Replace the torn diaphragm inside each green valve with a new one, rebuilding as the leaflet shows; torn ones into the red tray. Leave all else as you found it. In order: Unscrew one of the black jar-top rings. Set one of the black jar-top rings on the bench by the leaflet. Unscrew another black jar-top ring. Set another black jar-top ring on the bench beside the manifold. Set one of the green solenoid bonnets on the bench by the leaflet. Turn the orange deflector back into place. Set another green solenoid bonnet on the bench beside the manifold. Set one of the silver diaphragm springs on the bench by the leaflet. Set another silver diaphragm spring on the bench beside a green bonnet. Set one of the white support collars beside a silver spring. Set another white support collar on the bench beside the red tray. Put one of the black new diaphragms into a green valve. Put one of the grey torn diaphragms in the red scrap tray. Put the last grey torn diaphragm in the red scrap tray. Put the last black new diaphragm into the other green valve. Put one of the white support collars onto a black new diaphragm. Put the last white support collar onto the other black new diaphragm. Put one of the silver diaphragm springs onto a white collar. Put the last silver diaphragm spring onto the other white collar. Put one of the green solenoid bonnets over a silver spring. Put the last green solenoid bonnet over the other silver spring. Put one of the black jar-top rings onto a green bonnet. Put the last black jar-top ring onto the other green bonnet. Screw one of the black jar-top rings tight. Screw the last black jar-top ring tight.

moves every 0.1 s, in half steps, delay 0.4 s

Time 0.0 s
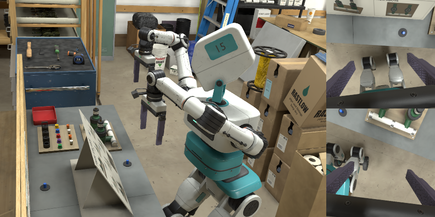C527 R490697675500600500450500587128e534653731 L503715590500600500450500586128e553659535

hold
R500496500 L500496500
R500486500e500486500 L500486500e500486500
R500474500e500472500 L500474500e500472500
R500464500e500462500 L500464500e500462500
R500454500e499458498 L500454500e501458502
R500450500e501456497 L500450500e501456502
R500454500e501458497 L500452500e501458502
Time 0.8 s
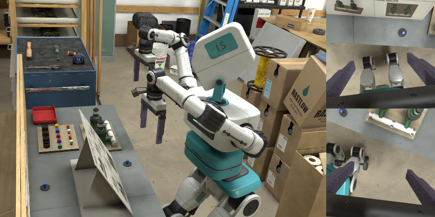C527 R490693675500600500450500587128e534650731 L503711590500600500450500587128e553656535

R500462500e500462500 L500460500e500462500
R500462500e500462500 L500464500e500462500
R500464500e500462500 L500466500e499462498
R500462500e500462500 L500462500e499462498
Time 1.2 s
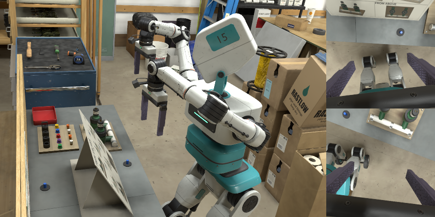C527 R490683675500600500450500587128e534640730 L503701590500600500450500587128e553647535

R500462500e500462500 L500460500e500462500
R500460500e500462500 L500460500e500462500
R500462500e500462500 L500462500e500462500
R500462500e500462500 L500462500e500462500
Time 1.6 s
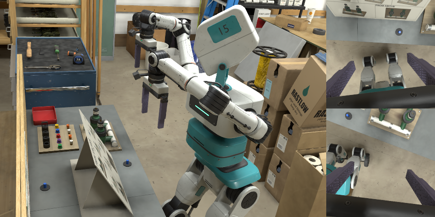C527 R490674675500600500450500587128e534632730 L504693590500600500450500587128e553638535

R500464500e500462500 L500464500e500462500
R500462500e500462500 L500464500e500462500
R500464500e499464503 L500466500e500462500
R500472500e499466505 L500472500e498464497
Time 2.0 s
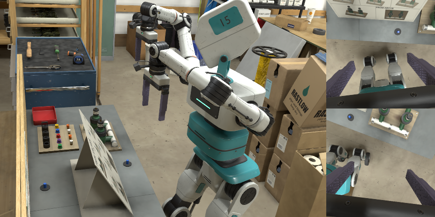C527 R490666675500600500450500587128e534623730 L504684590500600500450500587128e553630535

R500486500e500478504 L500484500e498476497
hold
hold
hold
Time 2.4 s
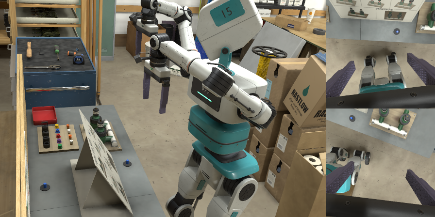C527 R490659675500600500450500587128e534617730 L504677590500600500450500587128e553624535

L500498500
hold
B500500498
B500500493
B500500485
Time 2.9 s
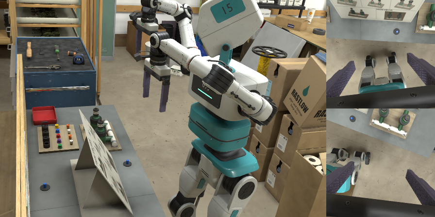C527 R490658675500600500450500587128e534614731 L504676590500600500450500586128e553621535

B500500477
R501500502 B500500469
B500500462
R501500502 B500500455
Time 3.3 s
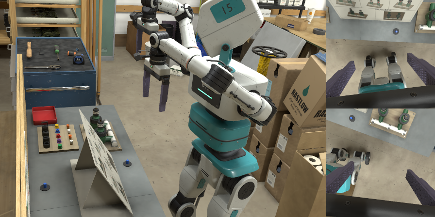C527 R491658677500600500452500588128e537614732 L503676592500600500452500588128e551621535

L499500503 B500500449
B500500443
B500500437
B500500432
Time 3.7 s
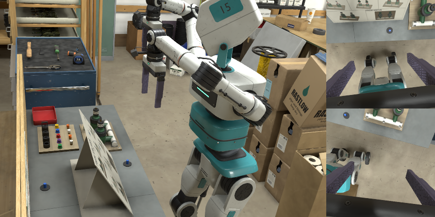C527 R498658688500600500463500593128e549614737 L499676602500600500462500593128e541621540

B500500429
R501500502 B500500425
B500500422
B500500420
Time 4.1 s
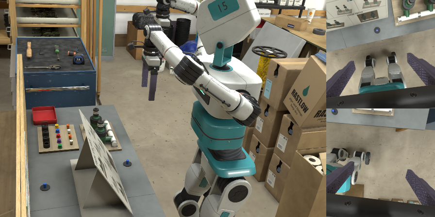C527 R511658704500600500481500598128e571614743 L496676620500600500480500598128e525621552

B500500419
B500500419
B500500419
B500500420
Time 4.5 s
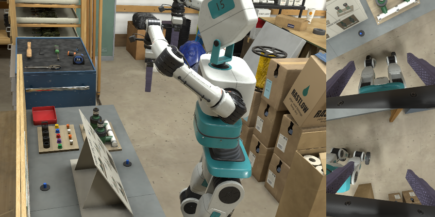C527 R532658721500600500505500600128e599614744 L497676642500600500504500600128e509621569

B500500422
B500500424
B500500428
B500500432
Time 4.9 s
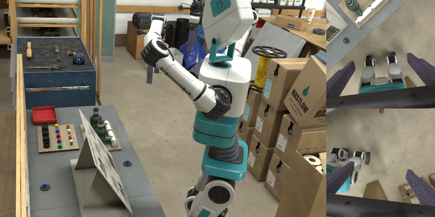C527 R557658732500600500529500596128e628614738 L504676665500600500529500596128e497621591

B500500437
B500500442
B500500448
B500500454
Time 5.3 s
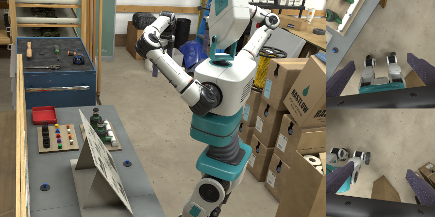C527 R581658737500600500550500587128e652614727 L515676683500600500550500587128e492621612

B500500461
R497500499 B500500468
B500500476
L497500499 B500500483
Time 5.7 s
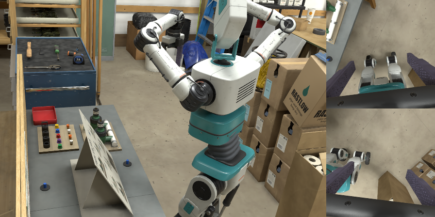C527 R600658736500600500564500577128e668614715 L525676694500600500563500578128e491621628

B500500491
B503500498
B511500501
R497500502 L498500501 B523500500
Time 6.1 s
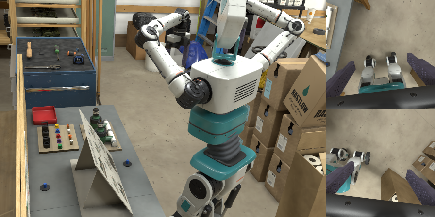C527 R608658735500600500569500572128e674614709 L530676699500600500569500572128e491621636

B535500500
B545500500
B553500500
B559500500
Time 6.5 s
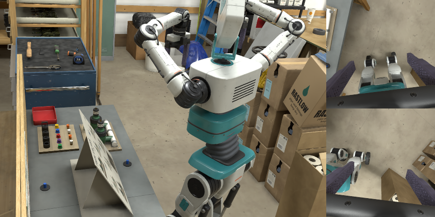C527 R605658738500600500570500572128e671614712 L527676702500600500569500572128e487621640

B563500500
B564500500
B562500500
B558500500
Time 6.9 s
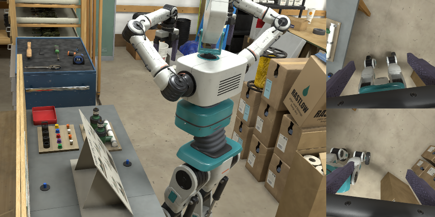C527 R588658754500600500570500572128e654614727 L511676718500600500569500572128e471621655

B552500500
B544500500
B535500500
B524500500
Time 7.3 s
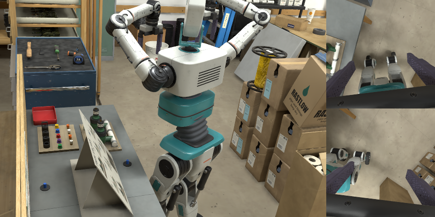C527 R568658774500600500570500572128e635614747 L491676738500600500569500572128e451621675

B512500500
B502500502
B499500509
B499500519
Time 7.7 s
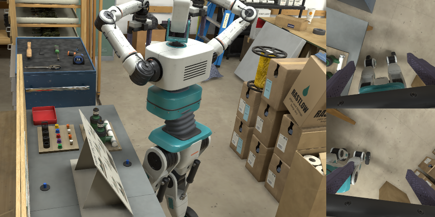C527 R556658785500600500570500572128e623614758 L479676749501600500569500572128e440621686

B500500529
L496502500 B501500538
B501500546
R497500499 L499500498 B500500553
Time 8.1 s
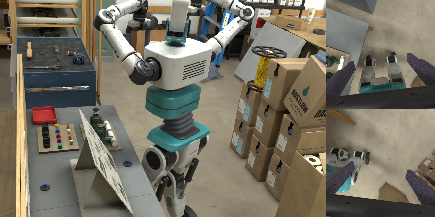C527 R554658785500600500568500574128e620614761 L477676747500600500567500574128e439621683

B500500560
B500500566
B500500571
B500500575
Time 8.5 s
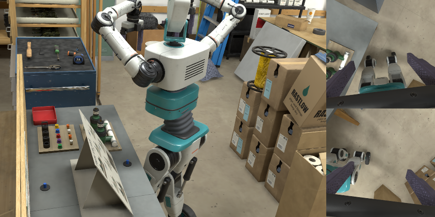C527 R538658787500600500557500582128e608614771 L468676738500600500557500582128e439621670

B500500577
B500500579
B500500579
B500500579
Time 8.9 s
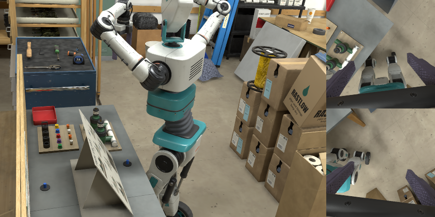C527 R514658784500600500538500593128e586614784 L456676722500600500537500593128e443621648

B500500577
B500500574
B500500569
B500500564
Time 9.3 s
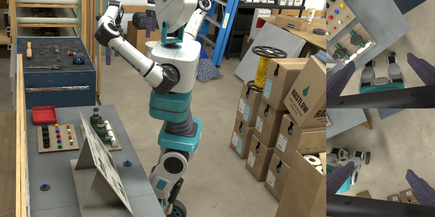C527 R489658775500600500514500599128e558614793 L447676700500600500514500599128e452621626

B500500559
B500500552
B500500544
B500500535
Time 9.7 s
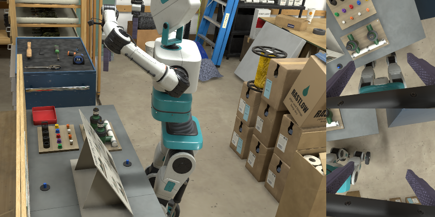C527 R469658762500600500493500600128e533614794 L444676680500600500492500600128e465621609

R501500502 B500500526
B500500517
R501500502 L501500502 B500500508
R501500502
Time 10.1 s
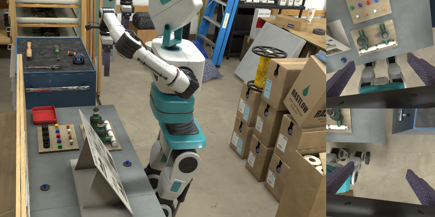C527 R457658752500600500479500598128e516614792 L445676667500600500478500598128e476621600

hold
hold
hold
hold
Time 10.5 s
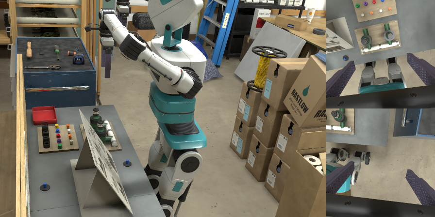C527 R455658750500600500476500597128e513614792 L445676664500600500475500597128e478621598

hold
R498504504498504501500
R496508509496510500500
R495510515493516500500
R492514518491522501500
R490522519489526502500
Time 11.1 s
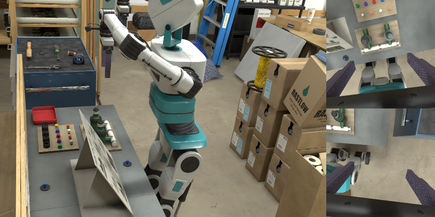C527 R455658750500600500477500597128e513614792 L445676664500600500475500597128e478621598

R489528520488530500500e502540527
R485534522486534496500e498546529
R483540519484538496500e498550529
R481546515484540496500e494556529
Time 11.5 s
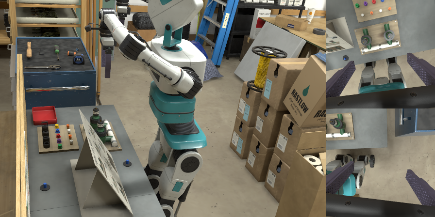C527 R454662754499600493493507599128e514620796 L445676664500600500475500597128e478621598

R480550509483540491500e489562529
R476556502482540489500e480566525
R474562494483540487500e475566521
R472564484487538485500e466564517
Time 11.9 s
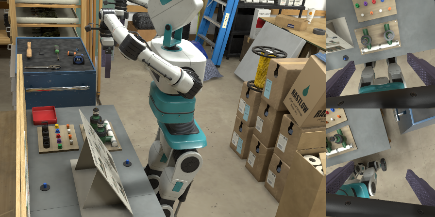C527 R450670758498598481521519596128e514631803 L445676665500600500475500597128e478621598

R472564472487536482500e457566513
R471564461489534481500e451560507
R470564452493532481500e445552501
R473560444496530481500e439550498
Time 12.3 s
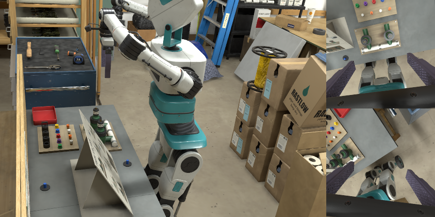C527 R444684757500595468551527582128e508646808 L445676665500600500475500597128e478621598

R474554439501526481500e434542490
R476550438504524484500
R478550437507524484500e432522479
R481542439511522487500e433510476 Le500496500
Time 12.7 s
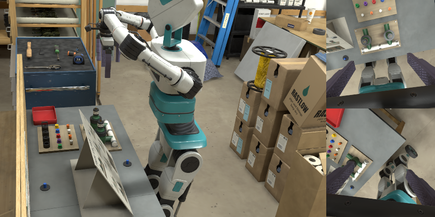C527 R438698746506592462573522564128e496658808 L445676665500600500475500597128e478621598

R483538443515520489500e436498472 Le501498502
R483532447519520493500e436490470 Le501502502
R486530455520520495500e444484467
R487526466520520498500e453480470
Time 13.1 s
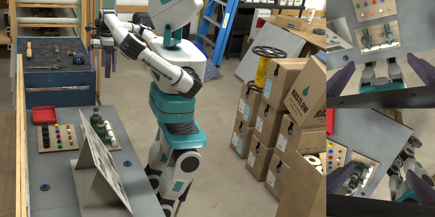C527 R433708733511593465585509551128e481664804 L445676665500600500475500597128e478620598

R487522473520518502500e461472472
R486518480519516505500e466472473
R486514487517516506500e471472473
R488512491515514505500e477470476
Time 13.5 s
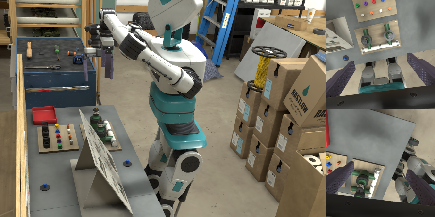C527 R430715723511597478593498538128e468660796 L445676665500600500475500597128e478620598

R488510495515512505500e479478480
R488508500513510506500e485478481
R491506501510508506500e489480485
R494502501507506505500e492488491
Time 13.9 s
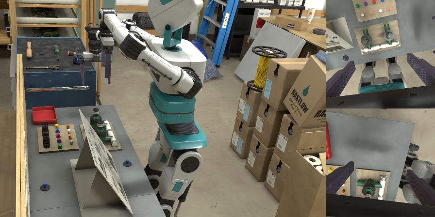C527 R427718719505599491596497526128e461654790 L445676665500600500475500597128e478621598

R496500500505504504500
R498502501
hold
hold
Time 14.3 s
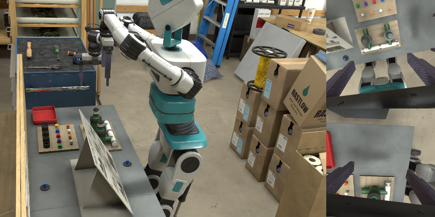C527 R425720719501600499598500520128e458650787 L445676665500600500475500597128e478620598

hold
R500500500500546500460 L501508497500508500460
R500500500502592499460e499494498 L499516494500516500460
R500500500499606498460 L498528489500524500460
R500498500500608500500e502490499 L498538485500530500500
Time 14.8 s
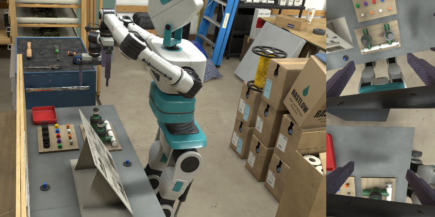C527 R424720719500600500598500519128e458650787 L445676665500600500475500597128e478620598

R500498500500608500462 L498550480500532500466
R499500498500606500500 L499560475500532500500
R500502500500606500500 L497570471500532500500
R500500500500608500500e501492497 L496574470500534500500
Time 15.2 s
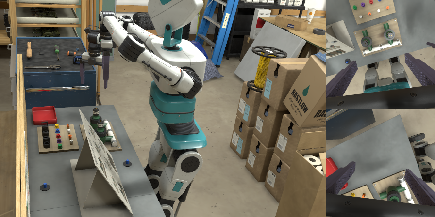C527 R424720719500600500589500455100e458648787 L445681663500600500489500599096e477624595

R500500500500608500500 L498578469500534500500
R500498500500606500500 L498578469500532500500
R500500500502606499500e501490497 L498578469500532500500
R500500500502608499500 L498576469498532501500e501538474
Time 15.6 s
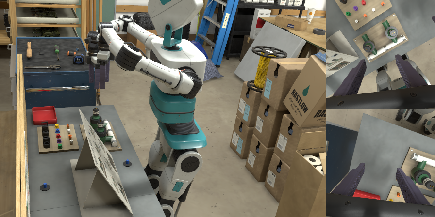C527 R424720719500600500528500404073e458647787 L445695657500600500514500599073e474633587

R500500500501608502500 L497568471498532501500e501532478
R500500500500600500500 L499558478500534500500e501532481
R500500500500562500500 L499548482500534500500e502528483
L498538485500532500500
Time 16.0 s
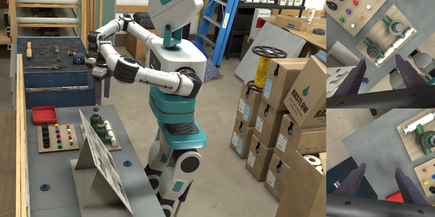C527 R424720719501600500449500414073e458646786 L444712650500600500539500592073e474643580

R500500500500502500500 L498526489500524500500
L499516494500518500500
L500508496
hold
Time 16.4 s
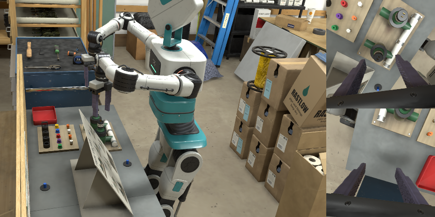C527 R424720719500600500410500457073e458644786 L444725645500600500561500579073e474650577

L500500500
hold
hold
L500510500
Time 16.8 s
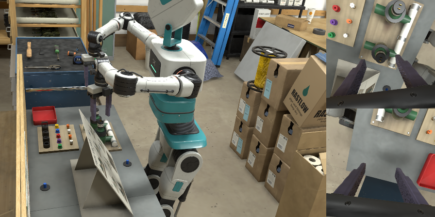C527 R424720719500600500410500457073e458644786 L444728644500600500570500571073e474651576

L500520500
L501534502
L499546503
L498556501
L499562498
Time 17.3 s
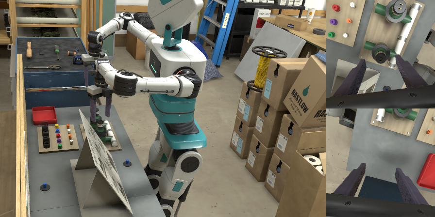C527 R424720719500600500410500457073e458644786 L444730644500600500570500572073e474652576

L500554500
L500544500
L500530500
L500520500501500502477
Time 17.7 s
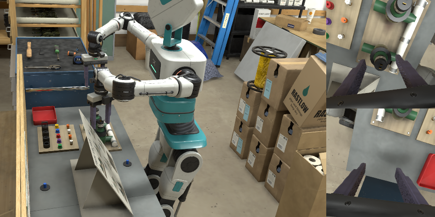C527 R424720719500600500410500457073e458644786 L444742644501600500570500572073e473659577

L500510500
L500502500500490500500
L500498500500452500500e500494500
L500498500500414500500
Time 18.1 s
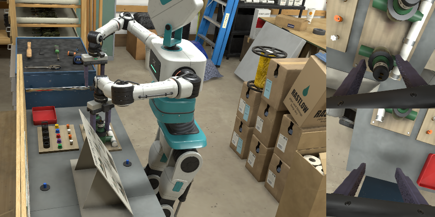C527 R424720719500600500410500457073e458644786 L443749644500600500570500572073e473663577

L500498500500398500500
L500498500500392500500
L500498500500390500500
L500498500500392500500e502496499
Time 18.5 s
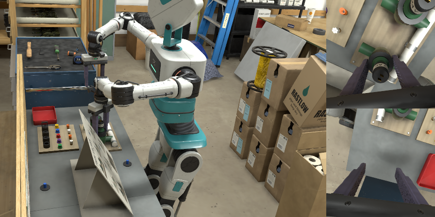C527 R424720719500600500410500457073e458644786 L444750644500600500541500591058e472662577

L500498500500392500500
L500498500500390500500
L500498500500390500500
L500498500500390500500
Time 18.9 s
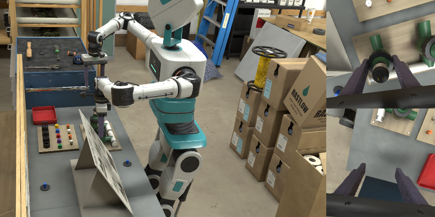C527 R424720719500600500410500457073e458644786 L444750644500600500461500592058e473663577

L500498500500392500500
L500498500500392500500e499498498
L498498501500390500500
L498498501500390500500
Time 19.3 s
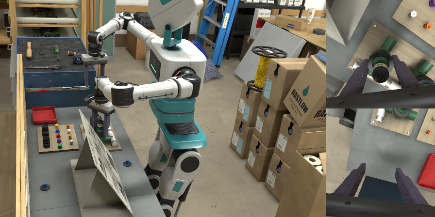C527 R424720719500600500410500457073e458644786 L444749644500600500405500532058e473664577

L498498501501390502500
L498498501501392502500e501496497
L498498501501392502500
L498498501500390500500
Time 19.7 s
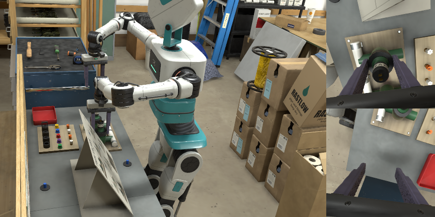C527 R424720719500600500410500457073e458645786 L444749644500600500412500452058e473664577

L498498501500390500500
L498498501501392502500
L497498499501392502500
L497498499500390500500
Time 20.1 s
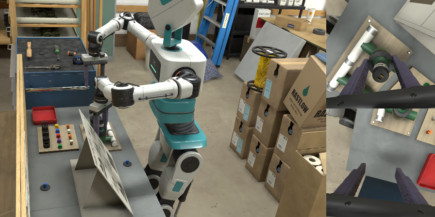C527 R424720719500600500410500457073e458645786 L444749644500600500477500403058e473664577

L497498499500390500500e500500500
L497498499500390500500
L497498499500390500500
L497498499500398500510
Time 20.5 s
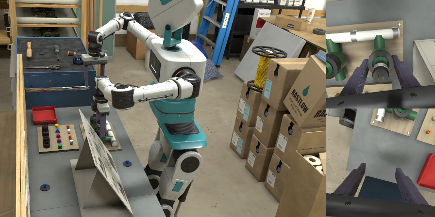C527 R424720719500600500410500457073e458645786 L444749644500600500556500417058e473666577

L499498498500440500500
L499500498500490500500
L499500498500544500500
L500500500500586500500e498486501
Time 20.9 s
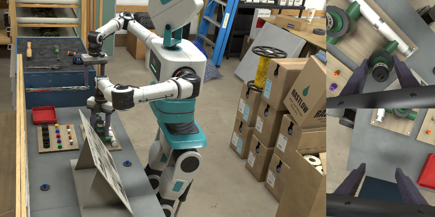C527 R424720719500600500410500457073e458644786 L444749644500600500599500484058e473667577

L502500499500604500500
L501498502500608500500
L500500500500610500500
L500502500500610500500
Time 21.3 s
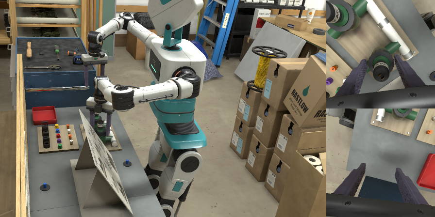C527 R424720719500600500410500457073e458645786 L443749644500600500592500460068e473666577

L500502500500608500500
L500500500500608500500
L502500499500610500500
L500500500500610500500e498488501
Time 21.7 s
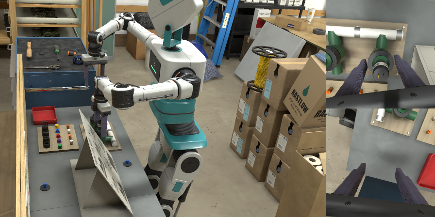C527 R424720719500600500410500457073e458645786 L443749644500600500532500405068e473665577

L500500500500608500500
L500500500500608500500
L500500500500610500500
L500500500500610500500
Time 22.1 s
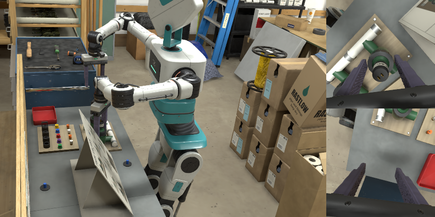C527 R424720719500600500410500457073e458645786 L444749644500600500451500413068e473664577

L500500500500608500500
L500500500500608500500
L500500500500608500500
L500500500500608500500
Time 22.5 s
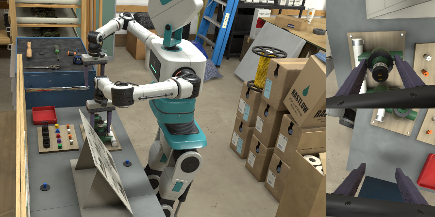C527 R424720719500600500410500457073e458645786 L444749644500600500403500478068e473664577

L500500500500610500500e500494500
L500500500500610500500
L500500500500608500500
L500500500500608500500
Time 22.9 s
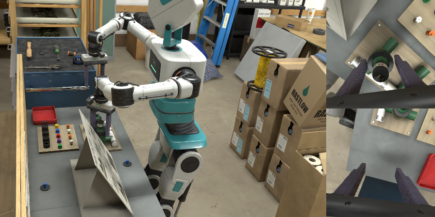C527 R424720719500600500410500457073e458645786 L444749644500600500418500557068e473664577

L500500500500608500500
L500500500498602501500
L500500500498564501500
hold
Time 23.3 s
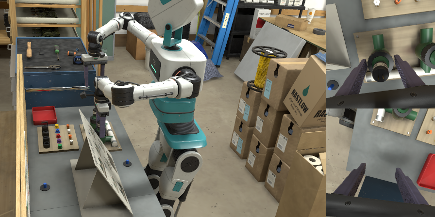C527 R424720719500600500410500457073e458644786 L444749644500600500487500599068e473663577

hold
hold
L499500498500498500482
L499500498500490500500
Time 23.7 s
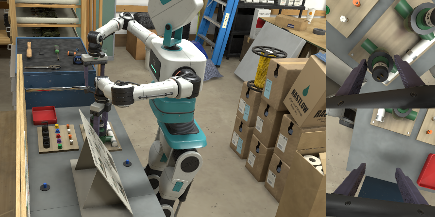C527 R424720719500600500410500457073e458644786 L444749644500600500535500594068e473663577

L500500500500452500500e500494500
L500498500500414500500
L500498500502398499500
L501500502502392499500
L500500500500390500500
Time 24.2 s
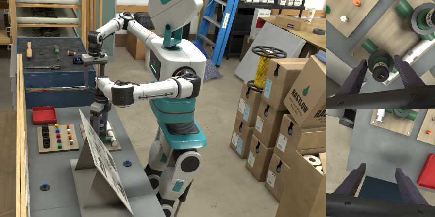C527 R424720719500600500410500457073e458644786 L444749644500600500527500596068e473662577

L500500500500392500500e498498501
L500500500500392500500
L500500500500392500500
L500500500500392500500
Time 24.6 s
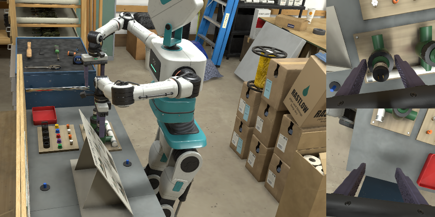C527 R424720719500600500410500457073e458644786 L444749644500600500451500587064e473663577

L500500500500390500500
L498500501501390502500e499498498
L498500501501390502500
L498500501500390500500
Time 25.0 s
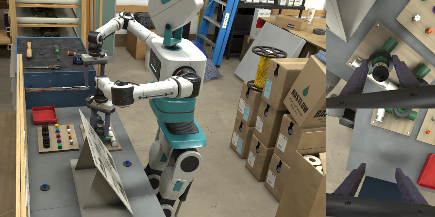C527 R424720719500600500410500457073e458644786 L444749644500600500403500523058e473663577

L498500501501392502500
R500500500 L498500501501392502500
L498500501500390500500e498496501
L498500501500390500500
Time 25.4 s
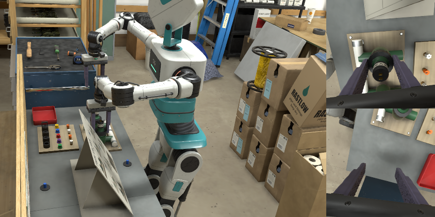C527 R424720719500600500410500457073e458644786 L444749644500600500418500443058e473664577

L498500501500392500500
L498500501500392500500
L497500499500390500500
L497500499500390500500
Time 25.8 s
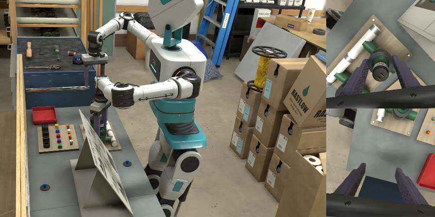C527 R424720719500600500410500457073e458645786 L444749644500600500487500401058e473664577

L497500499500392500500
L497500499500392500500
L497500499500398500510e500500500
L499500498500438500509
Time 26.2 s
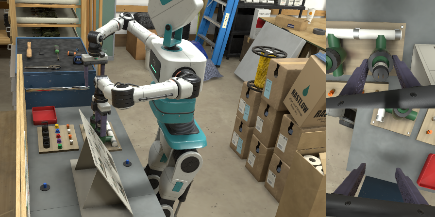C527 R424720719500600500410500457073e458645786 L444748644500600500565500424058e473665577

L499500498500488500500
L499500498500544500500
L500500500500586500500
L501500502500604500500
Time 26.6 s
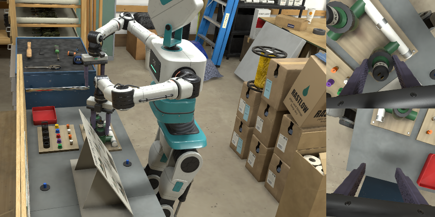C527 R424720719500600500410500457073e458644786 L444748644500600500599500489058e473666577

L501500502500608500500
L500500500500610500500
L500500500500610500500e498488501
L500500500500608500500
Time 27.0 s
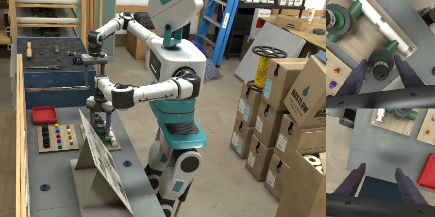C527 R424720719500600500410500457073e458644786 L443748644500600500587500451067e473665577

L500500500500608500500
L500500500500610500500
L500500500500610500500
L500500500500608500500
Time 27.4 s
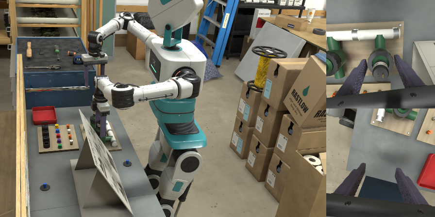C527 R424720719500600500410500457073e458645786 L443748644500600500522500402067e473664577

L500500500500608500500
L500500500500608500500
L500500500500608500500e500494500
L500500500500610500500
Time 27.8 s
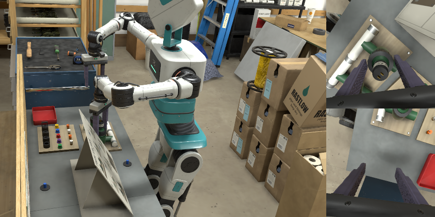C527 R424720719500600500410500457073e458645786 L443748644500600500442500418067e473664577

L500500500500610500500
L500500500500608500500
L500500500500608500500
L500500500500610500500
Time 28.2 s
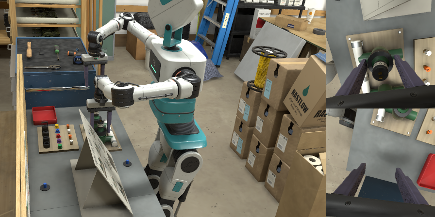C527 R424720719500600500410500457073e458644786 L444748644500600500401500487067e473663577

L500500500500610500500e499494503
L500500500500608500500
L500500500500608500500
L500500500499608498500
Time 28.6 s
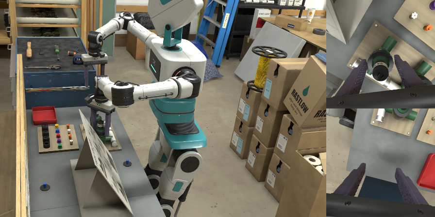C527 R424720719500600500410500457073e458644786 L444748644500600500424500565067e473663577

L499500498497600499483
L500500500500562500500
L500500500500512500500
L500500500500456500500e500494500
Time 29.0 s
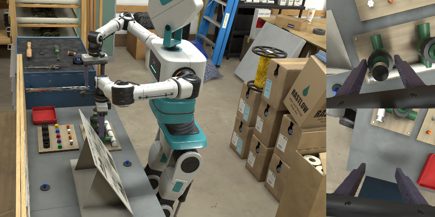C527 R424720719500600500410500457073e458645786 L444748644500600500497500600067e473663577

L500500500500414500500
L500500500500396500500
L500500500500392500500
L500500500500392500500
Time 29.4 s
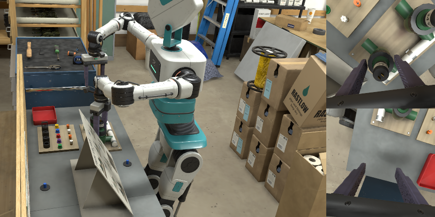C527 R424720719500600500410500457073e458645786 L444748644500600500527500596057e473662577

L500500500500390500490
L500500500500390500500
L500500500500392500500e500496500
L500500500500392500500
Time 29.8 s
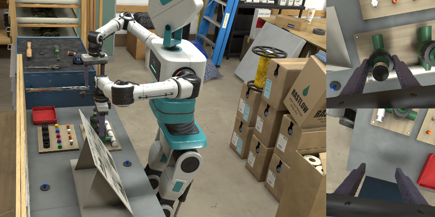C527 R424720719500600500410500457073e458645786 L444748644500600500461500592057e473663577

L498500501500390500500
L498500501500390500500
L498500501500390500500
L498500501500390500500
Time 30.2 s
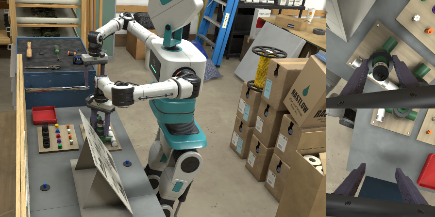C527 R424720719500600500410500457073e458644786 L444748644500600500403500523057e473663577

L498500501500392500500e499498498
L498500501500392500500
L498500501500390500500
L498500501500390500500
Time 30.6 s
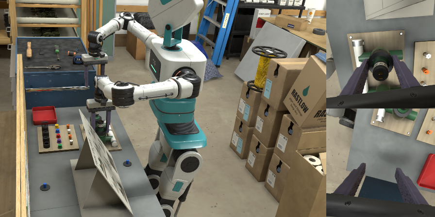C527 R424720719500600500410500457073e458644786 L444748644500600500418500443057e473664577

L498500501500392500500
L497500499500392500500e498496501
L497500499500390500500
L497500499500390500500
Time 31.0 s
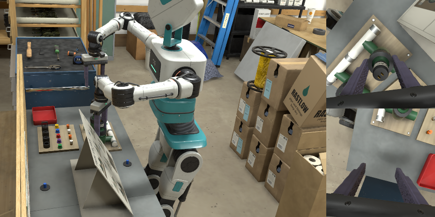C527 R424720719500600500410500457073e458644786 L444748644500600500487500401057e473664577

L497500499500390500500
L497500499500390500500
L497500499500398500500
L499500498500438500500
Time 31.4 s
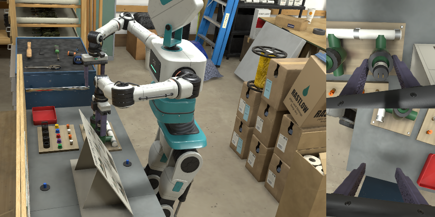C527 R424720719500600500410500457073e458645786 L444748644500600500565500424057e473664577

L499500498500478500500
hold
hold
L499500498500502500510
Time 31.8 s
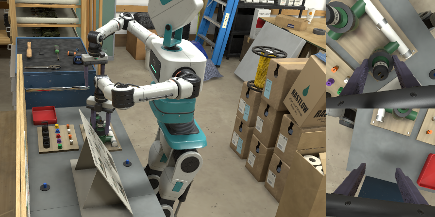C527 R424720719500600500410500457073e458645786 L444748644500600500599500490057e473665577

L499500498500512500500
L499500498500548500500
L499500498500586500500
L499500498500604500500e501490497
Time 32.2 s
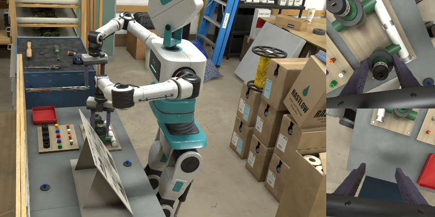C527 R424720719500600500410500457073e458645786 L444748644500600500600500494057e473665577

L500500500500608500500
L501500502500610500500
L501500502500610500500
L500500500500610500500
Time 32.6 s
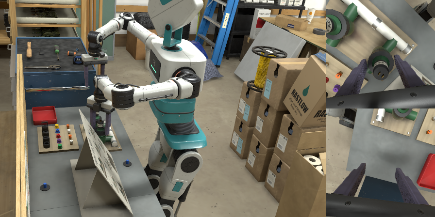C527 R424720719500600500410500457073e458645786 L443748644500600500582500442067e473664577

L500500500500608500500
L500500500500608500500
L500500500500610500500e499494498
L500500500500610500500
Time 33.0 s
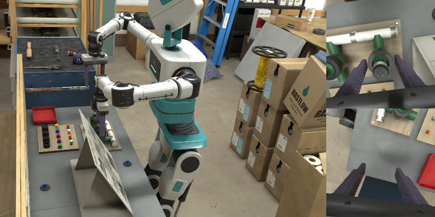C527 R424720719500600500410500457073e458645786 L444748644500600500512500401067e473664577

L500500500500608500500
L500500500500608500500
L500500500500608500500
L500500500500608500500
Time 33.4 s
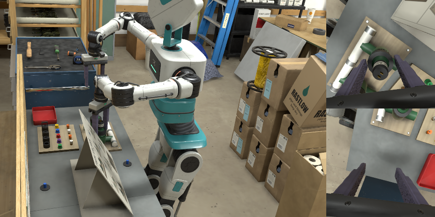C527 R424720719500600500410500457073e458644786 L444748644500600500434500425067e473663577

L500500500500610500500e499492503
L500500500500610500500
L500500500500608500500
L500500500499608498500
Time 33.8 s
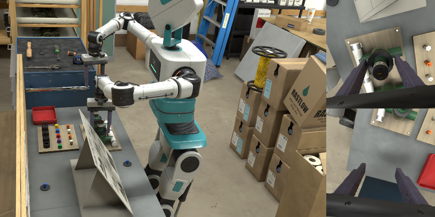C527 R424720719500600500410500457073e458644786 L444748644500600500400500498067e473663577

L500500500499610498500
L500500500500610500500
L500500500500608500500
L500500500500608500500e500494500
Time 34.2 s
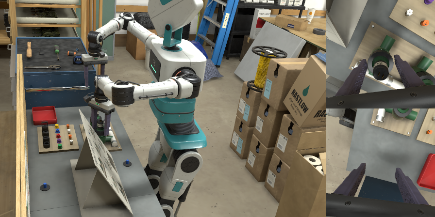C527 R424720719500600500410500457073e458645786 L444748644500600500431500573067e473662577

L500500500500600500483
L500500500500562500500
L500500500500512500500
L500500500500456500500
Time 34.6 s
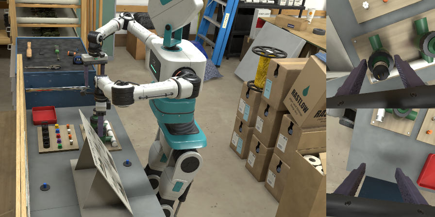C527 R424720719500600500410500457073e458645786 L444748644500600500508500600067e473662577

L500500500500414500500
L500500500500396500500
L500500500500392500500e500496500
L500500500500390500500
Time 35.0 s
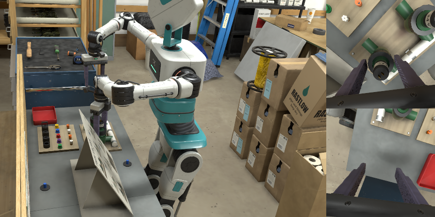C527 R424720719500600500410500457073e458645786 L444748644500600500520500598058e473662577

L500500500500390500490
L500500500500392500500
L500500500500392500500
L500500500500390500500
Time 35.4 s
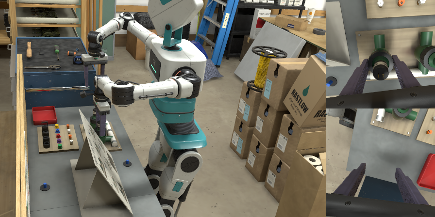C527 R424720719500600500410500457073e458644786 L444748644500600500442500582057e473662577

L500500500500390500500e499500503
L498500501500392500500
L498500501500392500500
L498500501500390500500
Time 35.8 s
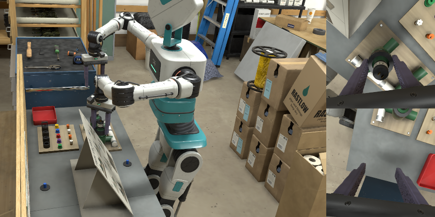C527 R424720719500600500410500457073e458644786 L444747644500600500401500512057e473663577

L498500501500390500500e500498500
L498500501501390502500
L498500501501390502500
L498500501500392500500
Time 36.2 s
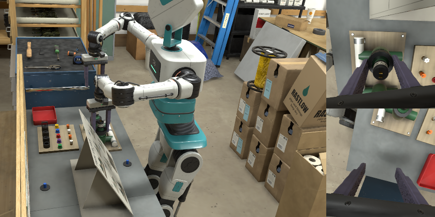C527 R424720719500600500410500457073e458645786 L444747644500600499424500435057e473663577

L498500501501392502500
L497500499501390502500e501498497
L497500499500390500500
L497498499501392502500
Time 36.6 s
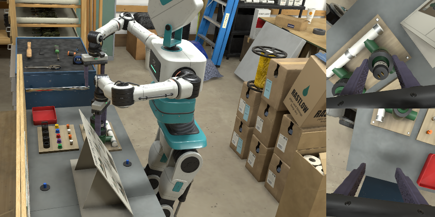C527 R424720719500600500410500457073e458645786 L444747644500600499497499400057e473664577

L497496499501392502500
L497496499501390502500
L497494499501398502500e501496497
L499494498500438500500
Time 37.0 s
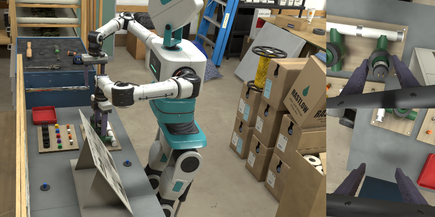C527 R424720719500600500410500457073e458644786 L444747644500600500572500431057e473664577

L499498498500478500500
L500500500
hold
R501500497 L500498500
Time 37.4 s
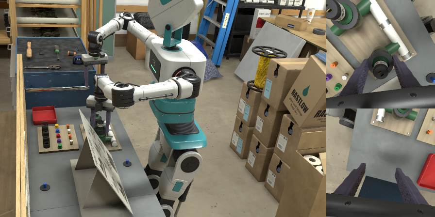C527 R424720719500600500410500457073e458645786 L444746644500600500600500492057e473664576

R501502490 L501488502
R504504479 L501476502500504500500
R510506465 L500460500500520500500
R512510449 L500444500500538500500
R513512435 L500426500500548500500
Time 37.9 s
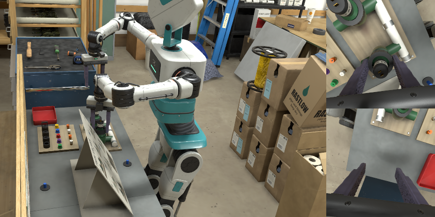C527 R424720719500600500410500457073e458644785 L443746644500600500600500494057e473663576

R515514422 L505420493500550500500
R518516411 L527450466500548500500
R520516406 L548490435500548500500
R520516410e465490419 L559516422499548498500
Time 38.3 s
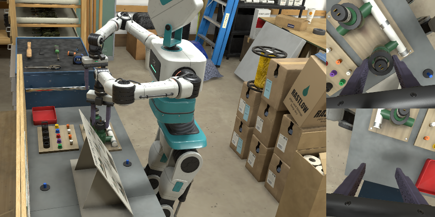C527 R426722710500600500410500457073e451643777 L443735644500600500597500474057e474657576

R517514421 L559528422499548498500
R514512436 L557536426499548498500
R510508448 L557544426499548498500e570520441
R507506464 L555548427497548499500e576518443
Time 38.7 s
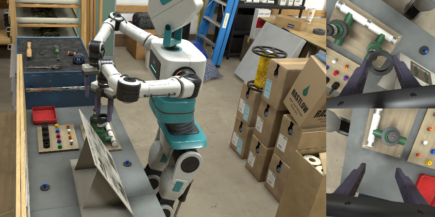C527 R430725690500600501410501457073e442640760 L451727635499600501580501440057e483656564

R506504478 L554550430498548501500e581522449
R501502490 L554552430500548500500e587522455
L552552431499548498500
R500500500 L552552431499548498500
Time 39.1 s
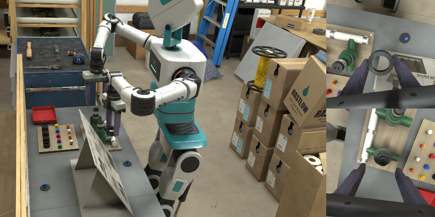C527 R433727677500600500410500457073e439640748 L463736618500600500553500415057e499660550

L552552431500548500500
L550548434500548500500
L545546442498548501500
L528546461498548501500
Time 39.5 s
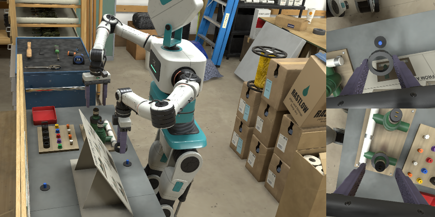C527 R434728675500600500410500457073e438640747 L475748602500600500519500402057e519665541

L514546480500544500500
L505538493499528498500
L499524498
L498510501
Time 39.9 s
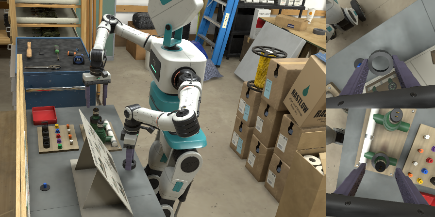C527 R434728675500600500410500457073e438640747 L485758589500600500482500402057e536667538

L500502500
hold
hold
R500510500 L500500500500500500516
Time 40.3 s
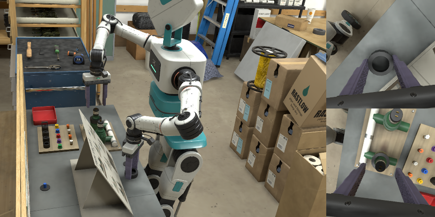C527 R434728675500600500410500457073e438640747 L486766587500600500465500406057e535669538

R500520500
R500534500
R500546500
R500556500
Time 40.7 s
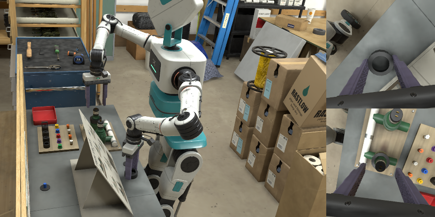C527 R434729675500600500410500457073e438641747 L486766587500600500466500406057e535669538

R502560499
R500554500
R500544500
R500532500
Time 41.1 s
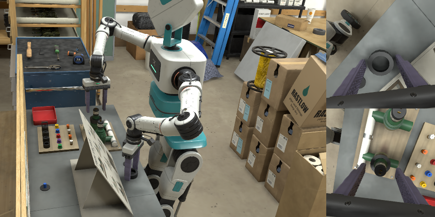C527 R434738675500600500410500457073e437646746 L486766587500600500466500406073e535669538

R500520500500498500477
R500508500
R500502500500490500500
R500500500500454500500
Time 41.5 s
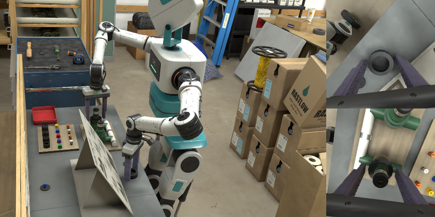C527 R434748675500600500410500457073e435651744 L486766587500600500466500406073e535669538

R500500500500414500500e500500500
R500500500500396500500
R500500500500392500500
R500500500500392500500
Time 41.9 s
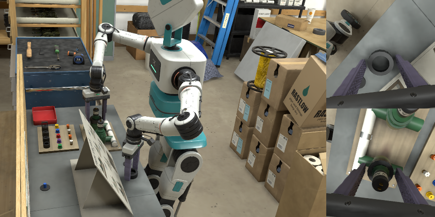C527 R434750675500600500418500443058e435652744 L486766587500600500466500406073e535669538

R500500500500392500490e500502500
R500500500499390498500
R500500500499390498500
R500500500499392498500e500502500
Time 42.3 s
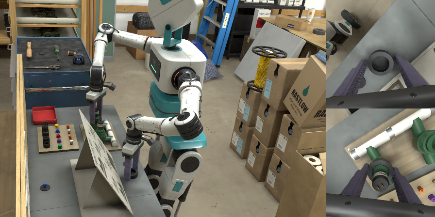C527 R434749675500600500485500401057e435653744 L486766587500600500466500406073e535669538

R500500500499392498500
R500500500499390498500
R500500500499390498500
R500500500499392498500e500500500
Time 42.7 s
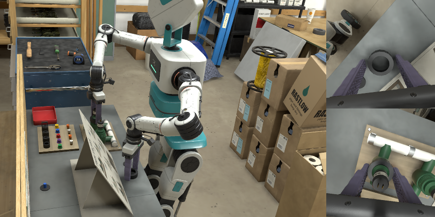C527 R434749675500600500563500422057e435653744 L486766587500600500466500406073e535669538

R500500500499392498500
R500500500499390498500
R500500500499390498500
R500500500501392497500
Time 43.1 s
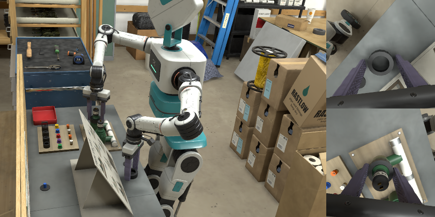C527 R434749675500600500600500495057e435654745 L486766587500600500466500406073e535669538

R500500500502392499500e500498496
R500500500502390499500
R500500500502390499500
R500500500502390499500
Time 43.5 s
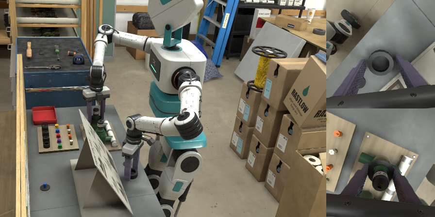C527 R434749675500600500571500570057e435655745 L486766587500600500466500406073e535669538

R500500500502390499500e500496496
R500500500500392500500 Le497494499
R500500500500392500500
R500500500500390500500
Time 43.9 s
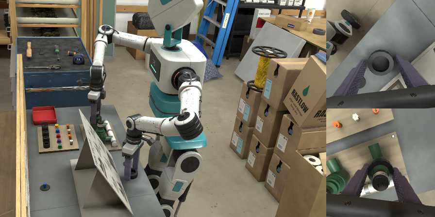C527 R434749675500600500495500600057e435655746 L486766587500600500466500406073e535669538

R500500500500398500510
R500500500500440500500
R500500500500490500500
R500500500500544500500
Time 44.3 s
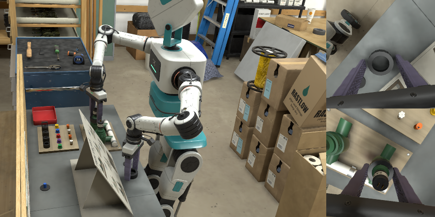C527 R434749675501600500423501564057e435655745 L486766587500600500466500406073e535668538

R500500500500584500500
R500500500500604500500e501492497
R500500500500608500500
R500498500500608500500 L500500500
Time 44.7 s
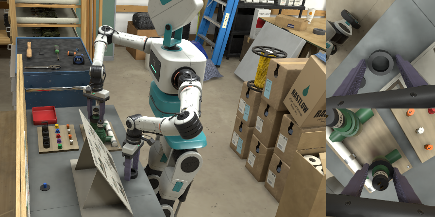C527 R434749675501600500416501554067e435656746 L486766587500600500466500406073e535668538

R500500500500610500500
R500500500500610500500
R502500499500608500500e500496496
R500500500500608500500
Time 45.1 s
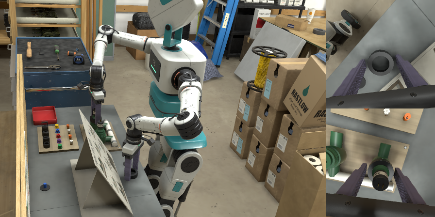C527 R434749675500600500481500598067e435655745 L486766587500600500466500406073e535669538

R500500500500608500500
R500500500500610500500e501494497
R500500500500610500500
R500500500500608500500
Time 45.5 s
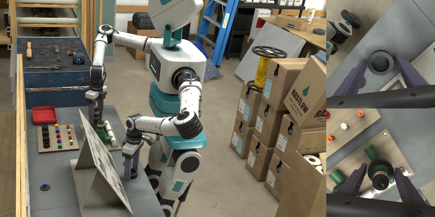C527 R434749675500600500560500580067e435654745 L486766587500600500466500406073e535668538

R500500500500608500500
R500500500500610500500e500496496
R500500500500610500500
R500500500500608500500
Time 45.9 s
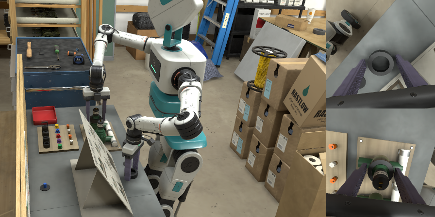C527 R434749675500600500600500509067e435654745 L486766587500600500466500406073e535669538

R500500500500608500500e501494502
R500500500500608500500
R500500500501608502500
R500500500500610500500
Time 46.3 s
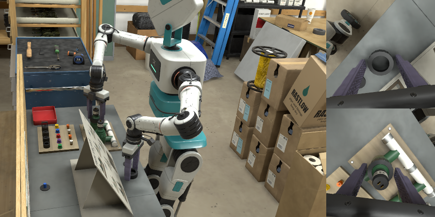C527 R434749675501600500574500432067e435653745 L486766587500600500466500406073e534668538

R500500500500610500500e501492497
R500500500500610500500
R500500500500600500500
R500500500502562499500
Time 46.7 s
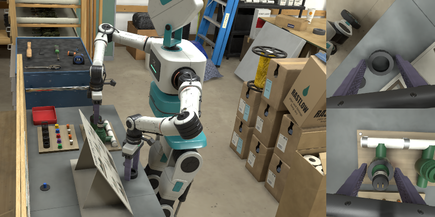C527 R434749675500600500500500400067e435653744 L486766587500600500466500406073e535668538

R500500500502522499500
hold
hold
R500500500500496500483
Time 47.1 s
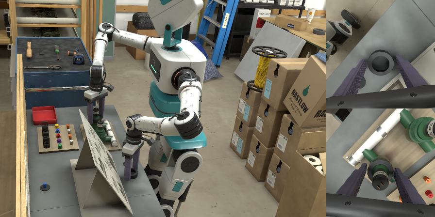C527 R434749675500600500439500421067e435652744 L486766587500600500466500406073e535668538

R500500500500488500500
R500500500500454500500
R500500500500416500500e500498504
R500500500498396501500
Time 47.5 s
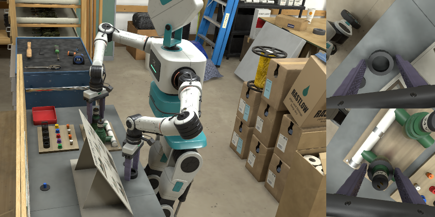C527 R434749675501600500436501423067e435652744 L486766587500600500466500406073e535668538

R500500500498392501500
R500500500499392498500
R500500500499390498500e500502500
R500500500497390499490
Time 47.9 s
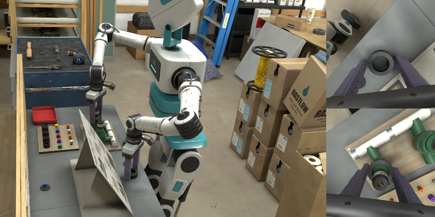C527 R434749675500600501485501401057e435652744 L486766587500600500466500406073e535668538

R500500500497392499500
R500500500499392498500
R500500500499390498500e500500504
R500500500499390498500
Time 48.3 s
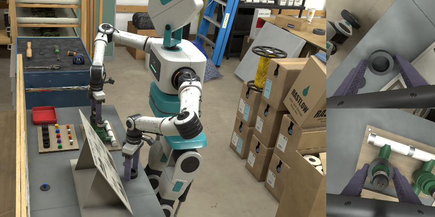C527 R434749675500600501563501423057e435653744 L486766587500600500466500406073e535668538

R500500500499392498500
R500500500499392498500
R500500500501390497500
R500500500501390497500e500500500
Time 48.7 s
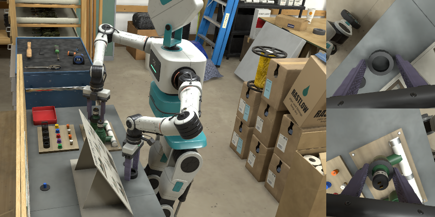C527 R434749675499600500600501495057e435653745 L486766587500600500466500406073e535668538

R500500500501392497500
R500500500501392497500
R500500500502390499500
R500500500502390499500e500496496
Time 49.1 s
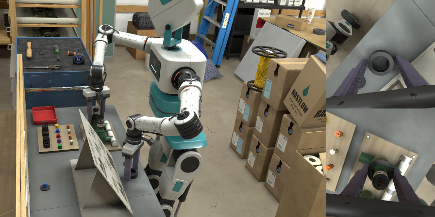C527 R434749675499600500571501571057e435654745 L486766587500600500466500406073e535669538

R500500500502390499500
R500500500502390499500
R500500500502392499500
R500500500502392499500
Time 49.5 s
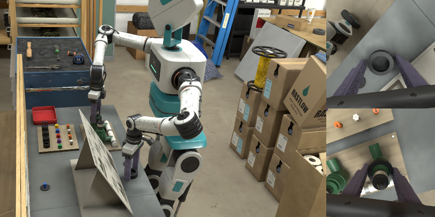C527 R434748675500600499495501600057e435655746 L486766587500600500466500406073e535669538

R500500500500398500510e500498496
R500500500501438502500
R500500500503488501500
R500500500500544500500
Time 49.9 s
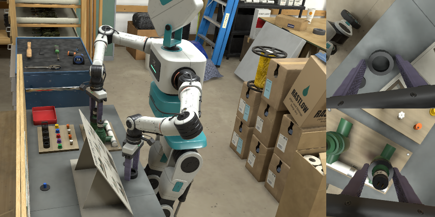C527 R434748675501600500423501564057e435656746 L486766587500600500466500406073e535669538

R500500500500586500500
R500500500500604500500
R500500500500608500500e501492497
R500500500500610500500
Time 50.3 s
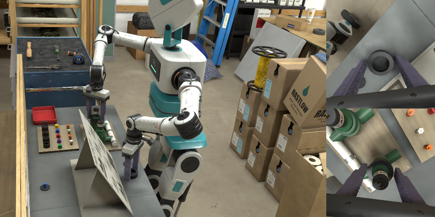C527 R434748675500600500416500554067e435655746 L486766587500600500466500406073e535669538

R500498500500610500500
R500500500500608500500
R500500500500608500500
R502500499500608500500
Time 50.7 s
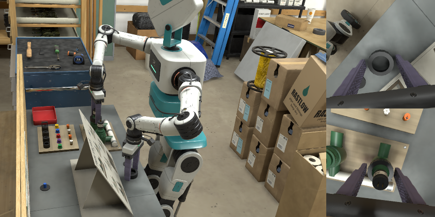C527 R434748675500600500481500598067e435654745 L486766587500600500466500406073e535669538

R502500499500610500500e500494500
R500500500500610500500
R500500500500608500500
R500502500500608500500e501492497
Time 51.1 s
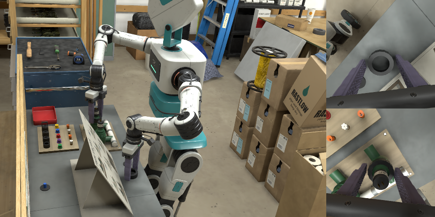C527 R434748675500600500560500580067e435655745 L486766587500600500466500406073e535669538

R500500500500610500500
R500498500500610500500
R500500500500608500500
R500500500500608500500
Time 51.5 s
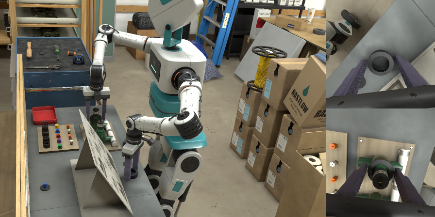C527 R434748675500600500600500509067e435653745 L486766587500600500466500406073e535669538

R500500500500608500500e501492497
R500500500500610500500
R500500500500610500500
R500500500500608500500
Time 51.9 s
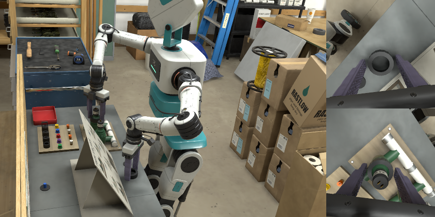C527 R434748675500600500574500433067e435653745 L486766587500600500466500406073e535669538

R500500500500608500500e501492497
R500500500500608500500
R500500500502602499483
R498500501502562499500
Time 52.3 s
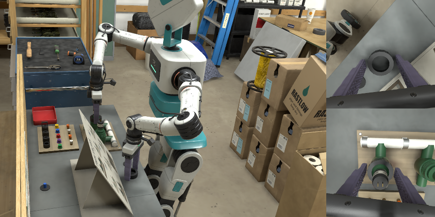C527 R434748675500600500500500400067e435652745 L486766587500600500466500406073e535669538

R500500500500510500500
R500500500500456500500
R500500500500414500500
R498500501498396501500e500502500
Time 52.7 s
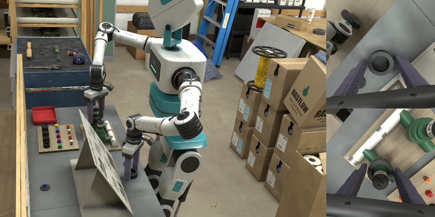C527 R434748675501600500437500423067e435651744 L486766587500600500466500406073e535669538

R498500501500392500500
R498500501500392500500
R499500498498392501490
R499500498498390501500e500502500
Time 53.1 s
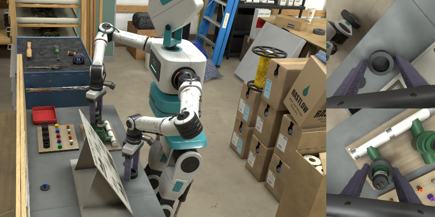C527 R434748675501600500485500401058e435652744 L486766587500600500466500406073e535668538

R499500498498390501500
R499500498497390499500
R499500498499392498500
R499500498499392498500e500502500
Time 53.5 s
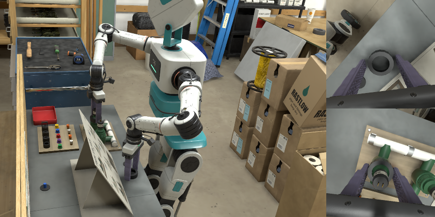C527 R434748675500600501563500423058e435652744 L486766587500600500466500406073e534668538

R499500498499390498500
R501500497499390498500
R501500497499390498500
R501500497499390498500e500500500
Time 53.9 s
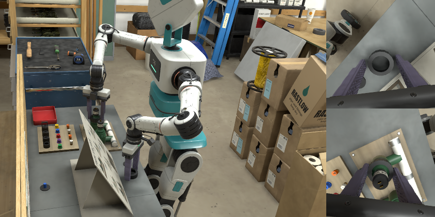C527 R434748675500600501600500494058e435653745 L486766587500600500466500406073e535668538

R502500499499392498500
R502500499501392497500
R502500499501390497500
R502500499501390497500e500498500
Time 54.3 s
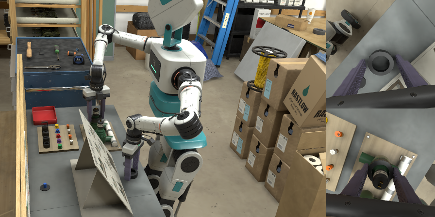C527 R434748675499600500571500571058e435654745 L486766587500600500466500406073e535668538

R502500499502390499500
R502500499502392499500
R502500499502392499500
R501500502500390500500
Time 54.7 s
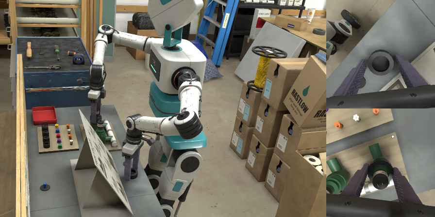C527 R434748675500600500495500600058e435654746 L486766587500600500466500406073e535669538

R501500502500398500500e500500500
R501500502500438500500
R501500502500478500500
hold
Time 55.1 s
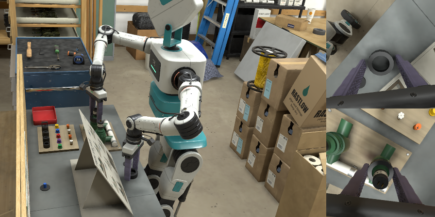C527 R434748675500600499423501564058e435656746 L486766587500600500466500406073e535669538

hold
R501500502500502500510
R501500502500512500509
R501500502502548499500
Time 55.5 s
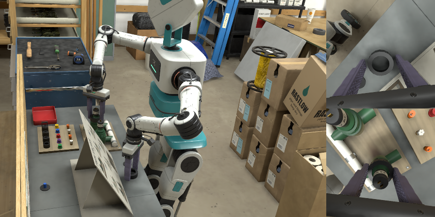C527 R434748675500600500408501540058e435655746 L486766587500600500466500406073e535668538

R501500502502586499500
R501500502500604500500e501494497
R499500498501608502500
R499498498500610500500
R500500500500610500500
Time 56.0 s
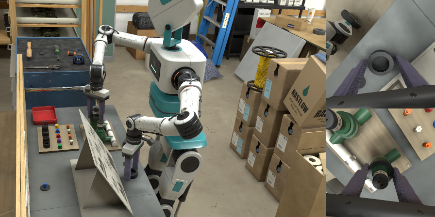C527 R434748675501600500421500561066e435655746 L486766587500600500466500406073e535668538

R500500500500608500500e500498496
R500500500500608500500
R500500500500610500500
R500500500500610500500e501494497
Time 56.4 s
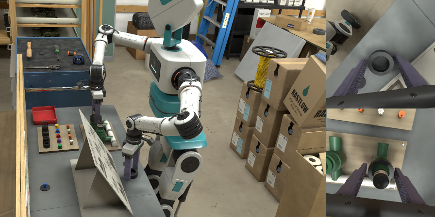C527 R434748675500600500492500600067e435655746 L486766587500600500466500406073e535668538

R500500500500608500500
R500500500500608500500
R500500500500608500500
R500500500500608500500e501492497
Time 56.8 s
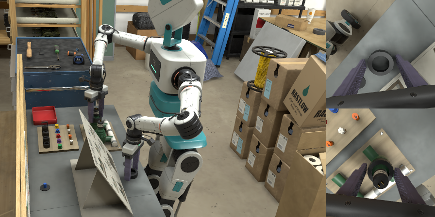C527 R434748675501600500568499573067e435654745 L486766587500600500466500406073e535668538

R500500500500610500500
R500500500501610502500
R500500500501608502500
R500500500500608500500e501494497
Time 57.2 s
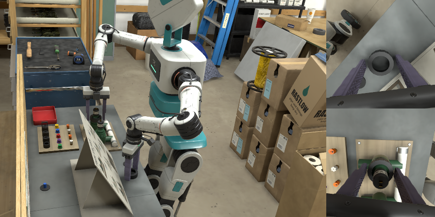C527 R434748675501600500600499499067e435653745 L486766587500600500466500406073e535669538

R500500500500610500500
R500500500500610500500
R500500500500608500500
R500500500500608500500e501490497
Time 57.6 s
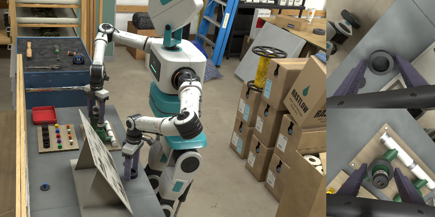C527 R434748675500600500566500425067e435652745 L486766587500600500466500406073e535669538

R500500500500608500500
R499498498500600500483
R500500500500562500500
R500500500500512500500
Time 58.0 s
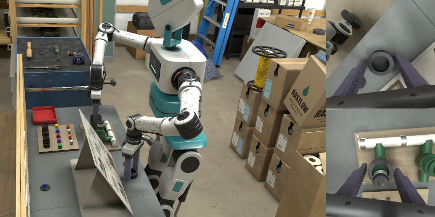C527 R434748675501600500489500401067e435651744 L486766587500600500466500406073e535668538

R501500502500456500500
R500500500500414500500
R500500500500396500500e500500500
R500500500500392500500
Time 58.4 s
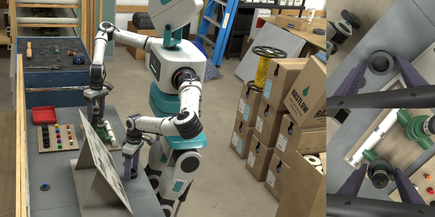C527 R434748675500600500437500423067e435650744 L486766587500600500466500406073e535668538

R500500500500390500500
R500500500500390500500
R500500500500392500500
R500500500500392500500e500500500
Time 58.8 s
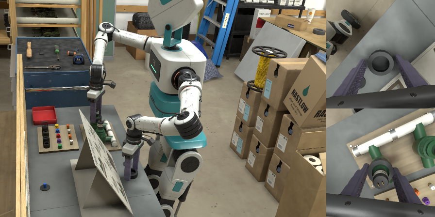C527 R434748675501600500495500400058e435651744 L486766587500600500466500406073e535669538

R500500500500390500500
R499500498500390500500
R499500498500392500500
R500500500499392498500e500500504
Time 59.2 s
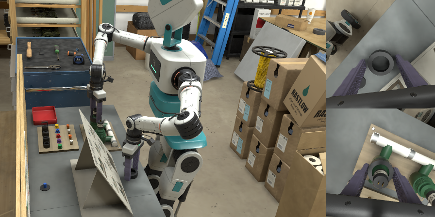C527 R434747675500600500571500429058e435652745 L486766587500600500466500406073e535669538

R500500500499390498500
R500500500500390500500
R500500500499392498500
R502500499499392498500
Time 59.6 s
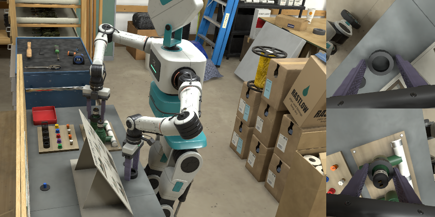C527 R434747675500600500600500505058e435653745 L486766587500600500466500406073e535668538

R500500500500390500500e500498500
R500500500500390500500
R500500500500390500500
R500500500500390500500
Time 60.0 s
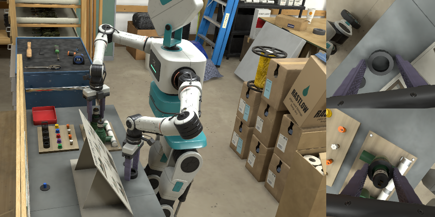C527 R434747675500600500571500570058e435654746 L486766587500600500466500406073e535668538

R500498500500392500500
R500496500500392500500e501494502
R500496500500390500500
R500496500500398500500
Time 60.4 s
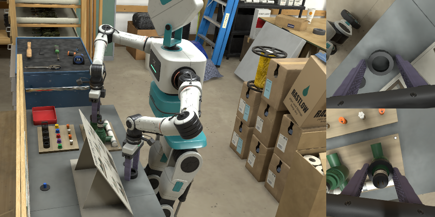C527 R434747675500600500485500599058e435655746 L486766587500600500466500406073e535668538

R500498500500438500500
hold
R500500500500496500500
hold
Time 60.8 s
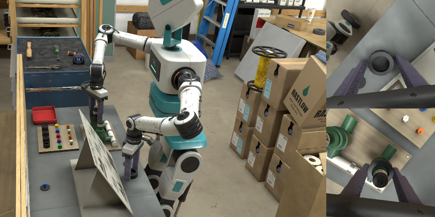C527 R434746675500600500417500556058e435655746 L486766587500600500466500406073e535669538

hold
R500488500 L500490500
R500476500 L500476500
R500460500500502500500 L500460500
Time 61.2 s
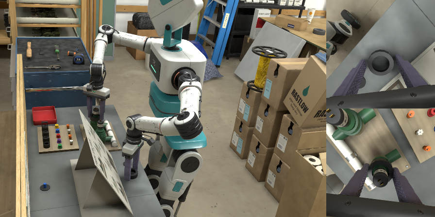C527 R434746675500600500408500539058e435655746 L486766587500600500466500406073e535669538

R500446500500504500500 L500448504500504500470
R500430500500504500500 L491442524500526500500
R503424505502504499500e510456510 L482444545500550500500
R511450540502506499500 L471450565500558500500
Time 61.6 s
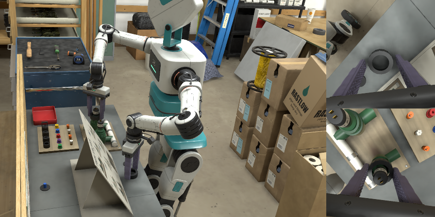C527 R434743675500600500408500540058e436652747 L486762587500600500466500406073e537667538

R520488574502506499500 L462456578500560500500
R520528583500504500500 L457456582499560498500e385472529
R518554575500504500500 L454456580499560498500
R520568567502506499500 L451458575500560500500
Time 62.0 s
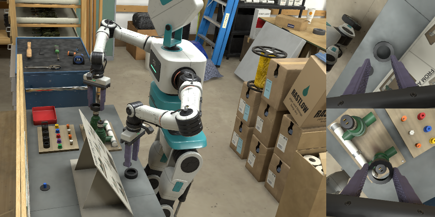C527 R434728676500600500410500543058e438645752 L483749594499600500443500418043e528664539

R520574562 L449460576502560499500
R518574563500504500500 L445458573502560499500
R515574563500506500500 L440458572501560502500
R515570558e527528542 L437462571501560502500e432476562
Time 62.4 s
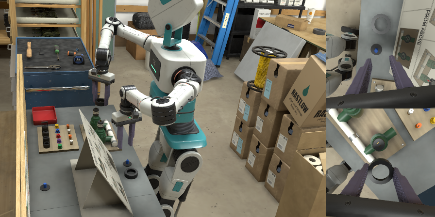C527 R439735694500600500411500546058e443650768 L474740612500600499412500452043e504658547

R514564552500504500500 L435466567500560500500
R511556535500506500500 L429472566500560500500
R507548519 L430482563501560502500
R502534508 L447512544501560502500
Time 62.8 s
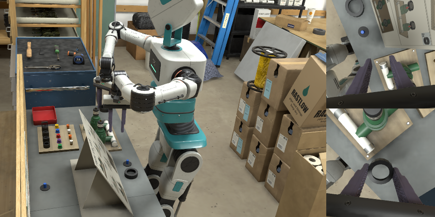C527 R443752707500600500413500550058e449658778 L461730628500600500400500497043e486653560

R501522502 L468544525501560502500
R500510500 L486558508501560502500
L496554500501556502500
L500540500501534502500
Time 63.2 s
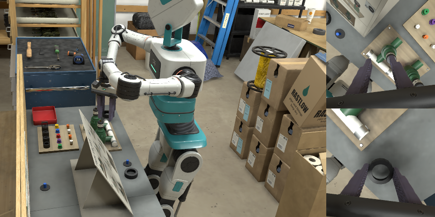C527 R445764714501600500415501552058e451663781 L446726642500600500409500542043e475653574

L500524500500512500500
L500512500
hold
hold
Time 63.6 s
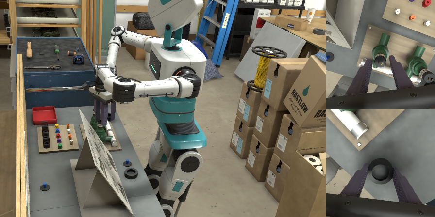C527 R445766714500600500414500552058e450664781 L444737644500600500434500575043e473660576

hold
R500500500500502500515 L500500500500500500478
hold
hold
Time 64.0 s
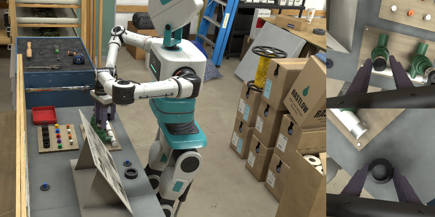C527 R445766714500600500415500552058e450664781 L444739644500600500436500577043e473661576

hold
hold
hold
R500496500 L500494500
R499488498 L500482500500498500490
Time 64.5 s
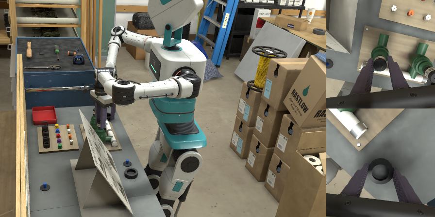C527 R445766714500600500415500553072e450664781 L444739644500600500436500577028e473661576

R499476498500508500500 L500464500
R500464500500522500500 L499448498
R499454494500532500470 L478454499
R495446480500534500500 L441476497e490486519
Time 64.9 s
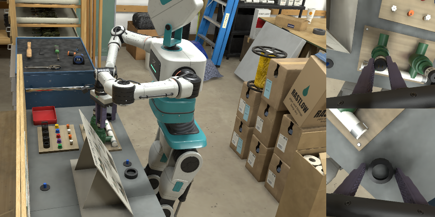C527 R445764714500600500415500553073e451663781 L444738644500600500436500576028e473660576

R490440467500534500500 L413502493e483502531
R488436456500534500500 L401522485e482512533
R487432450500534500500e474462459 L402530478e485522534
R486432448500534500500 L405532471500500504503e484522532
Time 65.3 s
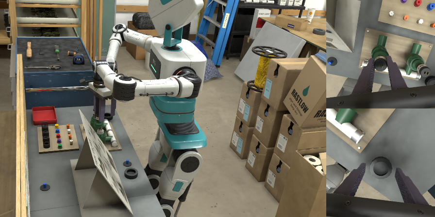C527 R444754712500600500428500569073e451660782 L438729644500600500435500576029e473656578

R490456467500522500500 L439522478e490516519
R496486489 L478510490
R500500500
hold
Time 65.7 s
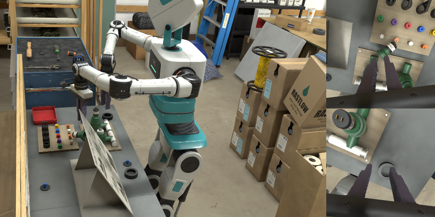C527 R441739702499600500449500586043e446652774 L416734640501600500435500576018e468660586

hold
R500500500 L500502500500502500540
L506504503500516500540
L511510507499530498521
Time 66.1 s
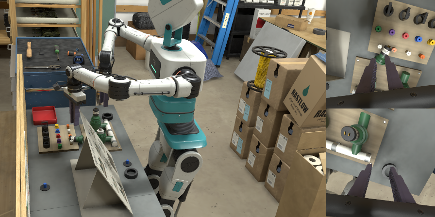C527 R441738700500600500451500587043e446651773 L414736638500600500436500576021e468661587

L513518506499536498500
L513526506500536500500
L513532506500536500500
L513536506500536500500
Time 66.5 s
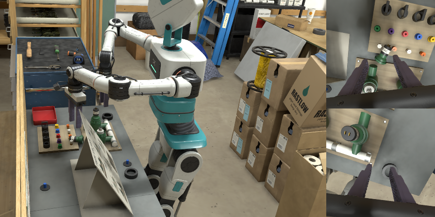C527 R441738700500600500451500587043e446651773 L415737639500600500445500583061e468661586

L512542509500536500500
L511548507500536500500
L513550506500536500500
L513548506500532500500
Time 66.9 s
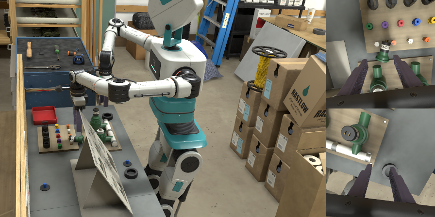C527 R441738700500600500451500587043e446651773 L418744640500600500470500596063e468665586

L507542505500520500500
L502536503
L500528500
L499522498
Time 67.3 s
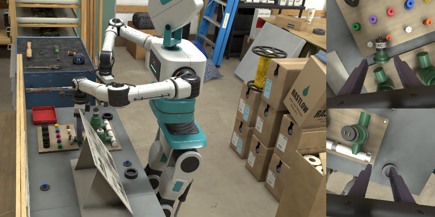C527 R441738700500600500451500587043e446651773 L421754642500600500497500600063e468670587

L500516500
L500512500
hold
hold
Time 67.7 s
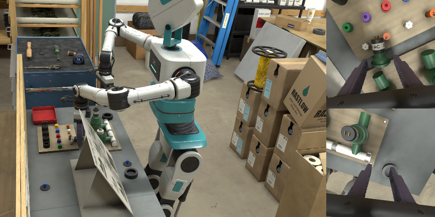C527 R441738700500600500451500587043e446651773 L421761642500600500500500600063e468674588

hold
L500500500500500500478
hold
hold
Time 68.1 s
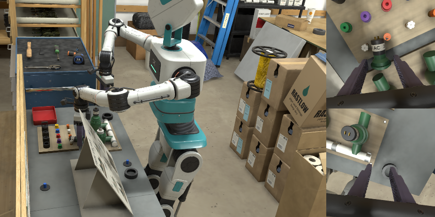C527 R441738700500600500451500587043e446651773 L421762642500600500500500600063e468675588

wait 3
L500496500
L499492498500500500490
L499486498
L502478499
L502466499
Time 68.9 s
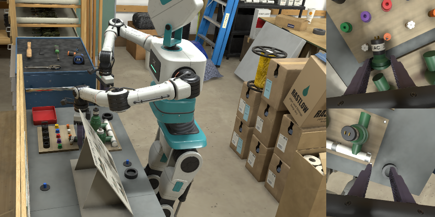C527 R441738700500600500451500587043e446651773 L421762642500600500500500600047e468674588

L500456500
L500448500500492500500
L504442500501478497500
L506440499501468497500
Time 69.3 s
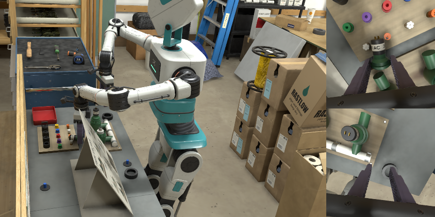C527 R441738700500600500451500587043e446651773 L421759642500600500500500600047e469672587

L509442499501464497500
L514444501501464497500
L519444501502464496500
L525452499501464495500
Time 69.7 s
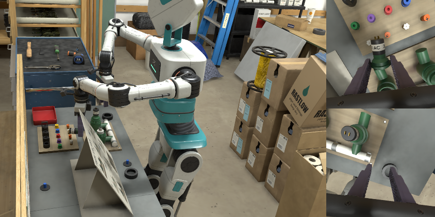C527 R441738700500600500451500587043e446651773 L421747642501600500489500599047e469666585

L527460498501464495500
L530468496501466497500
L534476494501466497500
L539482491502464496500e518482471
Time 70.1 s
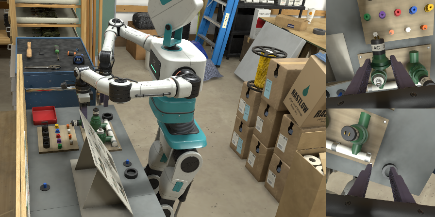C527 R441738700500600500451500587043e446651773 L425734642503600502461499592047e470660582

L543484487502464496500
L546488483502464496500
L547492485502464496500
L547496485503466498500
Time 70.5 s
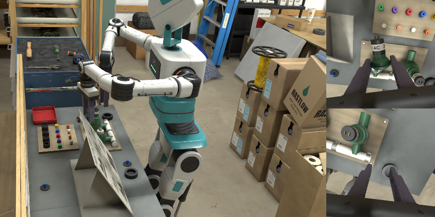C527 R441738700500600500451500587043e446651773 L432728641505600504438500578047e473656576

L547502485503466498500
L549508485502464496500
L551514484502464496500
L549516485503464498500
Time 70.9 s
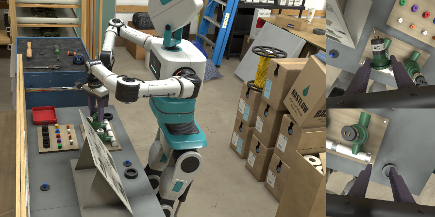C527 R441738700500600500451500587043e446651773 L442726638505600507419500558047e479655568

L548518486503464498500
L544524488502466499500
L541532490502466499500
L539540491503464498500
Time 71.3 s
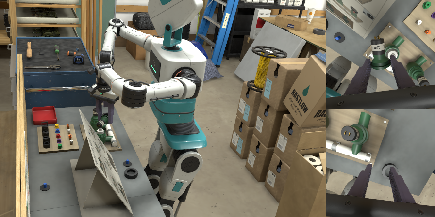C527 R441738700500600500451500587043e446651773 L453728634504599511406500534047e487656560

L537548492504464500500
L533550493504464500500
L527550494503464501500e519522485
L521548497503466501500
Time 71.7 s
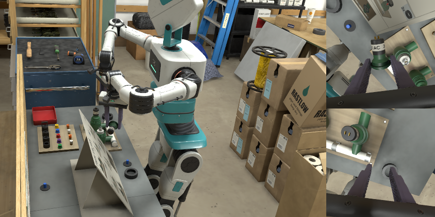C527 R441738700500600500451500587043e446651773 L463734632501599513400500507047e493660554

L515542498503466501500
L511538498504464500500
L507532500504464500500
L503524498501472502500
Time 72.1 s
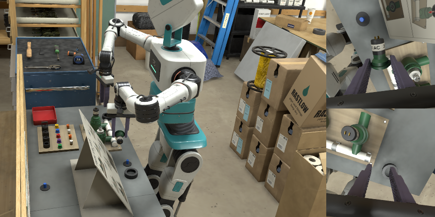C527 R441738700500600500451500587043e446652773 L469746630496599516402500480047e498666550

L502516499
L502508499500498500500
hold
hold
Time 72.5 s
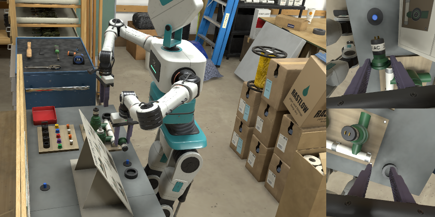C527 R441738700500600500451500587043e446652773 L471754630492598517411500455047e500671549

hold
L498508501
L498516501
L500524500
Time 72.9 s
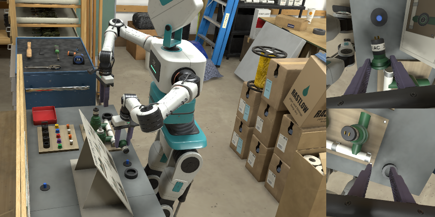C527 R441738700500600500451500587043e446652773 L472755630491598517412500452047e501672549

L500528500
L500526500
L500516500
L500506500
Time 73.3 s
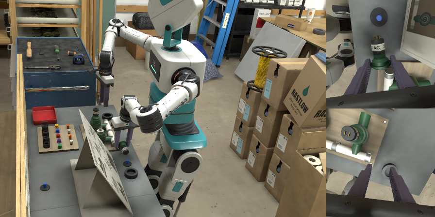C527 R441738700500600500451500587043e446652773 L471759630491598517412500452047e500674549

hold
hold
R500500500500500500486 L500500500500500500510
hold
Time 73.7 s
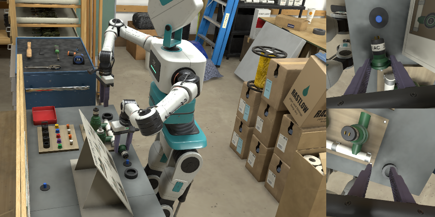C527 R441738700500600500451500587043e446652773 L471763630491598517412500452047e500676550

hold
hold
R499498498
R495490491 L502500496507500505500e523492487
R488480484500502500500 L503500494517500509500
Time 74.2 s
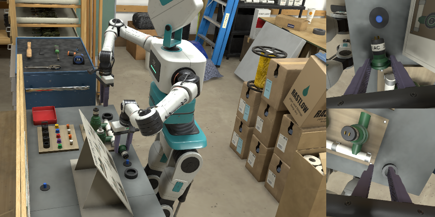C527 R441738700500600500451500587029e446652773 L471763630491598517412500452057e500676550

R483466471500512500500 L506500490522500510500
R474458459500522500500 L507500489524500514500
R464458445500528500500 L506498490527500515500
R456466431500528500500 L507498489530502515500
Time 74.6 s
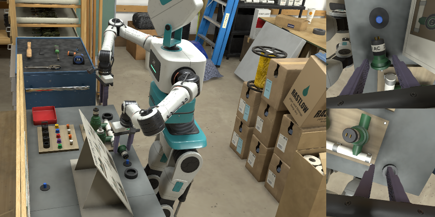C527 R439735698500600500452500588029e445650771 L472763629488597522412500452057e505675547

R448480422500528500500 L508500486530502515500
R445496416500528500500e475492413 L506500487530500515500
R446522418498526501500 L507502489529500514500
R449544423498526501500 L506502490527502515500
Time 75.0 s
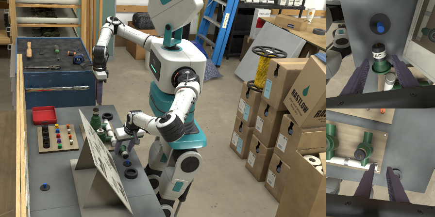C527 R432727687500600500469500595029e440646760 L473763627478588541412500453057e525674540

R453562430498528501500 L504502491521500513500
R454570432499528503500 L501502490518500511500
R457570437499528503500 L503502494514502508500
R459566441499528503500 L501500495511500507500
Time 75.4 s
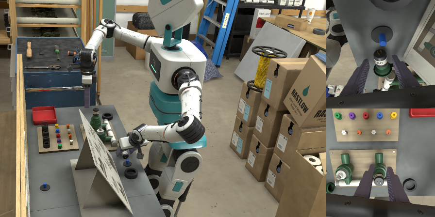C527 R420731669501600501490500599029e435648740 L475763624470575559411501453057e539672538

R467558450499528503500 L501500497507500505500
R474548462499524503500
R481536474498514504500
R487526485
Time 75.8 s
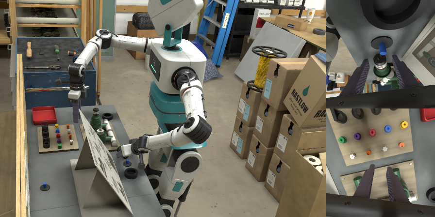C527 R411745654501600501512499599029e434658723 L476763622464565567412500453057e544673538

R493514492
R497504499500500500500
R500500500
hold
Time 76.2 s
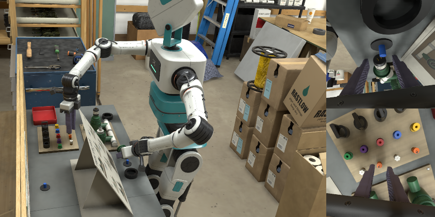C527 R407753648500600500523500597029e435665714 L475763622464564568412500453057e545673538

L501500502500500500464
hold
L500500500
hold
hold
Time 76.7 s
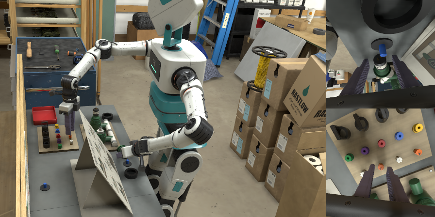C527 R406754648500600500524500597029e436665713 L476763622464564568412500453057e545673538

hold
R500502500
R500508500 L500494500
R499516503 L500488500
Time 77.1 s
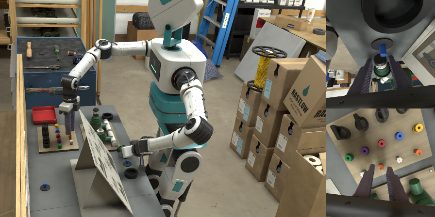C527 R406754648500600500523500597029e436665714 L476763622464564568412500453028e545673538

R498522501 L502480499500500500490
R500526500 L502470499499502498500
R502522499 L502464496490504494500
R500514500 L504466491480504489500
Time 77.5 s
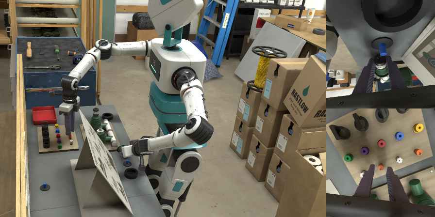C527 R406756648500600500523500597029e436666713 L476762622464564568412500453028e545673538

R498506501 L506468483474502487500
L509468472470500485500
L512468461469502486500
R500500500 L517470453469502486500
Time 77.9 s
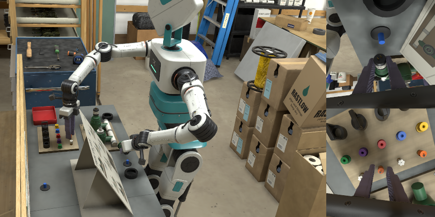C527 R406760648500600500523500597029e436669712 L476755621469571563411500455028e548669538

L519474450469502483500
L519478450469504483500
L519484450469504483500
L520488447469504486500
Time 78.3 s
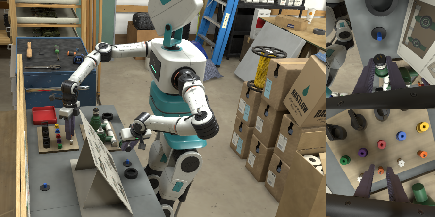C527 R406760648500600500523500597029e436669713 L479748613478587544410499456028e550666538

L520490442469504486500
L519492441468504484500
L519494441468504484500
L518496443469504486500
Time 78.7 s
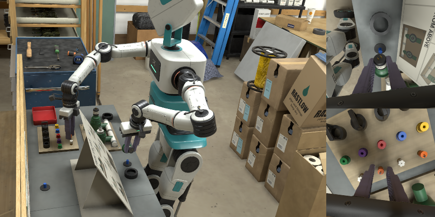C527 R406760648500600500523500597029e436669713 L483744601489597523409500458028e547665538

L519500445469504486500e464492498
L516504444467504487500e459494501
L515508445467504487500e457498502
L516512447469502486500
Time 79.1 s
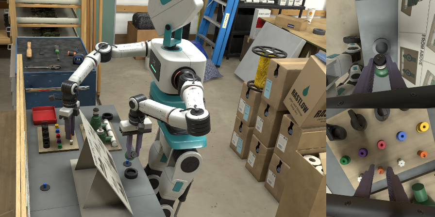C527 R406760648500600500523500597029e436669713 L487743588500600499408500461028e541665538

R500500500 L514514453467502487500
L512516461467504487500
L506516474468504488500
L503518482468502488500
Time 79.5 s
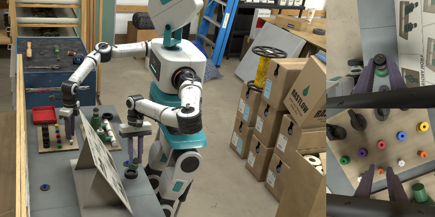C527 R406760648500600500523500597029e436669712 L491744576510596474407500463028e533664538

L504520486467504487500
L503520489468504488500e414520535
L503520494468504488500e410516545
L501520495468502488500e410514552
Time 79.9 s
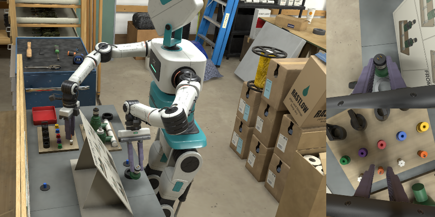C527 R406760648500600500523500597029e436669712 L493748569518585451406500465028e518667541

L501518497477502492500e436512541
L500514500e468504525
L500512500e489496509
L500508500500500500500e495498503
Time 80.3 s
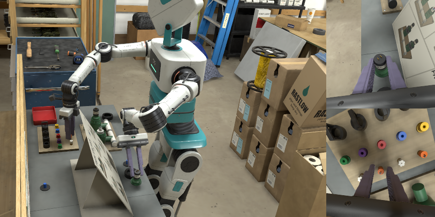C527 R406761648500600500523500597029e436669712 L493753567524568430405500468028e498672551

L498504501e498504501
hold
hold
R500498500500500500483 L500498500500500500518
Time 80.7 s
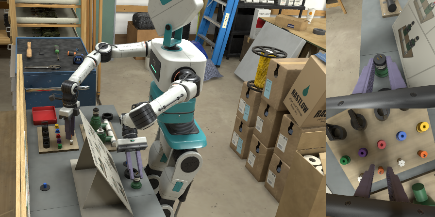C527 R406760648500600500523500597029e436669713 L493755567524564427405500469028e493672554

L500500500
hold
hold
hold
hold
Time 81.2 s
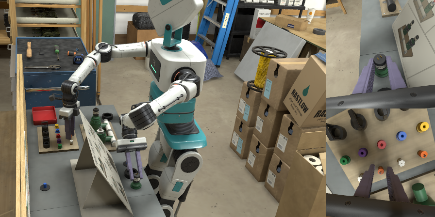C527 R406760648500600500523500597029e436669713 L493756567524564427405500469028e493673554

R500500500500500500496
R500500500500490500500 L499498503
R500500500500476500500 L500494507
R500502500500458500500 L496486514
R500502500500440500500 L494480522e482488513
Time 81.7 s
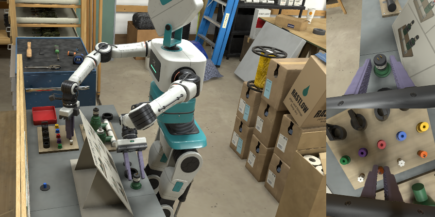C527 R406760648500600500523500597014e436669713 L493756567524564427405500469046e493673554

R500500500500430500500 L489476529505508501500e477470516
R501500502500428500500 L488470535514520504500e488460507
R501500502500436500500 L487464542518526503500e497462499
R500500500500452500500 L484464548520526502500e499468498
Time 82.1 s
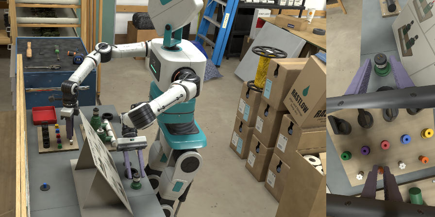C527 R406760648500600500499500600014e436670713 L492754569524564427405500469046e491671556

R500500500500472500500 L480464553520528502500e492458507
R500500500500488500500 L477462557520528502500e486440515
L476464558521528500500
L475470556520528498500
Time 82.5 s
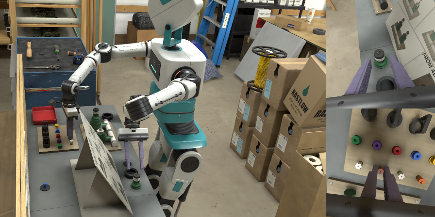C527 R406760648500600500451500587014e436670713 L490747578511572432401500484046e489663557

L474476554521526497500
L473478553521526497500
L472482551521528497500
L471484549520528495500
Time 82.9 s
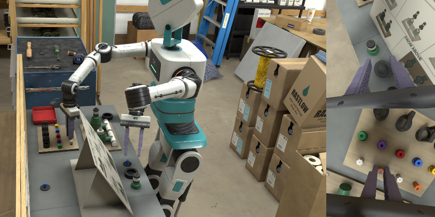C527 R406760648500600500443500582014e436670713 L484738590497582443400500505046e488653559

L469486546519528493500
L469490543519528493500
L470494540519528493500
L473496537518528492500
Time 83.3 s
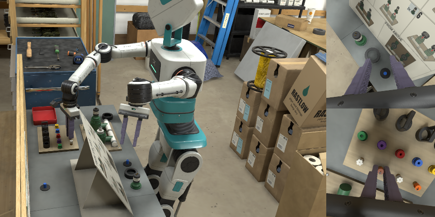C527 R406760648500600500443500583014e436670713 L478734602489590459404500527046e490649558

L474496536517528490500
L475496533517528490500
L478498526518528487500
L482498522517528486500
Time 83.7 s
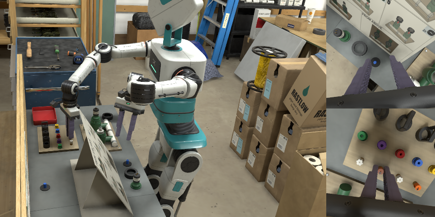C527 R406760648500600500444500583014e436670713 L472732611487596475412500547046e493649556

L488500516515528487500
L494500510515528487500
L498500504510520490500
hold
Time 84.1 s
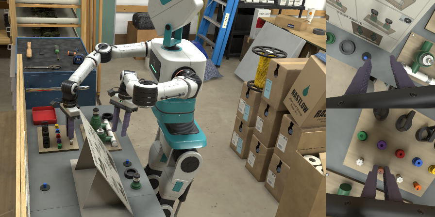C527 R406760648500600500444500583014e436670713 L467731618492599490424500565046e495651554

hold
hold
R500500500500500500529 L500500500
hold
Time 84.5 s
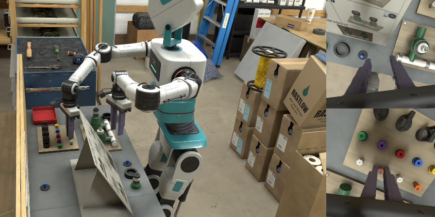C527 R406760648500600500444500583014e436670713 L465731620500600500436500577046e496653552

hold
hold
hold
hold
hold
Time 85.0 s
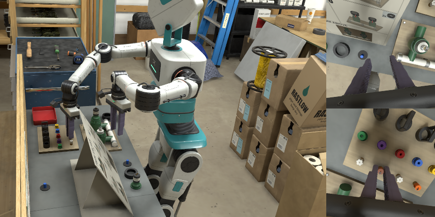C527 R406760648500600500444500583022e436670713 L465731620500600500436500576046e496653552

R500494500
R500482500
R502466499
R503452501
R512440514500510500500
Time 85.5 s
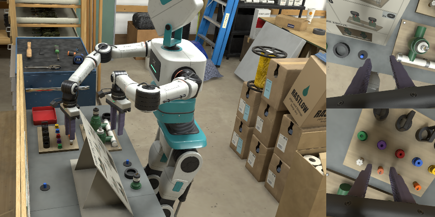C527 R406760648500600500444500583043e436670713 L465731620500600500436500576046e496653552

R532434532500524500500
R545432546500532500500e493442564
R550430552502532499500e498442565
R553428552501534497500e504444563
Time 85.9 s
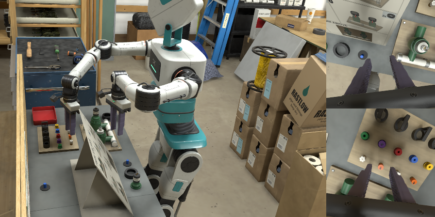C527 R408750649500600500446500584043e435664717 L465731620500600500436500576046e496653552

R552428551501534497500
R558442557501534497500
R564462563501534497500
R557496555501534497500
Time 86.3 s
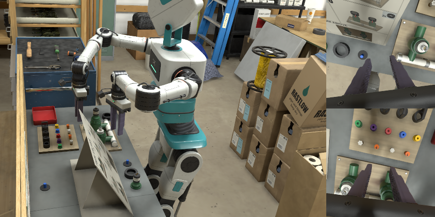C527 R418734660499600499468500595043e434651732 L465731620500600500436500576046e496653552

R542532541501534497500
R523552524502534499500
R509556508502532499500
R504546502501524497500e495514491
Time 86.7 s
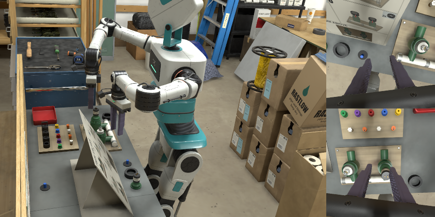C527 R431726672499600499494501600043e437644746 L465731620500600500436500576046e496653552

R500532500
R500516500
R500506500
hold
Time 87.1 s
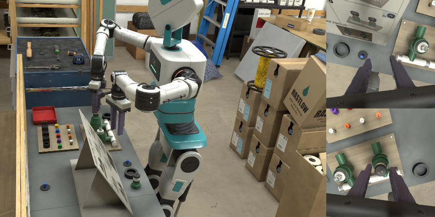C527 R434737675500600500517500599043e436648747 L465731620500600500435500576046e496653552

hold
R500500500500500500478
hold
hold
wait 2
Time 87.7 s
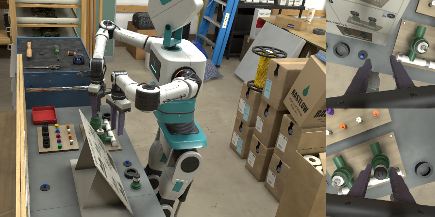C527 R434739675500600500517500598043e436649746 L465731620500600500436500576046e496653552

hold
R500498500 L498500501500500500485
R500488500500500500490 L492502509
R498474501 L484506521
R498456501 L471508533
R493448504 L459510545
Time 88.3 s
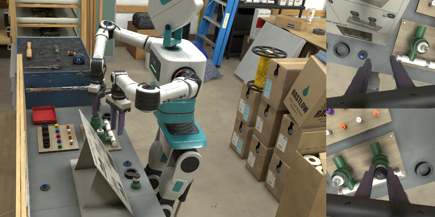C527 R434739675500600500517500598028e436649746 L465731620500600500436500576046e496653552

R471458521 L447514560
R447482540 L439516570
R437520548 L437516571
R437552548 L443520565
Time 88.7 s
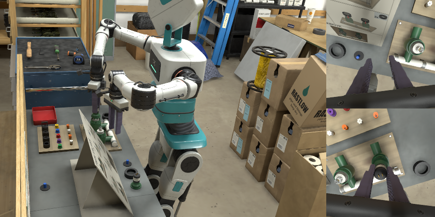C527 R434732675500600500517500598027e437645748 L460732625500600500435500576031e488654559

R439566547501500502500 L464532542
R441568546e500530516 L482542517
R443564542 L493538504
R449560536 L498524501
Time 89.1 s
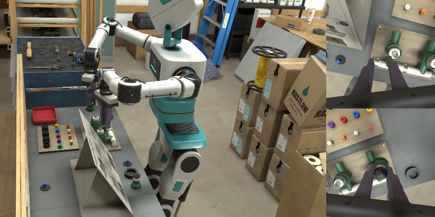C527 R422732684501600500517500598027e438649756 L447736640501600500435501576031e475657574

R467556526 L500510500
R483546514
R494534506
R498522501
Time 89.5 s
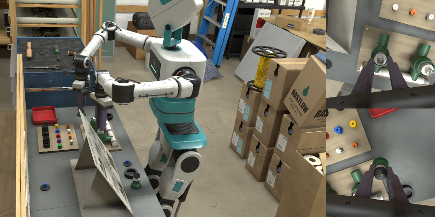C527 R410747693501600500517500598027e438656758 L444744644500600500436500576031e473661577

hold
hold
hold
hold
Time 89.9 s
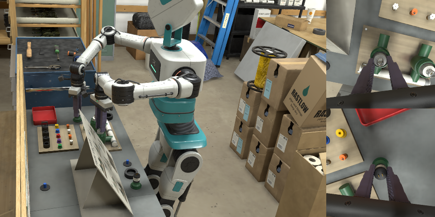C527 R406756696500600500517500599027e438660758 L444744644500600500436500576031e473661577

R500500500500500500515 L500502500500500500481
hold
hold
hold
hold
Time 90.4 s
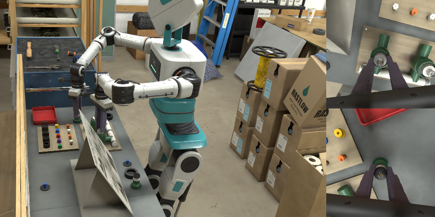C527 R406757696500600500517500598027e438660758 L444744644500600500436500576031e473661577

hold
R500498500 L500496500500500500493
R500488500 L500486500
R500474500 L504478495500502500504
R500458500 L519478480500508500500e515478478
R503446498500500500488 L535488464500516500500
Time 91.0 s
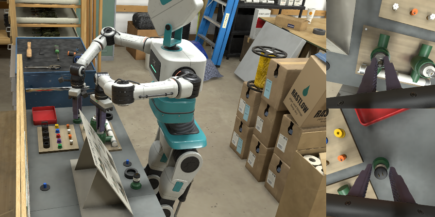C527 R406757696500600500517500598042e438660758 L444745644500600500436500576016e473661577

R517438486 L551512448499518498500
R535442473e503466498 L561534437499516498500
R557458458e498468480 L563546434502516499500
R572472445 L563552434502518499500
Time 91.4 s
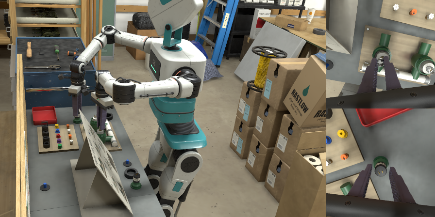C527 R406750696500600500517500598042e439656760 L446740641499600500439500579016e476658572

R579478441 L563554436499518498500
R577480442 L552552447497514499500
R569492447 L530554469497508499500
R554508457 L510554490
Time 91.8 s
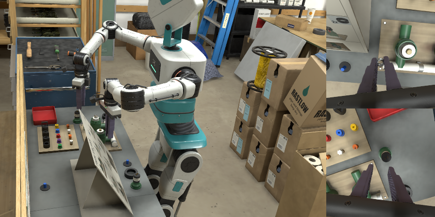C527 R416739689499600500517500598030e438650756 L459748628500600501450499587016e488662558

R531530478 L501542497
R510544494 L500526500
R500538500 L498512501
R498524501
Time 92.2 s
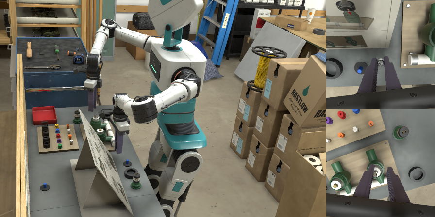C527 R431736677499600500517500598030e436648748 L469760618500600500458500591016e494668553

L500500500
R500502500
hold
hold
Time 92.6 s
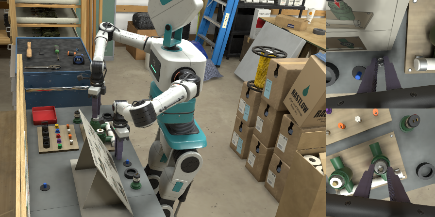C527 R434743675500600500517500598030e435651746 L468765618500600499458501591016e494670553

R500500500500500500481 L500500500500500500530
hold
hold
hold
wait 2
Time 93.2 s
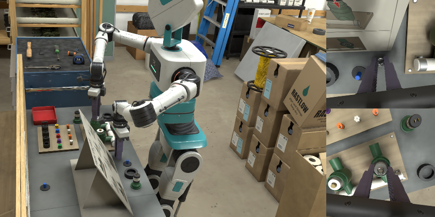C527 R434745675500600500517500598030e435652746 L469765618500600500458500591016e494670553

R500498500500500500493 L500496500
R500488500 L500488500
R500478504e504482507 L500476500
R494478522e507480521 L500462500
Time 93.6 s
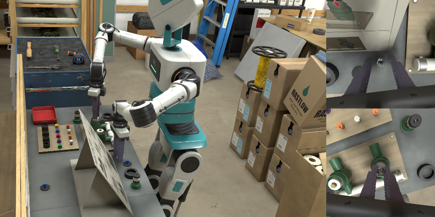C527 R434745675500600500517500598016e435652746 L469765618500600500458500591046e494670553

R484488541 L496450505
R480512562 L480442521500494500500
R476534574 L464440537500488500500
R473554578 L451446551500486500500e450468542
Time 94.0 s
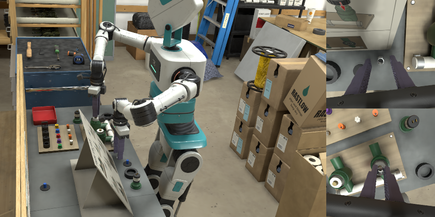C527 R433741677499600500517500598016e436649748 L469760618500600500458500591046e494667553

R474562575 L443452558502486499500
R475562570 L441458562502486499500
R479558563 L439466563500486500500
R486552547 L439478563500488500500
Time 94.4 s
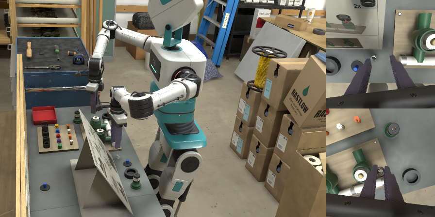C527 R428747692500600500517500599016e440653761 L461748626500600500451500587046e488661558

R491544528 L447494556501488502500
R495532512 L468520532501486502500
R499522503 L486536512501488502500
R500510500 L497534502501492502500
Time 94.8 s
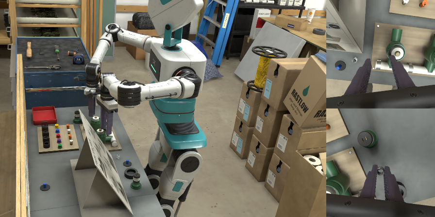C527 R424760705500600500517500598016e443660770 L448740640501600500443500582046e476658571

L500522500
L500512500
hold
hold
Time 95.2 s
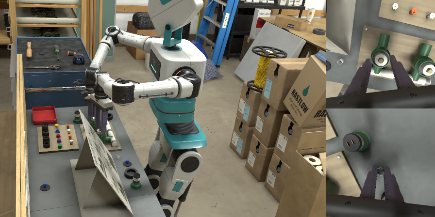C527 R423766707500600500517500598016e443662770 L444745644500600500436500577046e473661577

R500500500500500500530 L500498500500500500478
hold
L500500500
hold
hold
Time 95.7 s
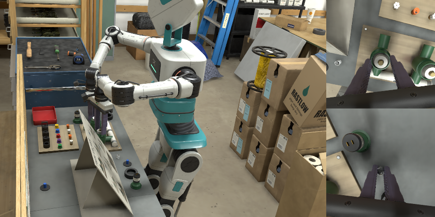C527 R423765707500600500517500598016e443662770 L444747644500600500436500576046e473662577

hold
hold
R500494500 L500494500
R500484500e501484502 L500486500500500500490
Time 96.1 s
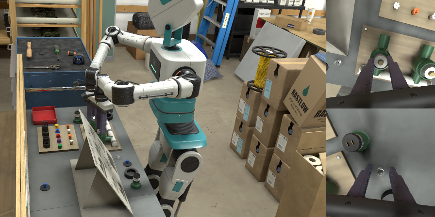C527 R423766707500600500517500598046e443662770 L444747644500600500436500576030e473662577

R499468498 L500474500500492500500
R501456497 L502464499500478500500
R506448483 L517470490500468500500
R515446457 L540482477500466500500
R521444440 L556502465499466498500
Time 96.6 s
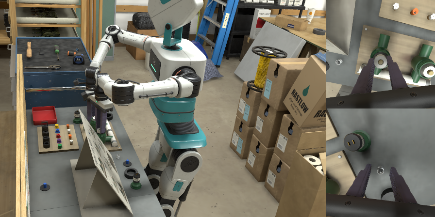C527 R423762707500600500517500598046e443659771 L444744644500600500434500575030e473660577

R523442431 L563522461499466498500
R524446426e480468442 L566536462500466500500
R526456421 L569540463502468499500e537512456
R528470420 L568540461501468497500
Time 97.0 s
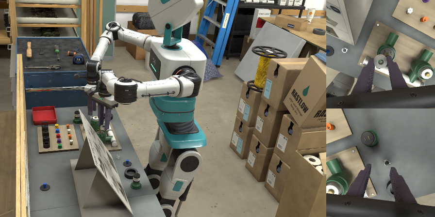C527 R426750699499600500517500598046e442654767 L451740640500600500417500556030e477658570

R525484423 L564540463499466498500
R518510448 L553548472499466498500
R508532477 L536552482500466500500
R501538497 L519550489500476500500
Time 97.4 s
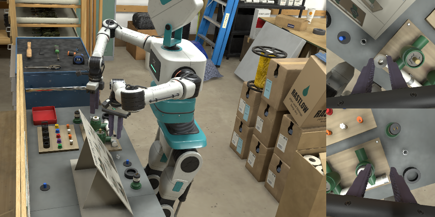C527 R431740682499600500517500598046e437649753 L466748631500600501406499533030e485661561

R498528501 L509544495500490500500
R500516500 L503534498
L502522499
L500512500
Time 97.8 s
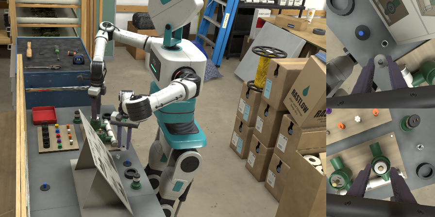C527 R434745675500600500517500598046e435651745 L475759626500600500401500510030e490668556

hold
hold
R500500500500500500478 L498500501500500500516
hold
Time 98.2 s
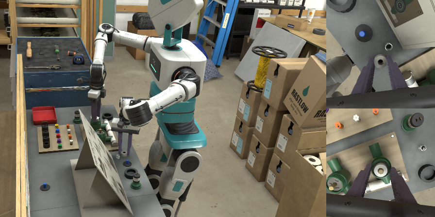C527 R434747675500600500517500598046e435653745 L475765626500600500400500509030e490671557

hold
hold
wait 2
R500498500
R500488500500500500490 L500496500
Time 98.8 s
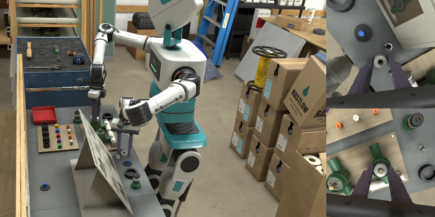C527 R434747675500600500517500598031e435653745 L475765626500600500400500509046e490671557

R500472500 L500490500
R498454501 L500484500
R492448507 L502480499500504500481
R461472525 L502476499500516500500
R430502543 L501472495500528500500
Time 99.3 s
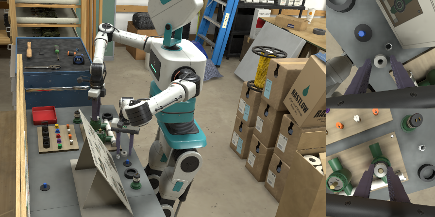C527 R434744675500600500517500598030e435651746 L475764626500600500400500509046e490671557

R415516553 L504476484499532498500
R412520555e507512533 L508484470500534500500e524476477
R412520555 L512490461500534500500e537480472
R411520554 L513492458500534500500e543484471
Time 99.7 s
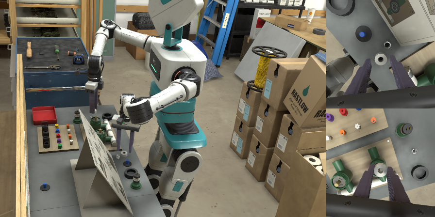C527 R426738680500600500517500598030e437649751 L475758626500600500402500521045e491667556

R414528554 L513496458499534498500e541484474
R422540549 L511500464499534498500
R437558539 L510502469500532500500
R455572526 L507502473500532500500
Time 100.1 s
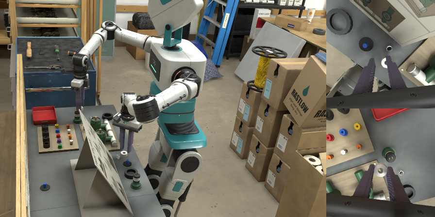C527 R406742692501600500517500598030e438653757 L477756618500600500411499545027e499663550

R475572512 L505502476498534501500
R490560503 L506500483498530501500
R498542501 L505500488500518500500
R500526500 L502502492
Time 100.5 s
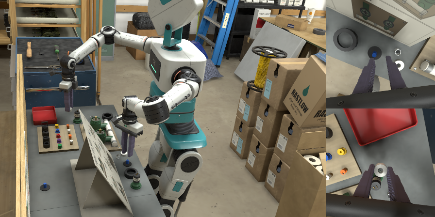C527 R392754701501600500517500598030e437661755 L480756611500600501425500566027e507661545

hold
hold
hold
R500500500500500500515
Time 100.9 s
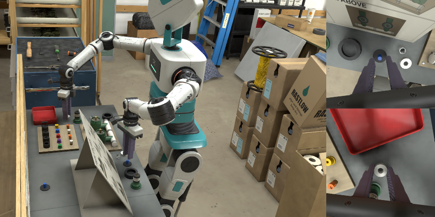C527 R391764702500600500517500598030e436667753 L480756608500600501436499577027e510661544

hold
hold
hold
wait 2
R500498500 L500502500
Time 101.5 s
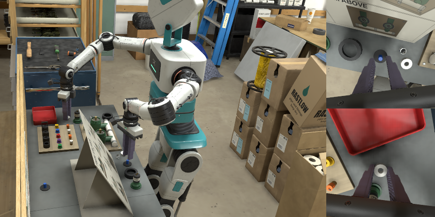C527 R391765702500600500517500598032e436667753 L480756607500600500436500577027e510661544

R500488500 L500510500
R502474499500500500480 L502518499
R505458497 L502526499
R512444493499500503500 L499530498
R520428486e507452517 L499526498
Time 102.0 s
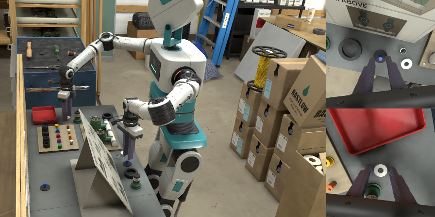C527 R391764702500600500517500599045e436666754 L480756608500600500436499577027e510661544

R535426480501500502500 L500516500
R558448464501500502500
R579474452501500502500
R585484447501500502500
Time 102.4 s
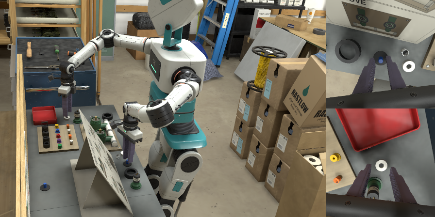C527 R393754701498600500517501598039e437659757 L480762607500600500436500577027e509664544

R586486446501500502500 L500500500
R586486446501500502500
R585486447501500502500
R580486451501500502500
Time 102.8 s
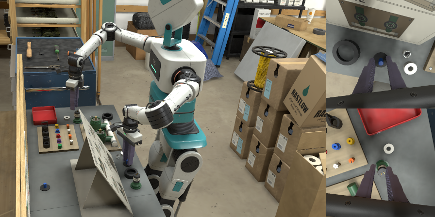C527 R406744692496600500517500598025e438652757 L481764607500600500436500577027e508665544

R572494456501500502500e494484457
R546516471499500503500e494496466
R520534486
R507534496
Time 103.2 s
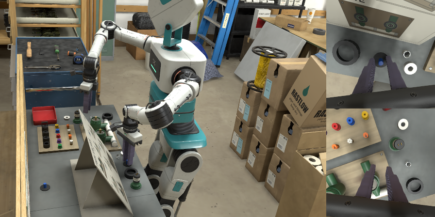C527 R425740680493600501517500598025e437649749 L481764607500600500436500577027e508665544

R502522499
R500510500
hold
hold
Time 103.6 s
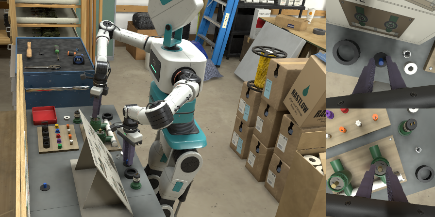C527 R434744675491600501518500598025e435650744 L481764607500600500436500577027e508665544

R500500500500500500482 L500500500499500498473
hold
hold
hold
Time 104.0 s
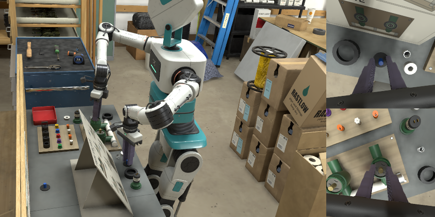C527 R434746675492600501518500598025e435651744 L481764607500600500436500577027e508665544

hold
hold
hold
R500494500 L500494500
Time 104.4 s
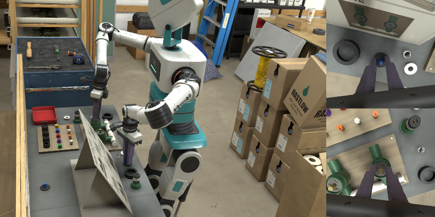C527 R434746675492600501518500598013e435651744 L481764607500600500436500577011e508665545

R500482500 L500482500
R489474504 L493474511
R473472509 L483472526e468480516
R445484518 L468470544
R420500525 L456466560
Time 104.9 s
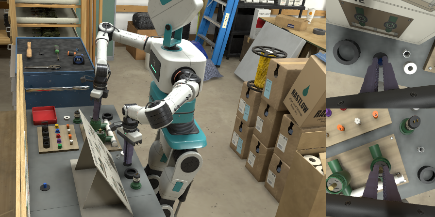C527 R434745675491600501517500598010e435650744 L480762607500600500436500577010e508664544

R407512531 L450464570
R402518531 L449462576
R399522533 L447462577
R398522531 L445462578
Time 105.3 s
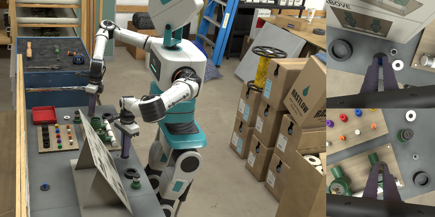C527 R422741678492600501518500598010e436649748 L474755617500600500436501577010e497660551

R398520531 L445466578e443480570
R400520530e494520478 L445470578
R401520529 L445476580
R405518527 L443484581
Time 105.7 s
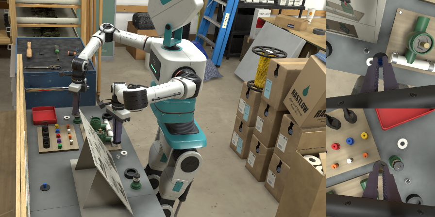C527 R400746686492600501518500598010e436655749 L462746634501600500436501577010e482657565

R417518525 L441488582
R432516518 L442488584
R450510513 L445488580
R467506507 L448490574
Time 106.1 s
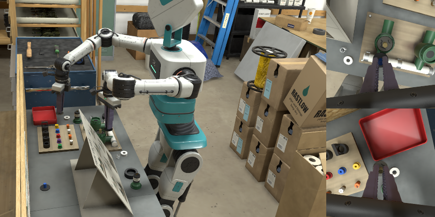C527 R379750692493600501518500598010e434661743 L450741651501600500436501577010e471655582

R483504503 L458498559
R493500500 L470510540
L482518522
R499500498501500502500 L492522507
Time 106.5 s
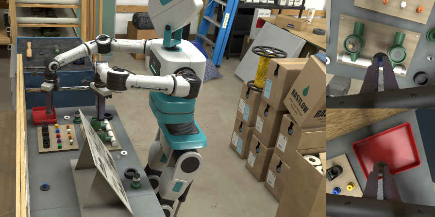C527 R367753696492600501518500598010e433667735 L438738669501600500436501577010e464657601

R500500500 L498516501
L500506500
hold
hold
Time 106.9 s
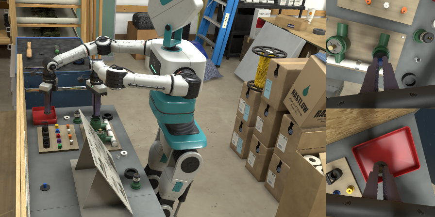C527 R366753696491600501517500598010e433667735 L434742675501600500436500577010e463660607

R500510500 L499506498
R500522500 L500510500
R500534500 L500514500
R500538500 L500514500
R500532500 L500514500
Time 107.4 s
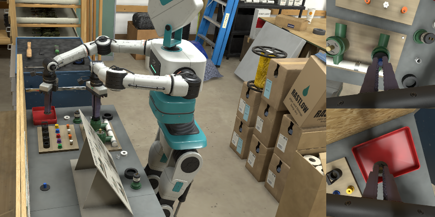C527 R366753696491600502518500598010e433667735 L434743675500600500436500577010e463660607

R501522497 L500512500
R499510498
hold
hold
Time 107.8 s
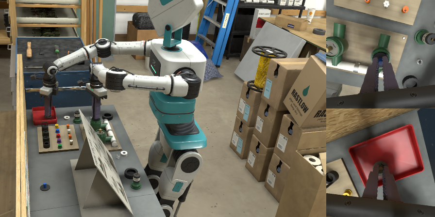C527 R366760696491600502518500598010e434672733 L434746675500600500436500577010e463662608

R501500502500500500515 L500500500500500500517
hold
hold
hold
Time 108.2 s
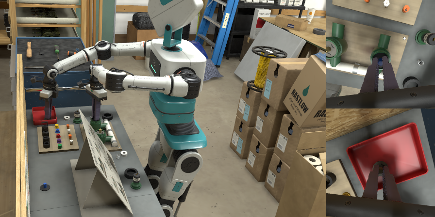C527 R366762696491600502518500598010e434673732 L434747675500600500436500577010e463663608

hold
hold
hold
hold
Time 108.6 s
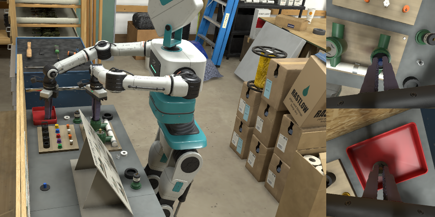C527 R366762696491600502518500598010e434673732 L434747675500600500436500577025e463663608

L500498500
L500488500
R500498500 L500476500
R500488500 L500460496499500503500
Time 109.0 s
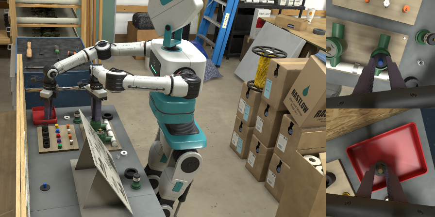C527 R366762696491600502518500598025e434673732 L434747675500600500436500577027e463663608

R500474500 L494450485498500504500
R502458496 L480460456
R511448491 L465474428498500501500
R540460473 L458480411497500502500
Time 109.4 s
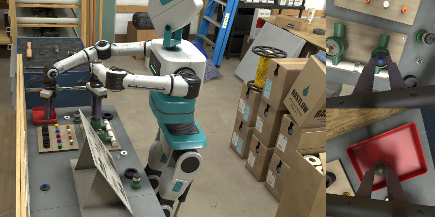C527 R366761696491600502518500598025e434672733 L433742675499600500436500577027e463660607

R568476454 L455480406e515484445
R584482445 L455480406498500504500e516486447
R587482443 L457482405498500504500e518490448
R589484442 L459482404497500502500e518492455
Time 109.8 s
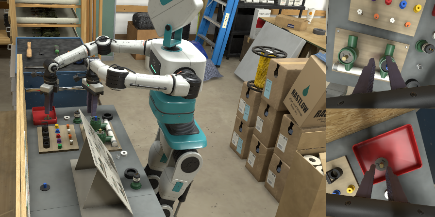C527 R370752693491600501517500598025e433665737 L427734661498600498436500577027e465655597

R589484442 L459480404497500502500e518490460
R588484440 L459484404498500504500
R588482440 L460490403498500504500
R588482440 L462496402497500502500
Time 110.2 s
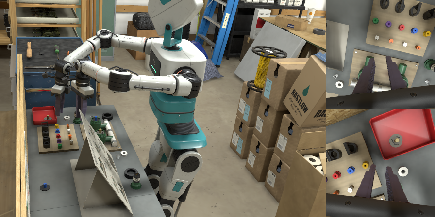C527 R389748681490600502518500598025e434658740 L417730640496600497436500577027e469653586

R588484440e502476464 L462500402497500502500
R589484442 L464500401498500504500
R588482440 L465502400496498505500
R588482440 L469514402
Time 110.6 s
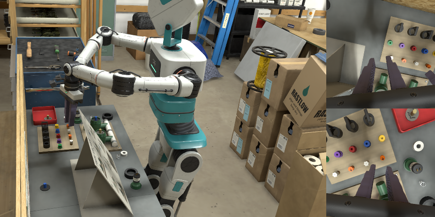C527 R409744667490600502518500598025e434653735 L408728618494600495436500577027e473653578

R587484443 L473528405498500504500
R583486443 L475536404498500504500
R575492450 L479540404496500505500
R547516469 L485548409
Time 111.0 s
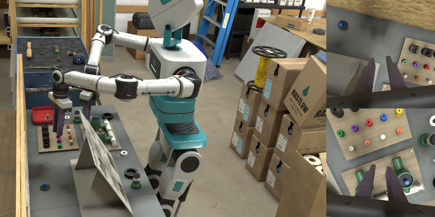C527 R428740654491600502518500598025e435649724 L401729596492599493436500576027e476655573

R516542488 L492554414498500504500
R502544499 L497560423496500505500
R500528500 L504562431
R500512500 L510552446497500502500
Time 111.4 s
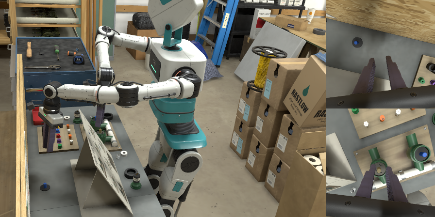C527 R444740644491600502518500598025e437649713 L397738575490599492436500577027e477661570

R500504500 L514540460498500504500
L513528474
L512518484
L505508493
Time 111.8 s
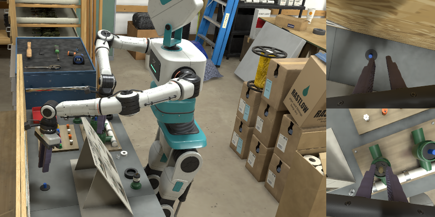C527 R444746644491600502518500598025e437653712 L397751560488599490436500577027e479669568

hold
hold
hold
R500500500500500500482
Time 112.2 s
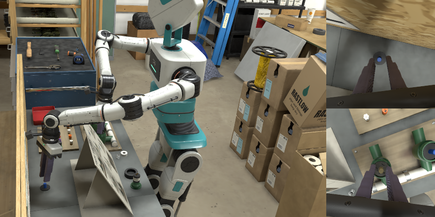C527 R444746644491600502518500598025e437653712 L400755556487599489436500577027e482670565

hold
hold
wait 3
R500494500 L500504500
R500482500 L500508500
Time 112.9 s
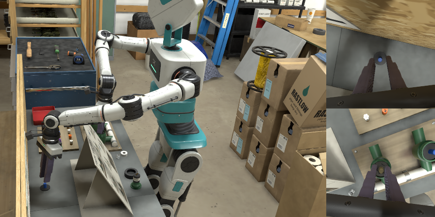C527 R444746644491600502518500598010e437653712 L400755556487599489436500577027e482670565

R492474507 L501514497500494500500
R479474516 L501520497500486500500
R461482529 L499524498500480500500
R441496546e492492551 L500524500500478500500
R425508559 L502520499498482501500
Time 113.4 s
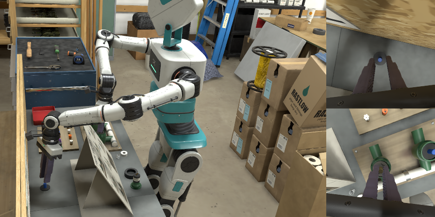C527 R444744644491600501517500598010e437651713 L400757556487599489436500576027e481671565

R420512565 L500514500
R420512565 L498508501500498500500
R420514565
R417514564
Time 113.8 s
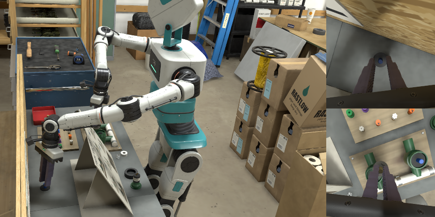C527 R433741652491600501517500598010e435650724 L400762555489599487425500566027e480674568

R417514564
R420514565
R420514565
R419512563
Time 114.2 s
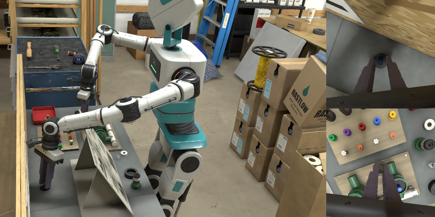C527 R416744666492600501517500598010e434653737 L400763555489598487423500564027e479675569

R419512563e501514518
R420514565e501516513
R420514565e499520505
R420514562e498522497
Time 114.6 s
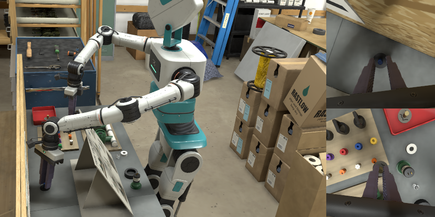C527 R397747681492600501517500598010e435657744 L400763555489598487423500564027e479675568

R423512558
R433510552
R445506541
R460506530
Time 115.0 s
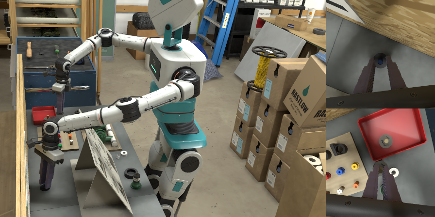C527 R379750695492600501518500598010e434661745 L400763555489598487424500564027e479675569

R474504519
R485502511
hold
R498500501
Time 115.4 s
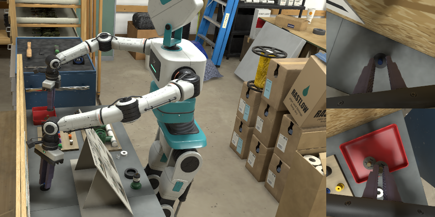C527 R366752706492600501518500598010e434666741 L400763555489598487423500564027e479675569

hold
hold
L500500500500500500473
hold
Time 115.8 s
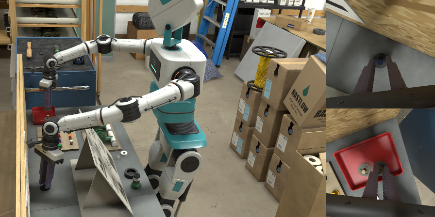C527 R363753708491600501517500598010e434667740 L400763555489598487423500564027e479675569

hold
hold
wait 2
R500506500 L500494500
R500516500 L500482500
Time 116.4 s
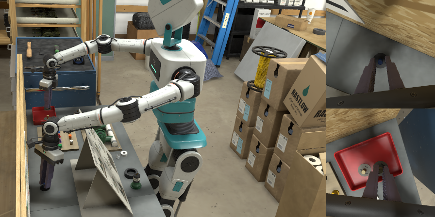C527 R363753708491600502517500598010e434667740 L400763555489598487423500564011e479675569

R499528498 L498470508
R499536498 L493460525500502500500
R500534500 L488452544500504500500
R500526500 L485442557499504498500
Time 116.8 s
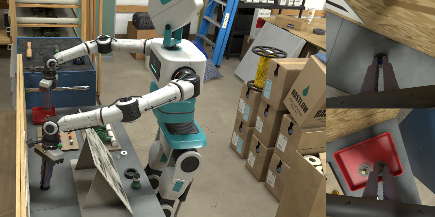C527 R363754708491600502518500598010e434668740 L400761555489598487424500564010e480674568

R500516500 L484436569499504498500
L487434577502504499500
Re498500501 L491438581502504499500e486460520
L493448587500504500500
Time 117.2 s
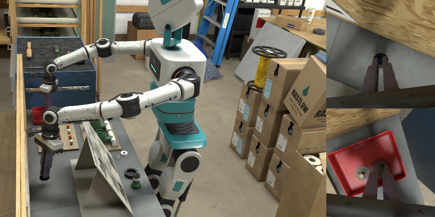C527 R363761708491600502518500598010e434672737 L397751564488598487425500566010e479668568

L498456593500504500500
L505460596502504499500
L514466596502504499500
L523472595500504500500
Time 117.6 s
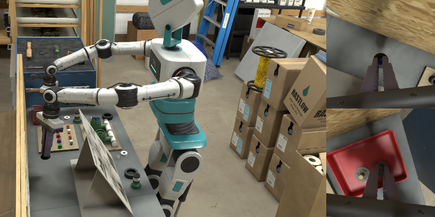C527 R363762708491600502518500598010e434673737 L395738582488598487427500568010e475660573

L533480594500504500500
L544492592
L554498586502504499500
L563500581
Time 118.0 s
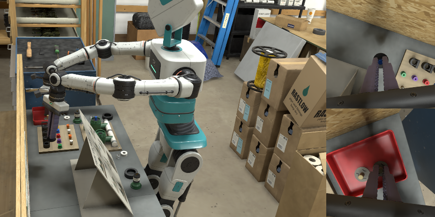C527 R363762708491600502518500598010e434673737 L398730603487598487429500570010e473654578

L571504575501504497500
L576512567501504497500
L582518562502504499500e499492503
L585524555502504499500e499494503
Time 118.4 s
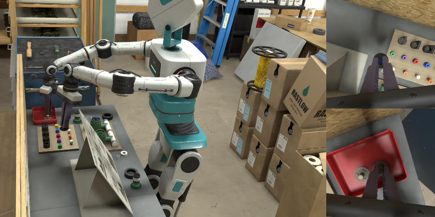C527 R363762708491600502518500598010e434673737 L409729623487598488431500572010e472652580

L585526548501504497500
L583526540501504497500
L571526531502504499500
L551530521500504500500
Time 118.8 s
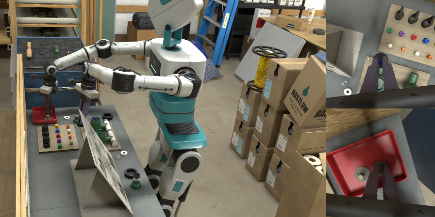C527 R363762708491600502518500598010e434673737 L427732637486598488433500574010e472650580

L529530511
L509526504
L503518501
L500508500502500499500
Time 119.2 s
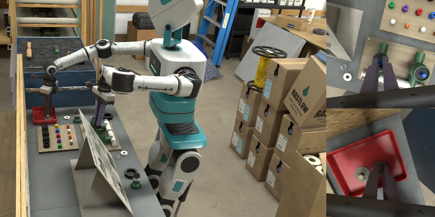C527 R363762708491600502517500598010e434673737 L442738644486598489436500576010e471652581

hold
hold
R500500500500500500515
hold
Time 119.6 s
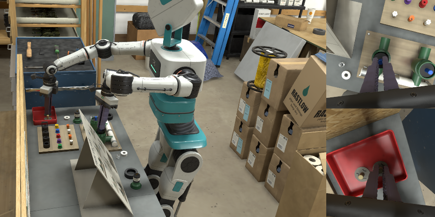C527 R363762708491600502518500598010e434673737 L444742644487598489436500577010e471654582

hold
hold
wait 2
R500498500
R500490500 L498504501
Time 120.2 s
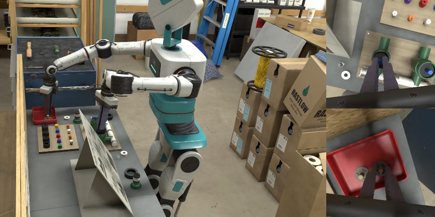C527 R363762708491600502518500598025e434673737 L444742644487599489436500577010e471654582

R500478500 L497510502
R503462501499500498500 L499514503
R511454498499500494520 L500514500
R542472489499500494500 L502514499
R575498482499500494500 L500514500
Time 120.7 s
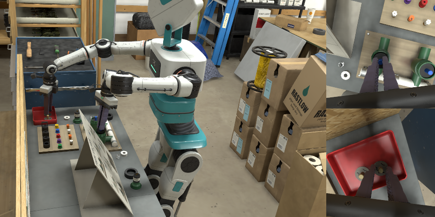C527 R363760708491600502517500598025e434671738 L443743644487599489436500576010e471654582

R587512482499500494500 L500514500
R584514482499500494500
R570516485499500491500
R553516488
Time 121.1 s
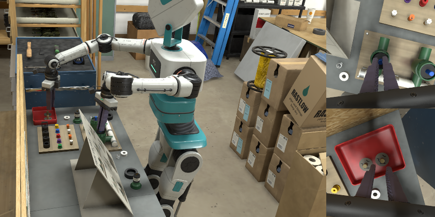C527 R372754706495600501517500598040e435665746 L443745644486598489436499577010e471655582

R537516492
R521512497498500497500
R510508497
R502504499
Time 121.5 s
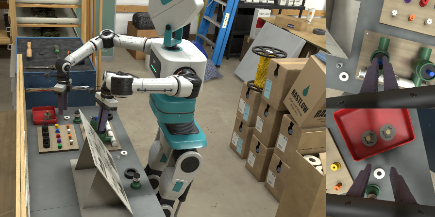C527 R388757702499600500517500598045e436663754 L443745644486598489436499576010e471655582

hold
hold
hold
hold
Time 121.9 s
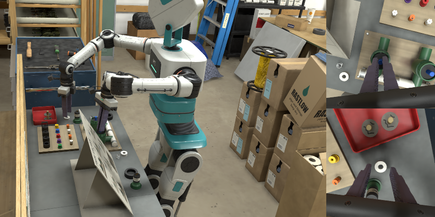C527 R391758702500600499517501598045e437664755 L443745644486598489436499576010e471656582

R497502499
hold
R498500501
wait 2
L501500502500500500516
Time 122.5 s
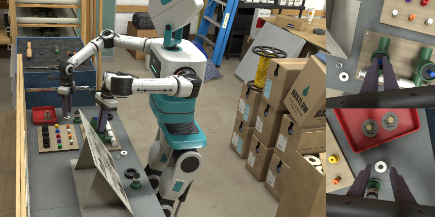C527 R391759702500600499517500598045e437664755 L444746644487599489436500576010e470656582

R500502500
hold
L500500500
R500502500 L499498498
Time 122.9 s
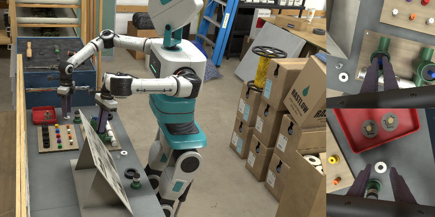C527 R390759702500600499517500598045e437664755 L444746644487598489435500576010e470656583

R500514500 L499490498
R500526500 L500480500500498500500
R500528500e496508489 L502468499502486499500
R500524500 L507462496504474495519
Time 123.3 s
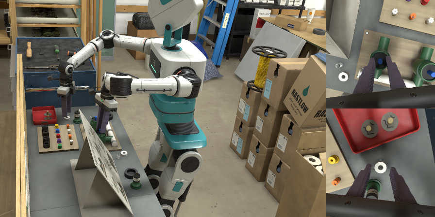C527 R390759702500600499517501598045e437664755 L444746644487599489436500576026e470656583

L529476483506468494500
R500504500 L554498469506466494500
R500500500 L569516460507466496500e530500448
L574528455507466496500
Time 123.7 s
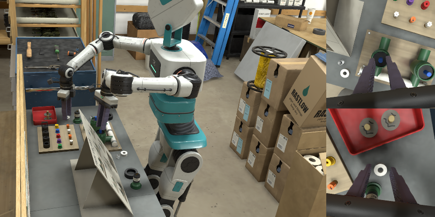C527 R390764702500600500517500598045e436666753 L444740644489599489428500570026e471653581

L572538456506466494500
L569544460506466494500
L561544465507466496500
L551544473508466498500
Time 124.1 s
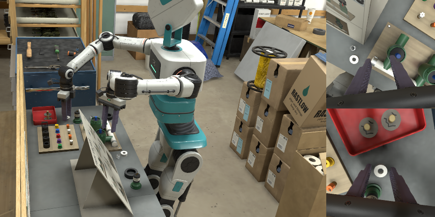C527 R390765702500600499517501598045e436666753 L458742636495600492412499548045e478654571

L537542481508466498500
L523538487505470497500
L512528493503482498500
L507518496
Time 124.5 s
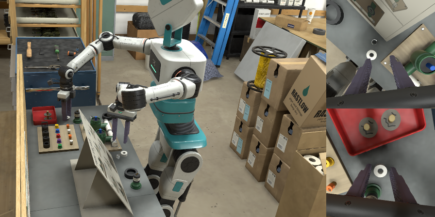C527 R390765702500600499517501598045e436666753 L471752628499600497403499524045e486661560

L503508498
hold
L500500500
hold
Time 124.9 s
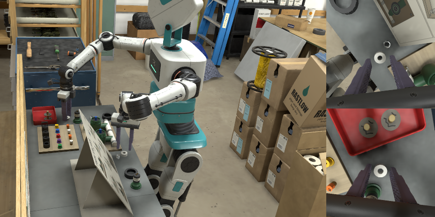C527 R390765702500600499517501598045e436666753 L475758626500600500400500509045e489665557

hold
hold
R502500499
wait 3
R500500500500500500479
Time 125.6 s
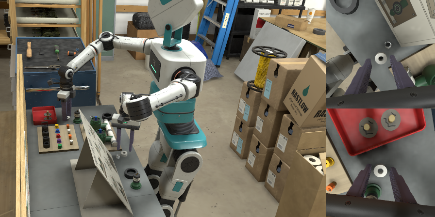C527 R391765702500600499517501598045e436666753 L475758626500600500400500509045e489666557

hold
hold
hold
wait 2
R500494500 L500508500
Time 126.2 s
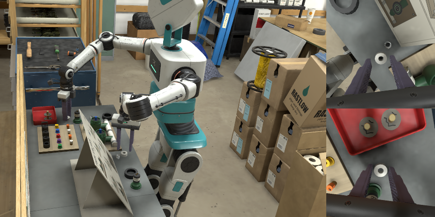C527 R391765702500600499517500598031e436666753 L475758626500600500400500509045e489666557

R500482500500500500490 L498520501
R503468498 L498528501
R509454495 L500526500
R519438489 L500518500
R528424481 L500508500
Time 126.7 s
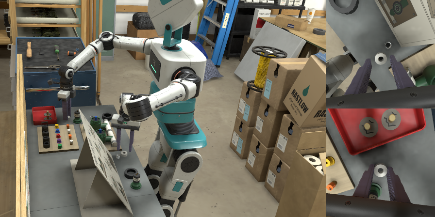C527 R391763702500600499517501598031e436665754 L475761626500600500400500509045e489667557

R544428472502500499500
R565446460
R579464452
R583472448
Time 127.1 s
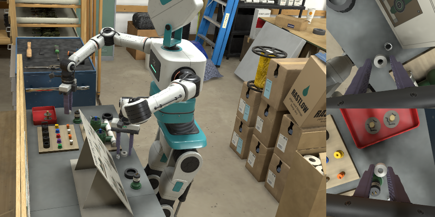C527 R394750699499600499517501598030e437658757 L475765626500600500400500509045e489669557

R585474447e498474480
R586474446e497472474
R584476449
R579476452
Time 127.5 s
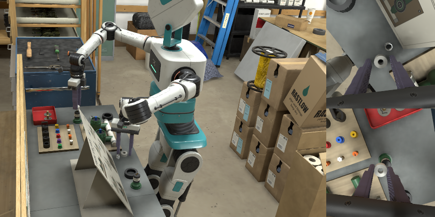C527 R411740689499600500517500598030e438652756 L475765626500600500400500509045e489669557

R561492462
R537516476
R516530488
R505528497
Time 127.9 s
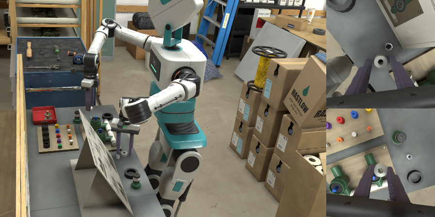C527 R429735678499600500517500598030e437646750 L475765626500600500400500509045e489669557

R500518500
hold
hold
hold
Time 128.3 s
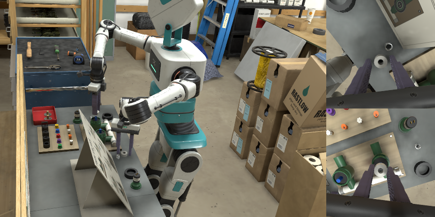C527 R434739675500600500517500598030e436649746 L475765626500600500400500509045e489669558

R498506501 L500500500500500500479
R498512501
R500516500
R500516500
R500516500
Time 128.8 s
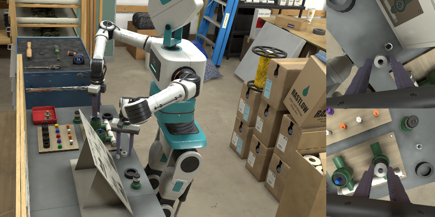C527 R434740675500600500517500598030e436649746 L475765626500600500400500509045e489669557

R500518500
R500518500
R500514500
R500508500 L500500500500500500490
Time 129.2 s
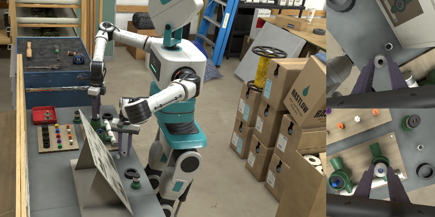C527 R434744675500600500517500598030e435651746 L475765626500600500400500509030e489669557

hold
hold
hold
hold
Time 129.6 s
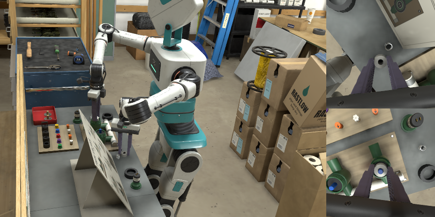C527 R434747675500600500517500598030e435653745 L475765626500600500400500509030e489669557

hold
R500502500500500500515
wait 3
R500500500
hold
R500494500 L500496500
R500484500 L500488500
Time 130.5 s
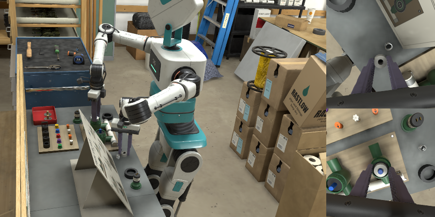C527 R434747675500600500517500598045e435653745 L475765626500600500400500509030e489669557

R500468500e505476504 L498478501
R499452503 L495468503
R492462523500500500485 L488456507500508500500e493466504
R481494555 L479450512500520500500
R476524578 L464450521500530500500
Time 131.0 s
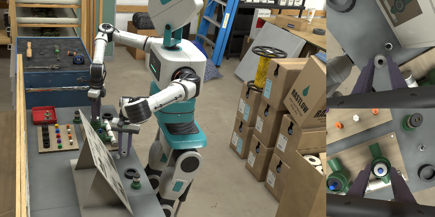C527 R434745675500600500517500598045e436650746 L475763626500600500400500509030e489668557

R473544585 L450456529499534498500
R473552578 L439458535499534498500
R475554570 L436460537500534500500
R481550559 L436462537501534502500
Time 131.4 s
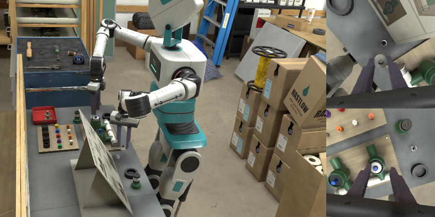C527 R431740683500600500517500598045e439649757 L471753628500600500402500519030e487661559

R485542550 L438462536501534502500
R488530535e509504516 L440464532499534503500
R492520523e505502509 L447468528499534503500
R495508512 L462482522500534500500
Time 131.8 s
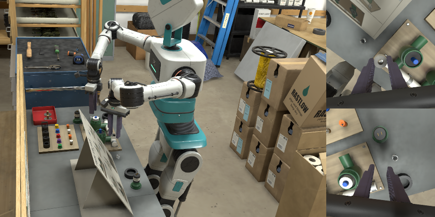C527 R426751700500600500517500598030e443656768 L458744636501600500410501544030e479656568

R497502506 L476504514500534500500
R499502503 L490520506501526502500
L496520500
L500512500
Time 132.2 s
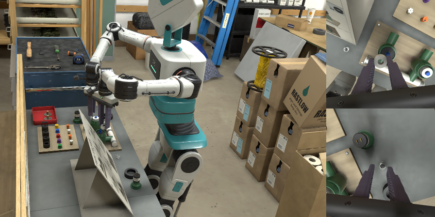C527 R423757707500600500517500598030e444657771 L446736643500600500425500566030e474654576

L500504500
hold
hold
R500510500 L500506500
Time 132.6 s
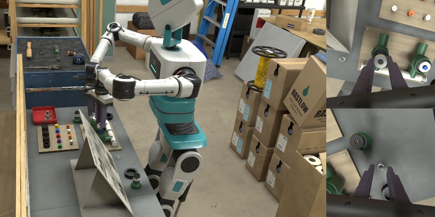C527 R423757707500600500517500598030e444657772 L444739644500600500436500577030e473656577

R500520500 L500512500
R500528500 L500516500
R499532498 L502516499
R500528500 L502518499
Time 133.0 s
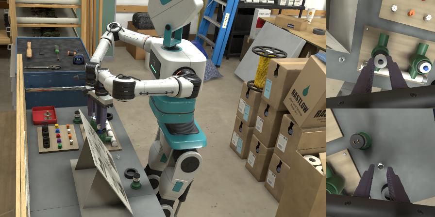C527 R423758707500600500517500598030e444658771 L444740644500600500436500577030e473657577

R500518500 L500518500
L498516501
R500502500 L500514500
L500508500
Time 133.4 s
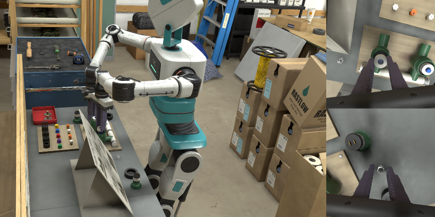C527 R423764707500600500517500598030e443661770 L444744644500600500436500577030e473659577

L500502500
hold
L500500500
R500500500500500500481 L500500500500500500516
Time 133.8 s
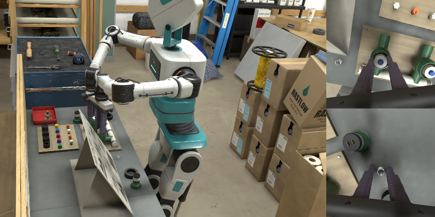C527 R423766707500600500517500598030e443661770 L444747644500600500436500577030e473660577

hold
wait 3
R500500500500500500493
R500498500 L500498500
R500488500 L500488500
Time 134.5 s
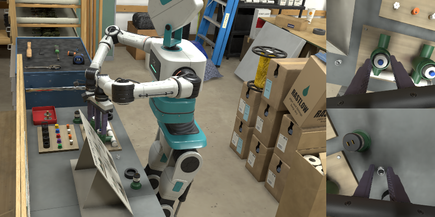C527 R423766707500600500517500598016e443661770 L444747644500600500436500577046e473660577

R501476497 L500476500500502500500
R505464485 L504462495499506498500e503472498
R512454468 L511458487499510498485
R517444449 L531480466500514500500
R522440434 L553510444500514500500
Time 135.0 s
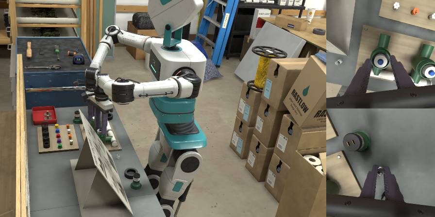C527 R423764707500600500517500598016e443660770 L444745644500600500436500577046e473659577

R525434423e481464446 L563530434500514500500
R527434422e482462441 L565542433500514500500
R526440425e485466437 L561546437500514500500
R524452426 L553546444499512498500
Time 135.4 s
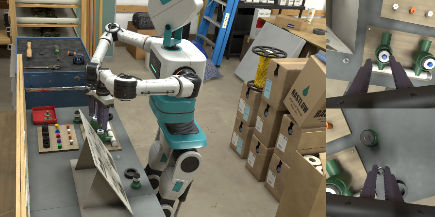C527 R426753699500600500517500598016e441655765 L449739639500600500443500582031e478655569

R518478443 L540546456499512498500
R511504466 L527544471499514498500
R504518484 L518532483
R501520495 L513520490500502500500
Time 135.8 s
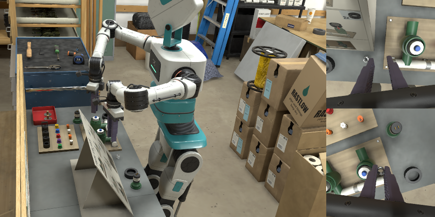C527 R432739682500600500517500598016e437647751 L462748624499600500452499587031e490660556

R500514500
L501502497
hold
hold
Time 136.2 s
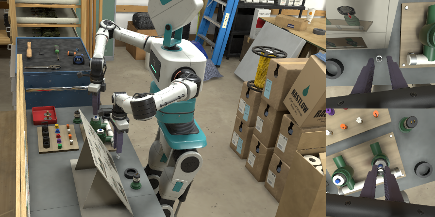C527 R434740675500600500517500598016e436649746 L468757618500600500458500591031e494663553

R500504500 L500510500
R498510501 L500520500
R498514501 L500530500
R500512500 L500532500
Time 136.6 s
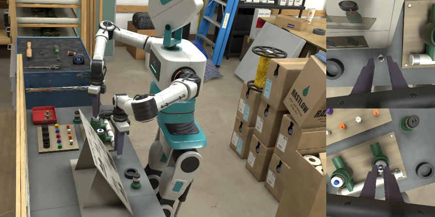C527 R434741675500600500517500598016e436649746 L468757618500600500458500591031e495663552

R500510500 L501526502
R500508500 L498518501
R500506500 L500510500
hold
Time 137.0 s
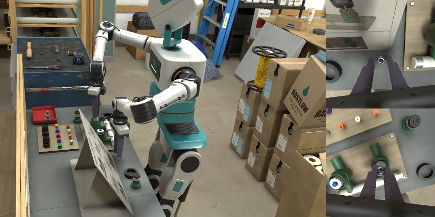C527 R434744675500600500517500598016e436651746 L468763618500600500458500591031e494667553

hold
R500500500500500500515 L500500500500500500480
hold
hold
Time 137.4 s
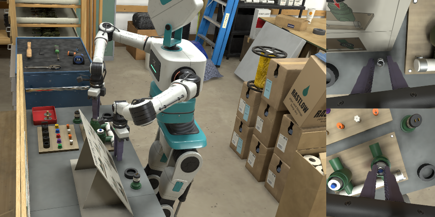C527 R434745675500600500517500598016e435651746 L468766618500600500458500591031e493668554

hold
hold
hold
L500498500500500500493
R500490500 L500490500
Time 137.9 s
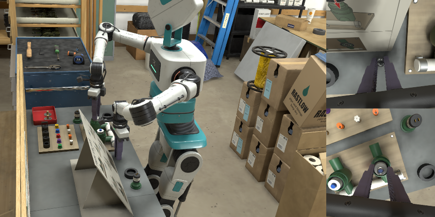C527 R434745675500600500517500598031e435651745 L468766618500600500458500591016e493668554

R500478500 L500478500500500500504e500484500
R498464501 L500462500e502472496
R494458506500500500512 L496452505
R474478522 L479450524500494500500
R448504542 L459452542499488498500
R430520552 L448452553499486498500
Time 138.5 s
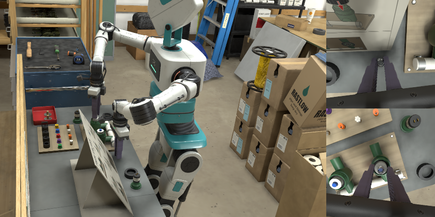C527 R434741675500600500517500598031e436649746 L468762618500600500458500591016e494665553

R427522554 L443450558500488500500
R432520551 L444450560501488502500
R439518547e506508522 L444450560501486502500
R449516539 L447454556500486500500
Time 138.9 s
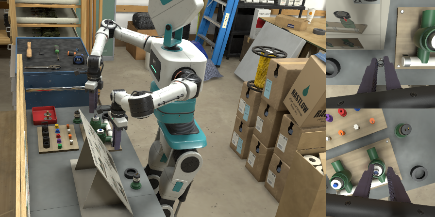C527 R426738681500600500517500598043e437650753 L462751624500600500453501588016e486660559

R460512530 L452464549500486500500
R474508522 L468490532501486502500
R484504512 L482514517501488502500
R491502505 L492522507501492502500
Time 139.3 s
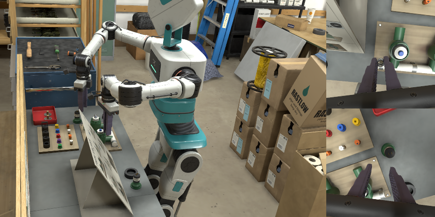C527 R411743692500600500517500598043e439653759 L450740638500600500444500583016e477655572

L497518502
L500510500
hold
hold
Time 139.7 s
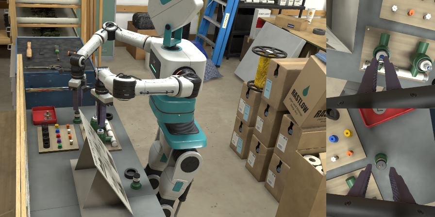C527 R406744696500600500517500598043e439654760 L444739644500600500436501577016e473656577

hold
R500514500 L500506500
R500530500 L500512500
R500544500 L500514500
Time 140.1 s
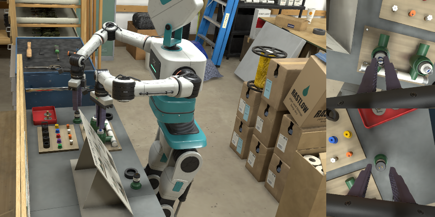C527 R406744696500600500517500598043e439654760 L444741644500600500436500577016e473657577

R500552500 L500512500
R500544500 L500510500
R500530500 L500508500
R500514500
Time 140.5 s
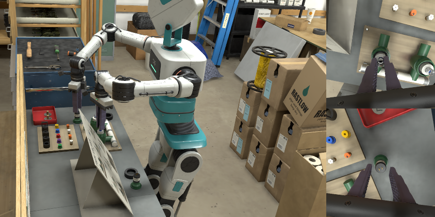C527 R406750696500600500517500598043e438657759 L444743644500600500436500577016e473658577

L500502500
hold
hold
R500500500500500500478 L500500500500500500515
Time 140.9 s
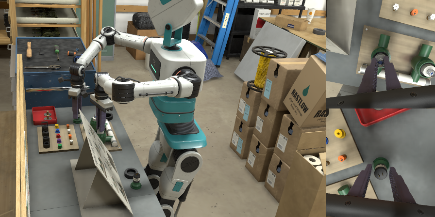C527 R406757696500600500517500598043e438660758 L444744644500600500436500577016e473659577

hold
hold
hold
hold
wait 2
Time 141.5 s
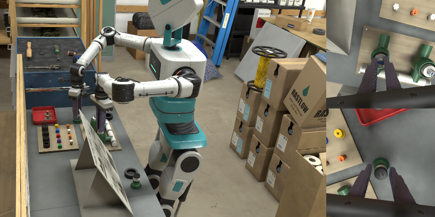C527 R406757696500600500517500598043e438660758 L444745644500600500436500577030e473659577

hold
R500498500 L500498500
R500488500 L500488500
R500476500500500500490 L500474500500502500500e501480502
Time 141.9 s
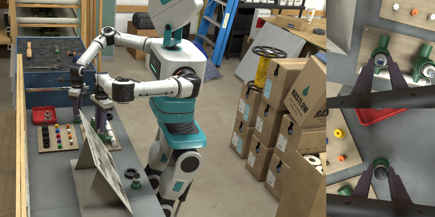C527 R406757696500600500517500598028e438660758 L444745644500600500436500577031e473659577

R504464495 L502456499500508500500
R513454490 L507448492500514500512
R531446478e501466495 L524466461500518500500
R546442464 L543494431500518500500
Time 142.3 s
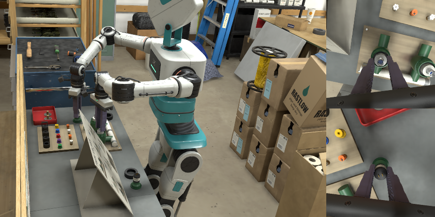C527 R406755696500600500517500598027e438659758 L444742644500600500436500577031e473657577

R556440456 L554510414500518500500
R561438453 L558514412499518498500
R562438455 L558512412499518498500
R561442453 L559512411499518498500e587502431
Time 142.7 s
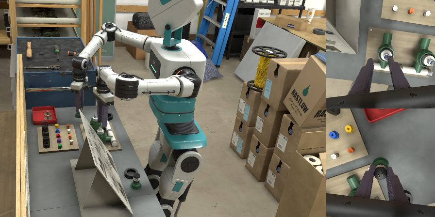C527 R412744691500600500517500598027e438653758 L449735636499600500446500584043e479653568

R563458452 L559512411499518498500
R560478456 L558512412499518498500
R537510472e495494471 L557514410499518498500
R514534488 L558514412499518498500
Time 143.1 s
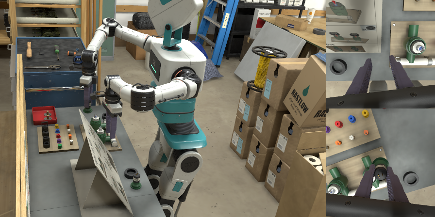C527 R425730681500600500517500598027e438645753 L461738616499600500458499591043e497655551

R503536498 L558512412497518499500
R500524500 L558512412497518499500
R498510501 L556512413499518498500
L553512419499518498500
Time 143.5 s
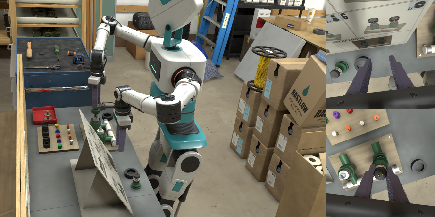C527 R434731675500600500517500598027e437644747 L474740596500600501472499596043e523658540

L544510433497518499500
R500500500 L534506446497516499500
L522504462497510499500
L515504478
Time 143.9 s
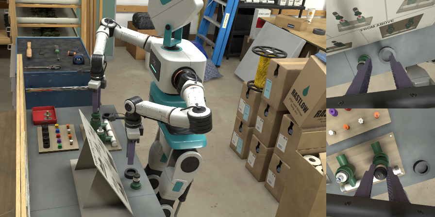C527 R434734675500600500517500598027e437646747 L487743577500600501485499599043e550664538

L507502489500500500500
hold
hold
hold
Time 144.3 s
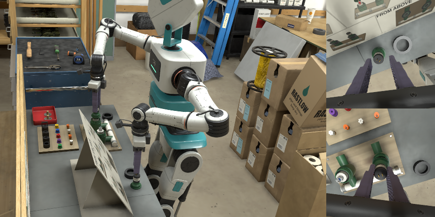C527 R434734675500600500517500598027e437646747 L492744568500600500493500600043e561666540

hold
R499504503 L500514500
R499510503 L499530498
R500516500 L499544498
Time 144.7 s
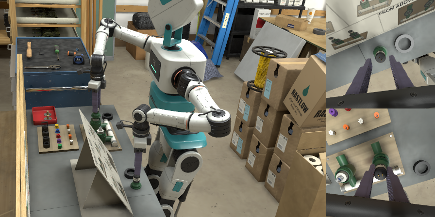C527 R434734675500600500517500598027e437646747 L493744568500600500493500600043e562666541

R500516500 L500550500
R500516500 L500542500
R500516500 L500528500
L503514501
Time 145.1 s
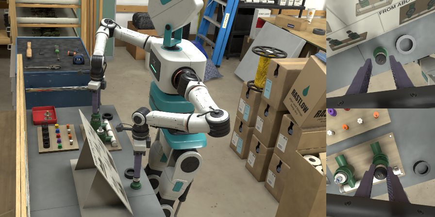C527 R434737675500600500517500598027e436647747 L492750568500600500493500600043e560666540

hold
L500500500
hold
hold
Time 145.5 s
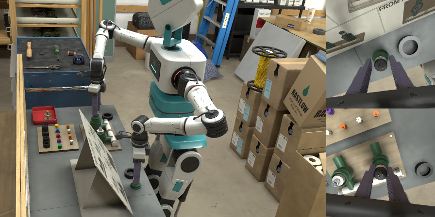C527 R434739675500600500517500598027e436648746 L493757568500600500493500600043e558666540

hold
R500502500500500500515 L500500500500500500478
hold
hold
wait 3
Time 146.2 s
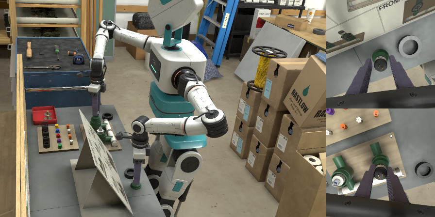C527 R434739675500600500517500598029e436648746 L493757568500600500493500600043e558666540

R500492500 L500494500
R500480500 L500482500
R500464500500488500500 L497470506500496500490
R501446502500468500500 L492460514500486500500
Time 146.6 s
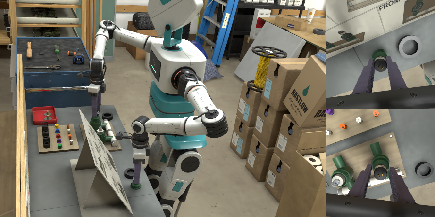C527 R434740675500600500517500598042e436648746 L493757568500600500493500600028e558666540

R505446520500454500530 L478460534500478500500
R515466558500448500500 L462466559500474500500
R523494584500448500500e527498579 L452470576500476500500e401480488
R524520590502448499500e530510584 L447470581500476500500
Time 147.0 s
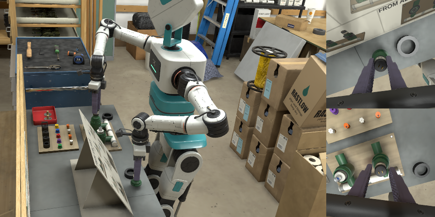C527 R434732675500600500506500600042e437645748 L492751569500600500488500599028e559665540

R523544584502448499500e528530576 L447470581500476500500
R522570575502450499500e524540562 L447472584502476499500
R518582568502450499500e523538552 L445470585503474501500
R517582562500448500500 L447470584503474501500
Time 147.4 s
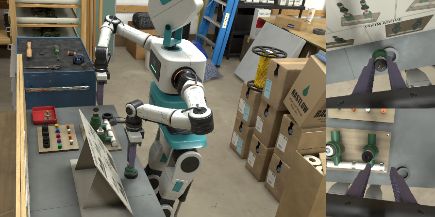C527 R438729691500600499467500594068e443645764 L482744584500600499469501595028e539661538

R515572554500448500500 L448472583503476501500
R513558546501448502500 L447474584501476502500
R510544533501460502500 L445476585500476500500
R507530521500482500500 L445476585500476500500e414476563
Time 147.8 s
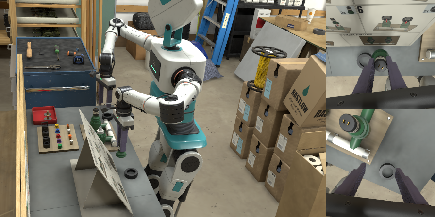C527 R442746706500600500433500574072e448654777 L470738603500600500452501588028e513655543

R503516512 L445476585501476502500e425476566
L445476585502476503500e433484568
L447478581501476502500e440488572
L450480577503476501500e449490571
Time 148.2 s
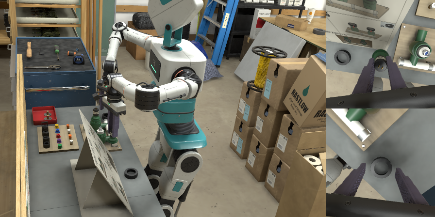C527 R445756714500600500415500552072e452659783 L458732622501600499436501577028e491651556

L460496560501476502500
L478522531501476502500
L492536509501482502500
L498532501
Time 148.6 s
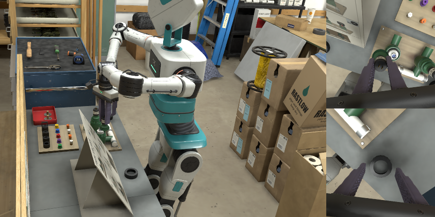C527 R445757714500600500415500553072e452659783 L446727640501600500423501564028e477648573

L502518499500498500500
hold
L500500500
hold
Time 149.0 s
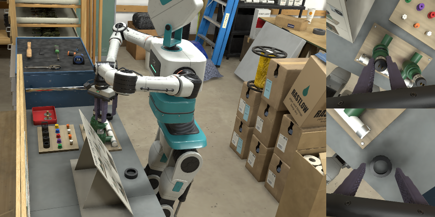C527 R445757714500600500415500553072e452659783 L443733644500600500415500553028e474651577

hold
R500510500 L500504500
R500522500 L499510498
R500532500 L499516498
R500536500 L500516500
R500530500 L500516500
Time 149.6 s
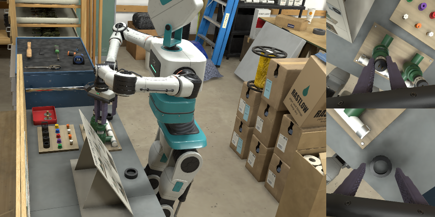C527 R445757714500600500415500553072e452660783 L444734644500600500415500553028e474651577

R500520500 L500516500
hold
hold
hold
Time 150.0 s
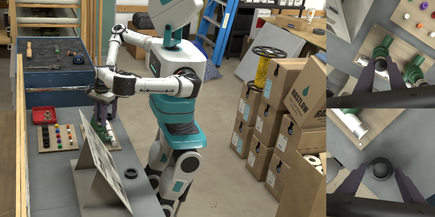C527 R445764714500600500415500553072e450663781 L443738644500600500415500553028e473653577

R500500500500500500477 L500500500500500500515
hold
hold
hold
hold
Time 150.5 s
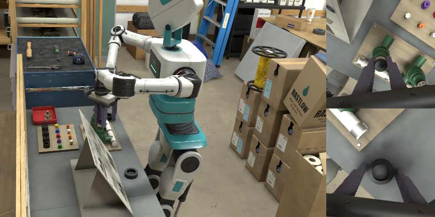C527 R445766714500600500415500553072e450663781 L444739644500600500415500553028e473654577

hold
R500494500 L500494500
R500484500 L500482500
R499468498500498500500 L500464500501486502500
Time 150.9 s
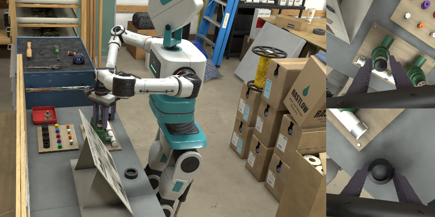C527 R445766714500600500415500553058e450663781 L444739644500600500415500553043e473654577

R498452497500496500500e506472506 L500448500500462500500
R494440482500496500500 L519450485500448500530
R489434460500496500500 L549472460500444500500
R486430443502496499500 L569498440500442500500
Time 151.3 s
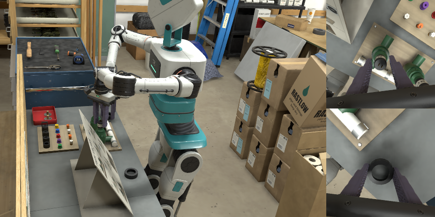C527 R445762714500600500415500552058e451662782 L443735644500600500413500549043e474652577

R484424436502494499500 L575516429502442499500e560494431
R483424434500494500500 L572530429501442497500
R483424434500496500500e477456444 L568542429499442498500
R480426433500496500500e479456440 L562548427499442498500
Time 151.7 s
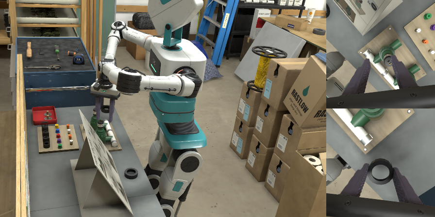C527 R443748706500600500413500549058e448655777 L453729636499600500400499510072e481647568

R480432429500494500500e480464438 L558550425499442498500
R479454424e479476431 L555550422500444500500
R476486419500496500500e476492422 L552550422500444500500
R481526435498494501500e478512434 L546548420499442498500
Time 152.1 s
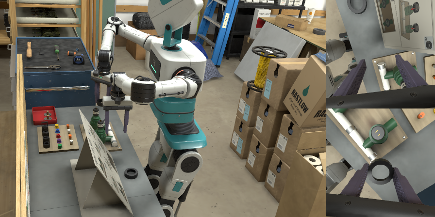C527 R438731692500600500411500546058e443645764 L467737620500600500406500466073e496650553

R491564468498494501500 L542546421499442498500
R498578497498496501500 L536540431500442500500
R501568502498496501500 L529534442500444500500
R501550502498496501500 L518524455497458499500
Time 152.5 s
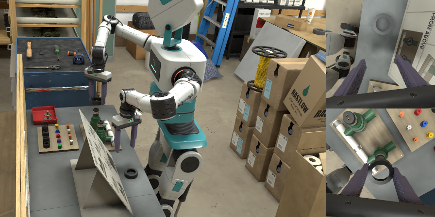C527 R434727675500600501409500542058e438643748 L479748603500600500430500428073e516657542

R498534501 L511516471497480499500
R498518501 L506508483
L503504494500500500500
hold
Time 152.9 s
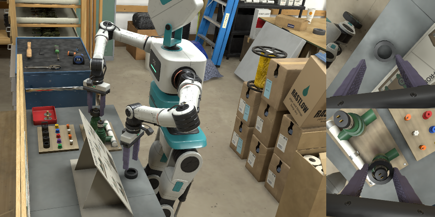C527 R434742675500600500408500539058e436651746 L485756589500600500463500407073e534662538

R500500500
hold
R501504502 L500504500
R501508502 L500514500
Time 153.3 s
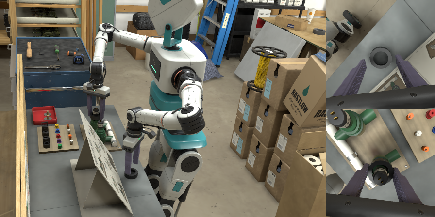C527 R434744675500600500408500539058e435652746 L486757587500600500466500406073e536663538

R500512500 L499526498
R498512501 L500534500
R498512501 L500534500
R500510500 L500524500
R502506499 L500514500
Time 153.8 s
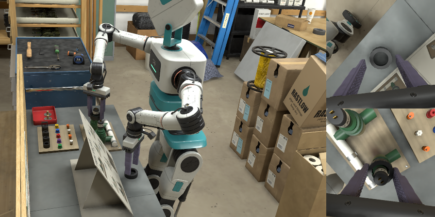C527 R434745675500600500408500539058e435653746 L486759587500600500466500406073e535664538

R500504500
hold
hold
R500504500500546500500e500498496 L500500500500500500477
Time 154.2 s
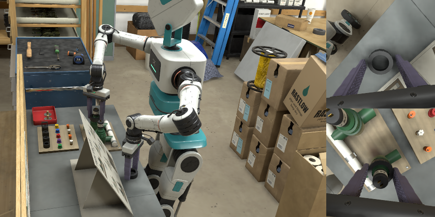C527 R434747675500600500408500539058e435654746 L486765587500600500465500406073e532665538

R500504500500592500500
R500504500500608500500
R500504500500610500500e500498496
R500504500500612500500
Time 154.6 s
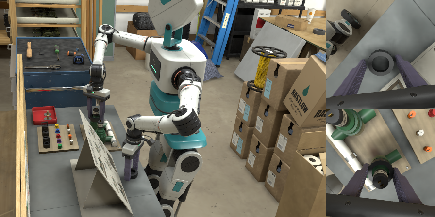C527 R434748675500600500414500552058e435654745 L486766587500600500466500406073e533665538

R500504500500610500500
R500504500500610500500e501492497
R502504499500610500500
R502504499500610500500 L498498501500500500490
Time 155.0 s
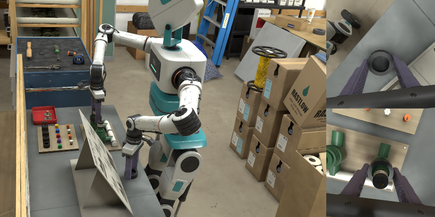C527 R434748675500600500480500598058e435653745 L486766587500600500466500406057e533665538

R502504499500610500500
R501504497500610500500 L500500500
R501504497500612500500e500494496
R501504497498610501500
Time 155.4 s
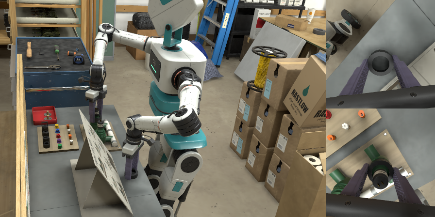C527 R434748675500600500559500581058e435652745 L486766587500600500466500406057e533666538

R499504498498610501500
R499504498500610500500
R499504498498610501500e501492497
R499504498498612501500
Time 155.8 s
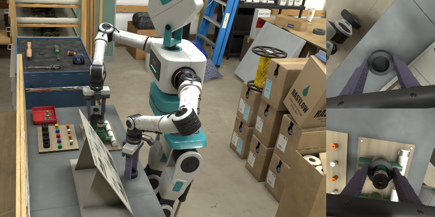C527 R434748675500600500598500521058e435652744 L486766587500600500465500406057e533665538

R499504498500612500500
R499504498500610500500
R499504498500610500500
R499504498500610500500e500492493
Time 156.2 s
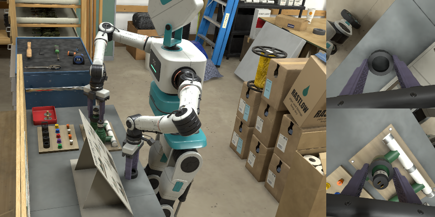C527 R434748675500600500574500433058e435651744 L486766587500600500466500406057e533665538

R499504498500610500500
R499504498500610500500
R499504498500610500500
R499504498500610500500
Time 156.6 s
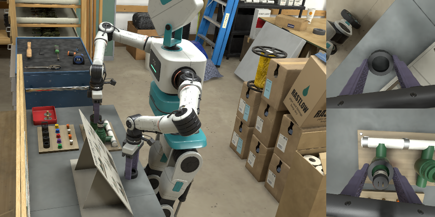C527 R434748675500600500501500400058e435650743 L486766587500600500466500406057e533665538

R500504500500604500510e500494493
R500504500500562500509
R500504500500512500500
R500504500500458500500
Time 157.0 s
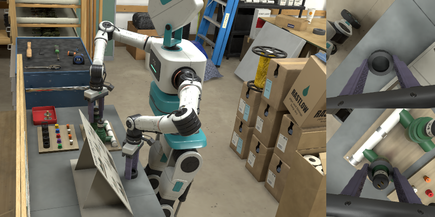C527 R434748675500600500427500432058e435649743 L486766587500600500466500406057e533665538

R500504500500416500500
R500500500500396500500
R500500500500392500500e500500500
R500500500500392500500
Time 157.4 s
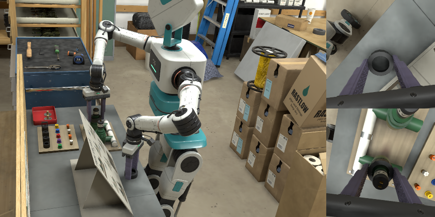C527 R434749675500600500418500442067e435649743 L486766587500600500466500406057e533665538

R499500498500390500500
R500500500500390500500
R500500500498392501500
R500500500500392500500e500498504
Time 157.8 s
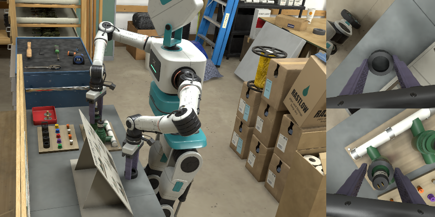C527 R434749675500600500485500401067e435650743 L486766587500600500466500406057e533665538

R500500500500390500500
R500500500500390500500
R501500502500392500500
R500500500500392500500
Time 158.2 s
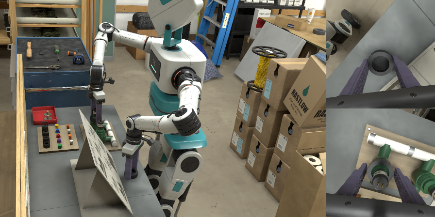C527 R434749675500600500564500423067e435651744 L486766587500600500466500406057e533665538

R500500500500392500500e500500500
R500500500500392500500
R500500500500390500500
R500502500500390500500
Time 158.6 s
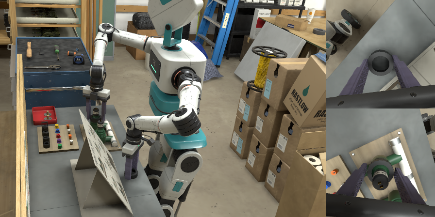C527 R434749675500600500600500495067e435652744 L486766587500600500466500406057e533665538

R500500500500392500500e500502500
R500500500500392500500
R500500500500390500500
R500500500500390500500e500500496
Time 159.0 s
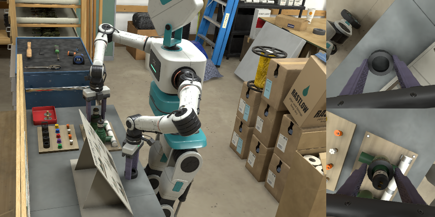C527 R434749675500600500570500571067e435653745 L486766587500600500466500406057e533665538

R500500500501392502500
R500500500501392502500
R500500500502398499483
R500500500502438499500
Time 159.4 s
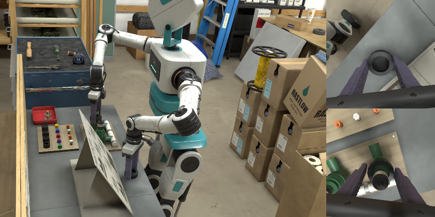C527 R434749675500600499495501600067e435653745 L486766587500600500466500406057e533665538

R500500500500490500500
R500500500500544500500
R500500500500586500500e501490497
R500500500500604500500
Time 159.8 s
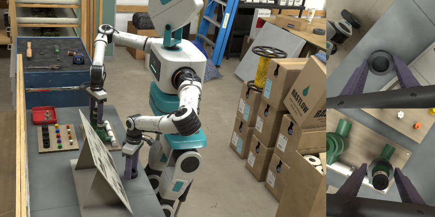C527 R434749675500600500433500574067e435654745 L486766587500600500466500406057e533665538

R500500500500608500500
R500500500500610500500
R500500500500610500490
R500500500498608501500e501494497
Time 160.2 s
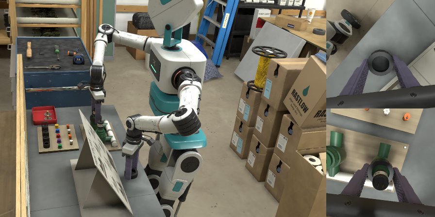C527 R434749675500600500480500598057e435653745 L486766587500600500466500406057e533666538

R500500500500608500500
R501500497500610500500
R499500498498610501500
R499500498500608500500e501492497
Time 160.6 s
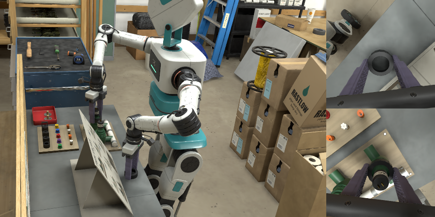C527 R434749675500600500560500580057e435653745 L486766587500600500466500406057e533665538

R499500498500608500500
R499500498500610500500
R499500498500610500500
R499500498500610500500
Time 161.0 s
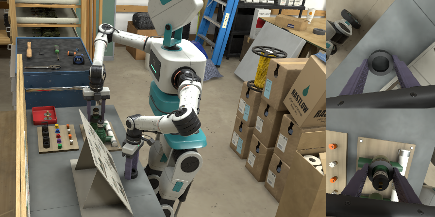C527 R434749675500600500599500510057e435652744 L486766587500600500466500406057e533665538

R499500498500610500500e501490497
R499500498500608500500
R499500498500608500500
R499500498500610500500
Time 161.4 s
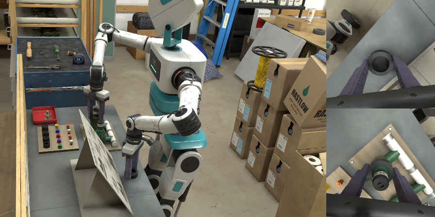C527 R434749675500600500574500433057e435652744 L486766587500600500466500406057e533666538

R499500498500610500500
R499500498500608500500e501492497
R499500498500608500500
R499500498500610500500
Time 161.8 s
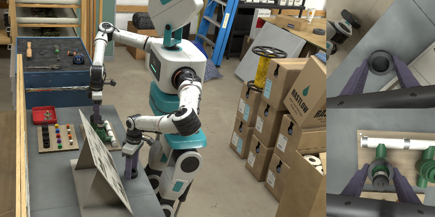C527 R434749675500600500500500400057e435651744 L486766587500600500466500406057e533665538

R500500500500602500500
R500500500500562500500
R500500500500522500500
hold
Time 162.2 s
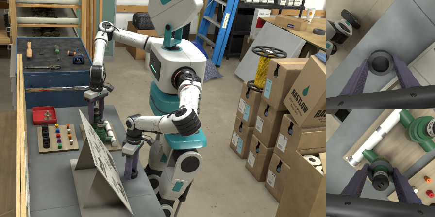C527 R434749675500600500426500433057e435650743 L486766587500600500466500406057e533665538

hold
R500500500500498500510
R500500500500488500500
R500500500500452500500e501496497
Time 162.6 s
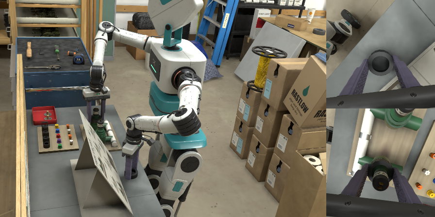C527 R434749675500600500410500456057e435649743 L486766587500600500466500406057e533665538

R500500500500416500500
R500500500500398500500
R500500500500392500500
R500500500500390500500
R500500500500390500500e500500500
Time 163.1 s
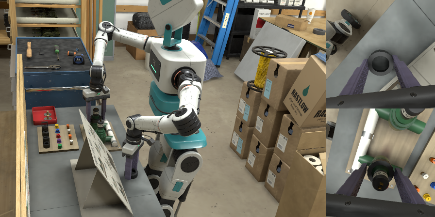C527 R434749675500600500424500435067e435649743 L486766587500600500466500406057e533666538

R500500500500392500500
R500500500500392500500
R500500500500390500500
R498500501500390500500
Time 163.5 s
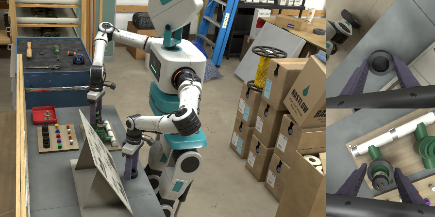C527 R434749675500600500496500400067e435651743 L486766587500600500466500406057e533665538

R500500500500392500500e500500500
R500500500500392500500
R500500500500390500500
R500502500500392500500
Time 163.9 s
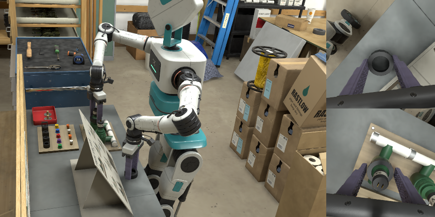C527 R434749675500600500572500430067e435652744 L486766587500600500466500406057e533665538

R500500500500392500500e500500500
R500500500500390500500
R500500500500390500500
R500500500500392500500
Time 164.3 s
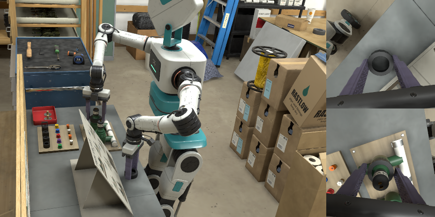C527 R434749675500600500600500506067e435653744 L486766587500600500466500406057e532665538

R500500500500392500500e500500500
R500500500500392500500
R500500500500390500500
R500500500502390499500
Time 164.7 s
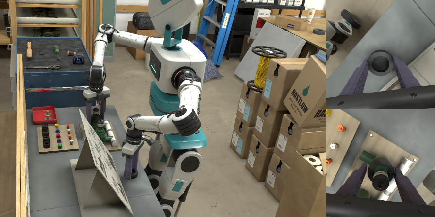C527 R434749675500600500563500578067e435654745 L486766587500600500466500406057e532665538

R500500500502392499500e500498496
R500500500500400500483
R500500500500440500500
R500500500501488502500
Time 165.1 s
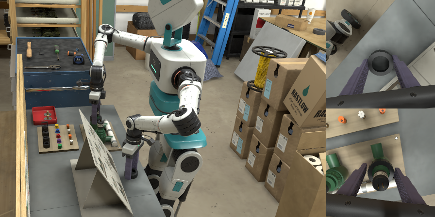C527 R434749675500600499484501599067e435654745 L486766587500600500466500406057e532665538

R500500500501544502500
R500500500500586500500
R502500499500604500500e500496500
R502500499500608500500
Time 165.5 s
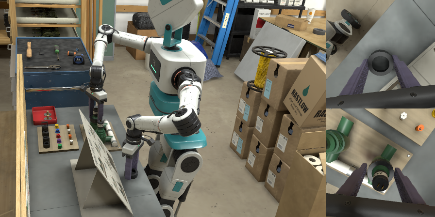C527 R434749675500600500433500575067e435654745 L486766587500600500466500406057e533666538

R502500499497608499500
R502500499498608501490e501492502
R502500499500610500500
R502500499498610501500
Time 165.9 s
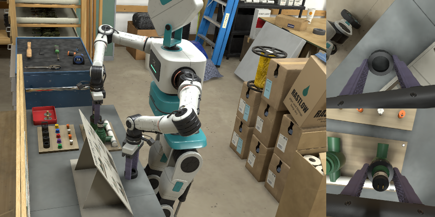C527 R434749675500600500491500600058e435654744 L486766587500600500466500406057e533665538

R501500497498608501500
R501500497498608501500e500498500
R501500497498610501500
R501500497498610501500e501492497
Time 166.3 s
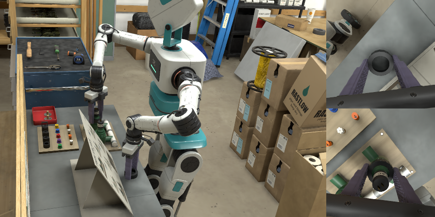C527 R434749675500600501568500574058e435653744 L486766587500600500466500406057e533666538

R501500497498610501500
R499500498498608501500
R499500498498608501500
R499500498499610503500e501494497
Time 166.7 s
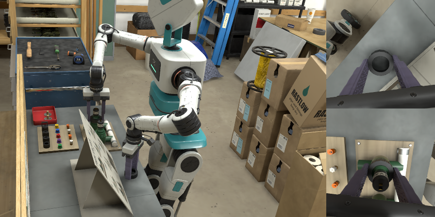C527 R434750675500600500600500499058e435652744 L486766587500600500466500406057e532665538

R499500498501610502500
R499500498501610502500
R499500498501610502500e500494496
R497500499500608500500
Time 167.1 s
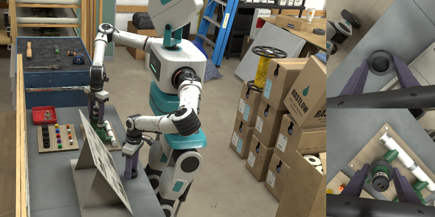C527 R434750675501600500567500426058e435652744 L486766587500600500466500406057e533665538

R497500499500608500500e501488495
R497500499501610502500
R497500499500610500500
R498500501500602500510
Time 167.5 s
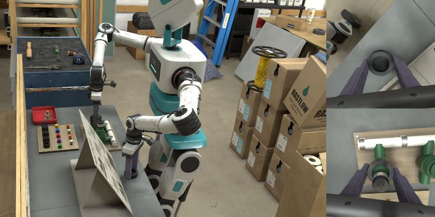C527 R434750675500600500490500401058e435651744 L486766587500600500466500406057e532665538

R498500501500560500509
R498500501500510500500
R500500500500456500500
R502500499502416499500
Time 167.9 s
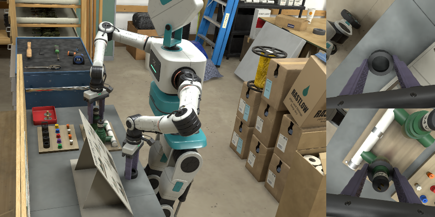C527 R434750675500600500420500440058e435650743 L486766587500600500466500406057e533666538

R500500500502396499500e499502498
R500500500500392500500
R500500500498392501500
R500500500500390500500
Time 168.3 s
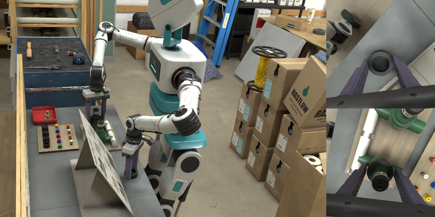C527 R434750675500600500424500435067e435651743 L486766587500600500466500406057e533665538

R500500500500390500500e500500500
R500502500500392500500
R500500500500392500500
R500500500500390500500
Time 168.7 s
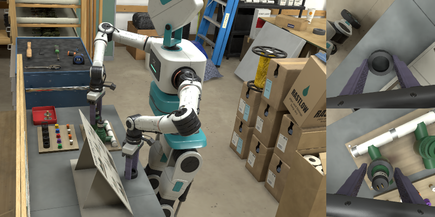C527 R434750675500600500496500400067e435652743 L486766587500600500466500406057e532665538

R500500500500390500500
R500500500500392500500e500498504
R500500500500392500500
R500500500500392500500
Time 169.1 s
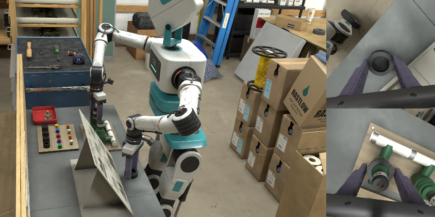C527 R434750675500600500571500430067e435653744 L486766587500600500466500406057e532665538

R500500500500392500500
R500500500500390500500e501496502
R501500502500390500500
R500500500500392500500
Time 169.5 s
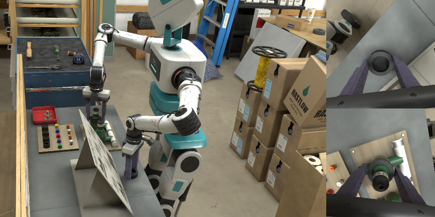C527 R434750675500600500600500506067e435653744 L486766587500600500466500406057e532665538

R500500500500392500500
R500500500500390500500
R500500500500390500500e500498500
R500500500503392501500
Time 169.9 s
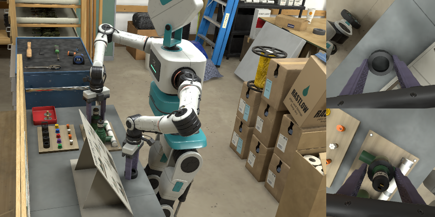C527 R434750675500600500563500578067e435653745 L486766587500600500466500406057e533666538

R500500500501392502500
R500500500500390500500
R500500500500390500500
R500500500500400500500e500500496
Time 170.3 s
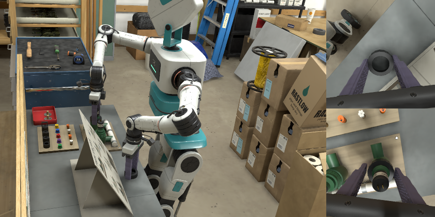C527 R434750675500600499484501599067e435654744 L486766587500600500466500406057e532665538

R500500500500438500500
R500500500500478500500
R500500500
hold
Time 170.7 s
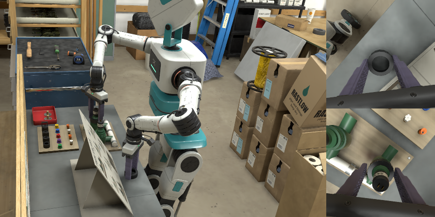C527 R434750675500600499417500555067e435655745 L486766587500600500466500406057e532665538

R500500500501502502483
hold
R500500500500510500500
R500500500499548498500
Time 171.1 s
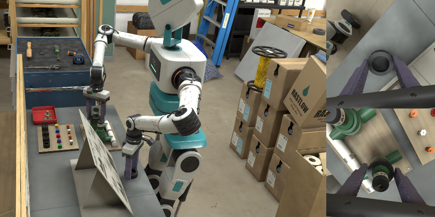C527 R434750675500600500408500539067e435655745 L486766587500600500466500406057e532665538

R500500500499586498500
R500500500499604498500e501496497
R500500500499608498490
R500500500499608498500
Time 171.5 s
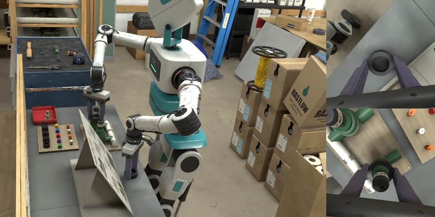C527 R434750675499600500416500554057e435655745 L486766587500600500466500406057e532665538

R500500500497610499500
R502500499497610499500
R502500499498610501500e500496500
R502500499498608501500
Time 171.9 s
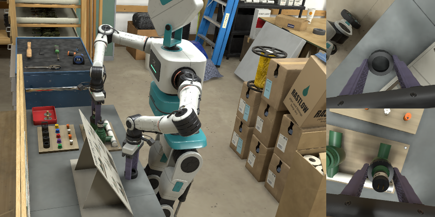C527 R434750675500600500480499598057e435654744 L486766587500600500466500406057e533666538

R501500497498608501500e501492502
R499500498498610501500
R499500498498610501500
R499500498498608501500
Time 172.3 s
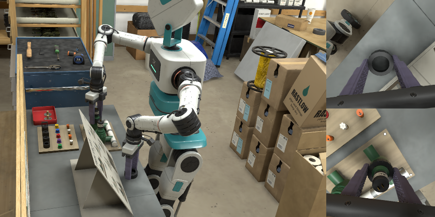C527 R434750675500600501559499580057e435654744 L486766587500600500466500406057e532665538

R499500498498608501500e501492502
R499500498499610503500
R499500498499606503500
R499500498499592503500
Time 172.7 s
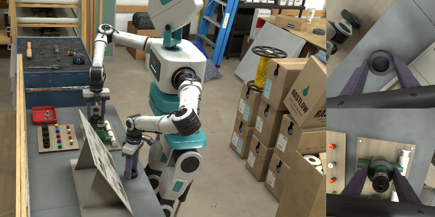C527 R434750675501600501600499510057e435654744 L486766587500600500466500406057e533666538

R499500498499576503500
R499500498501570502500
R499500498501568502500e500494496
R499500498501568502500
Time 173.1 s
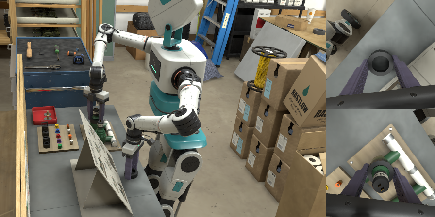C527 R434750675501600500578499437057e435653744 L486766587500600500466500406057e533665538

R499500498501570502500
R500500500500498500500
hold
hold
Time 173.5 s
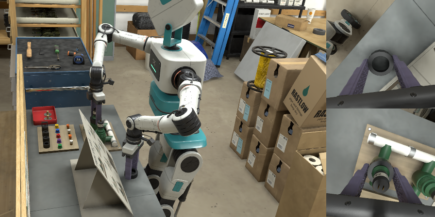C527 R434750675500600500537500407057e435652744 L486766587500600500466500406057e532665538

hold
hold
R500500500500492500516
hold
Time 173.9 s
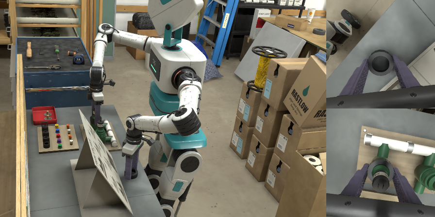C527 R433750675500600500535500406057e435653744 L486766587500600500466500406057e532665538

hold
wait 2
R500494500 L500492500
R500484500 L500480500
R500472500500492500500 L499464503500486500500
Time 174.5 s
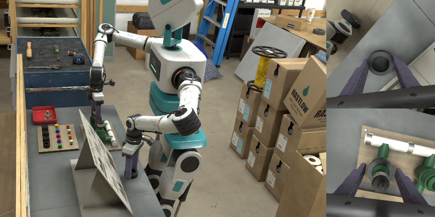C527 R433750675500600500538500407073e435653744 L486766587500600500466500406057e532665538

R501460502500482500500 L497450506500466500500
R503448501500476500500 L482448524500454500500
R500436500500474500500 L465452548499452498500
R498426501500474500500e511460512 L452454565499452498500
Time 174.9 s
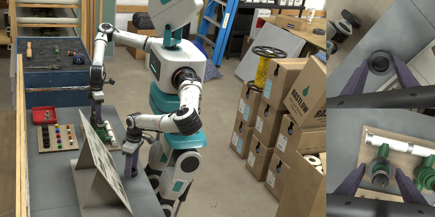C527 R433747675500600500540500409073e435651744 L486761588500600500470500405057e534664538

R501418502502474499537 L447454572502452499500
R512434525502474499500 L445452573502452499500e400470535
R526464557499474498500 L447452572500452500500e404468541
R533482578499476498500 L445452573501450502500e416470546
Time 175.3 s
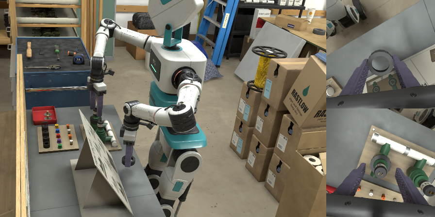C527 R433733675499600500557500418073e437644747 L479750597500600499505499400057e522661540

R532486581500476500500 L446452575501450502500
R533488573502474499500 L445452573500452500500
R529490566502474499500 L445454573500452500500
R523494556502474499500 L443458574501452502500
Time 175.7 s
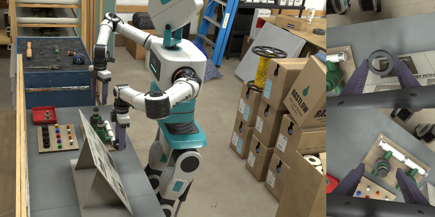C527 R438723686500600499572500431099e442640759 L467740613500600500541500409057e501655549

R519494545502474499500 L443462574501452502500
R515494530502482499500 L443474574501452502500
R509496520 L446488570501452502500
R504500511 L463522549501452502500
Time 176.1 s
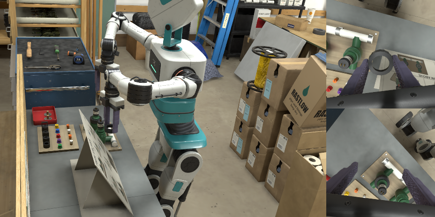C527 R444721700500600499585500447110e450642775 L455729630500600499572499430057e485649562

R502500503 L485562518501452502500
L497578499501452502500e491526505
L501566497501454502500e493524504
L500546500500468500500e495520503
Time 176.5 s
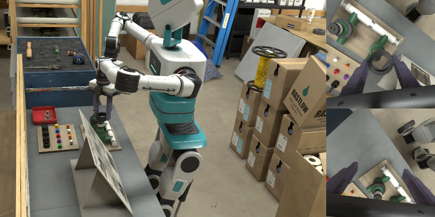C527 R447720705500600500589500454110e453643780 L444728644500600499592499461057e475648577

L501530502500486500500
L500516500
hold
hold
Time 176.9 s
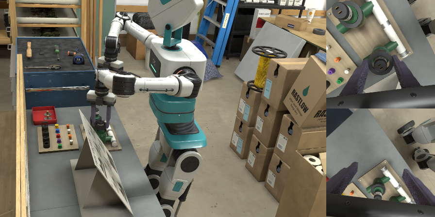C527 R447720705500600500589500454110e453643780 L444742644500600500600500493057e473654578

hold
L500504500
L498510501
L498512501
L500512500
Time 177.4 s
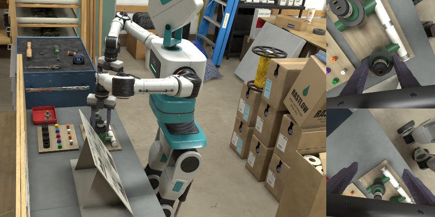C527 R447720705500600500589500454110e453643780 L444744644500600500600500494057e473655578

L500510500
L501510502
hold
hold
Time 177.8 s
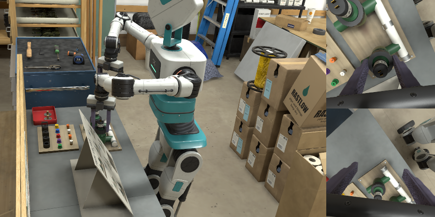C527 R447720705500600500589500454110e453643780 L444746644500600500600500494057e472656579

L501508502502546499500
L501508502502592499500
L501508502500608500500
L501508502500610500500
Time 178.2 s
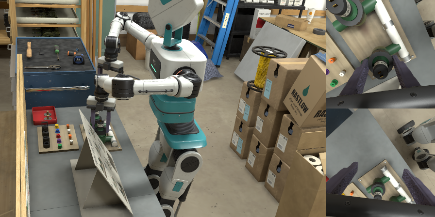C527 R447720705500600500589500454110e453643780 L444747644500600499600500494057e472656579

L501508502502612499500
L501508502500612500500e500500500
L501508502500610500500e497500506
L499508503500610500500e498506504
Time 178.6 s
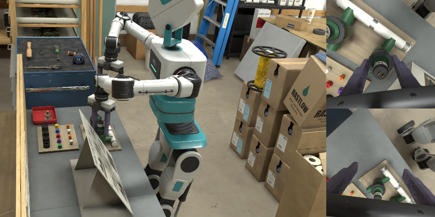C527 R447720705500600500589500454110e453643780 L444747644500600500576500435057e472657578

L499508503500610500500e498508504
L499508503500610500500e500504500
Re502494499 L499508503500612500500e498504504
L499508503500612500500
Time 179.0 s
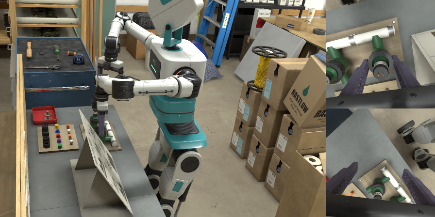C527 R447720705500600500589500454110e453643780 L444747644500600500503500400057e472657578

L499508503500610500500
L499508503500610500500
L499508503500612500500
L499508503498612501500
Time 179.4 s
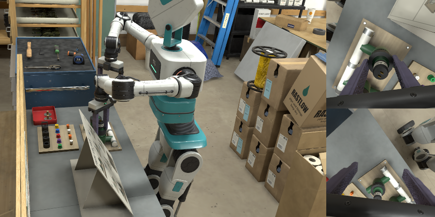C527 R447720705500600500589500454110e453642779 L444747644500600500427500431057e472658578

L499508503498610501500e497498506
L500508504500610500500
L502508503500610500500
L502508503500610500500
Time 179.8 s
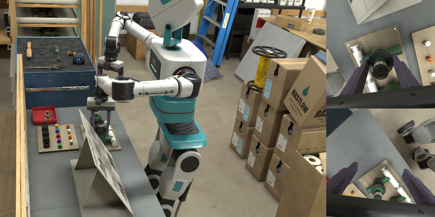C527 R447720705500600500589500454110e453642779 L444747644500600500400500508057e472659578

L502508503500612500500
L501508502500612500500
L501508502500610500500e500500500
L501508502500610500500e500498500
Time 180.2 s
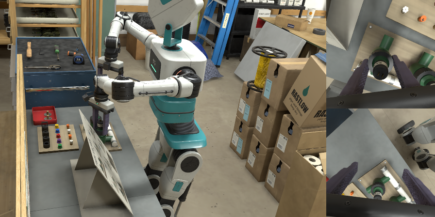C527 R447720705500600500589500454110e453642779 L444747644500600500438500579057e472658578

L501508502500612500500e498504504
L501508502500604500510e498502504
L501508502500562500500
L501508502500512500500
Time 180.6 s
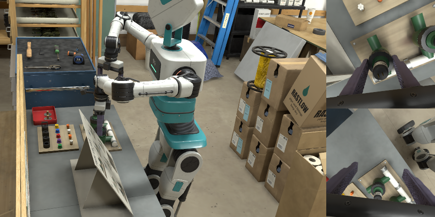C527 R447720705500600500589500454110e453643779 L444747644500600500517500599057e472658578

L501508502500458500500
L500500500501416502500
L500498500501396502500
L500500500500392500500
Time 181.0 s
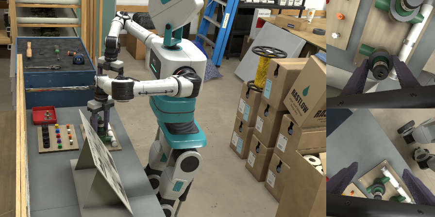C527 R447720705500600500589500454110e453642779 L444748644500600500568500573067e472659579

L500500500500392500500
L500500500500392500500e499494503
L500500500500390500500
L500500500500390500500
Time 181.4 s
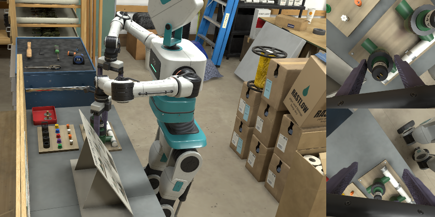C527 R447720705500600500589500454110e453642779 L444748644500600500511500599067e472659578

L500500500502392499500
L500500500502392499500
L500500500500390500500
L500500500500390500500e499492503
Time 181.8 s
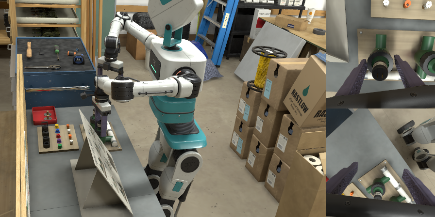C527 R447720705500600500589500454110e453643779 L444748644500600499434500575067e472659579

L500500500500392500500
L500500500500392500500
L500500500500390500500
L500500500498390501500
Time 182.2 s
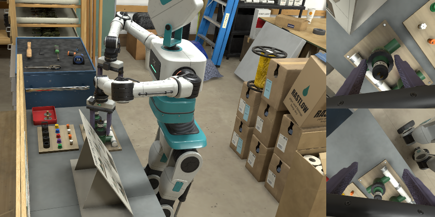C527 R447720705500600500589500454110e453643779 L444748644500600500400500501067e472659578

L500500500498392501500
L500500500501392502500
L500500500501392502500
L500500500500392500500e500496500
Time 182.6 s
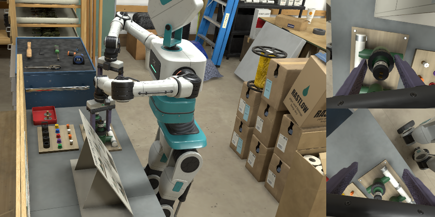C527 R447720705500600500589500454110e453643779 L444748644500600500432500427067e472658579

L500500500500390500500
L500500500500390500500
L500502500500392500500
L500500500500400500483e500494500
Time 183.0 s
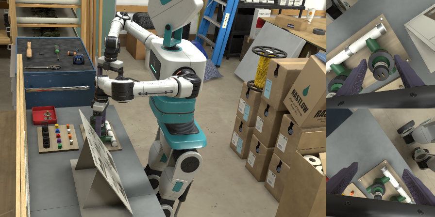C527 R447720705500600500589500454110e453643779 L444748644500600500497500400067e472659578

L500500500500438500500
L500500500500488500500
L500502500500544500500
L500500500500586500500
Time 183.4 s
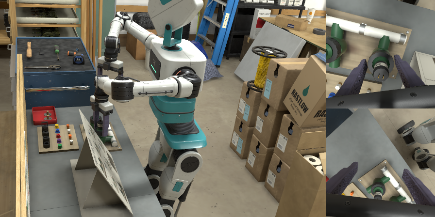C527 R447720705500600500589500454110e453642779 L444748644500600500579500438067e472658578

L500500500500604500500
L498500501500608500500
L498500501500610500490
L498500501500610500500e499494503
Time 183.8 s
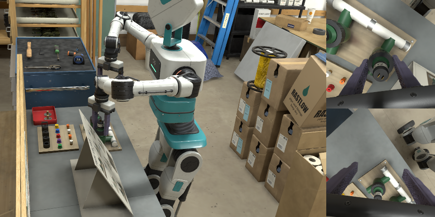C527 R447720705500600500589500454110e453642779 L444748644500600500575500433058e472658578

L498500501500608500500
L499500503500608500500
L499500503500610500500
L499500503500610500500
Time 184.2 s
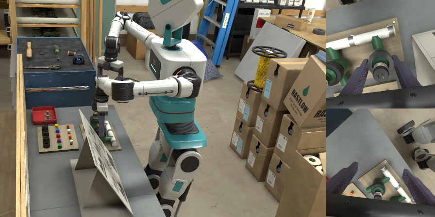C527 R447720705500600500589500454110e453642779 L444748644500600500502500400058e472658578

L499500503500610500500
L499500503500610500500
L500500504500610500500e497494506
L500500504500608500500
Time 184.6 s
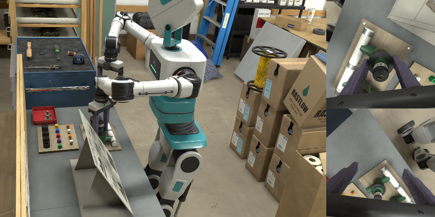C527 R447720705500600500589500454110e453643779 L444748644500600500427500432058e472659578

L500500504500608500500
L500500504500610500500
L500500504500610500500
L502500503500610500500
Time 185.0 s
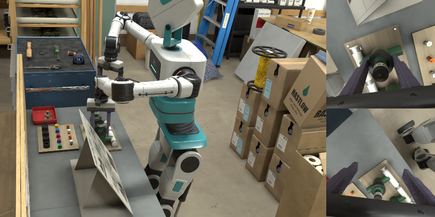C527 R447720705500600500589500454110e453642779 L444749644500600500400500508058e472659578

L502500503500610500500e500496500
L502500503500610500500
L502500503500610500500
L502500503500610500500
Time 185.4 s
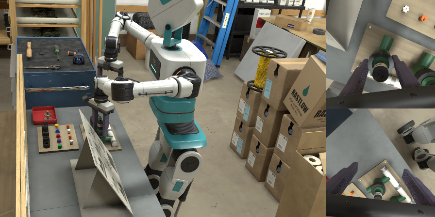C527 R447720705500600500589500454110e453642779 L443749644500600500439500579058e472660578

L504500502500608500500
L503500501500602500500e500498500
L503500501500564500500
hold
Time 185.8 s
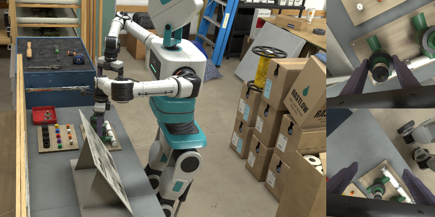C527 R447720705500600500589500454110e453642779 L443749644500600500518500598058e472659578

hold
R500500500 L503500501500500500500
L503500501500500500510
L503500501500498500509
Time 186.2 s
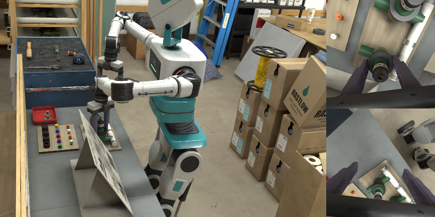C527 R447720705500600500589500454110e453642779 L443749644500600500570500572058e472659578

L503500501500488500500
L503500501500452500500
L501500502500414500500
L500500500501396502500e502496496
L499500498501392502500
L499500498500392500500
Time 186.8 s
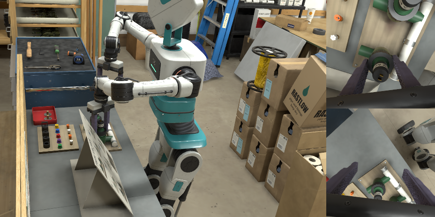C527 R447720705500600500589500454110e453642779 L444749644500600500564500577067e472659578

L500500500502390499500
L500500500502390499500e500496500
L500500500500392500500
L500500500500392500500
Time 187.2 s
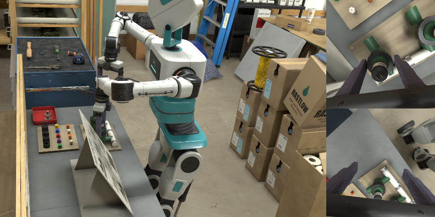C527 R447720705500600500589500454110e453643779 L444749644500600500491500600067e472659578

L500502500500390500500
L500500500500390500500
L501500502500392500500
L500500500500392500500e500496500
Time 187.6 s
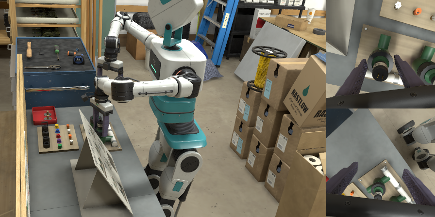C527 R447720705500600500589500454110e453642779 L444749644500600500420500560067e472659578

L500500500500392500500
L500500500500392500500
L500500500501390502500
L500500500501390502500e502494496
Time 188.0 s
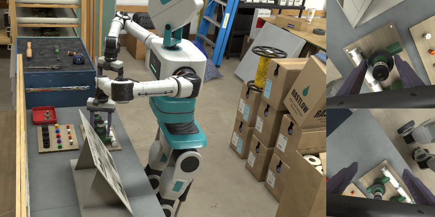C527 R447720705500600500589500454110e453642779 L444749644500600500402500481067e472659579

L500500500500392500500
L500498500500392500500
L498498501500390500500
L500500500500390500500
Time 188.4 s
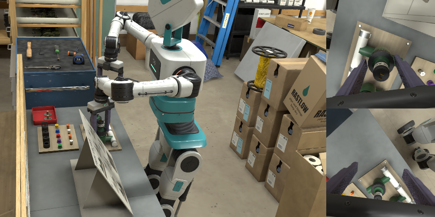C527 R447720705500600500589500454110e453642779 L444749644500600500448500414067e472659578

L500500500500392500500e500494500
L500500500500392500500
L500500500500398500483
L500502500500440500500
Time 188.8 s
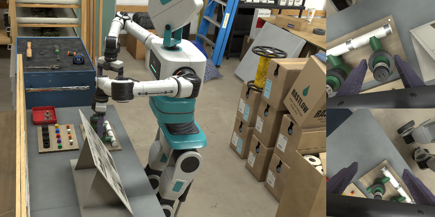C527 R447720705500600500589500454110e453643779 L444749644500600500529500404067e472659578

L500500500500490500500
L500500500500544500500
L500500500500586500500
L500500500500604500500
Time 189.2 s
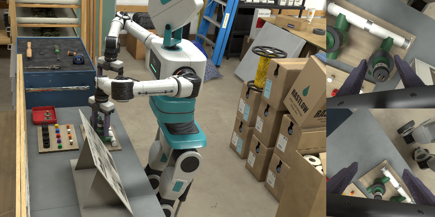C527 R447720705500600500589500454110e453642779 L444749644500600500587500450067e472659579

L498500501500608500500
L498500501500610500490e499494503
L498500501500610500500
L498500501500608500500
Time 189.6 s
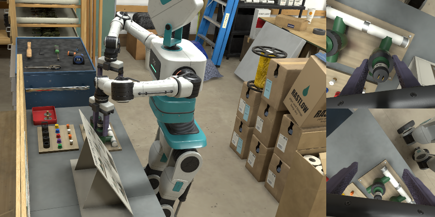C527 R447720705500600500589500454110e453642779 L444749644500600500560500420058e472659578

L499500503500608500500
L499500503500610500500
L499500503500610500500
L499500503500608500500
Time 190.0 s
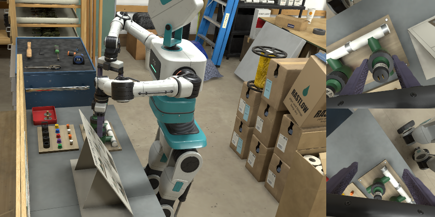C527 R447720705500600500589500454110e453642779 L444749644500600500481500402058e472659578

L499500503500608500500e497496506
L500500504500610500500
L500500504500610500500
L500500504500610500500
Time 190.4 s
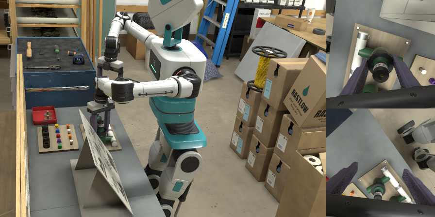C527 R447720705500600500589500454110e453642779 L444749644500600500415500448058e472660578

L500500504500610500500
L500500504500610500500
L502500503500610500500e499492503
L502500503500610500500
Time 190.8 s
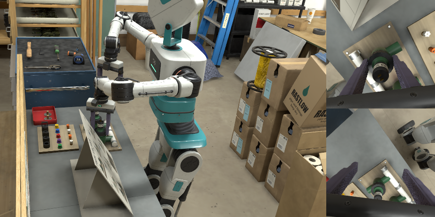C527 R447720705500600500589500454110e453642779 L444749644500600500404500528058e472659578

L502500503500610500500
L502500503500608500500
L502500503500608500500
L504500502500610500500
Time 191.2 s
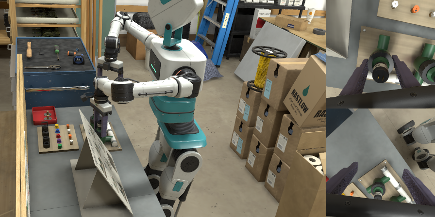C527 R447720705500600500589500454110e453643779 L443749644500600500457500590058e472659578

L503500501500602500510e500496500
L503500501500562500500
L503500501500512500500
L500500500500456500500
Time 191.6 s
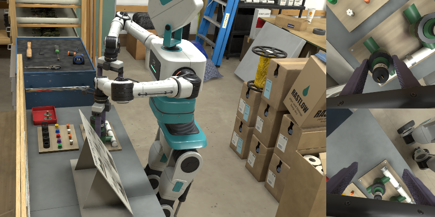C527 R447720705500600500589500454110e453643779 L443749644500600500537500593058e472660578

L500500500500414500500
L500500500500396500500
L500500500500392500500
L500500500500390500500e500496500
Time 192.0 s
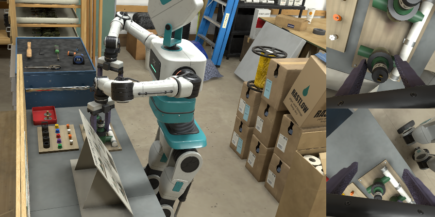C527 R447720705500600500589500454110e453642779 L444749644500600500564500577068e472659579

L500500500500390500500
L500500500500392500500
L500500500500392500500
L500500500500390500500
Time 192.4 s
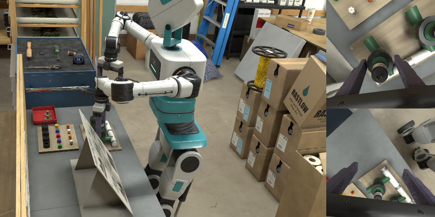C527 R447720705500600500589500454110e453642779 L444749644500600500491500600068e472659579

L500500500501390502500e499496503
L500500500501392502500
L500500500500392500500
L499500498500390500500
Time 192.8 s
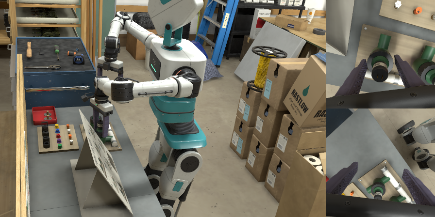C527 R447720705500600500589500454110e453642779 L444749644500600500420500560068e472660579

L500500500500390500500
L500500500500392500500e500496500
L500500500500392500500
L500500500500392500500
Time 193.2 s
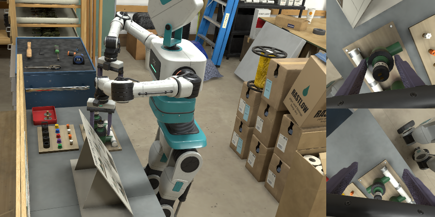C527 R447720705500600500589500454110e453642779 L444749644500600500402500481068e472660579

L500500500501392502500
L500500500501390502500e499496503
L501500502500390500500
L500500500500392500500
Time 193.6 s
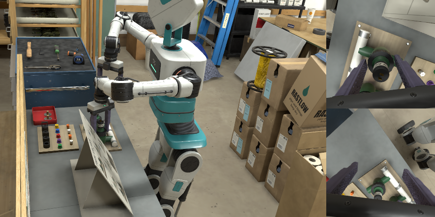C527 R447720705500600500589500454110e453642779 L444749644500600500448500415068e472660579

L500500500500392500500
L500500500500390500500
L500500500500390500500
L500500500500392500500e500496500
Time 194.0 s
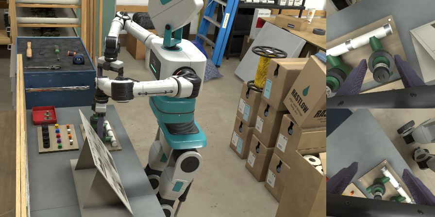C527 R447720705500600500589500454110e453642779 L444749644500600500529500404068e472659579

L500500500500400500500
L500500500500438500500
L500500500500478500500
L500500500
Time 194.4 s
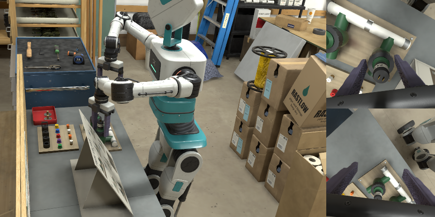C527 R447720705500600500589500454110e453642779 L444749644500600500590500457068e472659578

hold
L500500500500502500482
hold
L500500500500510500500
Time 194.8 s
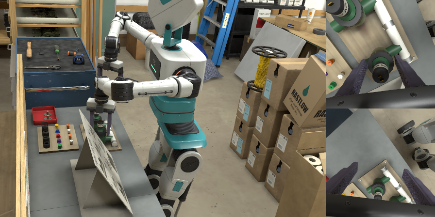C527 R447720705500600500589500454110e453642779 L444749644500600500600500494068e472659579

L500500500500548500500
L500500500500586500500
L500500500500602500500
L500500500500608500500e500496500
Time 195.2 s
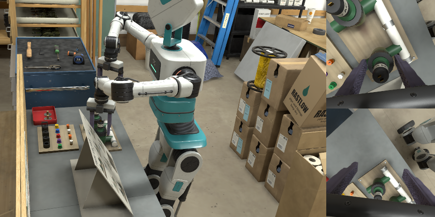C527 R447720705500600500589500454110e453642779 L444749644500600500600500492068e472659579

L500500500500610500500
L498500501500610500500
L498500501500608500500
L498500501500608500500
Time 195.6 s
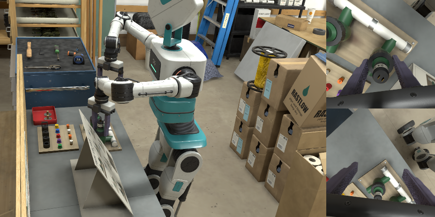C527 R447720705500600500589500454110e453642779 L444750644500600500575500434058e472659578

L498500501500610500500
L498500501500610500500e499494503
L498500504500608500500
L498500504500608500500
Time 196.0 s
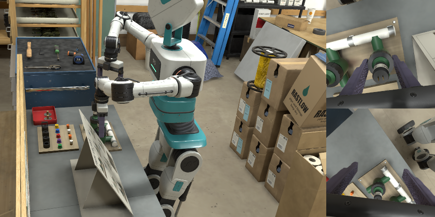C527 R447720705500600500589500454110e453642779 L444750644500600500502500400058e472660578

L498500504500610500500
L499500505500610500500
L500500504500610500500
L500500504500606500500e497496506
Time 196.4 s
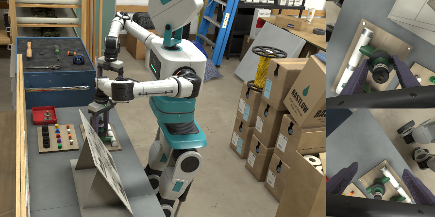C527 R447720705500600500589500454110e453642779 L444750644500600500427500431058e472659578

L500500504500592500500
L500500504500578500500
L500500504500570500500
L503500505500568500500
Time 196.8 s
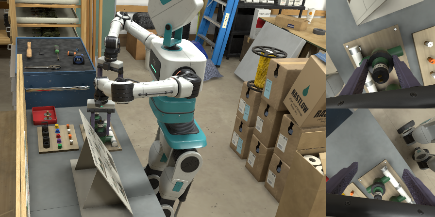C527 R447720705500600500589500454110e453642779 L444750644500600500400500508058e472660578

L503500505500568500500
L502500503500570500500
L502500503500574500500
L499500498500474500500
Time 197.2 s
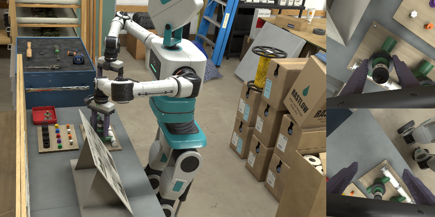C527 R447720705500600500589500454110e453642779 L443750644500600500421500562058e472660578

L497500499500442500490
hold
hold
hold
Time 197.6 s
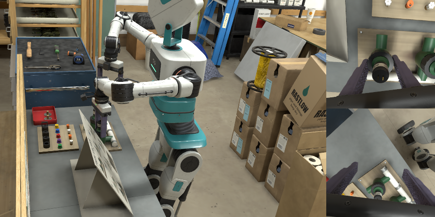C527 R447720705500600500589500454110e453642779 L444750644500600500453500588057e472660578

L497500499500528500500
L497500499500556500500
L497500499500566500500
L497500499500566500500
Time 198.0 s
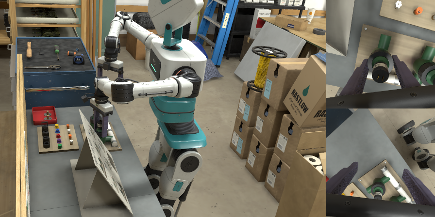C527 R447720705500600500589500454110e453642779 L444750644500600500434500575057e472660578

L500500500500486500500
hold
hold
hold
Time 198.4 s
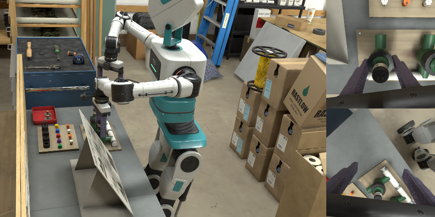C527 R447720705500600500589500454110e453642779 L444750644500600500464500593057e472661578

hold
L501500502500492500516
hold
hold
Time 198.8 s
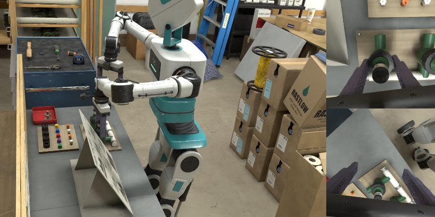C527 R447720705500600500589500454110e453642779 L444750644500600500457500590057e472661578

hold
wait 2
L499496498
L500486500
L500470500500498500500
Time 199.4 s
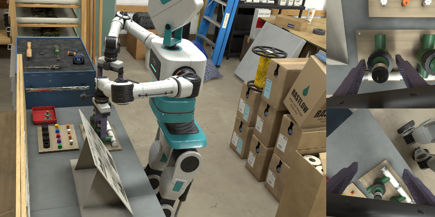C527 R447720705500600500589500454110e453642779 L444750644500600500454500589073e472661578

L500452500500494500500
L500436500500490500500
L499416498500490500500
L506406494499490498537e515446489
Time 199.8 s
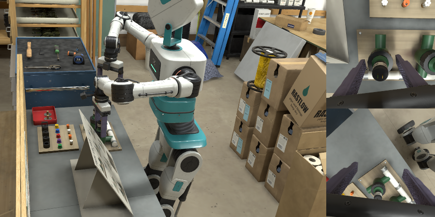C527 R447720705500600500589500454110e453642779 L444746644500600500453500588073e472659578

L521414481499490498500e523448480
L540434465500488500500
L561466446500488500500
L575490434499490498500
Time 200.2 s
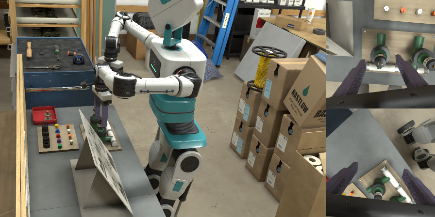C527 R447720705500600500589500454110e453642779 L444729644500600500447500585073e475650576

L576500431499490498500
L572502436499490498500
L560502447499488498500
L546500460499490498500
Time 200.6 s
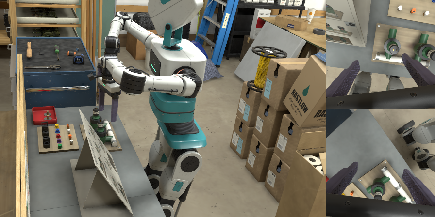C527 R447720705500600500589500454110e453642779 L456720633499600500440500580110e485645564

L532500472e535498477
L521502484e521496488
L508502493
hold
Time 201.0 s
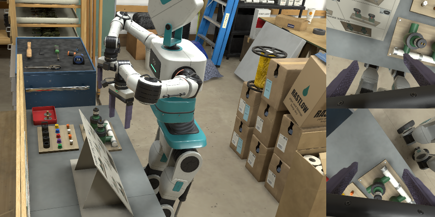C527 R447720705500600500589500454110e453642779 L470720621499600500434499575110e499646552

hold
L500500500
hold
hold
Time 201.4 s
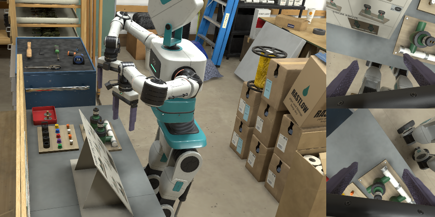C527 R447720705500600500589500454110e453642779 L472720619500600500433500575110e502646550

hold
hold
hold
hold
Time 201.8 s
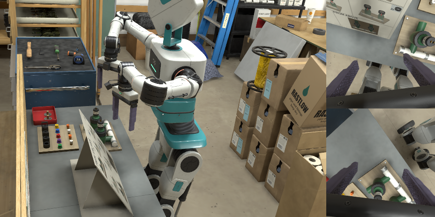C527 R447720705500600500589500454110e453642779 L472720619500600500433500575110e501646550

hold
hold
hold
hold
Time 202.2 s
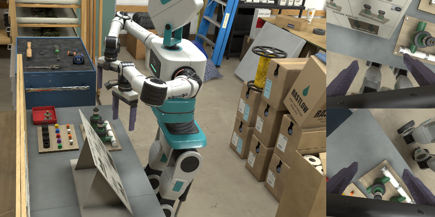C527 R447720705500600500589500454110e453642779 L472720619500600500433500575110e501646550

done
